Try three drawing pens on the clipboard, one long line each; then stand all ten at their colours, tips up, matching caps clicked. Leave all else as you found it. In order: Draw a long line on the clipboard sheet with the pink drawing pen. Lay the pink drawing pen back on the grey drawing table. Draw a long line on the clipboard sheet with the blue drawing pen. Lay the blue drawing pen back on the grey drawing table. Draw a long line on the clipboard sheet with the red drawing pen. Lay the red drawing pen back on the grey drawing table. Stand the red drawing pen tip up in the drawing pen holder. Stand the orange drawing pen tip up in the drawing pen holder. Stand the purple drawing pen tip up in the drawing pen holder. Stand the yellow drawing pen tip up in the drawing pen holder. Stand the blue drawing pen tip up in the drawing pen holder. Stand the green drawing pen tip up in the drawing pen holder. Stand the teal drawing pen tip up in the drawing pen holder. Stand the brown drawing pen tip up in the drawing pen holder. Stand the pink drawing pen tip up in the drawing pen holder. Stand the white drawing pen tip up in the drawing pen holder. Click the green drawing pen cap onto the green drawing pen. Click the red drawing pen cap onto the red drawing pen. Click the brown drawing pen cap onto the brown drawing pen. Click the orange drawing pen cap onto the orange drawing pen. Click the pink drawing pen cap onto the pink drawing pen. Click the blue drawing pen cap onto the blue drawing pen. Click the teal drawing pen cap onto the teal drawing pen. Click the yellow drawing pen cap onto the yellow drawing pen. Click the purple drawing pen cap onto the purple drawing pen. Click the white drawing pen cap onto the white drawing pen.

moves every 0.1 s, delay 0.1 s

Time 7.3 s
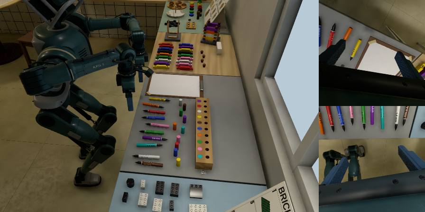C542 R469661440500600499511499401110e403611405 L473685519499600500489500599110e453640591

hold
R500497500 L500497500
R500490500e500491500 L500490500e500491500
R500482500e500482500 L500482500e500482500
R500478500e500478500 L500478500e500478500
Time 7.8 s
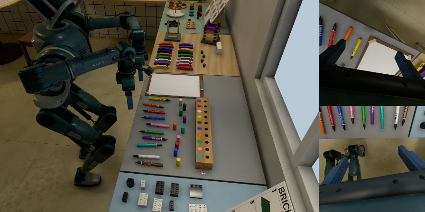C542 R469658440500600499511499401110e403610405 L473682519499600500489500599110e453639591

R500479500e500479500 L500479500e500479500
R500482500e500481499 L500482500e500481500
R500490500e500488499 L500490500e500488500
hold
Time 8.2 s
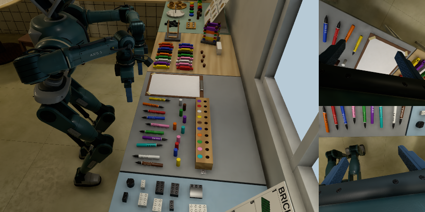C542 R469649440501600499511499401110e403600405 L473673519499600500489500599110e453629591

hold
L500499500
hold
hold
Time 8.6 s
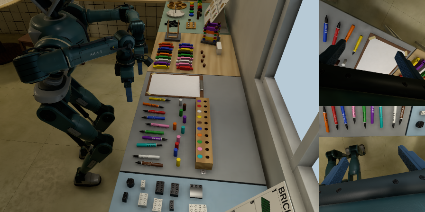C542 R469649440500600499511499401110e403599405 L473674519499600500489500599110e453629591

B500499500
B500497499
B501493498
B501490497
B502487495
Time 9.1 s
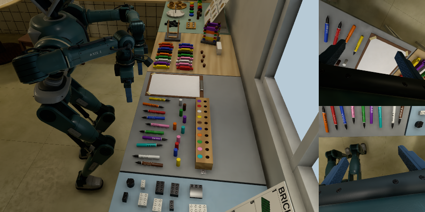C542 R469649439500600499510499401110e403599403 L473673518499600500489500599110e454629589

B502483494
B502480494
B502478493
B502475492
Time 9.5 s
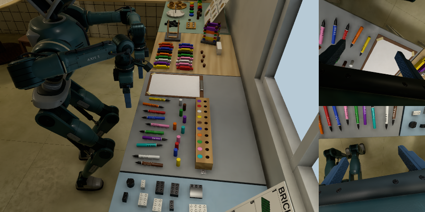C542 R469649430500600499509499400110e402599396 L475673509499600500491500600110e456629581

B503472491
B503470491
B503469490
B503467489
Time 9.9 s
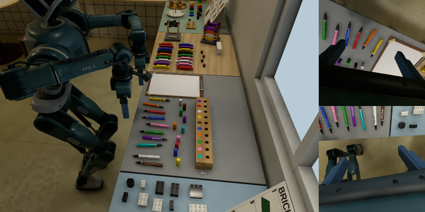C542 R469649415500600499506499400110e401599383 L476673494499600500494500600110e460629567

B504465488
B504463488
B504463488
B504462488
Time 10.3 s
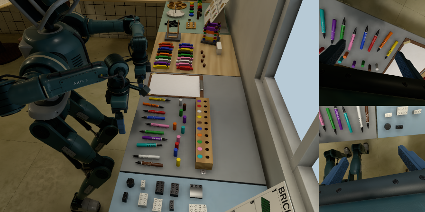C542 R468649397500600499503499400110e399599367 L478674475499600500497500600110e464629548

B504462488
B504461488
B503462488
B503462488
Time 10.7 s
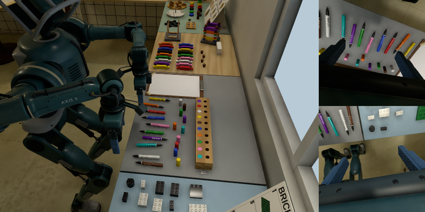C542 R466649376500600499499499400110e396599349 L479673455499600500501500600110e468629528

B504463488
B504464488
B503465488
B503467489
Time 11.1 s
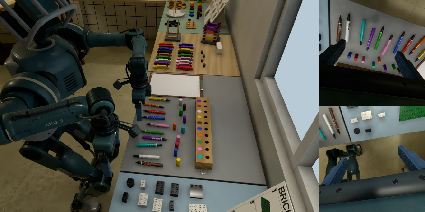C542 R464649356500600499495499400110e393599332 L480674434499600500505500600110e471628508

B503469490
B503471491
B503473492
B503476492
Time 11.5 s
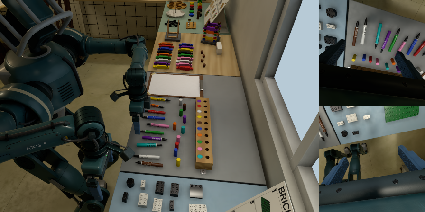C542 R461649340500600499492499400110e389599318 L479674417499600500508500600110e473628491

B502479493
B502481494
B502484495
B501488496
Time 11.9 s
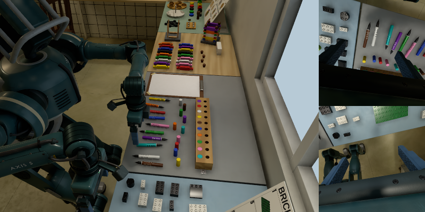C542 R459649328500600499490499401110e387599308 L479673405499600500510500599110e475628479

B501491497
B501494498
hold
hold
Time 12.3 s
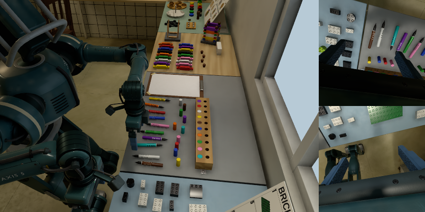C542 R458649323500600499489499401110e386599303 L479673400499600500511500599110e475628474

hold
hold
hold
hold
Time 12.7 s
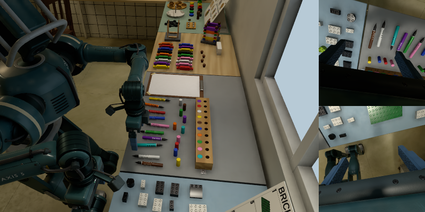C542 R458649323500600499489499401110e386599303 L479673400499600500511500599110e475628474

L499500499499499501500
L496501498498498502500
L493501496497497504500e500500502
L490501493496496507500e500498502
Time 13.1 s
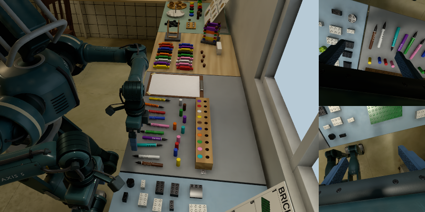C542 R458649323500600499489499401110e386599303 L478674399498600499510502600110e475629474

L487500491494494509500e501502503
L484499490493492511500e501502505
L481499488492489514500e501503506
L479496485491487517500e501503507
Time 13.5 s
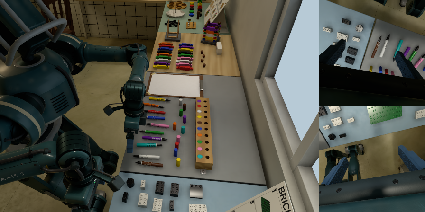C542 R458649323500600499489499401110e386599303 L472674395485598489500511599110e475629475

L477492484491486519500e501502508
L477488483491484521500e501505508
L478483481491482524500e501506510
Re500500499 L479478479491480528500e501505510
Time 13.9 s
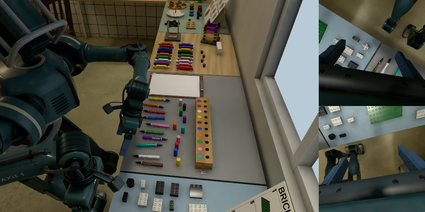C542 R458649323500600499489499401110e385600303 L463670388463588471473520594110e476631478

L482473479492477531500e502505510
Re500499500 L486469479494476534500e501506511
L493464479495475537500e501506511
Re500501500 L502460479497474540500e500507512
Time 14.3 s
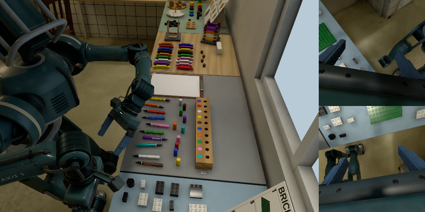C542 R458649323500600499489499401110e386599303 L455658379443561445436509576110e476633483

L511457481498473543500e500508514
L521458483499472546500e500506515
L533461486501473549500e500506513
L543466490502473552500e499509514
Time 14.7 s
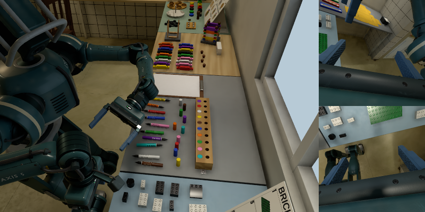C542 R458649323500600499489499401110e386599303 L460640370445520419419461544110e476635488

L553474495503473555500e499509514
L559485501503474556500e499506514
L566499506504474558500e498508516
L570511513504472557500e498506515
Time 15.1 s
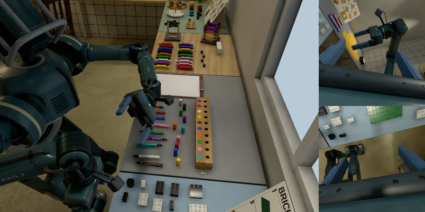C542 R458649323500600499489499401110e386600303 L482629368480491402466407516110e476638494

L569526521506470553500
L563539530509470545500
L556544538511470535500
L547547546514471527500
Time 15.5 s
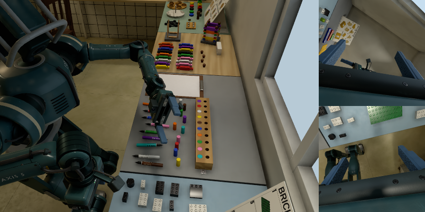C542 R458649323500600499489499401110e386600303 L512640377529503404539408509110e475638502

L539547553517471522500e496491518
L531546559518472520500e495492519
L522546563517473521500
L514543564515472524500
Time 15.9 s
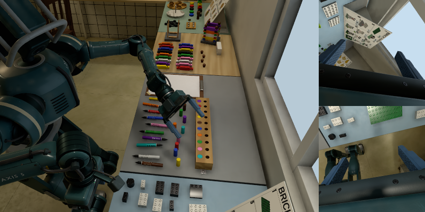C542 R458649323500600499489499401110e386599303 L529661401559539429566426513110e473635511

L505539562512470527500
L497534557508468529500
L488530551504467531500
L480524543502466532500
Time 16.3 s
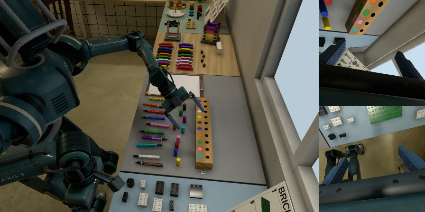C542 R458649323500600499489499401110e386600303 L531678428559574467580453537110e471633516

L473519535502466533500
L469513528502468531500
L466507523503471529500
L465501519504475527500
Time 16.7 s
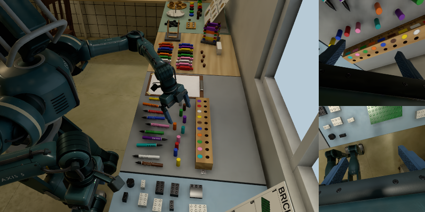C542 R458649323500600499489499401110e386600303 L519687445527596491566488575110e471634516

L466497515505478525500
L469494513505481522500
L472491510505484520500
L475489509506487518500
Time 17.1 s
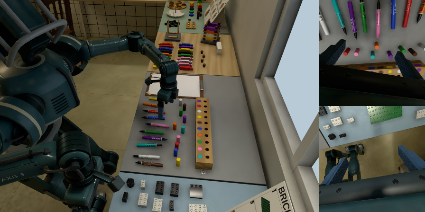C542 R458649323500600499489499401110e386600303 L504686452491600501538502593110e471634516

L478489508505490515500
L482489506504492513500
L486491506504494511500
L490493504504496508500
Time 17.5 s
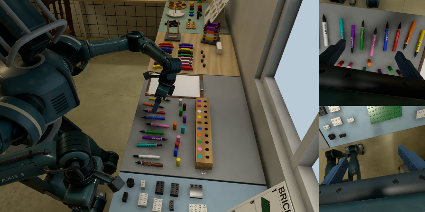C542 R458649323500600499489499401110e386600303 L494681456467594505521502598110e471634515

L493494503503497505500
L496497501501498503500
hold
L500500500
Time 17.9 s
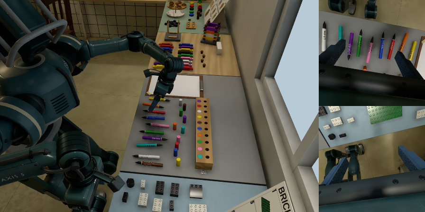C542 R458649323500600499489499401110e386600303 L491679457458591507516500599110e471633515

hold
hold
L500511500500500500460e500499501
L501524500500500500460e499501502
L501537501500500500460e500509500
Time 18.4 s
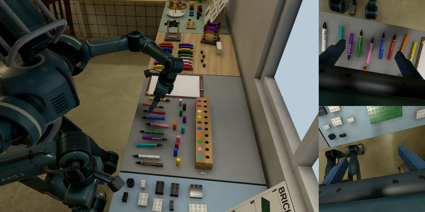C542 R458649323500600499489499401110e386599303 L491680457458591507516500599106e471633515

L501545501500500500460
L500545500500500500460
L500539500500500499460
L501529500500500499460
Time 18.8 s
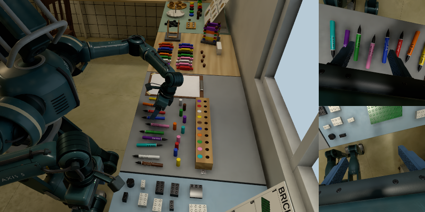C542 R458649323500600499489499401110e386600303 L491698457458590507516500599070e471640514

L501520500500500500466
L500510500
L500503499
hold
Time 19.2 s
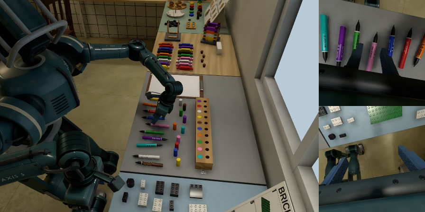C542 R458649323500600499489499401110e386600303 L491708457458590507516500599034e471644513

L500500500
L499503501
L498517504
L497531508501501500500
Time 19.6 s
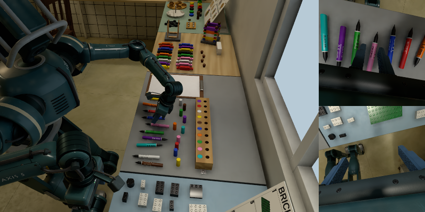C542 R458649323500600499489499401110e386600303 L491708457458591507516500599027e471645513

L497528507
L498517504500500500473
L499508502
hold
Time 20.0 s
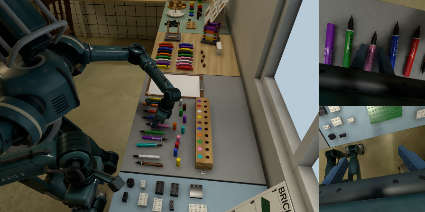C542 R458649323500600499489499401110e386600303 L489719460458590508516499599024e470650514

L500500500
L500498501
L503488504e501491502
L508478509501500498500e500484507
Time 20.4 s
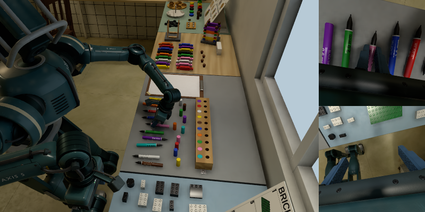C542 R458649323500600499489499401110e386600303 L489720460458590508516499599014e469650514

L517473523503498490500e495479520
L526474537505496480500e489476532
L531479542506494471500
L533486542506493466500
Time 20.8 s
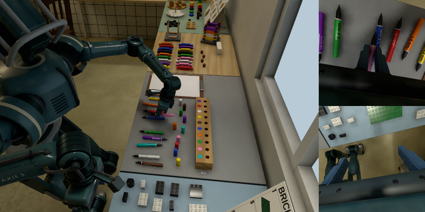C542 R458649323500600499489499401110e386600303 L497709470473596511513492599014e467641523

L534490543505492464500
L534493545503493464500
L534495545502493464500
L534497544500493464500
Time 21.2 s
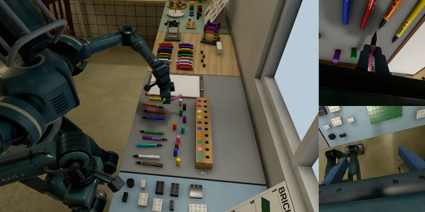C542 R458649323500600499489499401110e386600303 L511704490523596518494483598014e456637539

L534500544499494463500
L532502543498496464500e471511521
L529504538497498469500e477510515
L525506533497499477500e486509508
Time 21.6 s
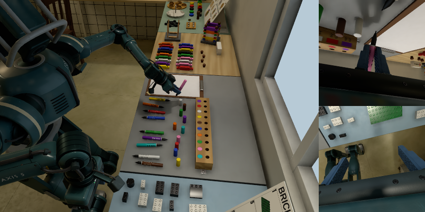C542 R458649323500600499489499401110e386600303 L526704509568570522478491597014e442641551

L518510525498499487500
L512511517
L506507509
hold
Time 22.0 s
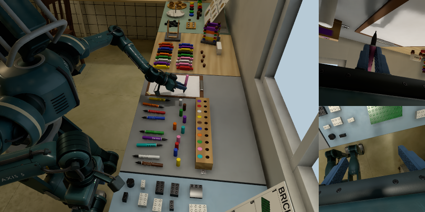C542 R458649323500600499489499401110e386600303 L534707520582554521475499597014e439644553

hold
hold
L501504500
L501507500500500499500
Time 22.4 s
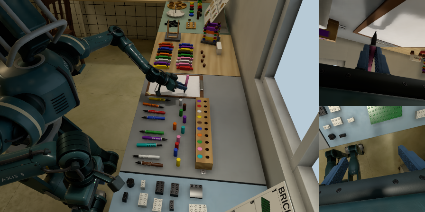C542 R458649323500600499489499401110e386600303 L534708521582554521475499597014e439644553

L500506500
L499504500
L500502499
hold
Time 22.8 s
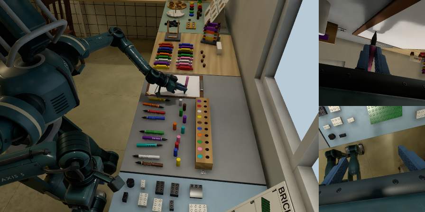C542 R458649323500600499489499401110e386599303 L534710521582553521475499597014e439645552

hold
L499502506
L497502513
L495503522
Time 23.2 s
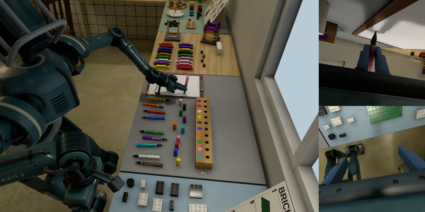C542 R458649323500600499489499401110e386600303 L534710522582553521476500597014e439645552

L493503528
L492503533
L491503535
L491502536
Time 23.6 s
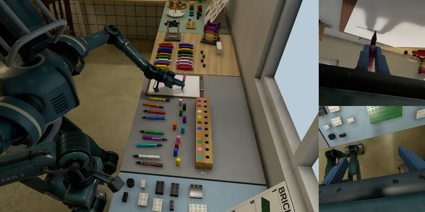C542 R458649323500600499489499401110e386600303 L531710533583553520476501597014e432643556

L492502535
L492502533
L492502533
L492502534
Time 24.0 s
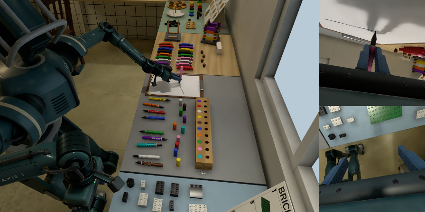C542 R458649323500600499489499401110e386600303 L528710548583553520476500597014e425641560

L492502534
L493502531
L493502530
L494502525
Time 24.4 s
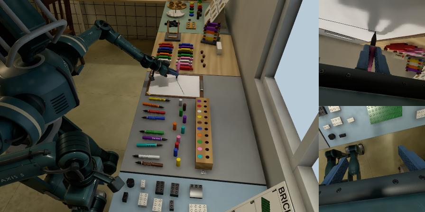C542 R458649323500600499489499401110e386600303 L525710561582553521476500597014e419639562

L495501518
L497501510
hold
hold
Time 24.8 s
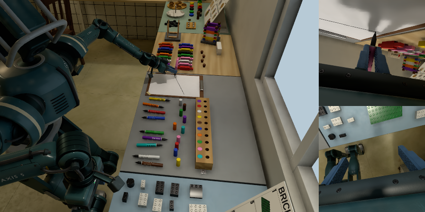C542 R458649323500600499489499401110e386600303 L523710567582553521475500597014e417638562

hold
L497493490
L494486478501500502500
L491484462501500507500
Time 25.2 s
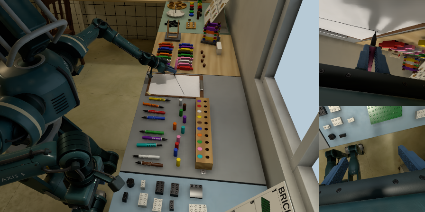C542 R458649323500600499489499401110e386600303 L521709565582554522475499597014e416638563

L487488452502501514500
L484493445503502522500
L482497441503503529500e526500494
L481499438502505532500e538500489
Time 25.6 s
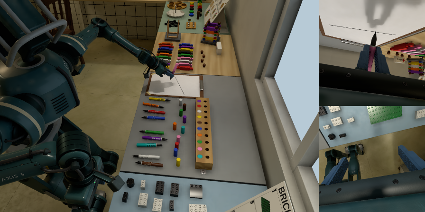C542 R458649323500600499489499401110e386599303 L515704543566572523478490597014e416636563

L480500437501506532500e546500483
L480502437500506532500e551501477
L480502437499506532500e554501470
L481504437498506531500e554500464
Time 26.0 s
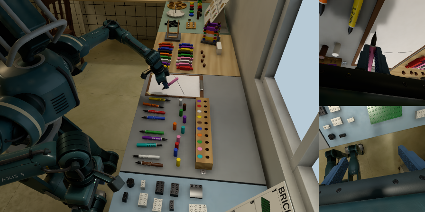C542 R458649323500600499489499401110e386599303 L507705516526595519494482598014e434636556

L481505437497506530500e551502459
L480507438496506531500
L480508438494506531500
L480512438494505526500
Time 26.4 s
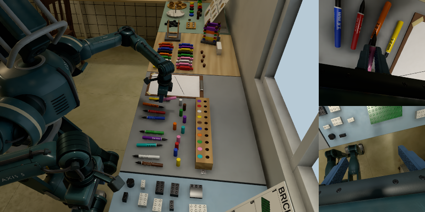C542 R458649323500600499489499401110e386600303 L498707489481597513510489599014e456638539

L481515439495504520500
L483520448497502512500
L488525460
L493522477e504510483
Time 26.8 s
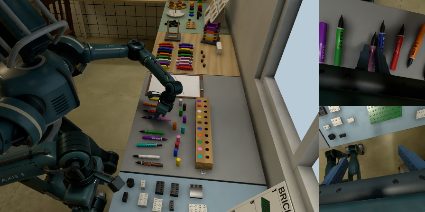C542 R458649323500600499489499401110e386600303 L491715464457590508517499599014e469646518

L498513491499500499515
L500506499499500499514
hold
L500500501500500500500
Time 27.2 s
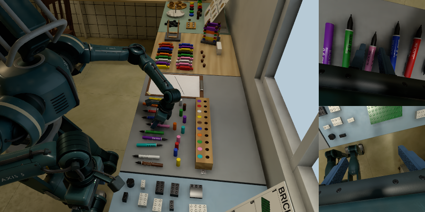C542 R458649323500600499489499401110e386599303 L489720460458590508517499599028e470650514

hold
hold
L498490504500499500500
L496480510500498500500
L491479520500496500500
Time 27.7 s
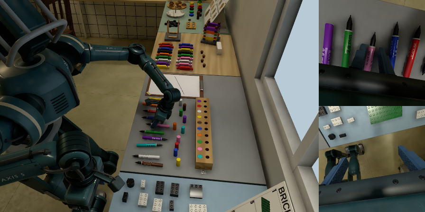C542 R458649323500600499489499401110e386599303 L489718461458590508516499599028e469649515

L487484528500493500500
L489494525500493500500
L493503516500495500500
L497505507
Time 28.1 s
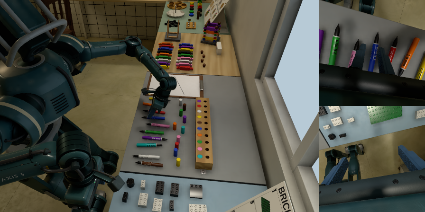C542 R458649323500600499489499401110e386599303 L485711471458591504508499600028e464645527

hold
hold
hold
L500510501
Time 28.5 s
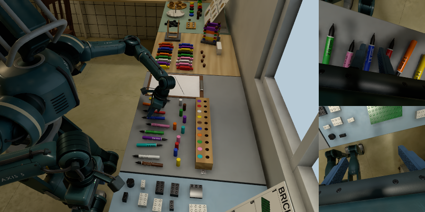C542 R458649323500600499489499401110e386599303 L484713472458591503506499600028e463646529

L500519501
L500518500
L501510500500500500473e502501497
L501504500
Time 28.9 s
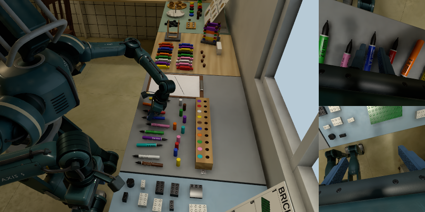C542 R458649323500600499489499401110e386599303 L484719473457590503506499600028e463649528

hold
hold
hold
hold
L500498500
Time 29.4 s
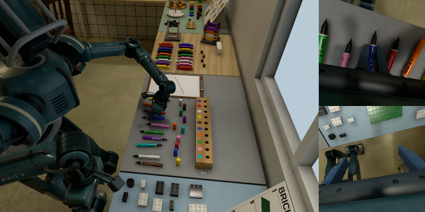C542 R458649323500600499489499401110e386600303 L484720473457590503506499600014e463648528

L503488504
L508476510500500498500
L519471523503498486500
L529473535507496473500
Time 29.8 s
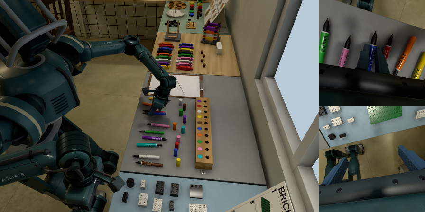C542 R458649323500600499489499401110e386600303 L487713476461592504505498600014e462646529

L533479540508494464500
L535486542507493460500
L536491543506493459500
L536494543504494458500e464497529
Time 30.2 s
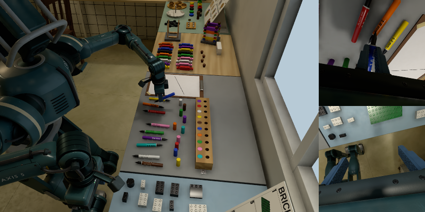C542 R458649323500600499489499401110e386600303 L502705494515598514491487599014e451638544

L535498540502495459500
L533499537501496460500
L530503536500497464500
L527506533500498470500
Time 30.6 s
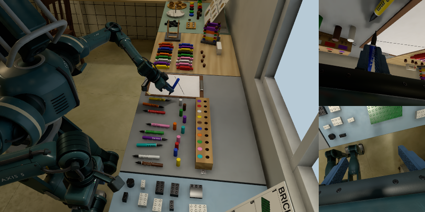C542 R458649323500600499489499401110e386600303 L516704512567572521477493597014e436639555

L520510526500499481500
L514512518500500491500
L508509510
L502505503
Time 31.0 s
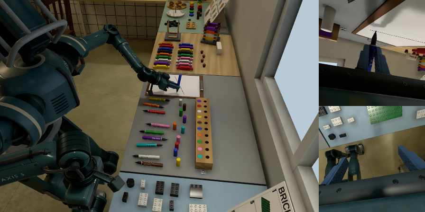C542 R458649323500600499489499401110e386600303 L524707522582553521475499597014e432643557

hold
hold
L500504500
L501506501
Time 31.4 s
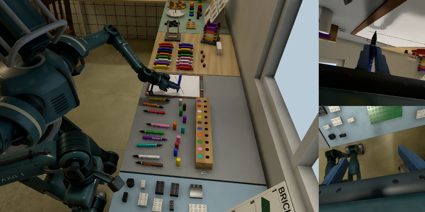C542 R458649323500600499489499401110e386600303 L524708522582553521475499597014e432643556

L501506501
L500504502
L498502506
L497503513
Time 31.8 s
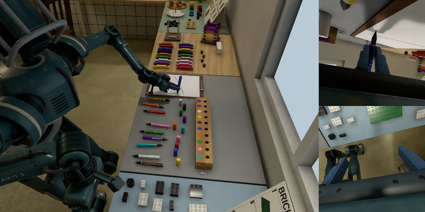C542 R458649323500600499489499401110e386600303 L525710522582553521476499597014e432644556

L495503522
L493503529
L492503533
L491502535
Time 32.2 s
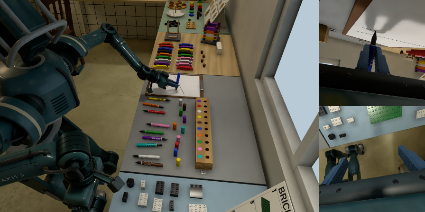C542 R458649323500600499489499401110e386600303 L522710531582553520476500597014e427643558

L491502536
L492502534
L492502534
L492502534
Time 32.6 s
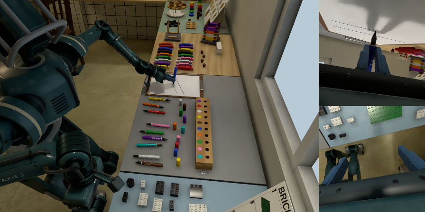C542 R458649323500600499489499401110e386600303 L519710545582553521475499597014e419639562

L492502534
L492502534
L492502532
L493502530
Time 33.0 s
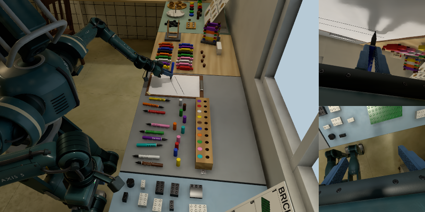C542 R458649323500600499489499401110e386600303 L515710559582553521476500597014e413637563

L494502524
L495502518
L497501511
hold
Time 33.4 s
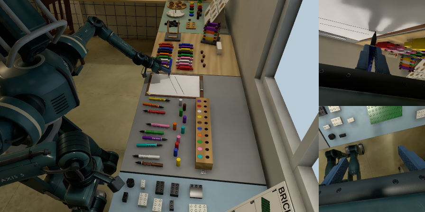C542 R458649323500600499489499401110e386600303 L513710568582553521475500597014e409635564

hold
hold
L498494491
L495486481500500501500
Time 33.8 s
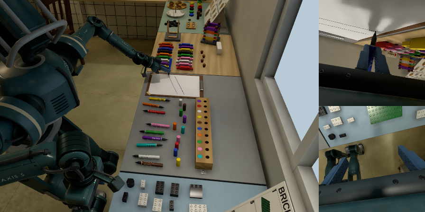C542 R458649323500600499489499401110e386600303 L513710568582553522475499597014e409635564

L492484470500500506500
L490488461501501512500
L488494457501501518500
L486497455500502524500
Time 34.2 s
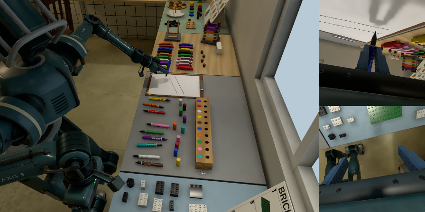C542 R458649323500600499489499401110e386600303 L509704554574563522476495597014e406633564

L485499451499503529500
L484501446499504531500
L483502444499504531500e546511488
L483503443498504531500e553509482
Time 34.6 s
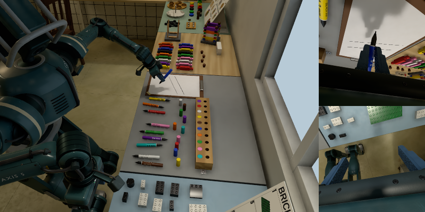C542 R458649323500600499489499401110e386600303 L502704532542589518484488598014e416636563

L484503444497504531500
L483505444496505531500
L483506444495505530500
L483508445495504530500
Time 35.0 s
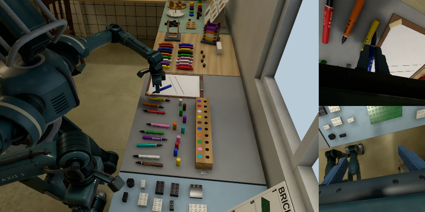C542 R458649323500600499489499401110e386599303 L494706507498599511497489599014e438641553

L483510445495504529500
L483513445495503523500e535515460
L484518449496502515500e525514466
L488523459497501507500
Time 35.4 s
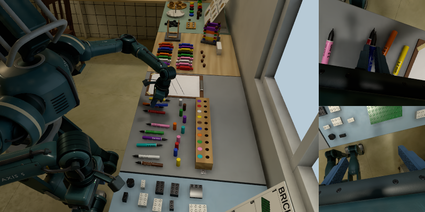C542 R458649323500600499489499401110e386599303 L487711483460592504505497600014e457647536

L492524472
L496517487
L500509497500500500514
hold
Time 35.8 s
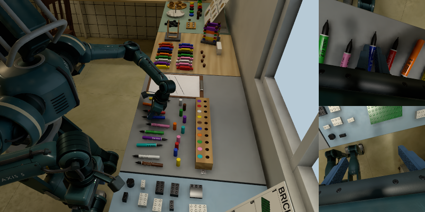C542 R458649323500600499489499401110e386599303 L484719473457590503506499600014e461653528

L500501500
hold
hold
hold
L501491504
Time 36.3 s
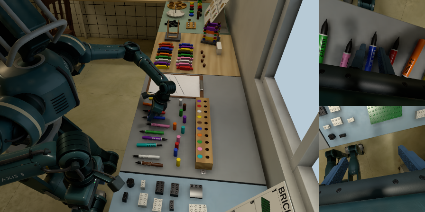C542 R458649323500600499489499401110e386599303 L484720473457590503506499600028e462653528

L501482509500501499500
L501480519500504499500
L502484527500507500500
L502493524500507501500
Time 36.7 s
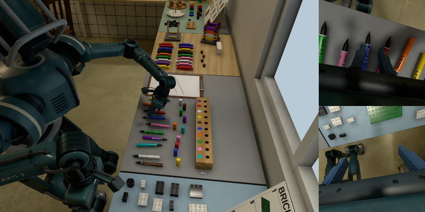C542 R458649323500600499489499401110e386599303 L484714477458591504508499600028e460651531

L502502516500505501500
L501504508
hold
hold
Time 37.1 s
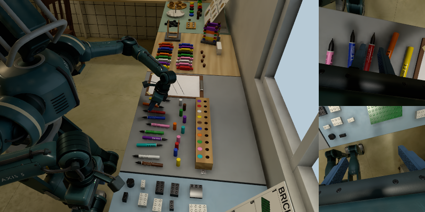C542 R458649323500600499489499401110e386599303 L485713485457590507516500599028e458649534

hold
L500510500
L499519500
L499518499
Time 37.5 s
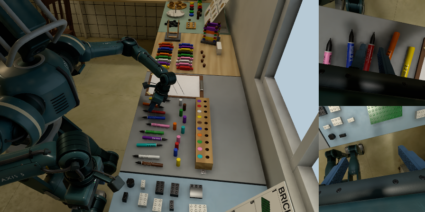C542 R458649323500600499489499401110e386599303 L485716485457590507516500599028e458650534

L500511499500500499473
L500505500
L500501500500500500500
hold
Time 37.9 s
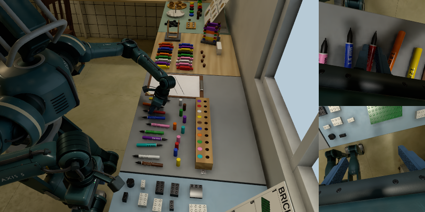C542 R458649323500600499489499401110e386599303 L485720485458590507516500599014e458652533

hold
hold
L500498501
L502488503e501492502
L506476507501499497500e499485507
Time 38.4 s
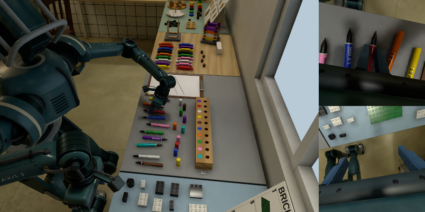C542 R458649323500600499489499401110e386599303 L485719485458590507516499599014e458652534

L514471518504497485500
L521472528507495473500
L524479532507493465500
L525487532506491461500
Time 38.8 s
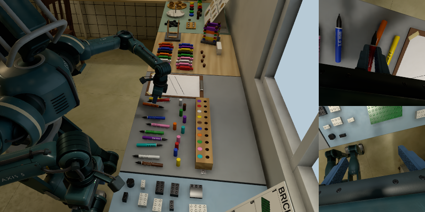C542 R458649323500600499489499401110e386600303 L492707494485598513508488599014e453644541

L527491533504491458500
L527494533502492458500
L525497531500493460500
L523499529499494461500
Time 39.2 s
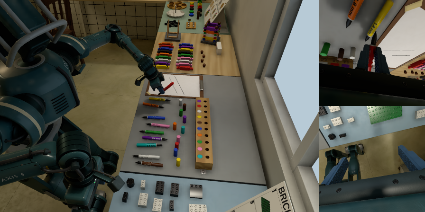C542 R458649323500600499489499401110e386600303 L503704509543588520486484598014e436641554

L522502527498496464500
L520506526497498468500
L515510521497499479500
L511513515499500491500
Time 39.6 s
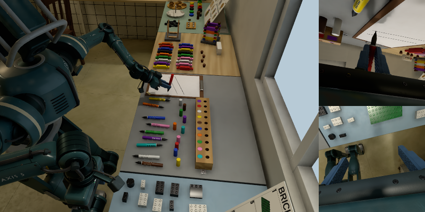C542 R458649323500600499489499401110e386600303 L512705520579557522475497597014e424642560

L506510509500500497500
hold
hold
hold
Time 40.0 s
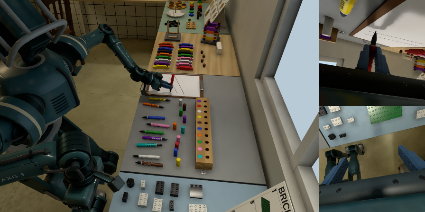C542 R458649323500600499489499401110e386600303 L514708523582553521476499597014e423644560

L501503500
L501506500
L501507500
L500505501
L498502506
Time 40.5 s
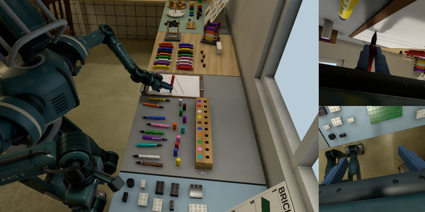C542 R458649323500600499489499401110e386600303 L515710523582553521476499597014e424645559

L497502513
L495502523
L493502529
L492502532
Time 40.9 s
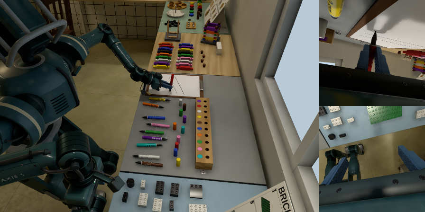C542 R458649323500600499489499401110e386600303 L514710528582553521476500597014e421643561

L492502533
L491502535
L491502535
L492502534
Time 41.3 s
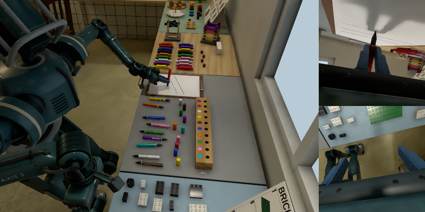C542 R458649323500600499489499401110e386600303 L510710541582553520476500597014e413637563

L492502534
L492502534
L492502533
L492502532
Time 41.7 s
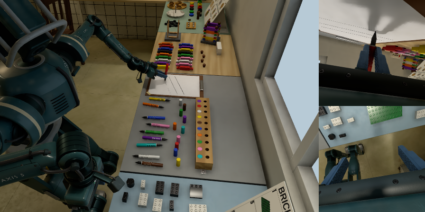C542 R458649323500600499489499401110e386600303 L507710555582553520476500597014e407633564

L492502530
L494502524
L496502518
L498501510
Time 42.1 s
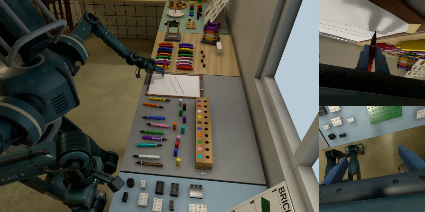C542 R458649323500600499489499401110e386600303 L504710567582553521476500597014e404630564

hold
L500501502
hold
L500500499
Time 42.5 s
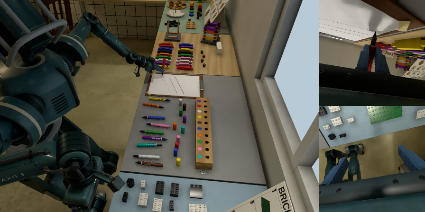C542 R458649323500600499489499401110e386600303 L503710570582553521476500597014e403630564

L498493491e494500501
L497485481500500501500
L496485473501500507500
L494491468502501513500
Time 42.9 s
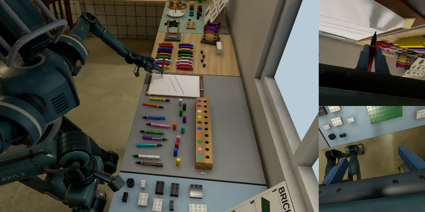C542 R458649323500600499489499401110e386599303 L502707566582554521475499597014e401629564

L493494466502501516500
L492496465502502520500
L492499462502503525500
L491501459502504528500
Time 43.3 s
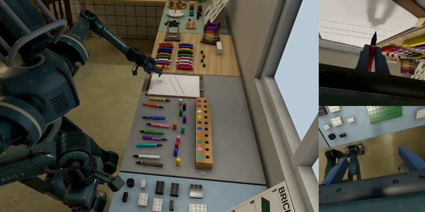C542 R458649323500600499489499401110e386599303 L499703551567571522478491597014e403627564

L489503453501505531500
L488503447499506534500
L487504444498507535500
L487506443497507535500
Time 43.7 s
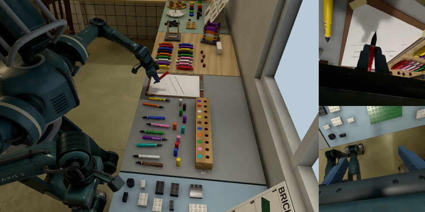C542 R458649323500600499489499401110e386599303 L495704531529594519492483598014e418639562

L488508444496507535500
L488509445495507535500
L488513444494506530500e548517458
L488517445495505523500e540504462
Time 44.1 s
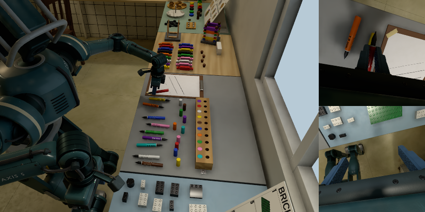C542 R458649323500600499489499401110e386599303 L489707506478597511510491599014e443654547

L491522455497502513500e527502471
L494526469e514507481
L497520484
L499511495500500500514
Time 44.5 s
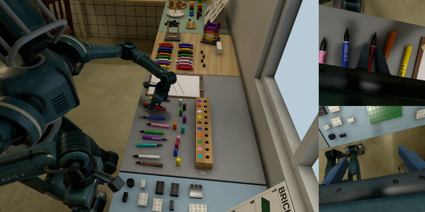C542 R458649323500600499489499401110e386599303 L485717486457590508516499599014e456657534

L500505500
hold
hold
hold
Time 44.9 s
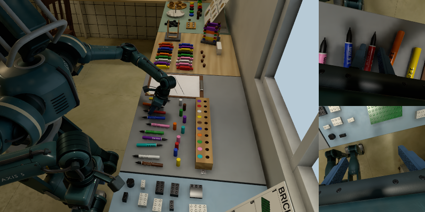C542 R458649323500600499489499401110e386600303 L485720485457590508516499599028e456658533

hold
L499493500499500494500
L499487500497500487500
L500487501496500477500
L501491500495500467500
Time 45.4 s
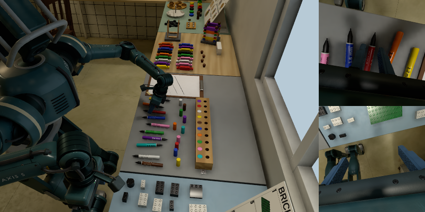C542 R458649323500600499489499401110e386600303 L485717485466594506516499599028e454656537

L500494500493500462500
L500494499493500462500
L501496499494501466500
L502498498494501471500
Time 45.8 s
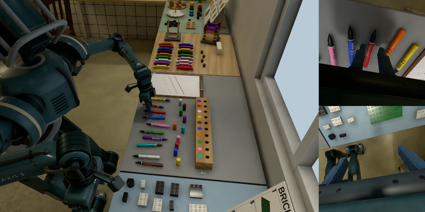C542 R458649323500600499489499401110e386600303 L485714485520598498515499599028e438652551

L502500499495501479500
L502501499497500486500
L501501500499500492500
hold
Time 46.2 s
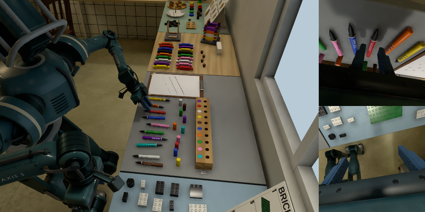C542 R458649323500600499489499401110e386600303 L486713484551586492516500599028e429651556

L500500500
hold
L502501500
L507508499
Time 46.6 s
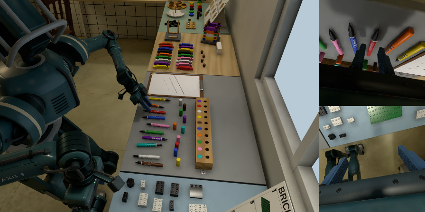C542 R458649323500600499489499401110e386600303 L486714484553584492516499599028e428651556

L512515499
L511514499
L507509499500499500473
L503504500
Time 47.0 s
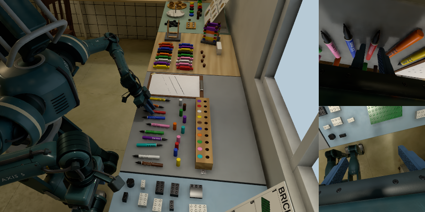C542 R458649323500600499489499401110e386600303 L490719484553584492516499599027e430654555

hold
hold
L501498500
L505487500500501500500
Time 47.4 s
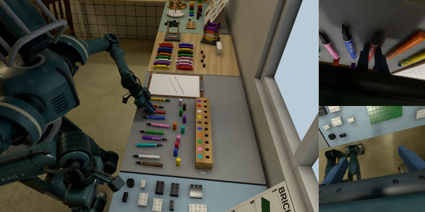C542 R458649323500600499489499401110e386600303 L490719484553584492515499599014e431655554

L510475500502504499500
L520469500510515496500e509486499
L530469499519527492500
L532474499524533491500
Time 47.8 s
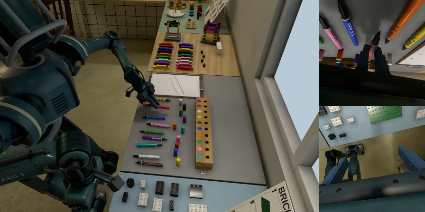C542 R458649323500600499489499401110e386600303 L497708484556583492531488594014e433651554

L529480499527535490500
L528484499528535489500
L529485500528534489500
L530486499529534490500
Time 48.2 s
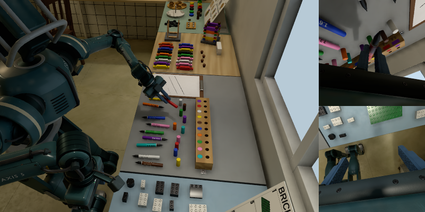C542 R458649323500600499489499401110e386600303 L510700484563577493567450554014e438648552

L531487499531533490500
L532488499531532490500
L531488499532532490500e514490491
L531489499533531490500
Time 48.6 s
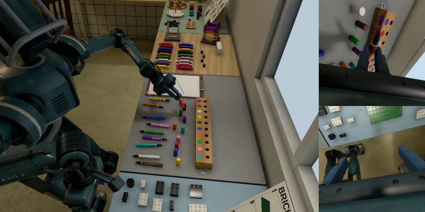C542 R458649323500600499489499401110e386600303 L525695484570571493570430489014e444646549

L531490500533530490500
L530492500534529490500
L529493499535529490500
L528494499536528490500
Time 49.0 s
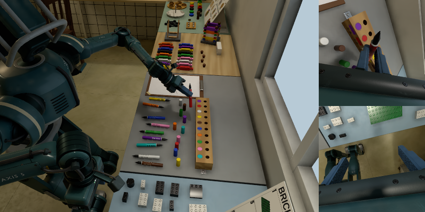C542 R458649323500600499489499401110e386599303 L538691483577564494541444428014e450642545

L528495499536526491500
L527496500533523492500e513488488
L526498500528519493500
L522502500518512495500
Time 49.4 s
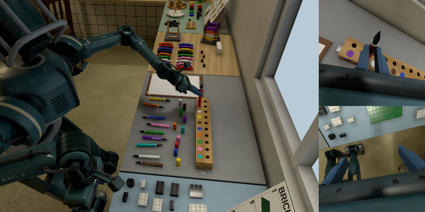C542 R458649323500600499489499401110e386600303 L551689483582557495502487401014e456637540

L517505499509506497500
L509505500
L503502500501501500500
hold
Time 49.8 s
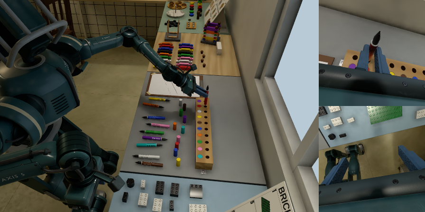C542 R458649323500600499489499401110e386600303 L557691483583555495493500400014e459637535

L500499500
L500500500
L500504499
L500508498
L500508499
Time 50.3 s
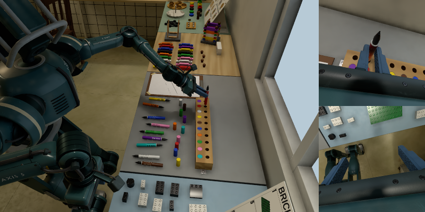C542 R458649323500600499489499401110e386600303 L557691483583555494493501400014e459637535

L500507500
L500507500
L500506500
L500504500
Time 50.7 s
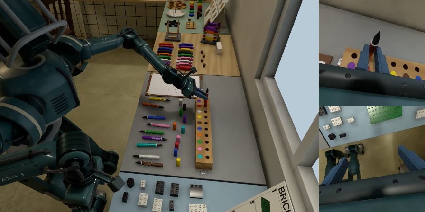C542 R458649323500600499489499401110e386600303 L557695483583555494493500400014e460639535

hold
hold
hold
L500510500
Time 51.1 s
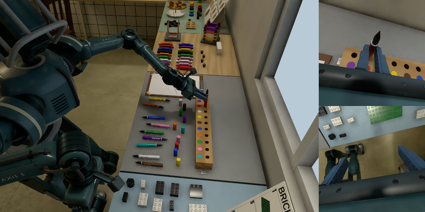C542 R458649323500600499489499401110e386600303 L557696483583555494493500400014e460640534

L500519500
L500519500
L500512500500500500514
L500506500
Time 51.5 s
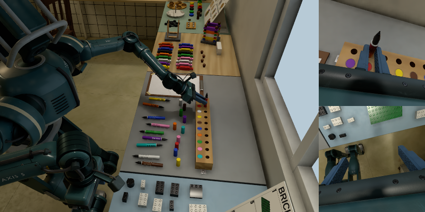C542 R458649323500600499489499401110e386600303 L557702483583555494493501400014e460643533

hold
L500500500
L499498500
L491492501
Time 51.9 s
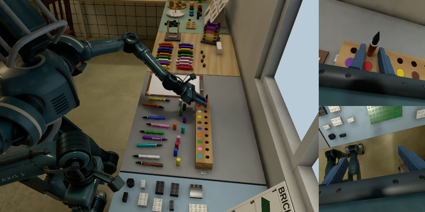C542 R458649323500600499489499401110e386600303 L557703483583555494493501400028e460644533

L481487502500500502500
L467488505503500510500
L457493508506500521500
L457499509508501530500e496477507
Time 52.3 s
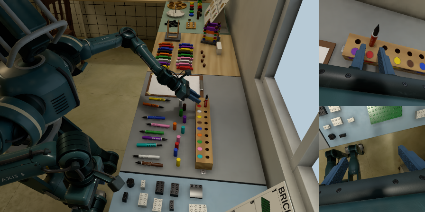C542 R458649323500600499489499401110e386600303 L546699484577564496493503400028e457639538

Re500500499 L460505509509502535500e503483497
L459509509509502538500e508487490
L457509508509503539500
L456510508507504540500
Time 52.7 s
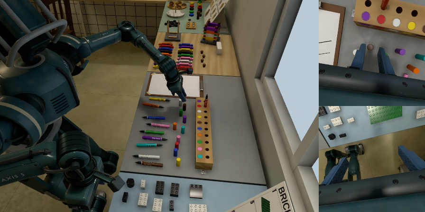C542 R458649323500600499489499401110e386600303 L528701488535594505487510401028e457631538

L456511508506503540500
L458513509506503540500
L459514509505503540500e517511474
L462515508503502534500e513509478
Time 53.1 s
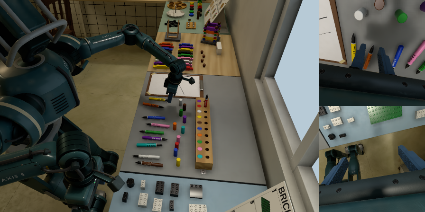C542 R458649323500600499489499401110e386600303 L509705492477596513476507403028e463632531

L465516508502502526500
L473515507501501515500
L482514504500500506500
L491508502
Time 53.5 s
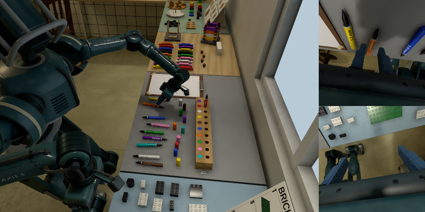C542 R458649323500600499489499401110e386600303 L495712495447584515473500404028e466637525

hold
L500500500
hold
L499501500
L495508502
L490515504
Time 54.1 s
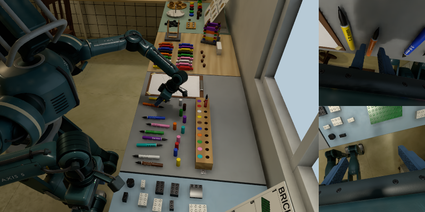C542 R458649323500600499489499401110e386600303 L493713495447583515473500404028e466638526

L491515503
L494509502501500500473
L497504501
L500501500500500500500
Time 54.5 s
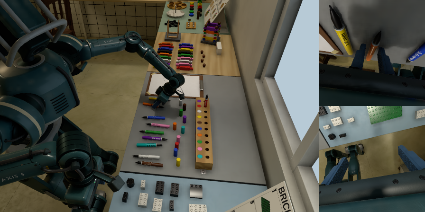C542 R458649323500600499489499401110e386600303 L490719496447583516473501404027e464640528

hold
hold
hold
L500499499
L503489496
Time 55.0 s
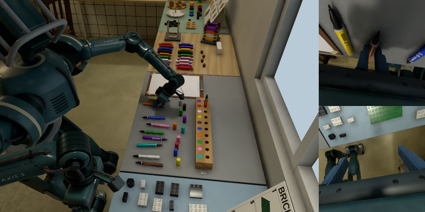C542 R458649323500600499489499401110e386600303 L490719496447583516473501404014e464640528

L509476491499500498500e502486498
L521468479497500490500e503479497
L532466466495500480500
L539469459493500471500
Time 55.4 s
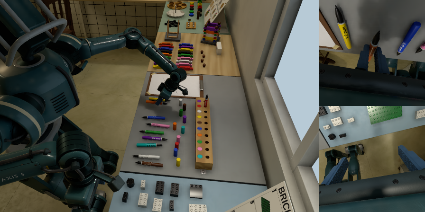C542 R458649323500600499489499401110e386599303 L497709490457589513473501404014e465635527

L542473457492499466500
L543478455491499464500
L545480453490499464500e502489495
L547482452490499464500e505493490
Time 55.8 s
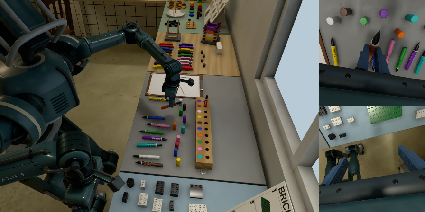C542 R458649323500600499489499401110e386599303 L516697470506600502475503403014e465628527

L547485452490500464500e507500487
L546488452489500463500e508506485
L545490454489500462500
L540493457490500467500
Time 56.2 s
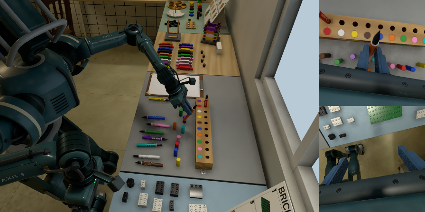C542 R458649323500600499489499401110e386600303 L536691450557581489478502403014e468627521

L535496462492500473500
L527502471495501483500
L517507481498501492500
L509506491499500497500
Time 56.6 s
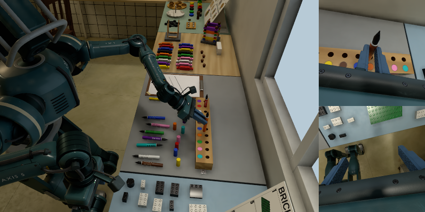C542 R458649323500600499489499401110e386600303 L550690435580556482477500403014e473636510

hold
hold
hold
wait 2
L501501501
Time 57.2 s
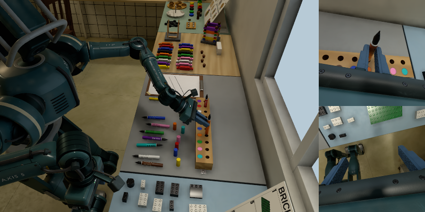C542 R458649323500600499489499401110e386600303 L552691434581555481477500403014e473638507

hold
hold
hold
L500503499
L500505497
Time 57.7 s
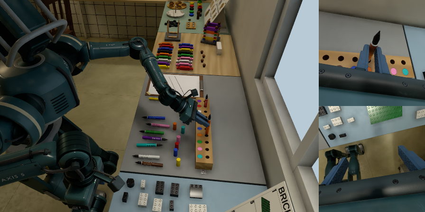C542 R458649323500600499489499401110e386600303 L552692434581555481478500403014e473638507

L500506498
L500506499
L500507500
L500507500
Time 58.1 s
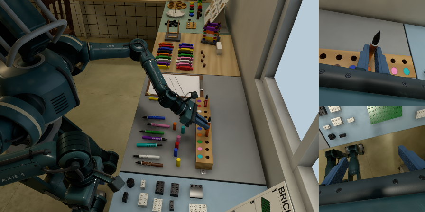C542 R458649323500600499489499401110e386600303 L552694433581555481478500403014e474640506

hold
hold
hold
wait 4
L500510500
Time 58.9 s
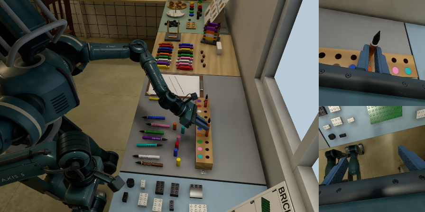C542 R458649323500600499489499401110e386600303 L552696433581555481478500403014e474641506

L500519500
L500519500
L500512500500500500514
L500506500
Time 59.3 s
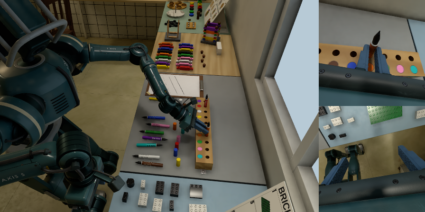C542 R458649323500600499489499401110e386600303 L552702433581555481478500403014e473644505

hold
hold
L498499501
L491493503
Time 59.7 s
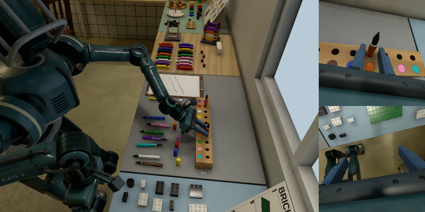C542 R458649323500600499489499401110e386600303 L552703433581555481478500403028e473645504

L482487504500500502500
L468488505502500514500
L457493506505499528500
L457500505506499536500e502476499
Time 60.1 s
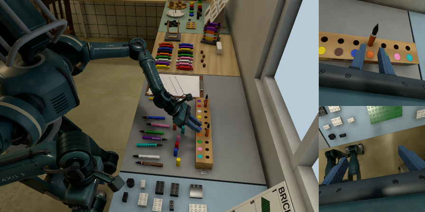C542 R458649323500600499489499401110e386600303 L541699435573567483478499402028e473640509

L461506503506499539500e504487490
L461510502507498542500e506495480
L458511501508498545500
L456512501509498546500
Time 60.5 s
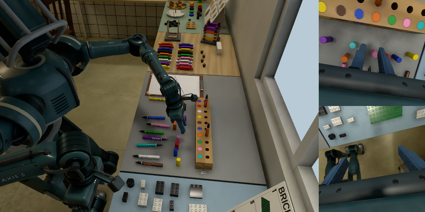C542 R458649323500600499489499401110e386600303 L523702437522597493483496402028e474633506

L457515501509498546500
L460516501509499542500
L463517501508499535500
L470517501506499523500
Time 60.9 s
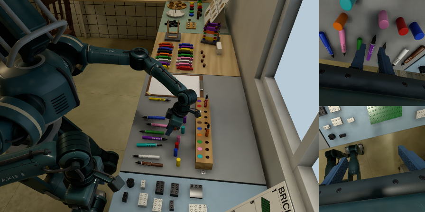C542 R458649323500600499489499401110e386600303 L505708437459591505487499401028e476641489

L479517501503500510500
L488511501
hold
L500501500500500500500
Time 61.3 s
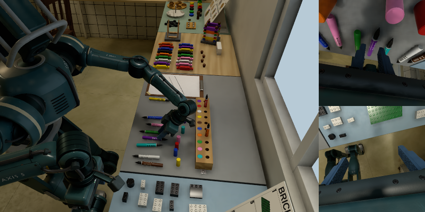C542 R458649323500600499489499401110e386600303 L497713437446584508487501401028e475649483

hold
L500500500
hold
L496506500e500499502
L491514501500499500500
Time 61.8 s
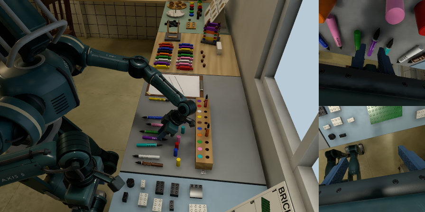C542 R458649323500600499489499401110e386600303 L497714437445583508487501401028e475649483

L490515502
L493510501500500500473
L497505500
hold
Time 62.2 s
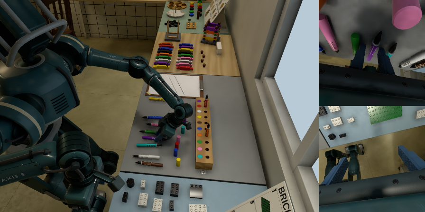C542 R458649323500600499489499401110e386600303 L494719438445583507488501401025e474651486

hold
hold
L503491503
L508478507
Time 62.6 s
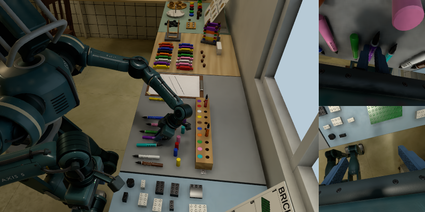C542 R458649323500600499489499401110e386600303 L493719438445583508488501401014e474651486

L519469516499499492500
L532466528499499481500
L541468535498499472500e498464549
L544473537498499466500
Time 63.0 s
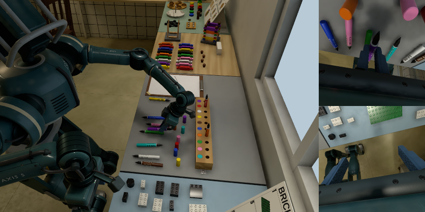C542 R458649323500600499489499401110e386600303 L502707445458590507489502401014e475642496

L546477539498499464500
L548479540497499464500
L549482541497499463500
L549484541497499463500
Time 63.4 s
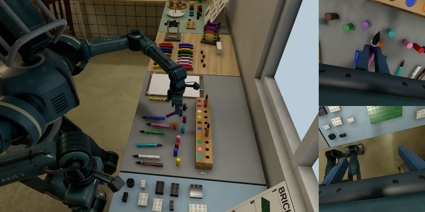C542 R458649323500600499489499401110e386600303 L522697462510599503492504400014e470631518

L549486541496499463500e477502538
L549488540495499462500e477508534
L545492537496500465500
L539496533497500471500
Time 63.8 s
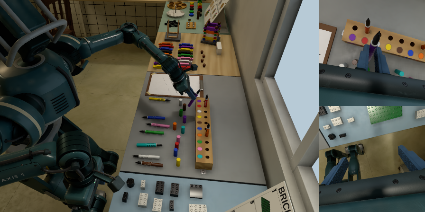C542 R458649323500600499489499401110e386600303 L544690481562578499496502400014e460632535

L531501526497500480500
L521506519499500490500
L512506511500499497500
hold
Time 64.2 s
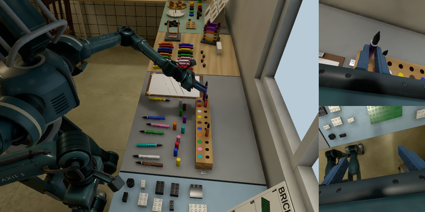C542 R458649323500600499489499401110e386600303 L557690492583556496495501400014e455639540

hold
L500501500500500500500
hold
L500501500
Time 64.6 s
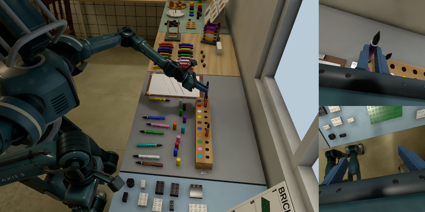C542 R458649323500600499489499401110e386600303 L558691493583555497496500400014e456639539

L500504498
L500507498
L500507499
L500507499
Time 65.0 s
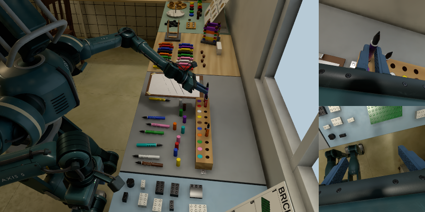C542 R458649323500600499489499401110e386600303 L558693493583555497496501400014e456640539

L500507500
L500506500
L500504500
hold
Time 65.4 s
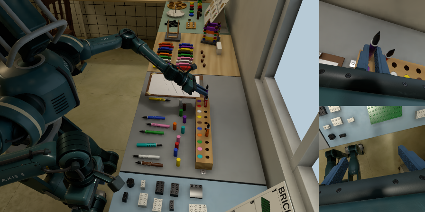C542 R458649323500600499489499401110e386600303 L558696493583555497496500400014e456641538

L500500501
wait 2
L500510500
L501520500
L501519500
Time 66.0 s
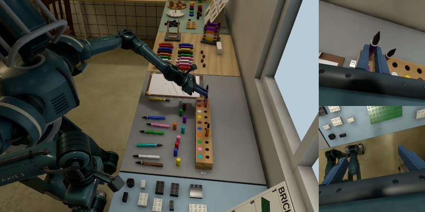C542 R458649323500600499489499401110e386600303 L558698493583555497496501400014e456642538

L500512500500500500514
L500505500
L500502500
hold
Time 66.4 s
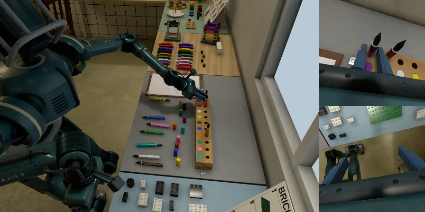C542 R458649323500600499489499401110e386600303 L558704493583555497496501400027e457645537

L498499500
L490493501
L481487502500500501500
L470488506502500512500
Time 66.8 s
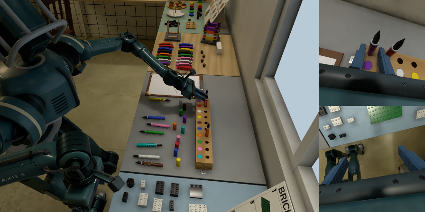C542 R458649323500600499489499401110e386600303 L556703493583556497496501400028e456645538

L461493510504500524500
L459499511505500532500e495476507
L461505512506501538500e504485497
L461509513506502542500
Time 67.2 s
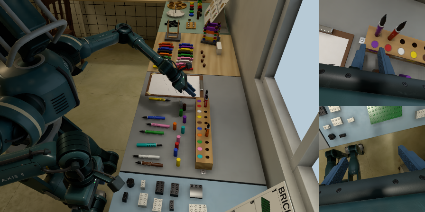C542 R458649323500600499489499401110e386600303 L541699497563578501496504400028e452636544

L458511512505502545500
L457512513504502547500
L457513513503502548500
L459515512503502545500e524511464
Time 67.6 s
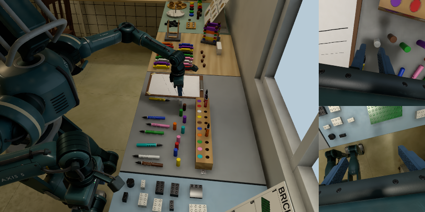C542 R458649323500600499489499401110e386599303 L523703503502600506490506401028e458633537

L462517511502502538500e520514467
L468517510501501527500e511514479
L476516508501501514500e502512495
L485512505501500505500
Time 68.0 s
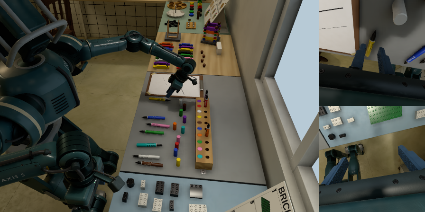C542 R458649323500600499489499401110e386600303 L507710507449586508485501401028e466639524

L493506502
L498502500500500500500
hold
hold
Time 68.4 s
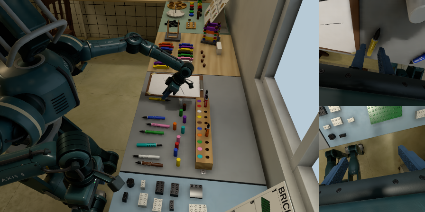C542 R458649323500600499489499401110e386600303 L502713509445583509485501401028e466641526

L495508501
L490516501
L491515502
L494509501500500500473
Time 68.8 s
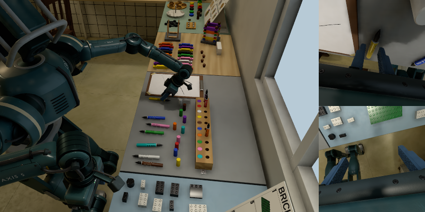C542 R458649323500600499489499401110e386600303 L500717509446583509485501401028e465642527

hold
hold
L500500500
hold
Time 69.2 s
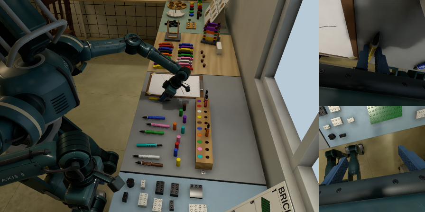C542 R458649323500600499489499401110e386600303 L499719509446583509485501401014e464643528

hold
L500498500
L503488498
L508476493500500498500
L519468483498500489500
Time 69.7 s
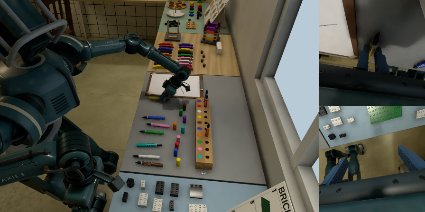C542 R458649323500600499489499401110e386600303 L499717509446583509485501401014e464642528

L530466475497500480500e498475506
L536469471496500471500
L538474469495500466500
L539478468494500464500
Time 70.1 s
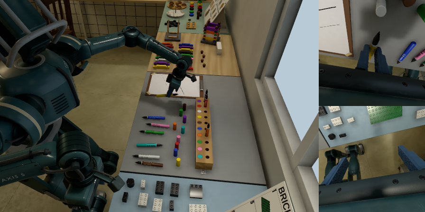C542 R458649323500600499489499401110e386600303 L511703499471596506485502401014e463633531

L541480466493499463500
L543482465493499463500e496494505
L543485465494500463500
L542487466494500462500
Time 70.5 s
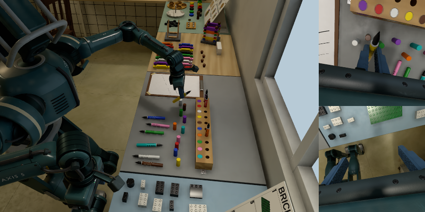C542 R458649323500600499489499401110e386600303 L529694485526596498487502401014e460629535

L541490467494500462500
L537493469494501466500
L532497471495501473500
L524503479497500483500
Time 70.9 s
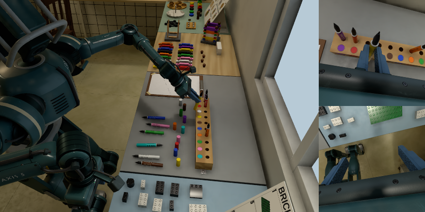C542 R458649323500600499489499401110e386600303 L547690470573568491487501401014e462634532

L516507486498500492500
L508506494
hold
hold
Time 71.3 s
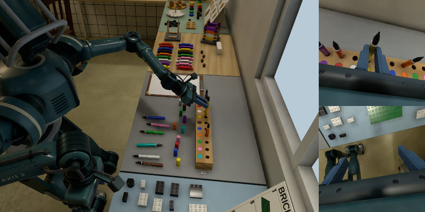C542 R458649323500600499489499401110e386600303 L555691463583555488486500401014e465640527

hold
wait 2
L501501501
hold
hold
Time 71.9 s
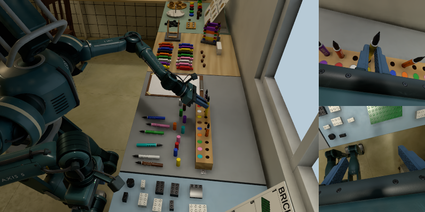C542 R458649323500600499489499401110e386600303 L555691464583555489487500401014e465640527

hold
L500503497
L500505496
L500506498
L500506499
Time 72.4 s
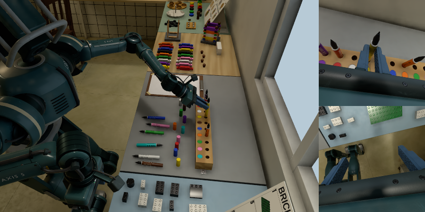C542 R458649323500600499489499401110e386600303 L555693463582555489487500401014e465641526

L500507499
L500507500
hold
L500501500
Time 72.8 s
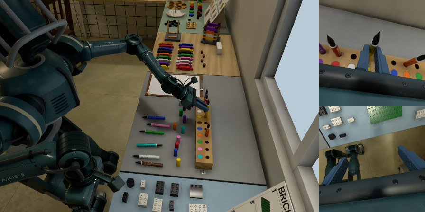C542 R458649323500600499489499401110e386600303 L555696463582555489487500401014e466642525

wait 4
L500499500
hold
hold
hold
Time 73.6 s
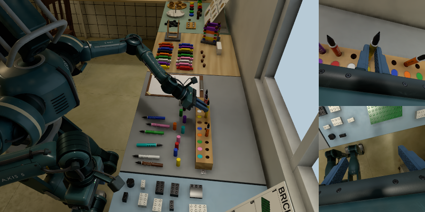C542 R458649323500600499489499401110e386600303 L555696463582555489486500401014e466642525

L500510500
L500520500
L500519500
L500512500500500500514
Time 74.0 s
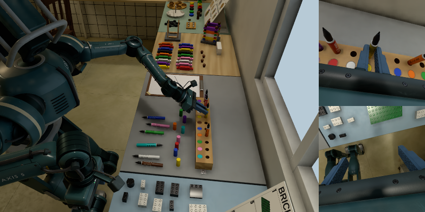C542 R458649323500600499489499401110e386600303 L555701463582555489486500401014e466645524

L500506500
L500502500
hold
L498499500
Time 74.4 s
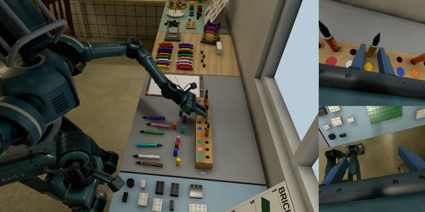C542 R458649323500600499489499401110e386600303 L555703463582555489487500401028e466647524

L491493502
L481487503499499500500
L469487505489492503500
L460492506479484507500
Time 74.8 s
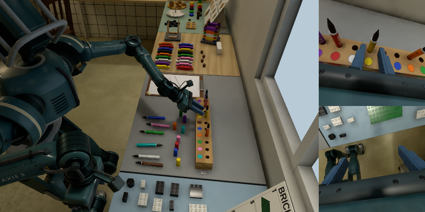C542 R458649323500600499489499401110e386600303 L549699464582555489489497401028e464645527

L462497506472479509500
L469501505468475510500e487509514
L472503504467473510500e488511511
L472504504467473510500e488511510
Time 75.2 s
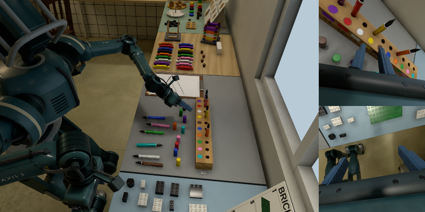C542 R458649323500600499489499401110e386600303 L533698466578561491524456414028e457648536

L472504505468472510500
L472504505468471510500
L471505505469470510500
L471506504470470509500
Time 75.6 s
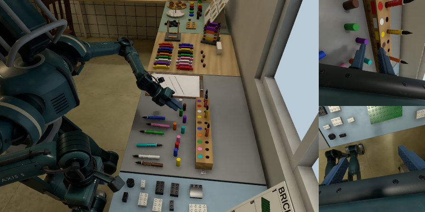C542 R458649323500600499489499401110e386600303 L521700468573568492561430462028e452653540

L471507504471469509500
L471507504471469509500
L472507504472468509500
L473507505472467509500
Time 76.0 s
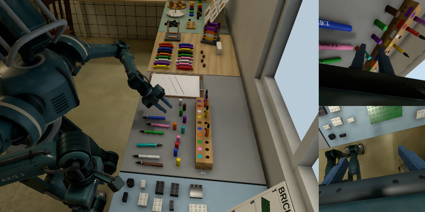C542 R458649323500600499489499401110e386600303 L508702469567574494573436526028e446659543

L475507504473466508500e490509504
L475508504474466508500
L476509504474465508500
L477509504476465508500
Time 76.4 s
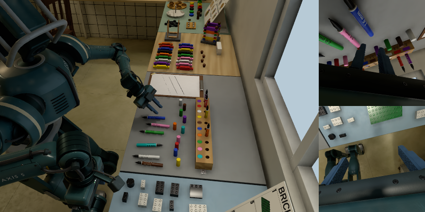C542 R458649323500600499489499401110e386600303 L496705471560580496550466580028e441664544

L478510503479468507500
L479512503482473505500
L485515503488482503500
L492515502494491502500
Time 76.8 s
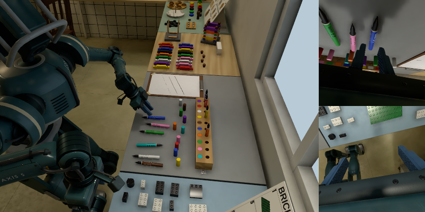C542 R458649323500600499489499401110e386600303 L487710473555584498510496599028e435669545

L496510501
hold
hold
hold
L506508499
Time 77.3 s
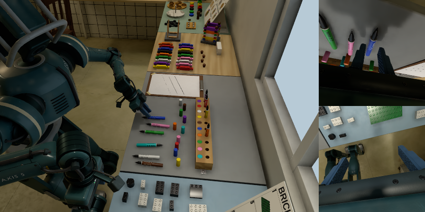C542 R458649323500600499489499401110e386600303 L485714473554584498505500600028e433671546

L512515499
L511514499
L506508500500500500473
L502503500e502498500
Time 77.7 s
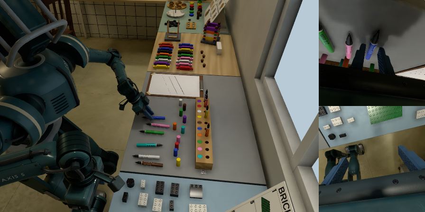C542 R458649323500600499489499401110e386600303 L489718473554584498505500600028e433673544

L501501500
hold
L500498500
L503488498500501500500
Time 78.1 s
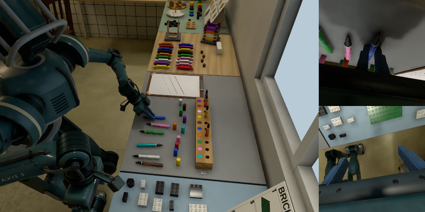C542 R458649323500600499489499401110e386600303 L489719473554584498505500600014e434672544

L509476496502503499500
L519470491509514497500
L527470487516526495500
L528476487521533494500
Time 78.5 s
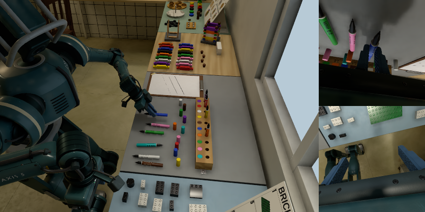C542 R458649323500600499489499401110e386600303 L494711471555583497515493599014e438670543

L525482488523535492500
L524485488524535491500
L524486488525535491500
L525487488526534491500e517484492
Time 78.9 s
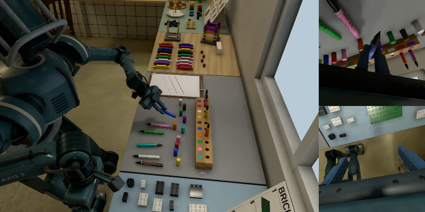C542 R458649323500600499489499401110e386600303 L506702465561579494558460571014e447664539

L526488488527533491500e517483492
L527489488527533491500e516483490
L527489487527532491500
L527490487528531490500
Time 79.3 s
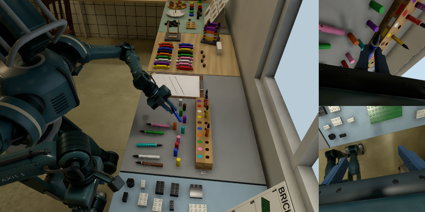C542 R458649323500600499489499401110e386600303 L517697460567573492574434513014e455657535

L527491487529531489500
L526491488530530489500
L526492488530530489500
L525493488531529489500
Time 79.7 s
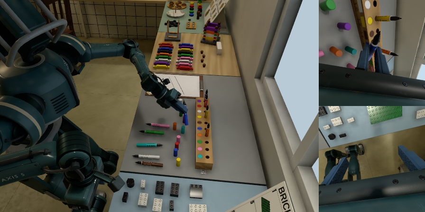C542 R458649323500600499489499401110e386600303 L529693455573567489555433450014e461651530

L525494488531528489500
L524495488532528488500
L524496489532527488500
L524497489529523489500e510484484
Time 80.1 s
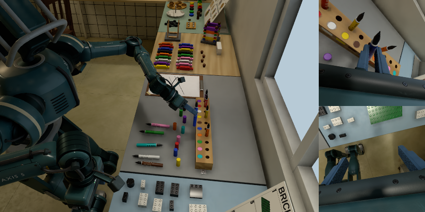C542 R458649323500600499489499401110e386600303 L541690449578561486513462408014e466644524

L523499489524519491500e510486482
L519503490516512494500
L515506492508506497500
L509504496
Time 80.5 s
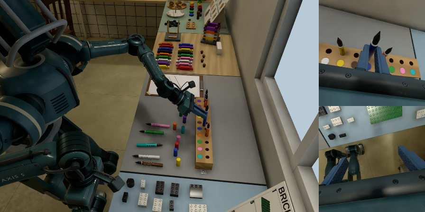C542 R458649323500600499489499401110e386600303 L551690445581556484483497402014e470639516

hold
hold
hold
L499504499
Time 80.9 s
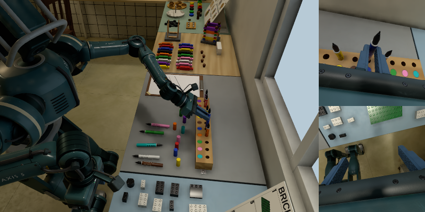C542 R458649323500600499489499401110e386600303 L553691444582555484481500402014e471639514

L498507497
L499508498
L500507499
L500506500
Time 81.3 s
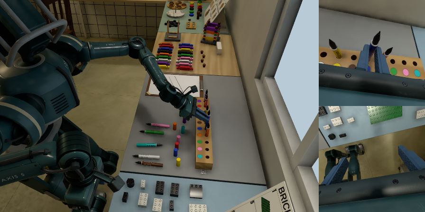C542 R458649323500600499489499401110e386600303 L553694443582556484481500402014e471641514

L500506500
L500504500
L500502500
hold
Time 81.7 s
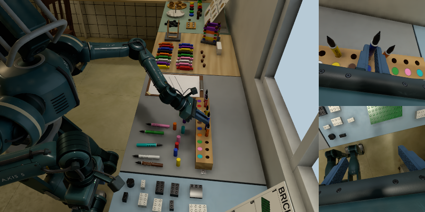C542 R458649323500600499489499401110e386600303 L553696443582555484481500402014e471642513

hold
L500510500
L500519500
L500519501
L500512501500500499515
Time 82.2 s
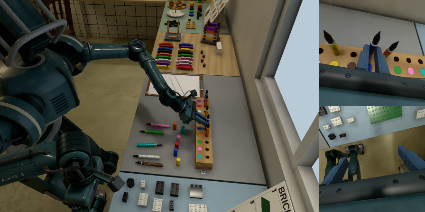C542 R458649323500600499489499401110e386600303 L553700443582556484481500402014e471645512

L500506500500500500513
hold
hold
L499498500
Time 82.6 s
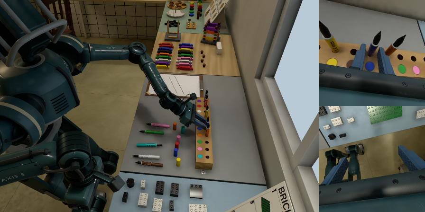C542 R458649323500600499489499401110e386600303 L553704443582555484481500402027e471647512

L491492502
L481487504499499500500
L469488505490492504500
L461492505479485508500
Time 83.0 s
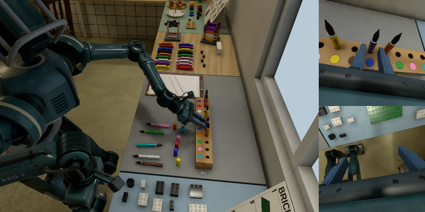C542 R458649323500600499489499401110e386600303 L548701444582555484481499402027e470645515

L463497504472479510500
L469500503468475512500e491515511
L472502502467473513500
L473503503468472512500
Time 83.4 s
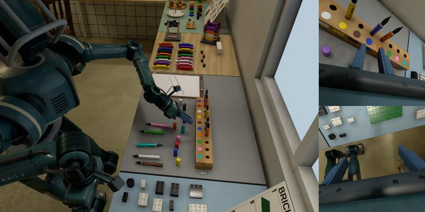C542 R458649323500600499489499401110e386600303 L533698445578561485513461409027e465650523

L472505502469472512500
L472505502470471512500
L472505502470470512500
L472505502471470511500
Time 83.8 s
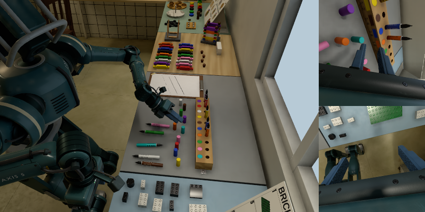C542 R458649323500600499489499401110e386600303 L520700446573568488555432451027e461659525

L471506502471469511500e490519501
L472506502472468510500
L473506502473467510500
L473507502473467510500
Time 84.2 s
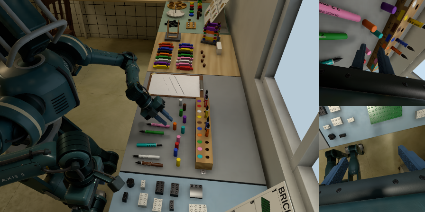C542 R458649323500600499489499401110e386600303 L508702447567574490574434514027e456668526

L474508502473467510500
L475508501474466510500
L476508501475465509500
L478509501477465509500
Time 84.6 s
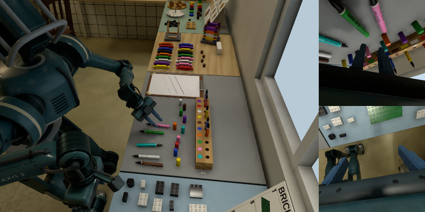C542 R458649323500600499489499401110e386600303 L496705448560579492559463572027e449679524

L479510501479468508500
L480512501483472506500e482518493
L485514501489482504500
L491515500495491502500
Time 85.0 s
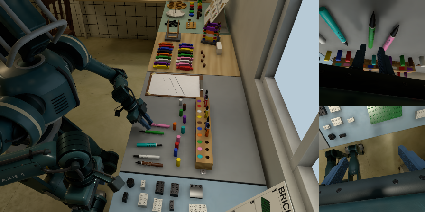C542 R458649323500600499489499401110e386600303 L486710448555584494518494598027e441689520

L496510500
hold
L501500500500500500500
hold
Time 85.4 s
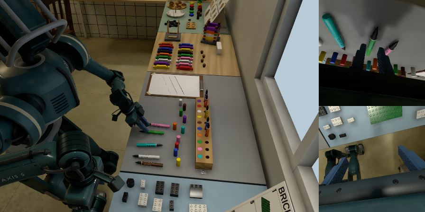C542 R458649323500600499489499401110e386600303 L484714448554584495510499599027e438692520

L500500500
hold
L503505500
L509513499
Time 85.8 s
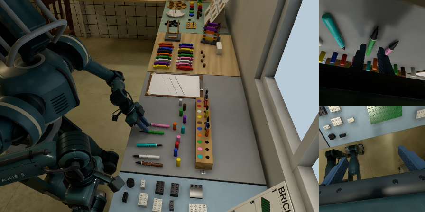C542 R458649323500600499489499401110e386600303 L484714448554584495510499599027e438692520

L510515498
L507511499
L504506500500500500474
hold
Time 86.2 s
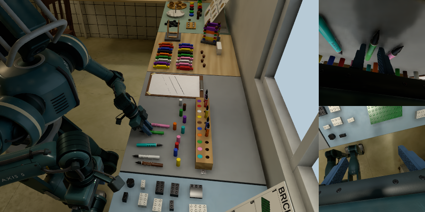C542 R458649323500600499489499401110e386600303 L488719448554584495510499599026e437692520

hold
hold
hold
hold
L502493499
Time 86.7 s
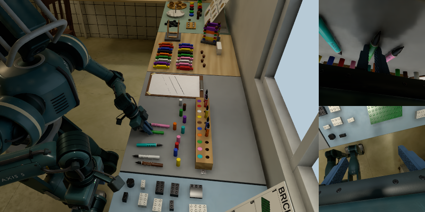C542 R458649323500600499489499401110e386600303 L488720448553584495510499599014e437692520

L506481497500501500500
L513473494505509498500
L522470490513521495500
L527472489519530493500
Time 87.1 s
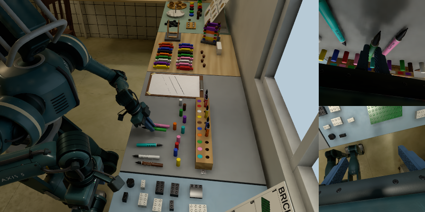C542 R458649323500600499489499401110e386600303 L492711446555583494520493598014e441690518

L527479490522534492500
L525484491523535491500
L524486491524535491500
L524487490525535491500e520472501
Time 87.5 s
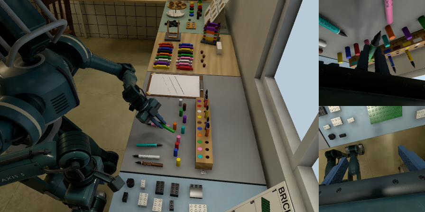C542 R458649323500600499489499401110e386600303 L504702442561579492562459567014e454679517

L525487490525534490500e519471500
L526488490525533490500
L527489490526532489500
L527490489527532488500
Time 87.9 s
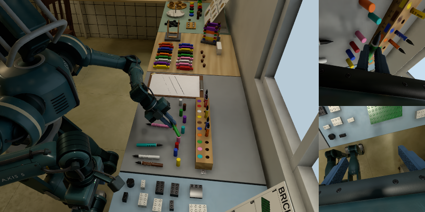C542 R458649323500600499489499401110e386600303 L516697437567574488575434509014e462666517

L526490489528532488500
L526491489529531488500
L526492489529530488500
L526493490530529488500
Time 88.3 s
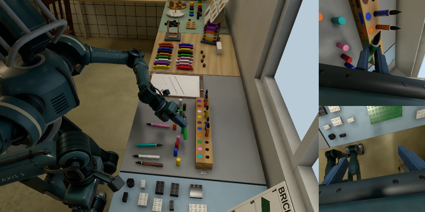C542 R458649323500600499489499401110e386600303 L528693433572567485551433447014e468656514

L525493491530528487500
L524494490530528486500
L523496491531528486500
L523497490530525487500e507478486
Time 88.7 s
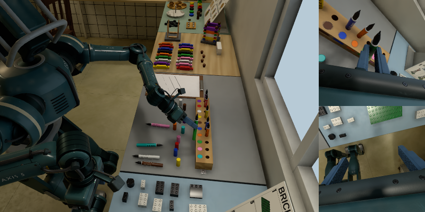C542 R458649323500600499489499401110e386600303 L539690428577561482508462408014e472647509

L524498491527521488500
L521500491520516491500
L517505493511509495500
L512505496505504498500
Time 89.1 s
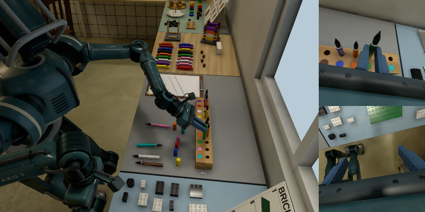C542 R458649323500600499489499401110e386600303 L549690425580556479477497403014e474639503

L505503498
hold
hold
L500500500
L500502499
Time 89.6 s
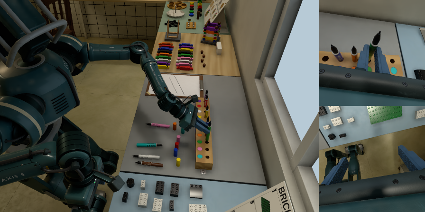C542 R458649323500600499489499401110e386600303 L551691424581555479475500403014e475640500

L500504498
L500506498
L500506499
L500507500
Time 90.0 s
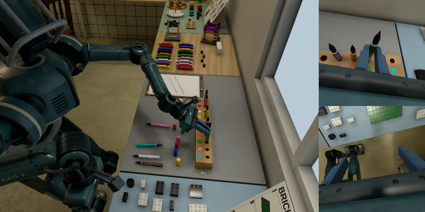C542 R458649323500600499489499401110e386600303 L551693423581555479475500403014e475641499

L500507500
L500506500
hold
hold
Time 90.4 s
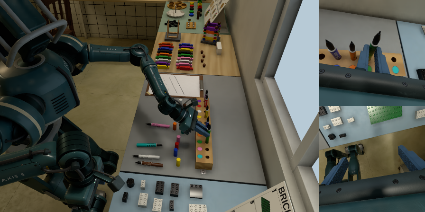C542 R458649323500600499489499401110e386600303 L551696423581555479475500403014e475642499

hold
L500510500
L500519500
L500519500
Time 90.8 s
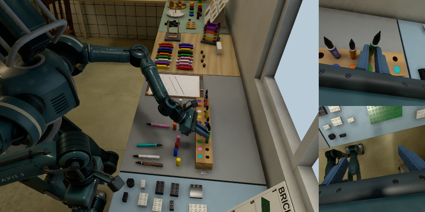C542 R458649323500600499489499401110e386600303 L551699423580556479475500403014e475643498

L500512500500500500514
L500506500
L500502500
hold
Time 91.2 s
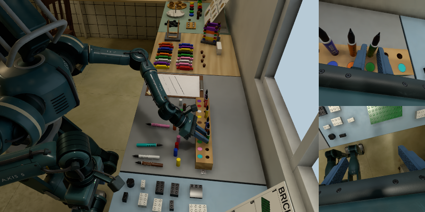C542 R458649323500600499489499401110e386600303 L551704423581556479475500403027e474647497

L498499501
L491493503
L482487505500500502500
L467488507500500514500
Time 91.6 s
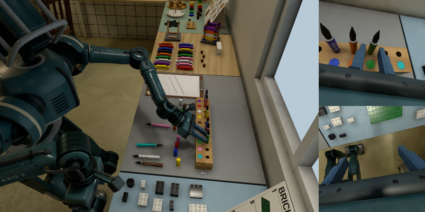C542 R458649323500600499489499401110e386600303 L548702424580556479475500403028e474646499

L454494507501499528500
L451500506502497538500e500486507
L453506504503496544500e501496496
L453511503504496547500
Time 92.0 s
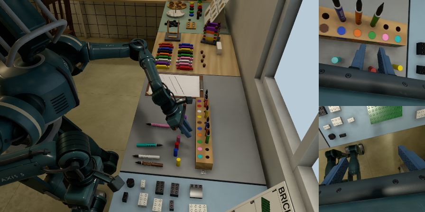C542 R458649323500600499489499401110e386600303 L529700427549585482481491402028e474639505

L452511502506496547500
L451514501508496547500
L453515501509495546500
L456516501510495541500e499517460
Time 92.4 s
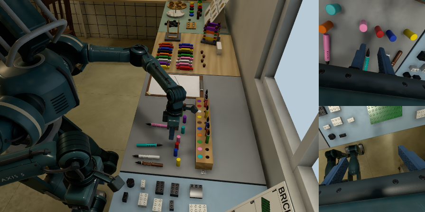C542 R458649323500600499489499401110e386600303 L509705428483598492494491401028e475641496

L460517501509497533500e497517466
L469517501506498520500e496516483
L479516501502499508500
L489510501
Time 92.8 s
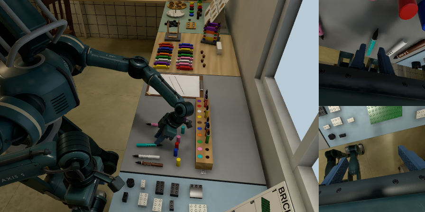C542 R458649323500600499489499401110e386600303 L493712428446584500501501400028e475649483

hold
hold
hold
hold
L494508500
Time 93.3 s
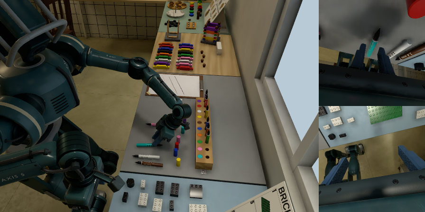C542 R458649323500600499489499401110e386600303 L491714428445584500501501400028e474651484

L489516500500501501500
L490515500
L494508500500500500473
L497503500
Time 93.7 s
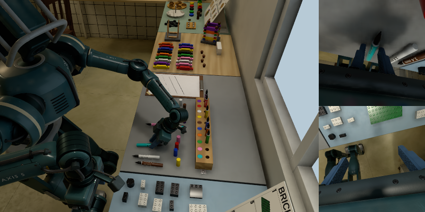C542 R458649323500600499489499401110e386600303 L488719428444583500500500400028e473654485

hold
L500501500
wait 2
L501499500
L504489499
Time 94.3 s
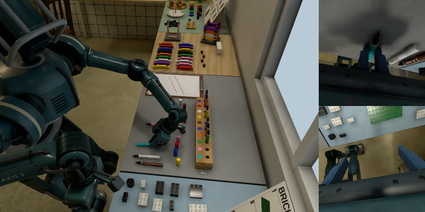C542 R458649323500600499489499401110e386600303 L487719428445583500500501400014e473654485

L509477496499500498500
L520468491496501489500
L532465487493503480500e506470507
L539468484491504472500e505469511
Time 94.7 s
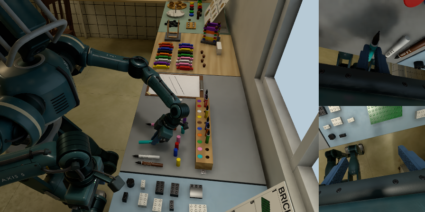C542 R458649323500600499489499401110e386600303 L492711426451587498500498400014e475649486

L542474483490504466500e503474516
L544478482490504464500e501479516
L545480482491505464500
L546482481492505463500
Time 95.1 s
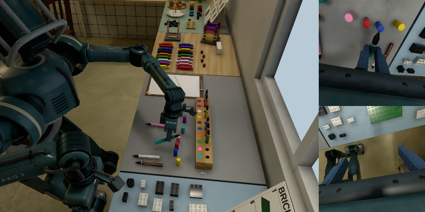C542 R458649323500600499489499401110e386600303 L511699419496599488489487401014e476637491

L547484481494504462500
L546487481496504462500
L544490482497504462500
L540493484497503465500
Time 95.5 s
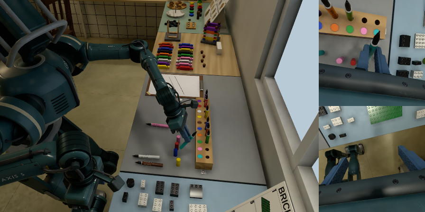C542 R458649323500600499489499401110e386600303 L531692411549585478475490404014e476634492

L535497485498502471500
L527502488499500482500
L518507493500500492500
L510506497500500497500
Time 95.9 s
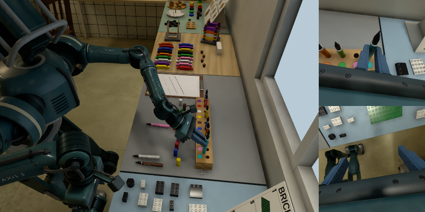C542 R458649323500600499489499401110e386600303 L546690405578557474469499405014e476639486

hold
hold
hold
L499503499
L499506498
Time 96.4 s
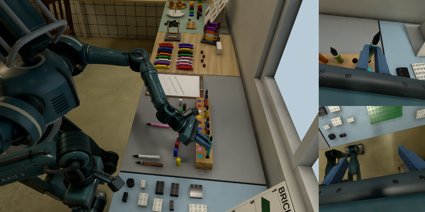C542 R458649323500600499489499401110e386600303 L549691404579555474469500405014e476640484

L499507498
L500507499
L500507500
L500506500
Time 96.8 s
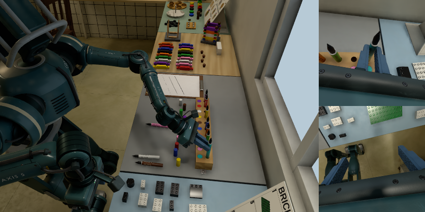C542 R458649323500600499489499401110e386600303 L549694403579555474469500405014e476642483

L500504500
hold
hold
hold
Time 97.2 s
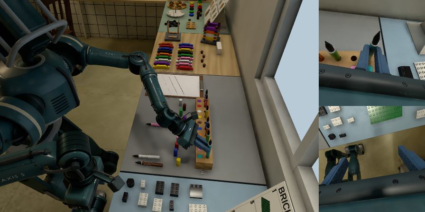C542 R458649323500600499489499401110e386600303 L549696403579555474469500405014e476643483

L500510500
L500520501
L500519501
L501512500500500500514
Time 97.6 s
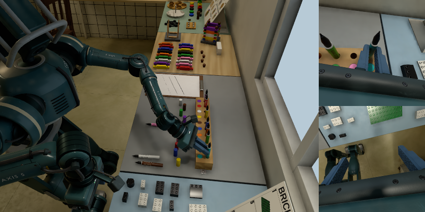C542 R458649323500600499489499401110e386600303 L549702403579555474469500405014e475646482

L500506500
hold
hold
L499498501
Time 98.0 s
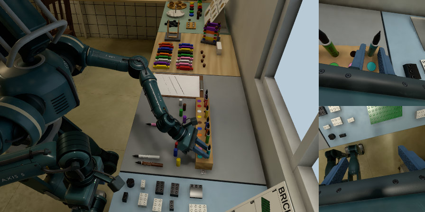C542 R458649323500600499489499401110e386600303 L549704403579555474469500405028e475648481

L492493503e502491506
L482487505498498501500
L470488506490491505500
L462492504480484510500
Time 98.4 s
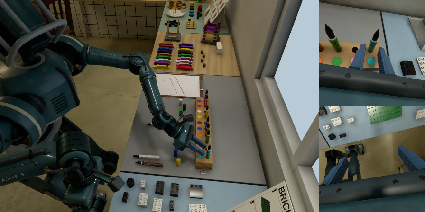C542 R458649323500600499489499401110e386600303 L543700405579556475472496404028e475645485

L464496502473478514500
L470500501470474516500
L473503501469472516500
L474504500469471515500
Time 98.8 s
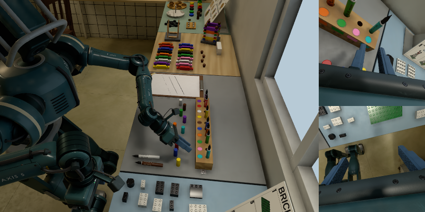C542 R458649323500600499489499401110e386600303 L528698406575562478510455411028e474651491

L474504499470470515500
L473504499470470514500
L472505499471470514500
L473506499472469514500e488526493
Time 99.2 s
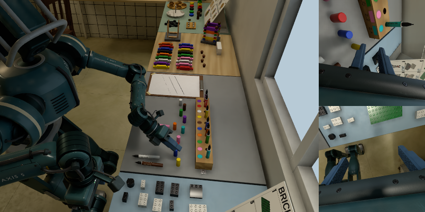C542 R458649323500600499489499401110e386600303 L516700405571568481555430455028e470663490

L473506499473468513500e486526490
L473506499473467512500e483528489
L473507499473466512500
L474507498474466512500
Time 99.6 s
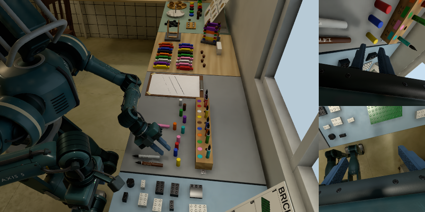C542 R458649323500600499489499401110e386600303 L504703405565574485576437518028e464676487

L476508499475465511500
L477508499476464511500
L478508499476464510500
L478509498477464509500
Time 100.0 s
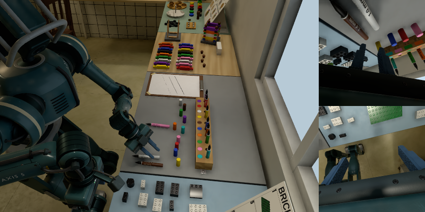C542 R458649323500600499489499401110e386600303 L493706404559580490558467575028e453688480

L479510498480467508500
L481512498483472507500e476515489
L486514498489482504500
L492515498495491502500
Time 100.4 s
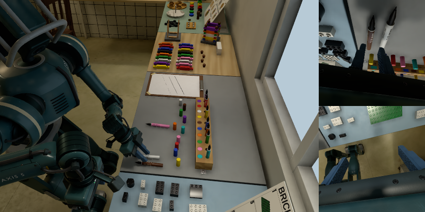C542 R458649323500600499489499401110e386600303 L484711403554584493518497598028e441697473

L497510499498497501500
hold
L500500500
hold
L501501500
L505508499
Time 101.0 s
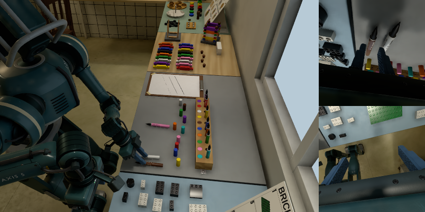C542 R458649323500600499489499401110e386600303 L483714403553584493514499599028e437699473

L509515498
L509514498
L506509499500500500473
hold
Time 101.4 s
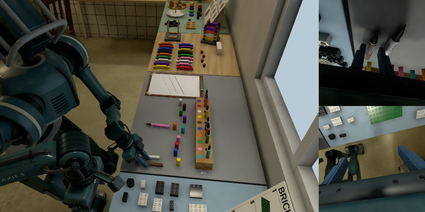C542 R458649323500600499489499401110e386600303 L486719402553584493514499599028e437699473

hold
L500500500
hold
hold
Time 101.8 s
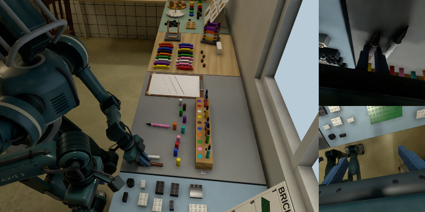C542 R458649323500600499489499401110e386600303 L486720402553584493514499599014e437699473

L501498500
L504488503
L509477507502502499500
L519471514509513497500
L528470521516524494500
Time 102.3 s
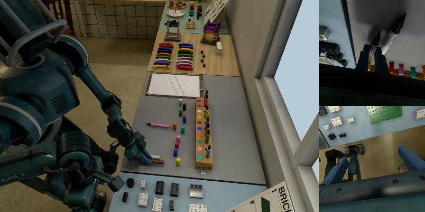C542 R458649323500600499489499401110e386600303 L488715404554584493515498599014e439698473

L530475523520531492500
L527481521523533491500e532475532
L526485520524533491500
L527487520525533491500
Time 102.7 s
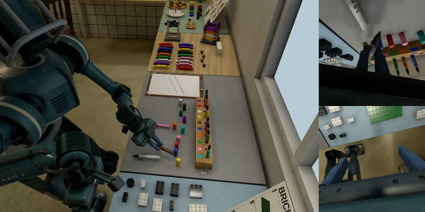C542 R458649323500600499489499401110e386600303 L500704413560580492553468578014e453688485

L528487520526533491500
L528488521526533490500
L529489522527532490500
L530489522528531490500
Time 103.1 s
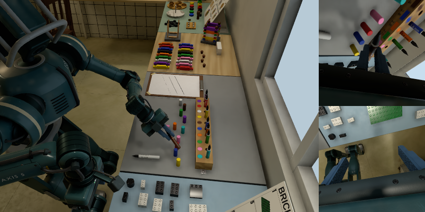C542 R458649323500600499489499401110e386600303 L513698422566575490574438526014e462676498

L530490522528530490500
L529491522529529490500
L529491522530529489500
L529492521530529489500
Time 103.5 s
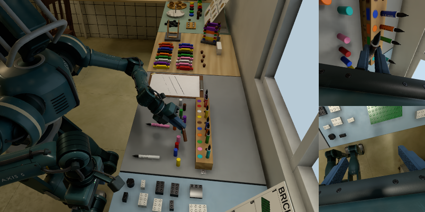C542 R458649323500600499489499401110e386600303 L526694432572569490562430463014e466663510

L528494521531528489500
L527494520531527489500
L527495520532526489500
L526496520532525489500e501477510
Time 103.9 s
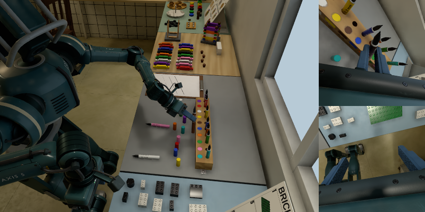C542 R458649323500600499489499401110e386600303 L538691442577562488525453415014e467653518

L526497520529522490500e500479509
L525499519524518491500
L521503516515511494500
L515506512507505497500
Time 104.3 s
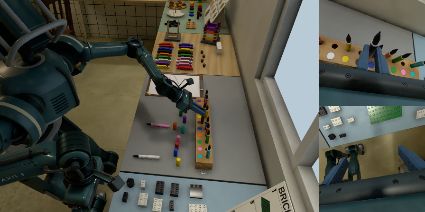C542 R458649323500600499489499401110e386600303 L550690451582556487489493401014e467644521

L508504506503502499500
hold
hold
L500503498
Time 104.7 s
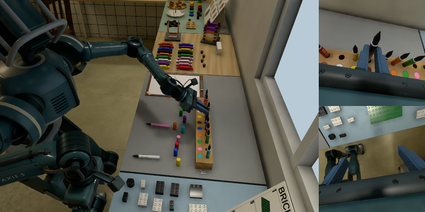C542 R458649323500600499489499401110e386600303 L554692454582555486483501401014e467644521

L500506496
L500507497
L499506499
L499507500
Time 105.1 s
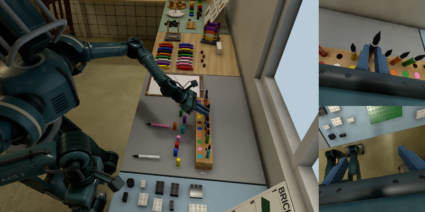C542 R458649323500600499489499401110e386600303 L554693453582555487484500401014e468645520

L500507500
hold
L500501500
hold
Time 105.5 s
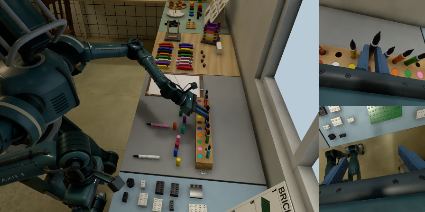C542 R458649323500600499489499401110e386600303 L554696453582555487484500401014e468647520

hold
L500510500
L500520500
L501519501
L501512501500500500515
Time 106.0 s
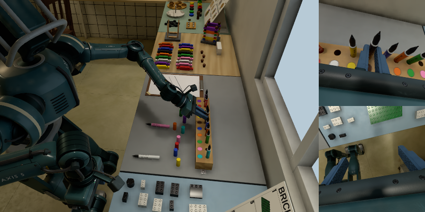C542 R458649323500600499489499401110e386600303 L554700453582555487484500401014e467649519

L500506500500500500513
hold
hold
L498499500
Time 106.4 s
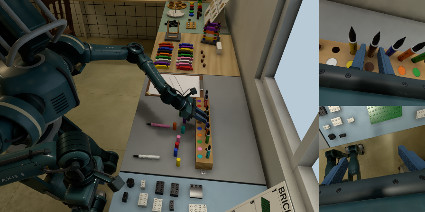C542 R458649323500600499489499401110e386600303 L554704453582555487484500401027e467651519

L491493501
L481487504498499501500
L470487506489492504500
L463492506479485507500
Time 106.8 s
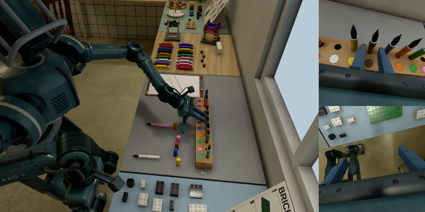C542 R458649323500600499489499401110e386600303 L550701454582555486484499401027e466649522

L465497505472480510500
L471500504469476512500
L474503503468474512500
L475504503468473511500e490513508
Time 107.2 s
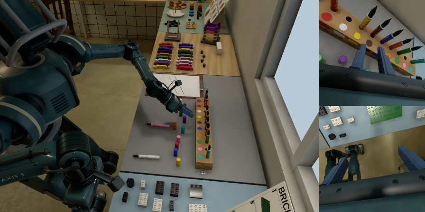C542 R458649323500600499489499401110e386600303 L535698456578561487515461409027e460654530

L474504503469473511500
L474504503469472511500
L474505503470472511500
L474506504471471511500
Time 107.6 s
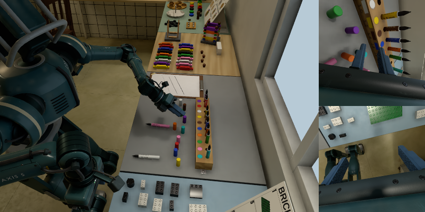C542 R458649323500600499489499401110e386600303 L523700457573567488555432451027e455660533

L474506504471470511500
L474506503472470511500
L475507503473469511500
L476507503473468511500
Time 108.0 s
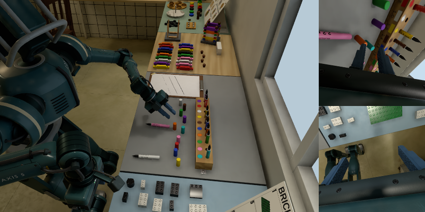C542 R458649323500600499489499401110e386600303 L512702458567574489574434512027e450668534

L477508502474468510500e488515500
L478508502475467510500
L479508502475466510500
L479509502476467510500
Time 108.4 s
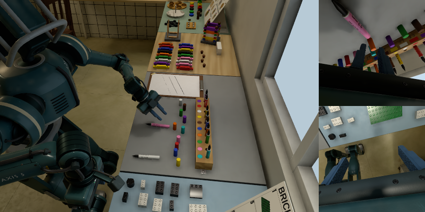C542 R458649323500600499489499401110e386600303 L501705459560579491561461569027e444675534

L480510502479469509500
L483512502483473507500
L488514501489483505500
L493515501495492502500
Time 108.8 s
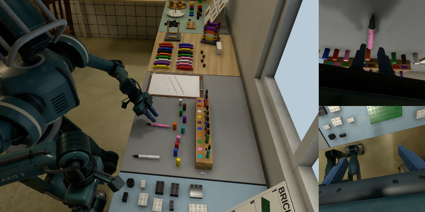C542 R458649323500600499489499401110e386600303 L493710460554584492524494597027e437683532

L497510500498497501500
hold
hold
hold
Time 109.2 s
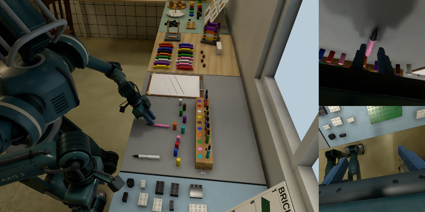C542 R458649323500600499489499401110e386600303 L490714460553585491516500599027e434685532

L507508499
L512515498
L510514498
L506508499500499499474
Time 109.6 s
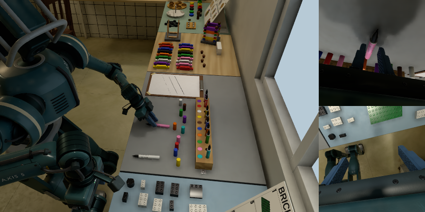C542 R458649323500600499489499401110e386600303 L494718460553585492516500599027e434686531

L503504499
L501501500500500500500
L500500500
L500498500
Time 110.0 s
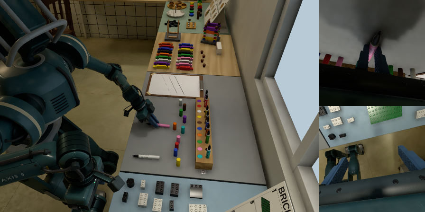C542 R458649323500600499489499401110e386600303 L495719460553584492516500599014e434687530

L502487498
L506474495501502500500e516493495
L514466488507512497500e527487490
L521463481514523494500e534482486
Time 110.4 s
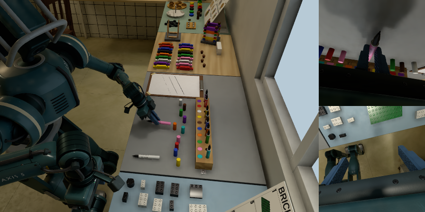C542 R458649323500600499489499401110e386600303 L497712458553584491520498598014e437685529

L523469479519530492500
L523478481522534491500
L522484482523535489500
L521486482524535489500
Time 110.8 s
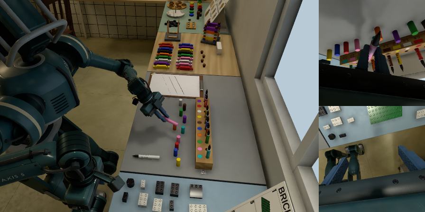C542 R458649323500600499489499401110e386600303 L507700449559580489559466573014e451677524

L522487481525535489500
L523488480526534489500
L523489480526534488500
L523490480526533488500
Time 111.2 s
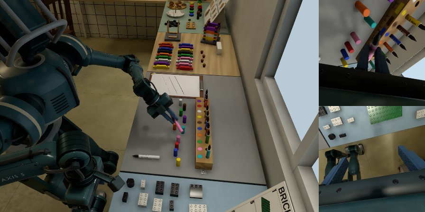C542 R458649323500600499489499401110e386600303 L517694441565575486576437516014e460667520

L523491481527532487500
L523492480528531487500
L523493480529531486500
L523494480529530486500
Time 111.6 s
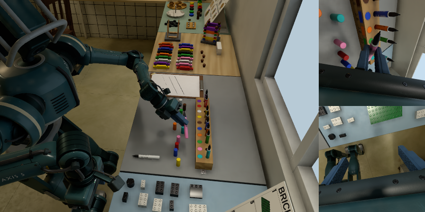C542 R458649323500600499489499401110e386600303 L528691432571569483556431454014e467658514

L522496481530529486500e512477483
L521497481531529486500
L521497482531528485500
L521498482530527485500
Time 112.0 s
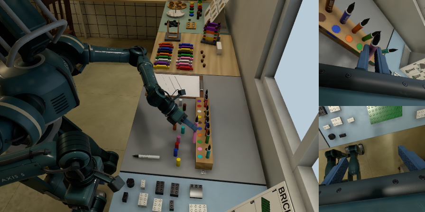C542 R458649323500600499489499401110e386600303 L538689424576562480511457411014e472648507

L521500482528524486500
L520501483524519488500
L517505485516512493500
L513508489507506497500
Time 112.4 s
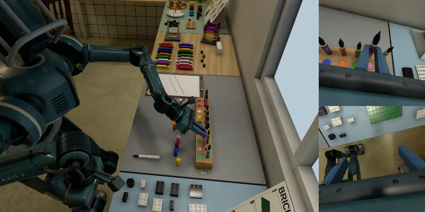C542 R458649323500600499489499401110e386600303 L548690416580556477475496403014e475642497

L507505494502502498500
hold
L499500500500500500500
hold
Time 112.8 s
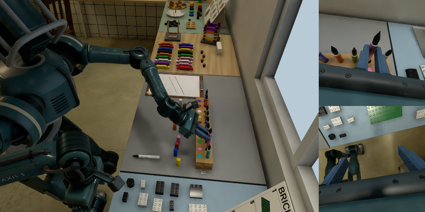C542 R458649323500600499489499401110e386600303 L550691414580555477472500404014e476642493

L500501500
L499503498
L498506497
L499507498
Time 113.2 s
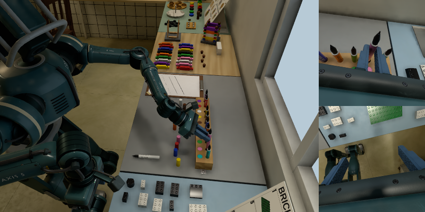C542 R458649323500600499489499401110e386600303 L550692413580555477472500404014e476643493

L500507500
L500507500
L500507500
hold
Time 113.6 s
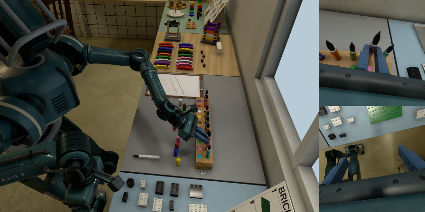C542 R458649323500600499489499401110e386600303 L550696413580555477472500404014e475645492

hold
L500500500
hold
L500502500
L500510500
L500519501
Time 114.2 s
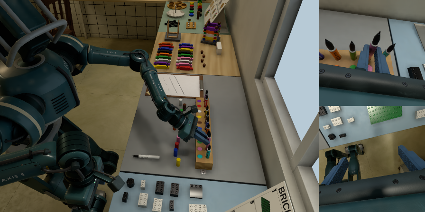C542 R458649323500600499489499401110e386600303 L550696413580555477472500404014e475645492

L500518501
L501512500500500500514
L500506500
hold
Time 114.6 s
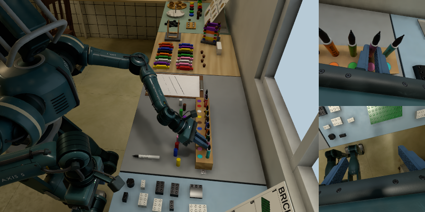C542 R458649323500600499489499401110e386600303 L550703413580555476472500404014e475649491

L500500500
L499499501
L491493503
L482487505498499501500
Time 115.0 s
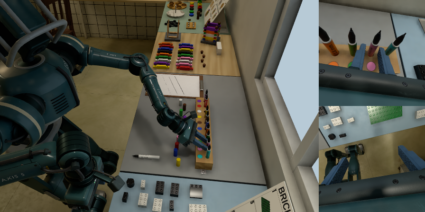C542 R458649323500600499489499401110e386600303 L549704413580555477472500404028e474650491

L469487505490491505500
L460491503480483510500e497505516
L462497501473477513500
L468501501469474515500
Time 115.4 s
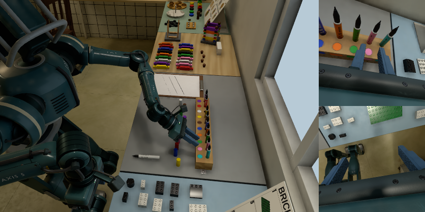C542 R458649323500600499489499401110e386600303 L537699415579557478485483403028e474649498

L471503500468472515500
L472503500469470514500
L472504499470470514500
L471504499470470513500
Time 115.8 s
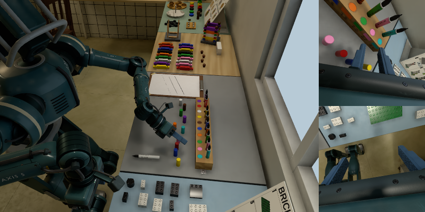C542 R458649323500600499489499401110e386600303 L523699415574564482532442425028e470660499

L470505499470469513500
L470505499471468513500
L471506499472467512500
L471507498473466511500
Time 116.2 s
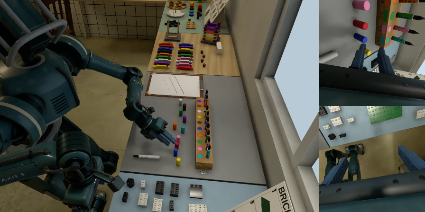C542 R458649323500600499489499401110e386600303 L510701415569571485568430480028e464673496

L472507498473466511500
L472507498474465510500e478526484
L473507499475464510500
L475507498475464509500
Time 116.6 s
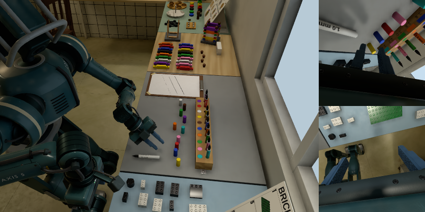C542 R458649323500600499489499401110e386600303 L497704414563577490571447545028e455686489

L476508498475463509500
L476509499476464508500
L477510499480467507500
L479512498484471506500
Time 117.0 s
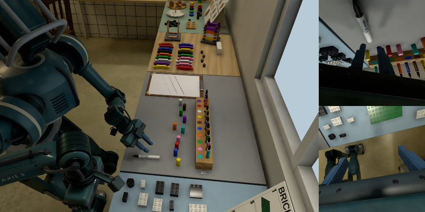C542 R458649323500600499489499401110e386600303 L486707413557582494536481591028e441697481

L485514498489481504500
L491515499495491501500
L496510499498497500500
hold
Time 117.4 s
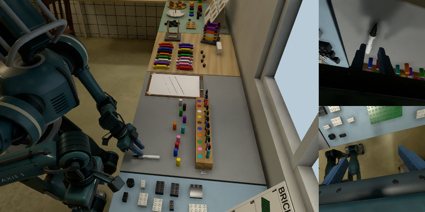C542 R458649323500600499489499401110e386600303 L479713412554584497507499600028e431703477

hold
hold
L505508499
L510515499e503500505
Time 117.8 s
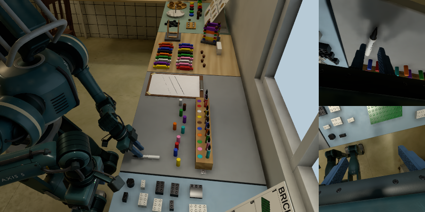C542 R458649323500600499489499401110e386600303 L479714412554584497507499600028e431703477

L510514499
L506508499500500500472
L502504500
hold
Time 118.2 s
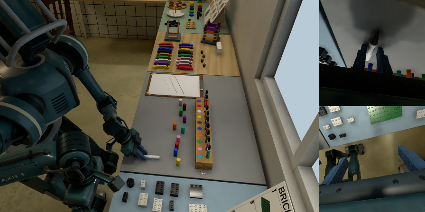C542 R458649323500600499489499401110e386600303 L482719412554584497507499600018e431703478

hold
L501498501
L505488504
L510477508502503499500
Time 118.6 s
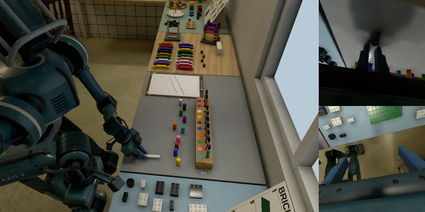C542 R458649323500600499489499401110e386600303 L483719412554584497507499600014e431703478

L520471517508513497500
L530471525516524495500
L532476526521531494500
L531481524523533493500
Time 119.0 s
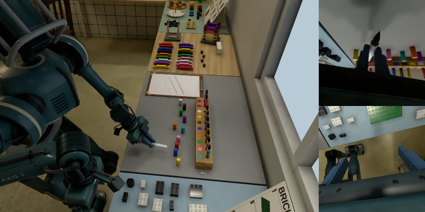C542 R458649323500600499489499401110e386600303 L493707420557582496532482593014e441698484

L530484524525534492500e530472538
L530486525526534492500
L530487525526533492500
L531488525527532492500
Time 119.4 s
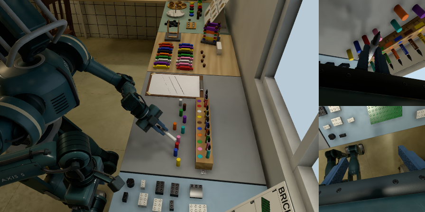C542 R458649323500600499489499401110e386600303 L506700431564577495567448552014e454686500

L532489526528531492500
L532489527528531492500
L532490527529531491500
L532491527530530491500
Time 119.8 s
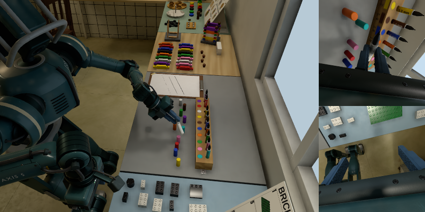C542 R458649323500600499489499401110e386600303 L520695443570571494571430491014e460672515

L532491526530529491500
L532492526531529491500
L530494525532528491500
L529494525532527491500
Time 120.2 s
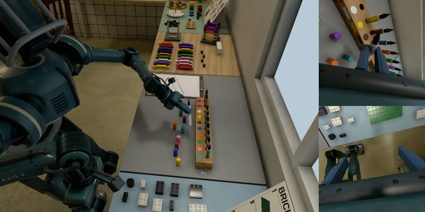C542 R458649323500600499489499401110e386600303 L534692455576565493544441432014e460660525

L530495525533527491500
L530496524533526490500
L529497524530522491500
L527499523525517493500
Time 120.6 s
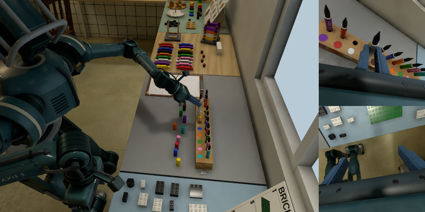C542 R458649323500600499489499401110e386600303 L548690466581558492504480402014e460651531

L522503519515511496500
L516506513506505498500
L508504507502501499500
hold
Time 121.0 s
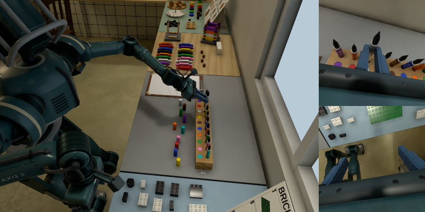C542 R458649323500600499489499401110e386600303 L556691474583555491490500401014e460648532

hold
hold
L499504498
L499507496
L499507497
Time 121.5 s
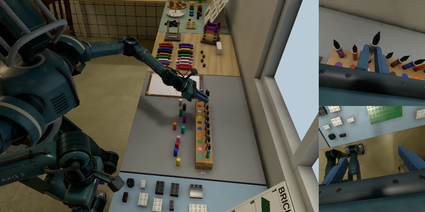C542 R458649323500600499489499401110e386600303 L556692473583555492490500401014e460649532

L500506499
L500507500
L500507500
L500504500
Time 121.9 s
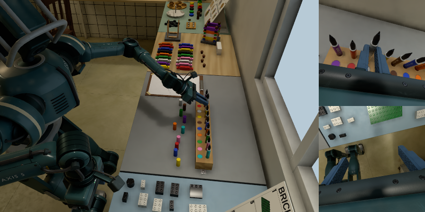C542 R458649323500600499489499401110e386600303 L556695473583555492490500400014e460650531

hold
hold
L500511501
L501520501
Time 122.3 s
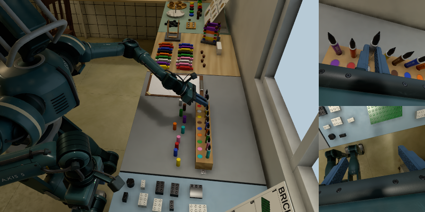C542 R458649323500600499489499401110e386600303 L556696473583555492490500400014e460651531

L501519500
L500512500500500500515
L500505500500501500514
L500502500
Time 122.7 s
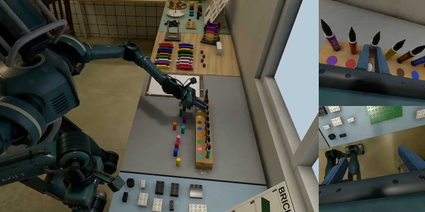C542 R458649323500600499489499401110e386600303 L556703473583555492490500400014e460654530

hold
L498499500
L490493501
L480487503500499501500
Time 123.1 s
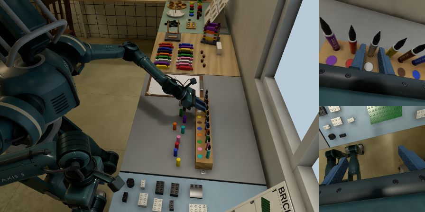C542 R458649323500600499489499401110e386600303 L556704473583555491489500401028e460654530

L464489507501498507500e489485520
L452497510501498513500
L452508511502498517500
L458517511502498518500
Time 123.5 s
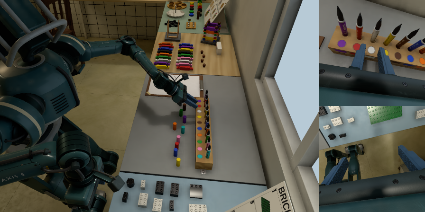C542 R458649323500600499489499401110e386600303 L541700476577563493491500400028e455649538

L471519508501498513500
L484517505501499507500
L493511502
hold
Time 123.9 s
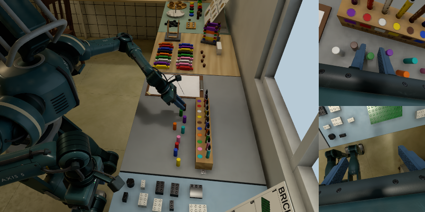C542 R458649323500600499489499401110e386600303 L528707479564577496494500400028e452648542

L500501500500500501500
hold
hold
L500512499
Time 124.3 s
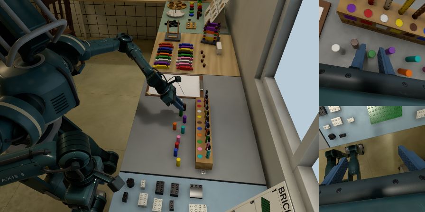C542 R458649323500600499489499401110e386600303 L527708479563577496494500400028e452648542

L500523499
L500522500
L500513500500500500473
L499506500
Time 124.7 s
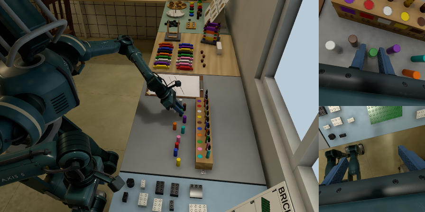C542 R458649323500600499489499401110e386600303 L527715479563578496494500400028e452651540

hold
L500500500
L501498500
L501487497
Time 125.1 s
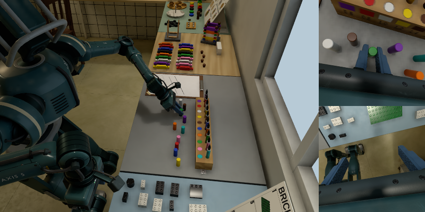C542 R458649323500600499489499401110e386600303 L527716479563578496494500400017e452652540

L503474493
L507463482
L511457470500501500500
L515459460500503500500
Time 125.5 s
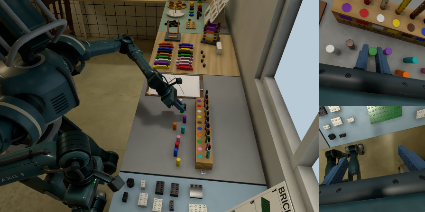C542 R458649323500600499489499401110e386600303 L529706475563577496494500400017e454649539

L518465454500504500500e527486467
L519470450500505500500
L520473449500505500500
L522477447500505499500
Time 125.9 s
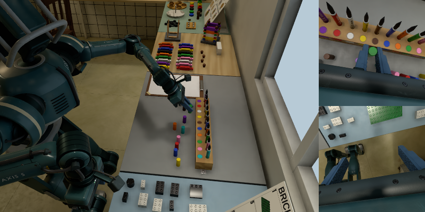C542 R458649323500600499489499401110e386600303 L537690455562578493488500401017e466643525

L522482447500505499500
L521487452500505499500
L520492459499504499500
L517497470
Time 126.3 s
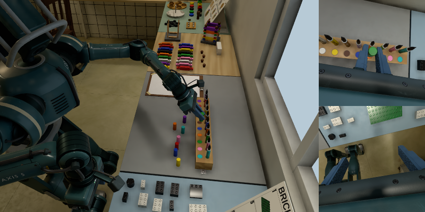C542 R458649323500600499489499401110e386600303 L547682433562578488481501402017e474640504

L513502481500501500500
L508503491
hold
hold
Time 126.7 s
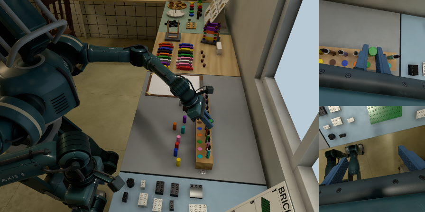C542 R458649323500600499489499401110e386600303 L552682423562578487479500402017e476640492

hold
hold
L500506499
L499512497
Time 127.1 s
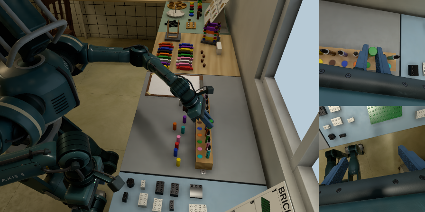C542 R458649323500600499489499401110e386600303 L552682423562577487479500402017e476640493

L499519497
L500523499
L501521501
L501514501
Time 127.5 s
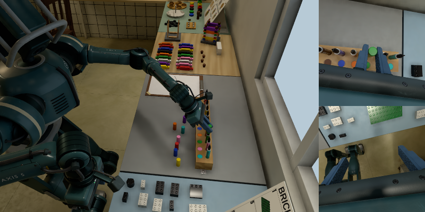C542 R458649323500600499489499401110e386600303 L552690423562578487479500402017e476644491

L500510501
L500512501
hold
hold
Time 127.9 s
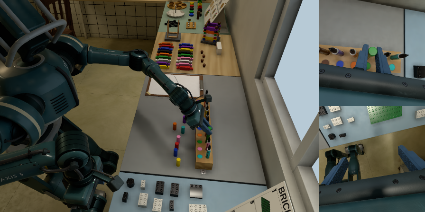C542 R458649323500600499489499401110e386600303 L552692423563577486479500402017e475645491

L501507501
L501503502500500502514
L501502502500500501511
hold
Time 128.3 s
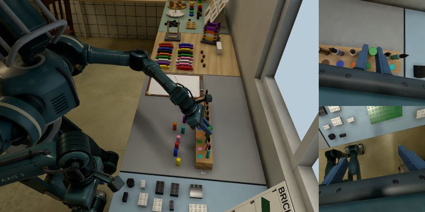C542 R458649323500600499489499401110e386600303 L552692423562577486478500402022e475645492

hold
L499497500
L493490502
L484484503
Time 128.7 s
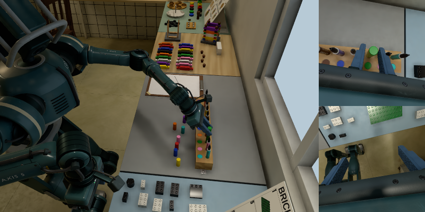C542 R458649323500600499489499401110e386600303 L552692423562577486478500402028e475645492

L469490503500501500500e499493520
L456503503500502500500
L452520502500502501500
L455532500500502501500
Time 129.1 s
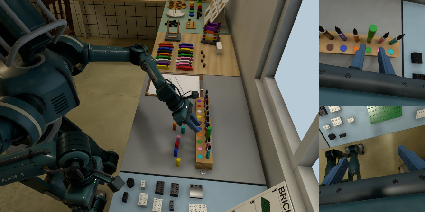C542 R458649323500600499489499401110e386600303 L537689424562577485477500403028e475643501

L462536498500502500500
L470534499500502500500
L480527499
L489520499
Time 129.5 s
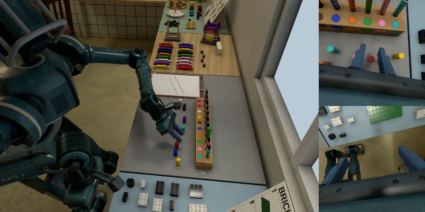C542 R458649323500600499489499401110e386600303 L521704424562577483474500403028e472651506

L494511499
hold
L500500500
hold
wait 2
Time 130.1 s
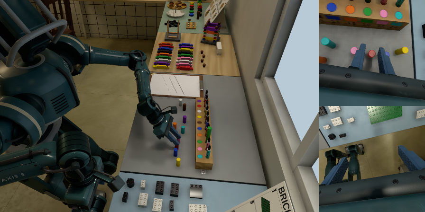C542 R458649323500600499489499401110e386600303 L519708424561577483474500403028e471654505

L500512500
L500523499
L500522499
L499514500500500500472
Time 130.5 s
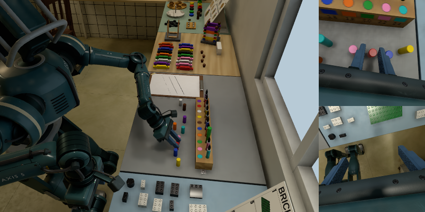C542 R458649323500600499489499401110e386600303 L519714423561577483474500403028e471656505

L499506500
L500502500
hold
L501498501
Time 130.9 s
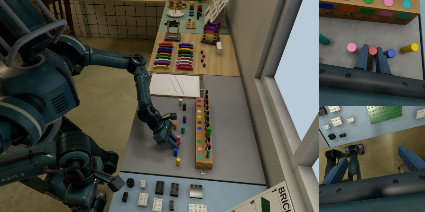C542 R458649323500600499489499401110e386600303 L519716423561577483474500403017e470658504

L502488503
L504476507
L510466517
L517460528501499501500
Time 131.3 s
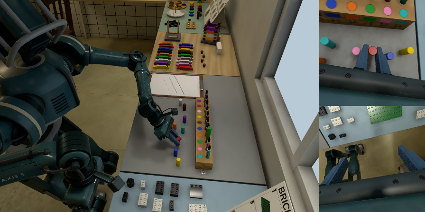C542 R458649323500600499489499401110e386600303 L521709426561577483474500404017e471655506

L522462536500497501500
L525468541500495500500
L527473544500493500500
L529476545500492500500
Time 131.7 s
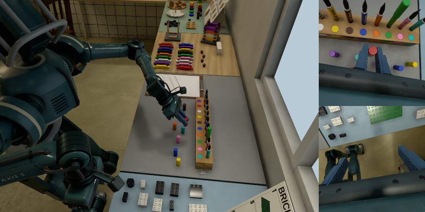C542 R458649323500600499489499401110e386600303 L531694442562578487479500402017e469646518

L530479546500493500500
L530481547501493500500
L531484548501492500500
L531487547500492499500e495491510
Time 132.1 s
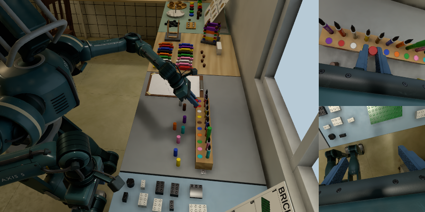C542 R458649323500600499489499401110e386600303 L544685463562578494491501400017e465641526

L529491542500493499500e497493506
L526494536500495499500e499495503
L521499525500497500500e500498500
L516502516e501501498
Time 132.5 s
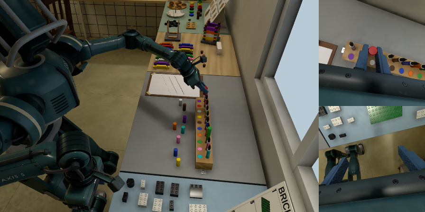C542 R458649323500600499489499401110e386600303 L556681481563577500500500400017e464637529

L508502507
L502501502
hold
hold
L500506498
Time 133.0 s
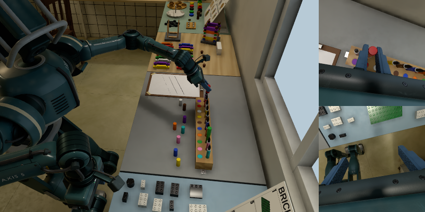C542 R458649323500600499489499401110e386600303 L559682484563578501500501400017e464638528

L499512497
L499520497
L500524499
L500521500
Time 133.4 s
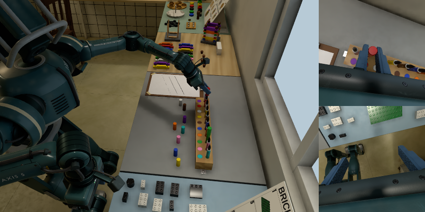C542 R458649323500600499489499401110e386600303 L558687483563578501500501400017e464640528

L500514500
L500510499
L500512500
hold
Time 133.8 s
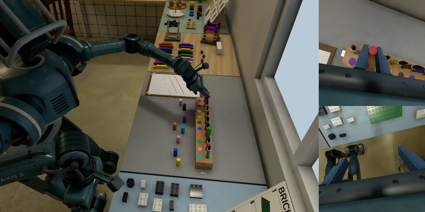C542 R458649323500600499489499401110e386600303 L559692483564577501500501400017e464642527

hold
L500507501
L501503502500500502515
L501502501500500501511
hold
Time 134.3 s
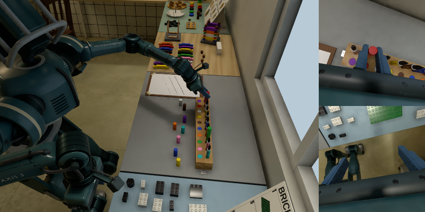C542 R458649323500600499489499401110e386600303 L559693483563577501500501400022e464642528

hold
L499497500
L493490500
L485484501500499500500
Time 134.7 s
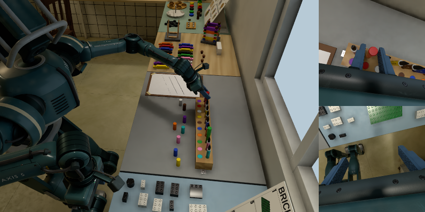C542 R458649323500600499489499401110e386600303 L559692483563577501500501400028e464642528

L472490506500494500500
L462504509500488501500
L461521512500485501500
L466532513500484500500
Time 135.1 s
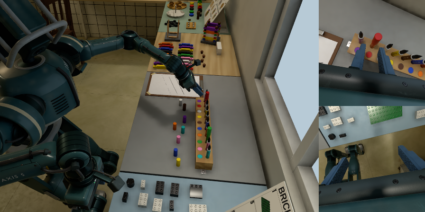C542 R458649323500600499489499401110e386600303 L547689485563577506509501400028e460641534

L472536512500486500500
L479533509500489500500
L486526506500493500500
L492519503500497500500
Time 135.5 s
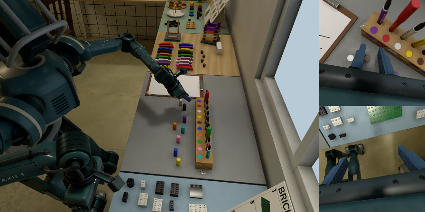C542 R458649323500600499489499401110e386600303 L534703490561577519530501405028e456647538

L497510501
L499504500
hold
hold
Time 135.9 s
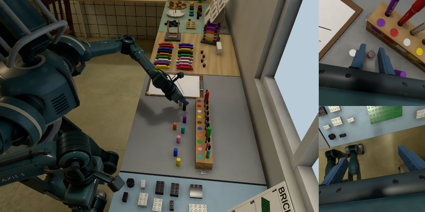C542 R458649323500600499489499401110e386600303 L532708490560577521532501405028e455649538

L500512500
L501523500
L500521499e502505495
L500513499500500500472
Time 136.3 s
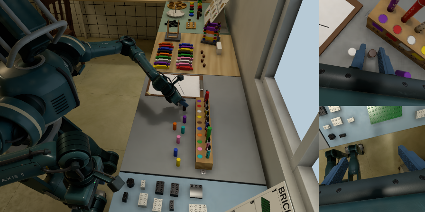C542 R458649323500600499489499401110e386600303 L532713490560577521532501405028e456651537

L500506500
hold
hold
L500498499
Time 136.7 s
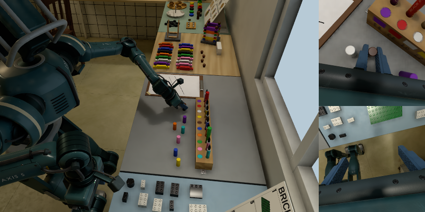C542 R458649323500600499489499401110e386600303 L532716490560577521532501405017e456652536

L501487498
L502474495
L506462488500501500500
L512454478500504501500
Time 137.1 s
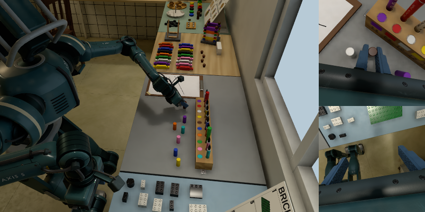C542 R458649323500600499489499401110e386600303 L533711489560577521532501405016e456649536

L517454468500509501500
L521459462500514501500
L524466457500518500500
L526471455500519500500
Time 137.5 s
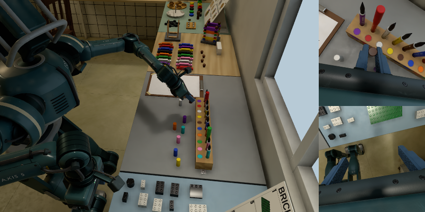C542 R458649323500600499489499401110e386600303 L540692476561578513519501402016e463643530

L525478457500518499500
L524485463499515499500
L520494474499510499500
L515501483
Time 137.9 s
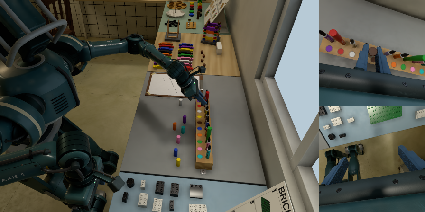C542 R458649323500600499489499401110e386600303 L552682458562578496493500400016e470639518

L508503492500501499500
hold
hold
hold
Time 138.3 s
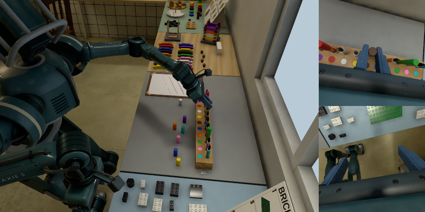C542 R458649323500600499489499401110e386600303 L556682453563577493489500401016e471639513

L500506499
L500513497
L500520498
L500524499
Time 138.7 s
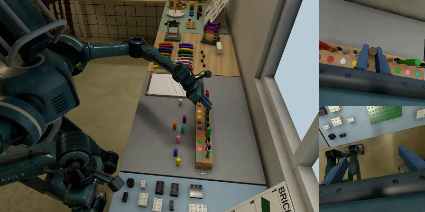C542 R458649323500600499489499401110e386600303 L556685453563577493489500401016e471641513

L500521500
L500514500e500503499
L499510500
L499512500
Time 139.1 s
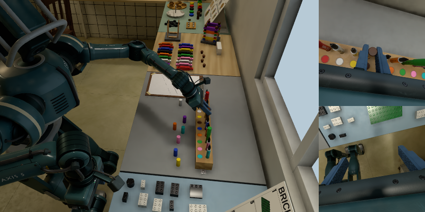C542 R458649323500600499489499401110e386600303 L556692453564577493489500401016e471644512

hold
L500512501
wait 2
L500507501
L500503502500500502515
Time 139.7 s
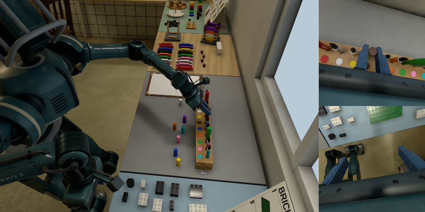C542 R458649323500600499489499401110e386600303 L556692453564576493489500401016e471644512

L501502501500500502512
L500501501
hold
L499497500
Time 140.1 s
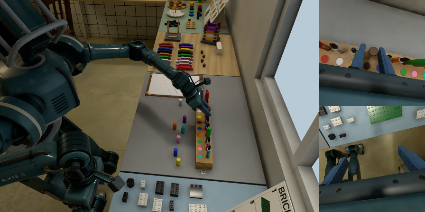C542 R458649323500600499489499401110e386600303 L556693453563577493489500401028e471644512

L494491501
L484484502
L466490503500501500500
L451503503500502500500
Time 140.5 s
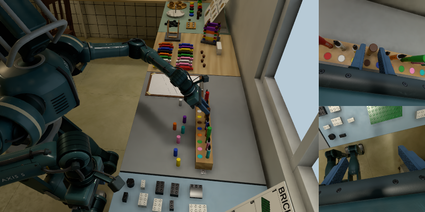C542 R458649323500600499489499401110e386600303 L552689453563577493489500401028e470642515

L447520503500502500500
L449531502500502500500
L456535502500502501500
L464534501500502501500
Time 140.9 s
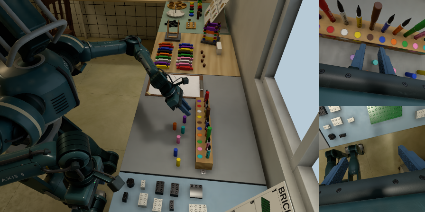C542 R458649323500600499489499401110e386600303 L530695454563577491486500401028e464645527

L476528500
L486521500
L494511500
L498504500
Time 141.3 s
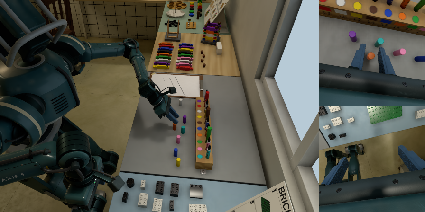C542 R458649323500600499489499401110e386600303 L519707455563577490485500401028e461651530

hold
hold
L500512500
L500523499500501500500
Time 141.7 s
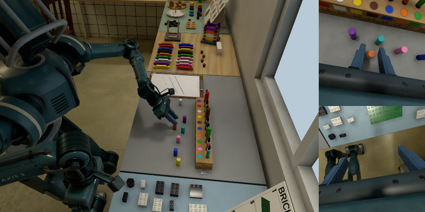C542 R458649323500600499489499401110e386600303 L518708455563577490484500401028e461652530

L499522499
L500513500500500500472
L500506500
hold
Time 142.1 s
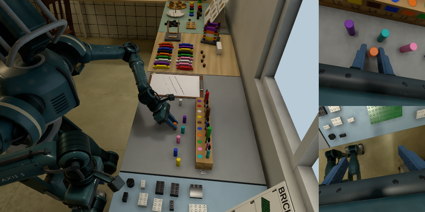C542 R458649323500600499489499401110e386600303 L518716454562577490484500401021e460655529

hold
L500498500
L501488499
L504475498e505485500
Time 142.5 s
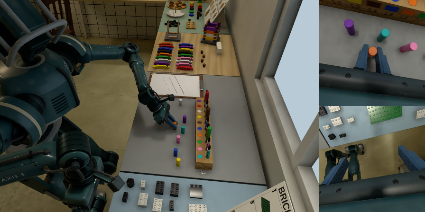C542 R458649323500600499489499401110e386600303 L518716454562578490484500401017e460656529

L511462493
L519453487
L528454482
L534459478500501500500
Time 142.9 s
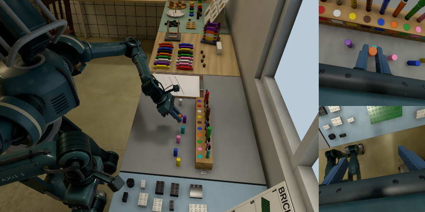C542 R458649323500600499489499401110e386600303 L525698450562577490484500401017e464648527

L538465475
L541470474500501499500
L540478475500501499500
L536486478
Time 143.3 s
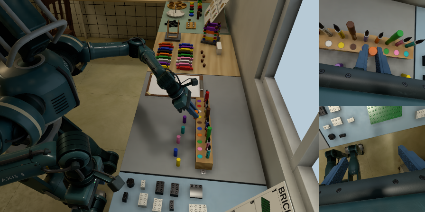C542 R458649323500600499489499401110e386600303 L542684440562578489483500402017e471641513

L528495484
L520501491
L510502496
L503502499
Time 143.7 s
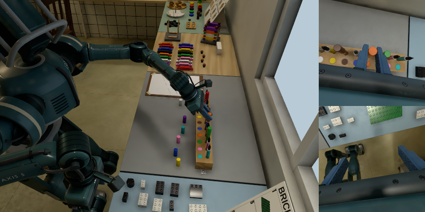C542 R458649323500600499489499401110e386600303 L553682434562578489482500402017e475639501

hold
hold
L500505499
L500512498
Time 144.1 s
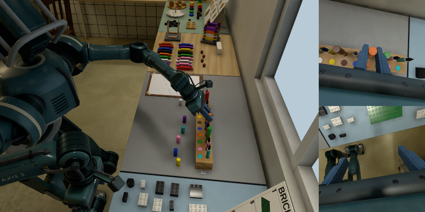C542 R458649323500600499489499401110e386600303 L553682433563577489482500402017e475639500

L500520498
L500524499
L500521500
L500514500
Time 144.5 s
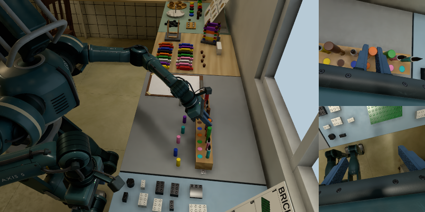C542 R458649323500600499489499401110e386600303 L553691433562577489482500402017e475643499

L499510501
L500512501
hold
hold
L500507502
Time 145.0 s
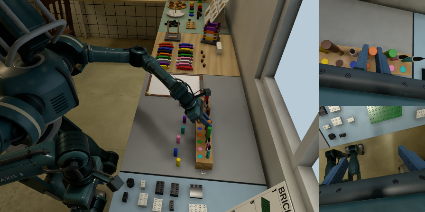C542 R458649323500600499489499401110e386600303 L553692433564576489482500402017e475645499

L500503502500500502514
L501502501500500502511
hold
hold
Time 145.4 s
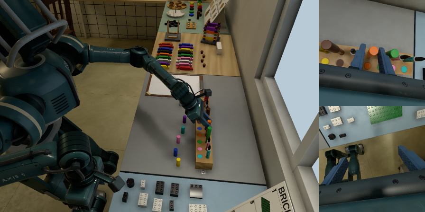C542 R458649323500600499489499401110e386600303 L554693433562578489482500402028e475645499

L499497501
L493490502
L484484503
L469491502500501500500
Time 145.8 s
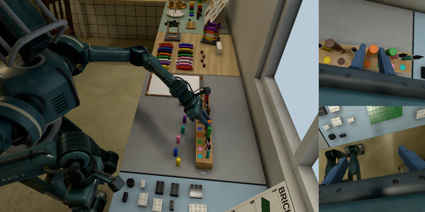C542 R458649323500600499489499401110e386600303 L551689433562577489482500402028e474644500

L457504502500502500500e494499525
L454520502500503500500
L457531501
L464536499501502501500
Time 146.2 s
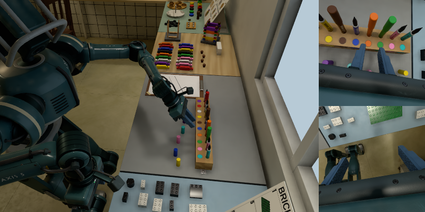C542 R458649323500600499489499401110e386600303 L533693434562577487479500402028e472644510

L472533499
L481527499500501500500
L490520500
L496511500
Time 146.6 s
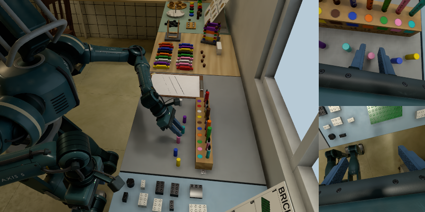C542 R458649323500600499489499401110e386600303 L522706434562577486477500403028e470651513

hold
hold
hold
L500512500
L500523500
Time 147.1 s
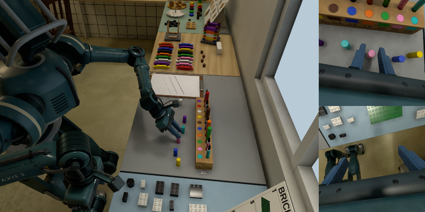C542 R458649323500600499489499401110e386600303 L522708434562577486477500403028e469653513

L500522500
L499514499
hold
L500502500
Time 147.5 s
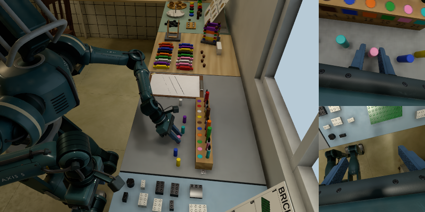C542 R458649323500600499489499401110e386600303 L522716433562577486477500403028e468657512

hold
L500500500500500500472
hold
hold
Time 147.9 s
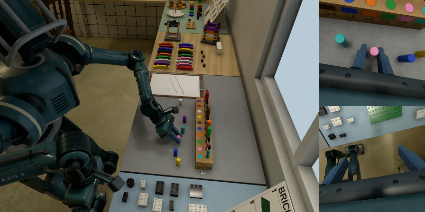C542 R458649323500600499489499401110e386600303 L522717433562577486477500403020e468657512

hold
hold
hold
L500494500
L501483499
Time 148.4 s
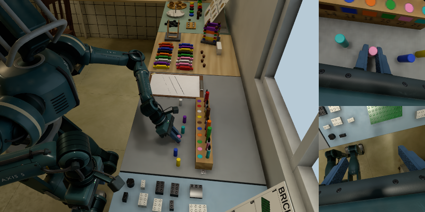C542 R458649323500600499489499401110e386600303 L522716433562577486477500403017e468657512

L505469496
L512458491
L518454486
L524457482500501500500
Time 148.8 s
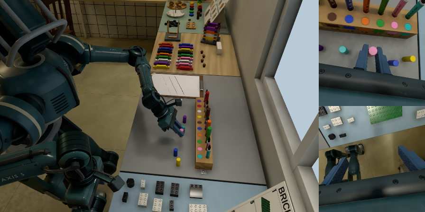C542 R458649323500600499489499401110e386600303 L525701431562577486477500403017e470651511

L530461478
L534466475500501500500
L535473475
L534480477
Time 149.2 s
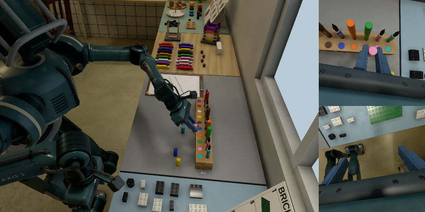C542 R458649323500600499489499401110e386600303 L539685421561578485476500403017e475642500

L529490481500501499500
L522498487
L513502494
L505502499
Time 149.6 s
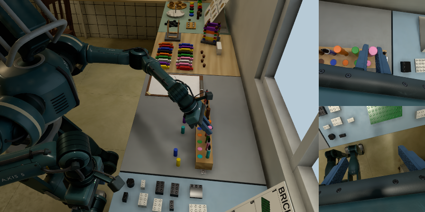C542 R458649323500600499489499401110e386600303 L551682414561578485475500403017e476639486

L501501500
hold
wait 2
L500506499
L500513497
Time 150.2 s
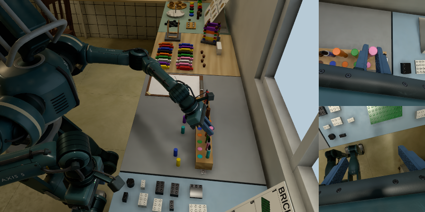C542 R458649323500600499489499401110e386600303 L551682414562577484475500403017e476639485

L500520497
L500524499
L500521500
L500513500
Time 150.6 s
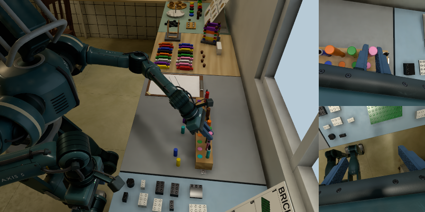C542 R458649323500600499489499401110e386600303 L551690413561577485475500403017e476644483

L500510500
L500512501
hold
hold
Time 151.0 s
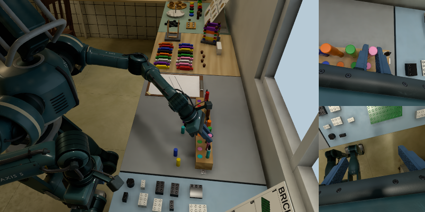C542 R458649323500600499489499401110e386600303 L551692413563576484475500403017e475645483

hold
L500507501
L500503502500500502514
L501502502500500502511
L500502501
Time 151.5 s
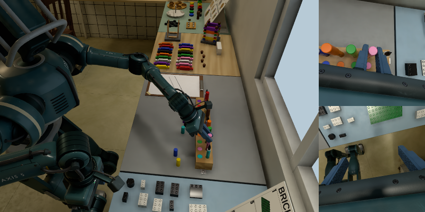C542 R458649323500600499489499401110e386600303 L551692413562577484475500403022e475645484

hold
L499497500
L494490502
L485484504e502490514
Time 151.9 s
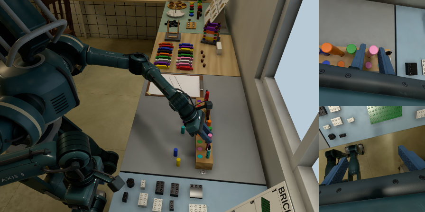C542 R458649323500600499489499401110e386600303 L551692413561578484475500403028e475645484

L468490505e501492523
L455504504500501500500
L452520503500502500500
L454531502500503500500
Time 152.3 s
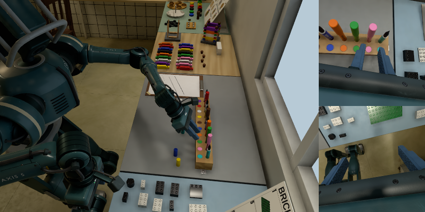C542 R458649323500600499489499401110e386600303 L535690415562577483474500403028e476643493

L461535501
L469533500501501501500
L479527499501501501500
L488520499
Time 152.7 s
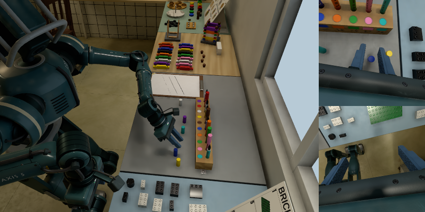C542 R458649323500600499489499401110e386600303 L520704415561577482471500404028e474650498

L495511500
hold
hold
L500513500
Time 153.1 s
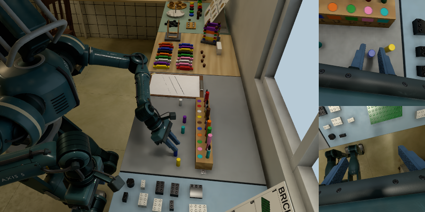C542 R458649323500600499489499401110e386600303 L517708415561577482471500404028e473653498

L501524500
L500522499
L500513499499500500472
hold
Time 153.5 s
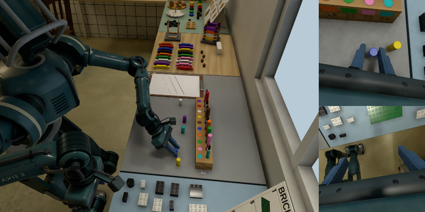C542 R458649323500600499489499401110e386600303 L518716415561577482471500404028e472657497

L500502501
hold
L500498500
L502487501
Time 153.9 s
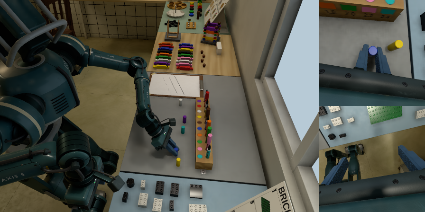C542 R458649323500600499489499401110e386600303 L517717415560577481471500404017e472658497

L505473504
L513460511
L522452519501499500500
L530454526501497500500
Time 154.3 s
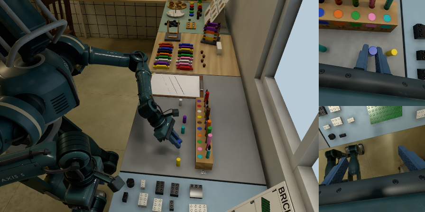C542 R458649323500600499489499401110e386600303 L522703418561577482471500404017e473652500

L536460531500494500500
L541466533500493500500
L543472534500494500500
L542479532500494500500
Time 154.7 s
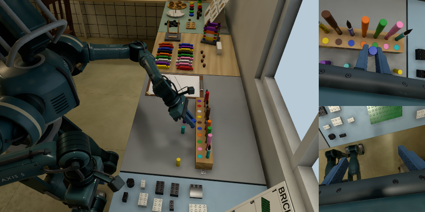C542 R458649323500600499489499401110e386600303 L538686432562578487479500402017e473642507

L538486528500495499500
L530494519500497499500
L520501512
L510502505
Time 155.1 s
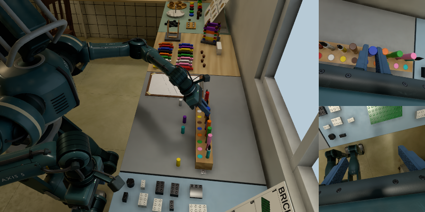C542 R458649323500600499489499401110e386600303 L553681443562578491485500401017e473639508

L503501501
hold
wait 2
L499506498
L499513496
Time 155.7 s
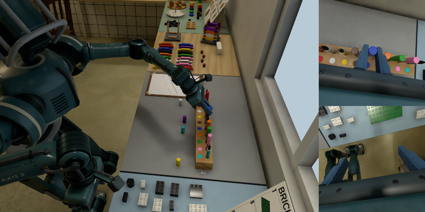C542 R458649323500600499489499401110e386600303 L555682444563577491485500401017e473639507

L500521497
L500524500
L500521501
L500514501
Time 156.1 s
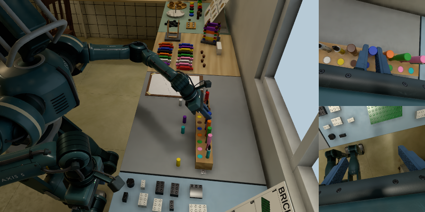C542 R458649323500600499489499401110e386600303 L554690442563577491485500401017e473643506

L500510500
L500512500
L500513500
hold
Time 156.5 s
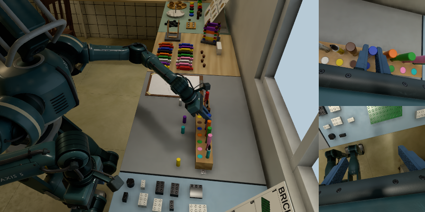C542 R458649323500600499489499401110e386600303 L554692443564577491485500401017e473644506

hold
L500507501
L500503502500500502515
L501502501500500502512
hold
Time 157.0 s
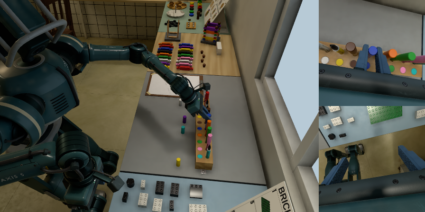C542 R458649323500600499489499401110e386600303 L554692443563577491485500401017e473644506

hold
L499497501
L493490502e500492506
L485484503e498488513
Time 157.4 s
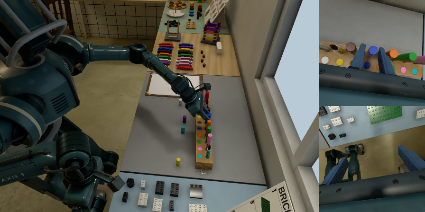C542 R458649323500600499489499401110e386600303 L554692443562578491485500401029e473644506

L472491505
L462504508
L461520510500501500500
L466532510
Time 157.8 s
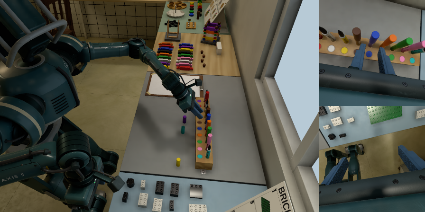C542 R458649323500600499489499401110e386600303 L543689445563577491485500401029e471642515

L472536507500501500500
L478533505
L486526504500501501500
L493518502
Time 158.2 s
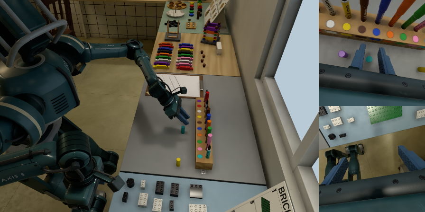C542 R458649323500600499489499401110e386600303 L530703448563577490484500401029e466649522

L497510501
hold
hold
L500500500
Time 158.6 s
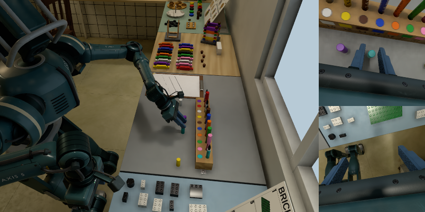C542 R458649323500600499489499401110e386600303 L528708449562578489483500401029e465651523

L500502500
L500512500
L500522499
L500521499
L500514499500500499472
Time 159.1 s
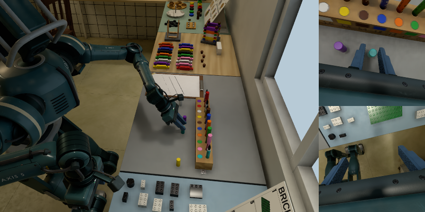C542 R458649323500600499489499401110e386600303 L528713449562578490483500401029e465653522

hold
L499502500
hold
L500498500
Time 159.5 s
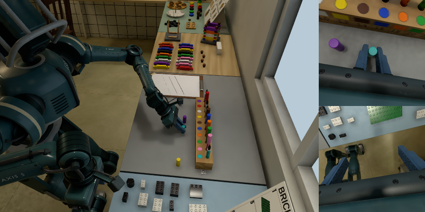C542 R458649323500600499489499401110e386600303 L528716449563577490483501401017e465655521

L501487497
L503472493
L507459482500501501500
L512452470
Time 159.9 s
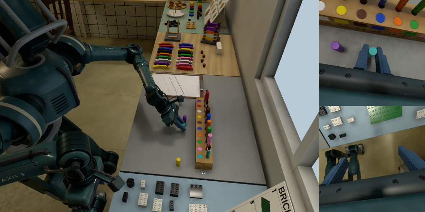C542 R458649323500600499489499401110e386600303 L528710447563577489483500401017e466653521

L517454459500502500500
L520460452500504499500
L523467448500505500500
L524472447500505500500
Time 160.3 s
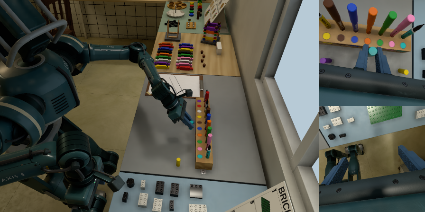C542 R458649323500600499489499401110e386600303 L536691430562577487479500402017e473644507

L523479450500504499500
L522487457500504499500
L519495469
L515501481
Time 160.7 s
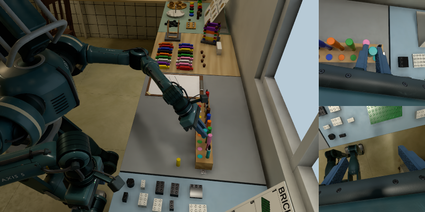C542 R458649323500600499489499401110e386600303 L546682409560578483473501404017e476639483

L509502491
hold
hold
L500501501
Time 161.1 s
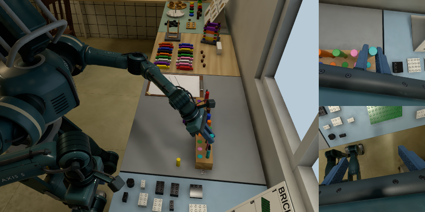C542 R458649323500600499489499401110e386600303 L550682403561578483472500404017e475639475

hold
hold
L500506499
L500512497
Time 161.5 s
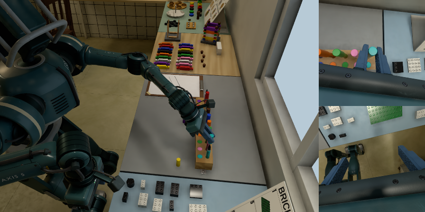C542 R458649323500600499489499401110e386600303 L550682404561577483472500404017e475639476

L500520497
L500524499
L500521500
L501513500
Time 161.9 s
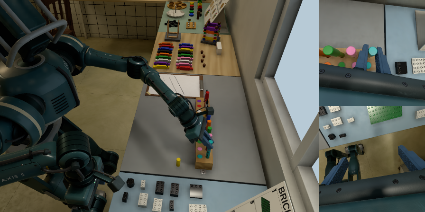C542 R458649323500600499489499401110e386600303 L550691403561578483472500404017e475643474

L500510501
L500512501
L500513501500500501500
hold
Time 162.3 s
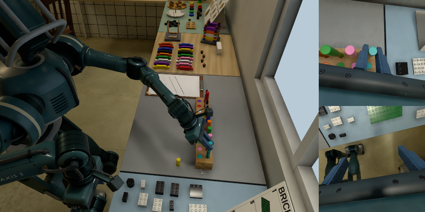C542 R458649323500600499489499401110e386600303 L550692403562576482472500404017e474645474

hold
L501507501
L500503502500500502515
L500502502500500502511
L500502501
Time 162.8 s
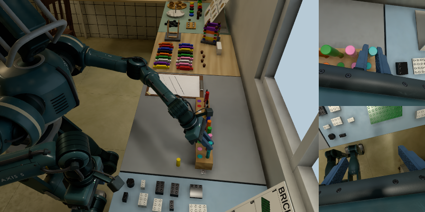C542 R458649323500600499489499401110e386600303 L550692403561577482472500404018e475645475

L500499499500500500500
L499497500e501495501
L493490502
L485484504
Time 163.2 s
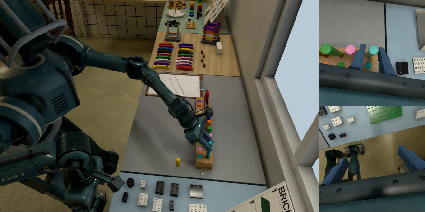C542 R458649323500600499489499401110e386600303 L550692403561577482472500404028e475644475

L471491503500501500500
L459504502
L456520499500502500500
L459532497500503500500
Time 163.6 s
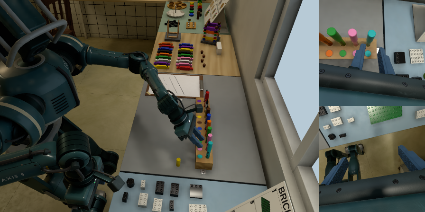C542 R458649323500600499489499401110e386600303 L538689404561577481471500404028e476643483

L466536496
L474533496501501501500
L483526497
L490520499500501500500
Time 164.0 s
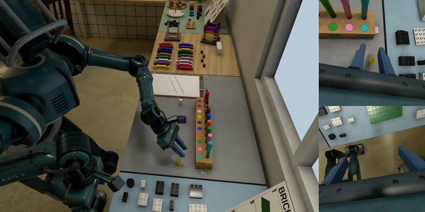C542 R458649323500600499489499401110e386600303 L523703402560577480468500405028e474651486

L496510499
L499504500
hold
hold
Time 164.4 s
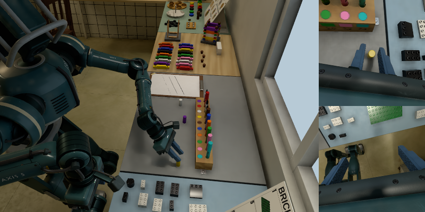C542 R458649323500600499489499401110e386600303 L520708402560577479467500405028e474653486

L500512500
L500523499
L499521499
L499513499500500500472
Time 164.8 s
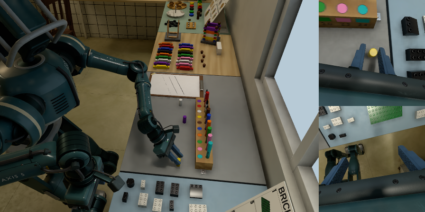C542 R458649323500600499489499401110e386600303 L520714402560577480467500405028e473656485

hold
L500502500
hold
L501498501
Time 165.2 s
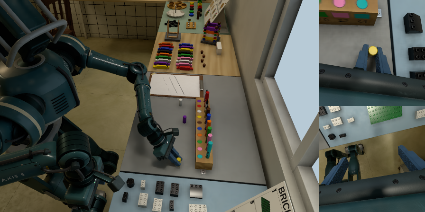C542 R458649323500600499489499401110e386600303 L520717402560577480467500405017e472658485

L502487503
L503475507
L509464517
L516457528500499500500
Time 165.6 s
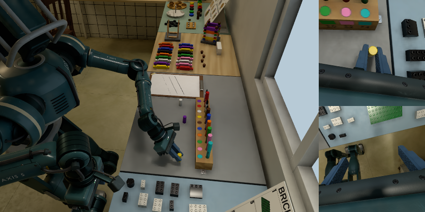C542 R458649323500600499489499401110e386600303 L521709404560577479467500405017e473655487

L520459537500496501500e503473532
L523464542500494501500
L526469545500494500500
L527472547500494500500
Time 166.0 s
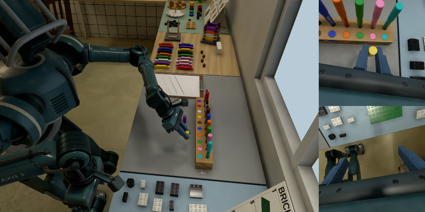C542 R458649323500600499489499401110e386600303 L530692421561578483473500404017e474644500

L528476548500493500500
L529478549501492500500
L530483550501492500500
L531487550500492500500
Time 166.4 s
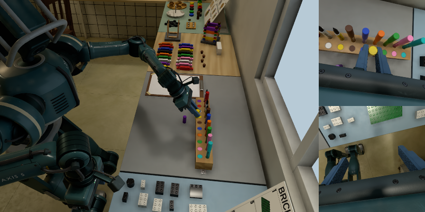C542 R458649323500600499489499401110e386600303 L543681443562578490484500401017e472639512

L529493545500493499500
L526498538500495499500
L519506526
L513510514
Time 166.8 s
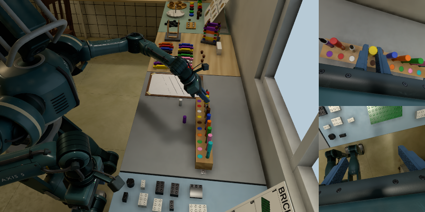C542 R458649323500600499489499401110e386600303 L554679461563578495493500400017e469637519

L506508506
hold
L500500500
hold
L500501499
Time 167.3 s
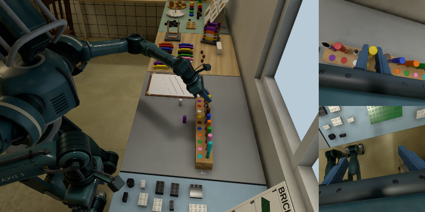C542 R458649323500600499489499401110e386600303 L557682464563577496493500400017e469639519

L500506497
L499512496
L499520498
L500524499
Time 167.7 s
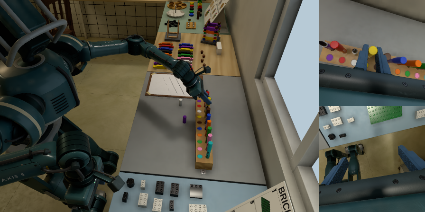C542 R458649323500600499489499401110e386600303 L556686463563577496493500400017e469640519

L500521500
L500514500
L500510501
L500512501e500500500
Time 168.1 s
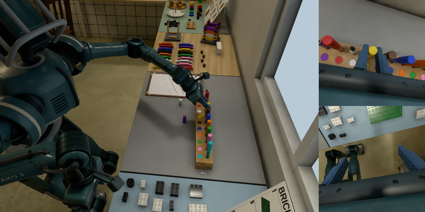C542 R458649323500600499489499401110e386600303 L556692462564577495493500400017e469643518

hold
hold
hold
L500507501
L500502502500500502514
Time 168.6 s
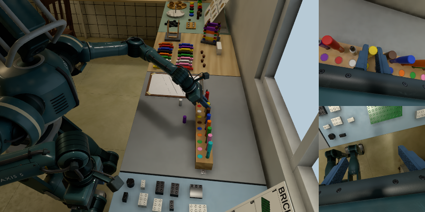C542 R458649323500600499489499401110e386600303 L556692462564576495492500400017e469643518

L501501502500500502511
hold
hold
L499498500
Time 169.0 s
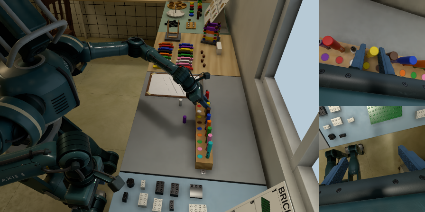C542 R458649323500600499489499401110e386600303 L557692463563578495492500400028e469642518

L493491500
L485484501
L472490504
L463504506500501500500
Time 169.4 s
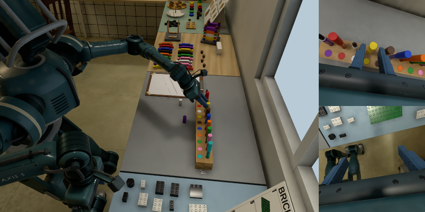C542 R458649323500600499489499401110e386600303 L552688463563577495492500400028e468641521

L463521507
L467533507500501500500
L473536505500502500500
L480532504
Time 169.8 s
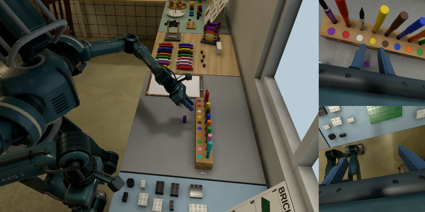C542 R458649323500600499489499401110e386600303 L536698466563577494491500400028e462644531

L487526502
L493519502
L497510500
hold
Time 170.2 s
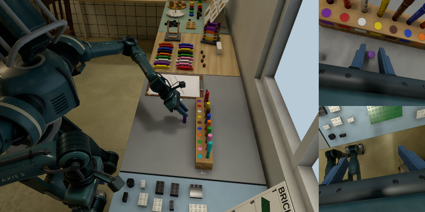C542 R458649323500600499489499401110e386600303 L531707467563577494490500401028e459649533

hold
hold
L500512500
L500523500
L500522500
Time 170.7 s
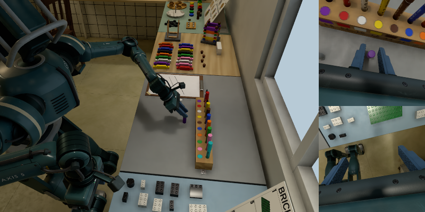C542 R458649323500600499489499401110e386600303 L531710467563577494490500401028e459650533

L500514500500500500472
L500506499
hold
L500500500
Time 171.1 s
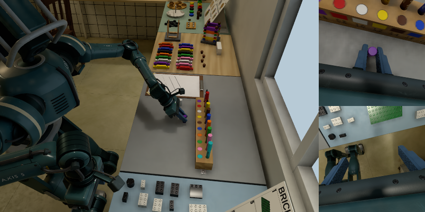C542 R458649323500600499489499401110e386600303 L531717467563577494490500401018e459653532

L500498501
L501488501
L503475503
L508462510
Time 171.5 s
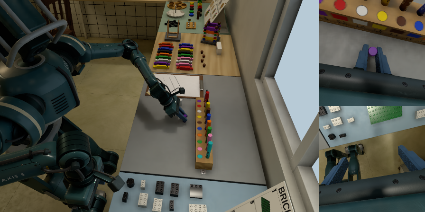C542 R458649323500600499489499401110e386600303 L531714467563577494490500401017e459652532

L515454517500499500500
L522454523500497500500
L527460528500495501500
L531465531500494500500
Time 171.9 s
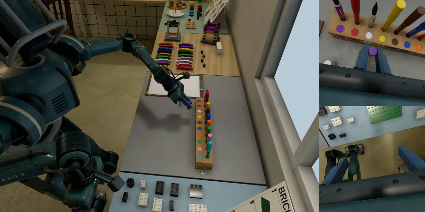C542 R458649323500600499489499401110e386600303 L537696474563577495492500400017e458644536

L534470533500493500500e503485498
L534477531500494500500e505487495
L531485527500495499500
L525495519
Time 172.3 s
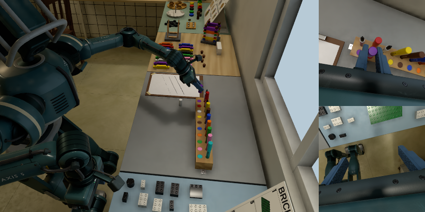C542 R458649323500600499489499401110e386600303 L552683488563578501501500400017e459637535

L518500511500498500500
L509502505501499500500
hold
hold
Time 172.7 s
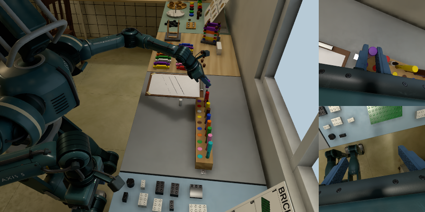C542 R458649323500600499489499401110e386600303 L560682494563578503504500400017e462637532

hold
L500506498
L500513497
L500521498
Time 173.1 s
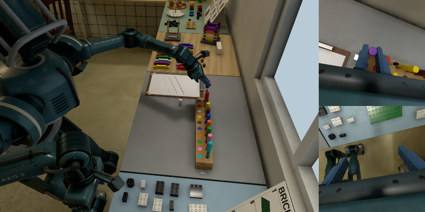C542 R458649323500600499489499401110e386600303 L560683493563577503504501400017e462638532

L500525499
L500520500
L500514500
L499510500
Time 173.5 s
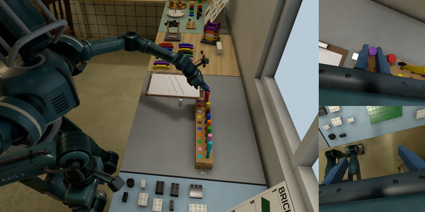C542 R458649323500600499489499401110e386600303 L560692493563577503504501400017e462641531

L500512501
L500513501
hold
hold
L500507501
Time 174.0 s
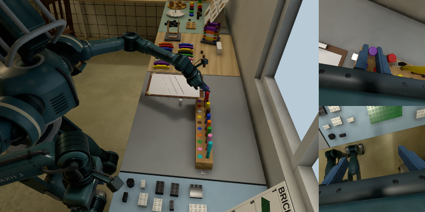C542 R457649323500600499489499401110e386600303 L560692493565576503504501400017e462642531

L501502502500500502514
L501501502500500502511
hold
L500498499
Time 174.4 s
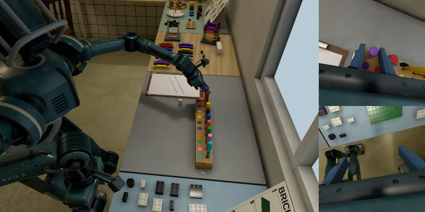C542 R458649323500600499489499401110e386600303 L560692493563578503504501400028e462642531

L499498500
L493491500
L484484500
L469490504
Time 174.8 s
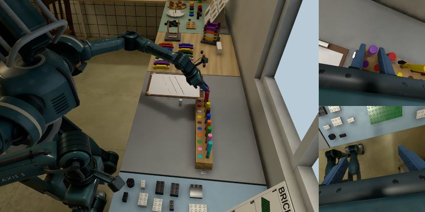C542 R458649323500600499489499401110e386600303 L558690493563578503504501400028e462641532

L457503508500501500500
L454520511
L457532512500501500500
L464536510e476505520
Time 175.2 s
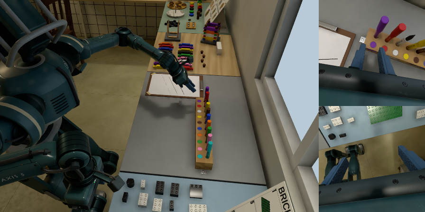C542 R458649323500600499489499401110e386600303 L540693496563577503503501400028e451641543

L472533508499501500500
L481527505
L489520503
L495510502
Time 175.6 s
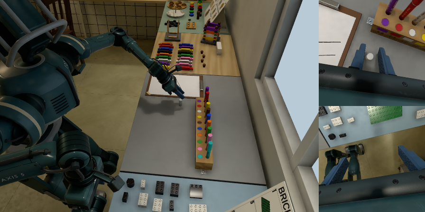C542 R458649323500600499489499401110e386600303 L529706499564577501502500400028e443644550

L499503501
L500501500
hold
L500502500
L500512500
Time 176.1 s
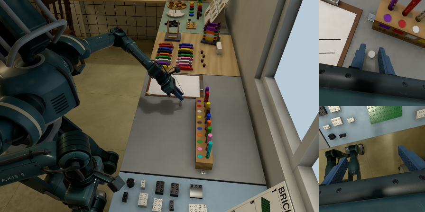C542 R458649323500600499489499401110e386600303 L528708500564577501502500400028e442644550

L499522500
L499521500
L500514499500500500472
L500506499
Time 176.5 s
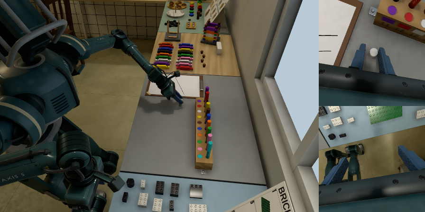C542 R458649323500600499489499401110e386600303 L528715500563577501502500400028e443647549

L500502500
hold
hold
hold
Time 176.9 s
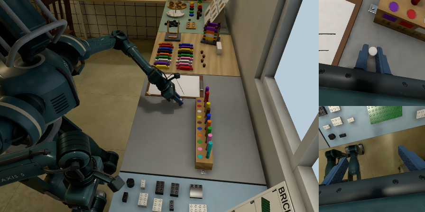C542 R458649323500600499489499401110e386600303 L528716499564577501502500400017e443648549

L500498500
L501488499
L503475497
L509462491
L516454484500501500500
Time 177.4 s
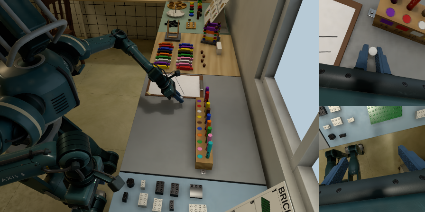C542 R458649323500600499489499401110e386600303 L528711499564577501502500400017e443646549

L523454477
L527459474501502501500
L532465470501502500500
L535470468500502499500
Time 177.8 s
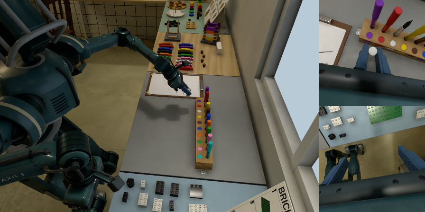C542 R458649323500600499489499401110e386600303 L538692490563578500500501400017e452641543

L534478469500502500500e527491467
L531485473500502500500e523493468
L525494480e516497475
L518501488
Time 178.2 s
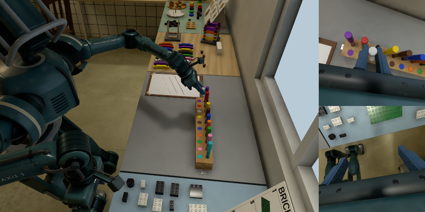C542 R458649323500600499489499401110e386599303 L553682477563578499497501400017e464637529

L509502495
hold
hold
hold
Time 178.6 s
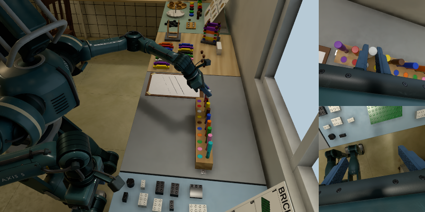C542 R458649323500600499489499401110e386600303 L558682473563578498497501400017e467638524

L500501500
hold
L500501500
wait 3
L500506499
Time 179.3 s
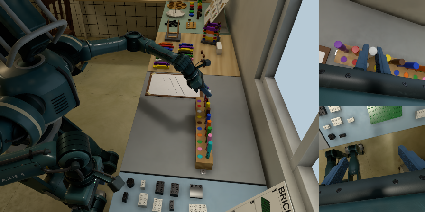C542 R458649323500600499489499401110e386600303 L558682474563577499497501400017e467638524

L500512497
L500520497
L500524499
L500520500
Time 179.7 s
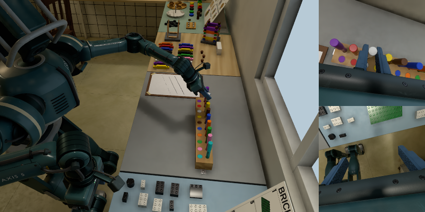C542 R458649323500600499489499401110e386600303 L558687473563578499497501400017e467640523

L500514500
L500511500
L500512500
L500513500
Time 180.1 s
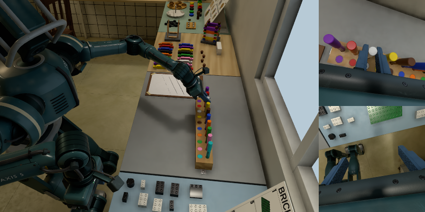C542 R458649323500600499489499401110e386600303 L558692473564577499497501400017e467642523

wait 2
L500508501
L501503502500500502515
L501502502500500502511
hold
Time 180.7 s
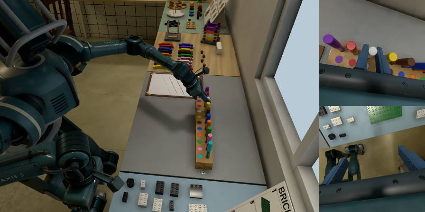C542 R458649323500600499489499401110e386600303 L558692473564577498497501400018e467642523

hold
L499497500
L493490500
L485482501
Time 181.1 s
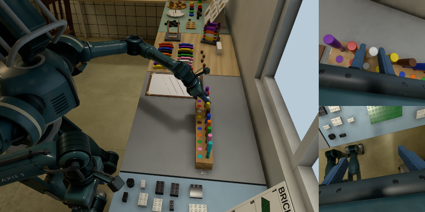C542 R458649323500600499489499401110e386600303 L558692473563578499497501400028e467642523

L474474502
L465470503500500500532
L459467503
L458466503500500500540e485482522
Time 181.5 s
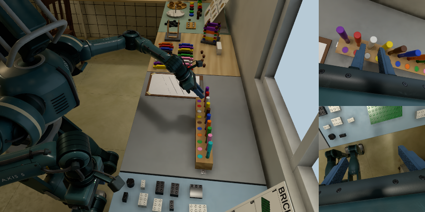C542 R458649323500600499489499401110e386600303 L547682474563577498497501400029e463638531

L464471502500500500540
L471478502500500501533
L481486501
L489492501
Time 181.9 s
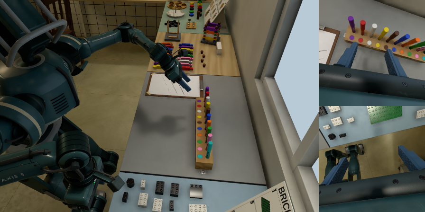C542 R458649323500600499489499401110e386600303 L531669474564577498497501400066e457632539

L495496500
hold
hold
hold
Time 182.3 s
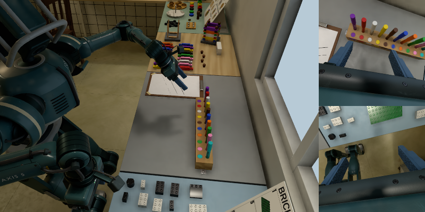C542 R458649323500600499489499401110e386600303 L528666475563577498497501400081e456631540

hold
hold
hold
hold
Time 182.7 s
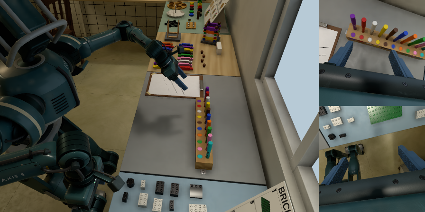C542 R458649323500600499489499401110e386600303 L528666475563578498497501400081e456631540

hold
hold
hold
hold
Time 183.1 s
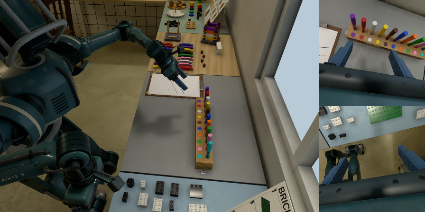C542 R458649323500600499489499401110e386600303 L529666475563578498497501400081e456631540

done
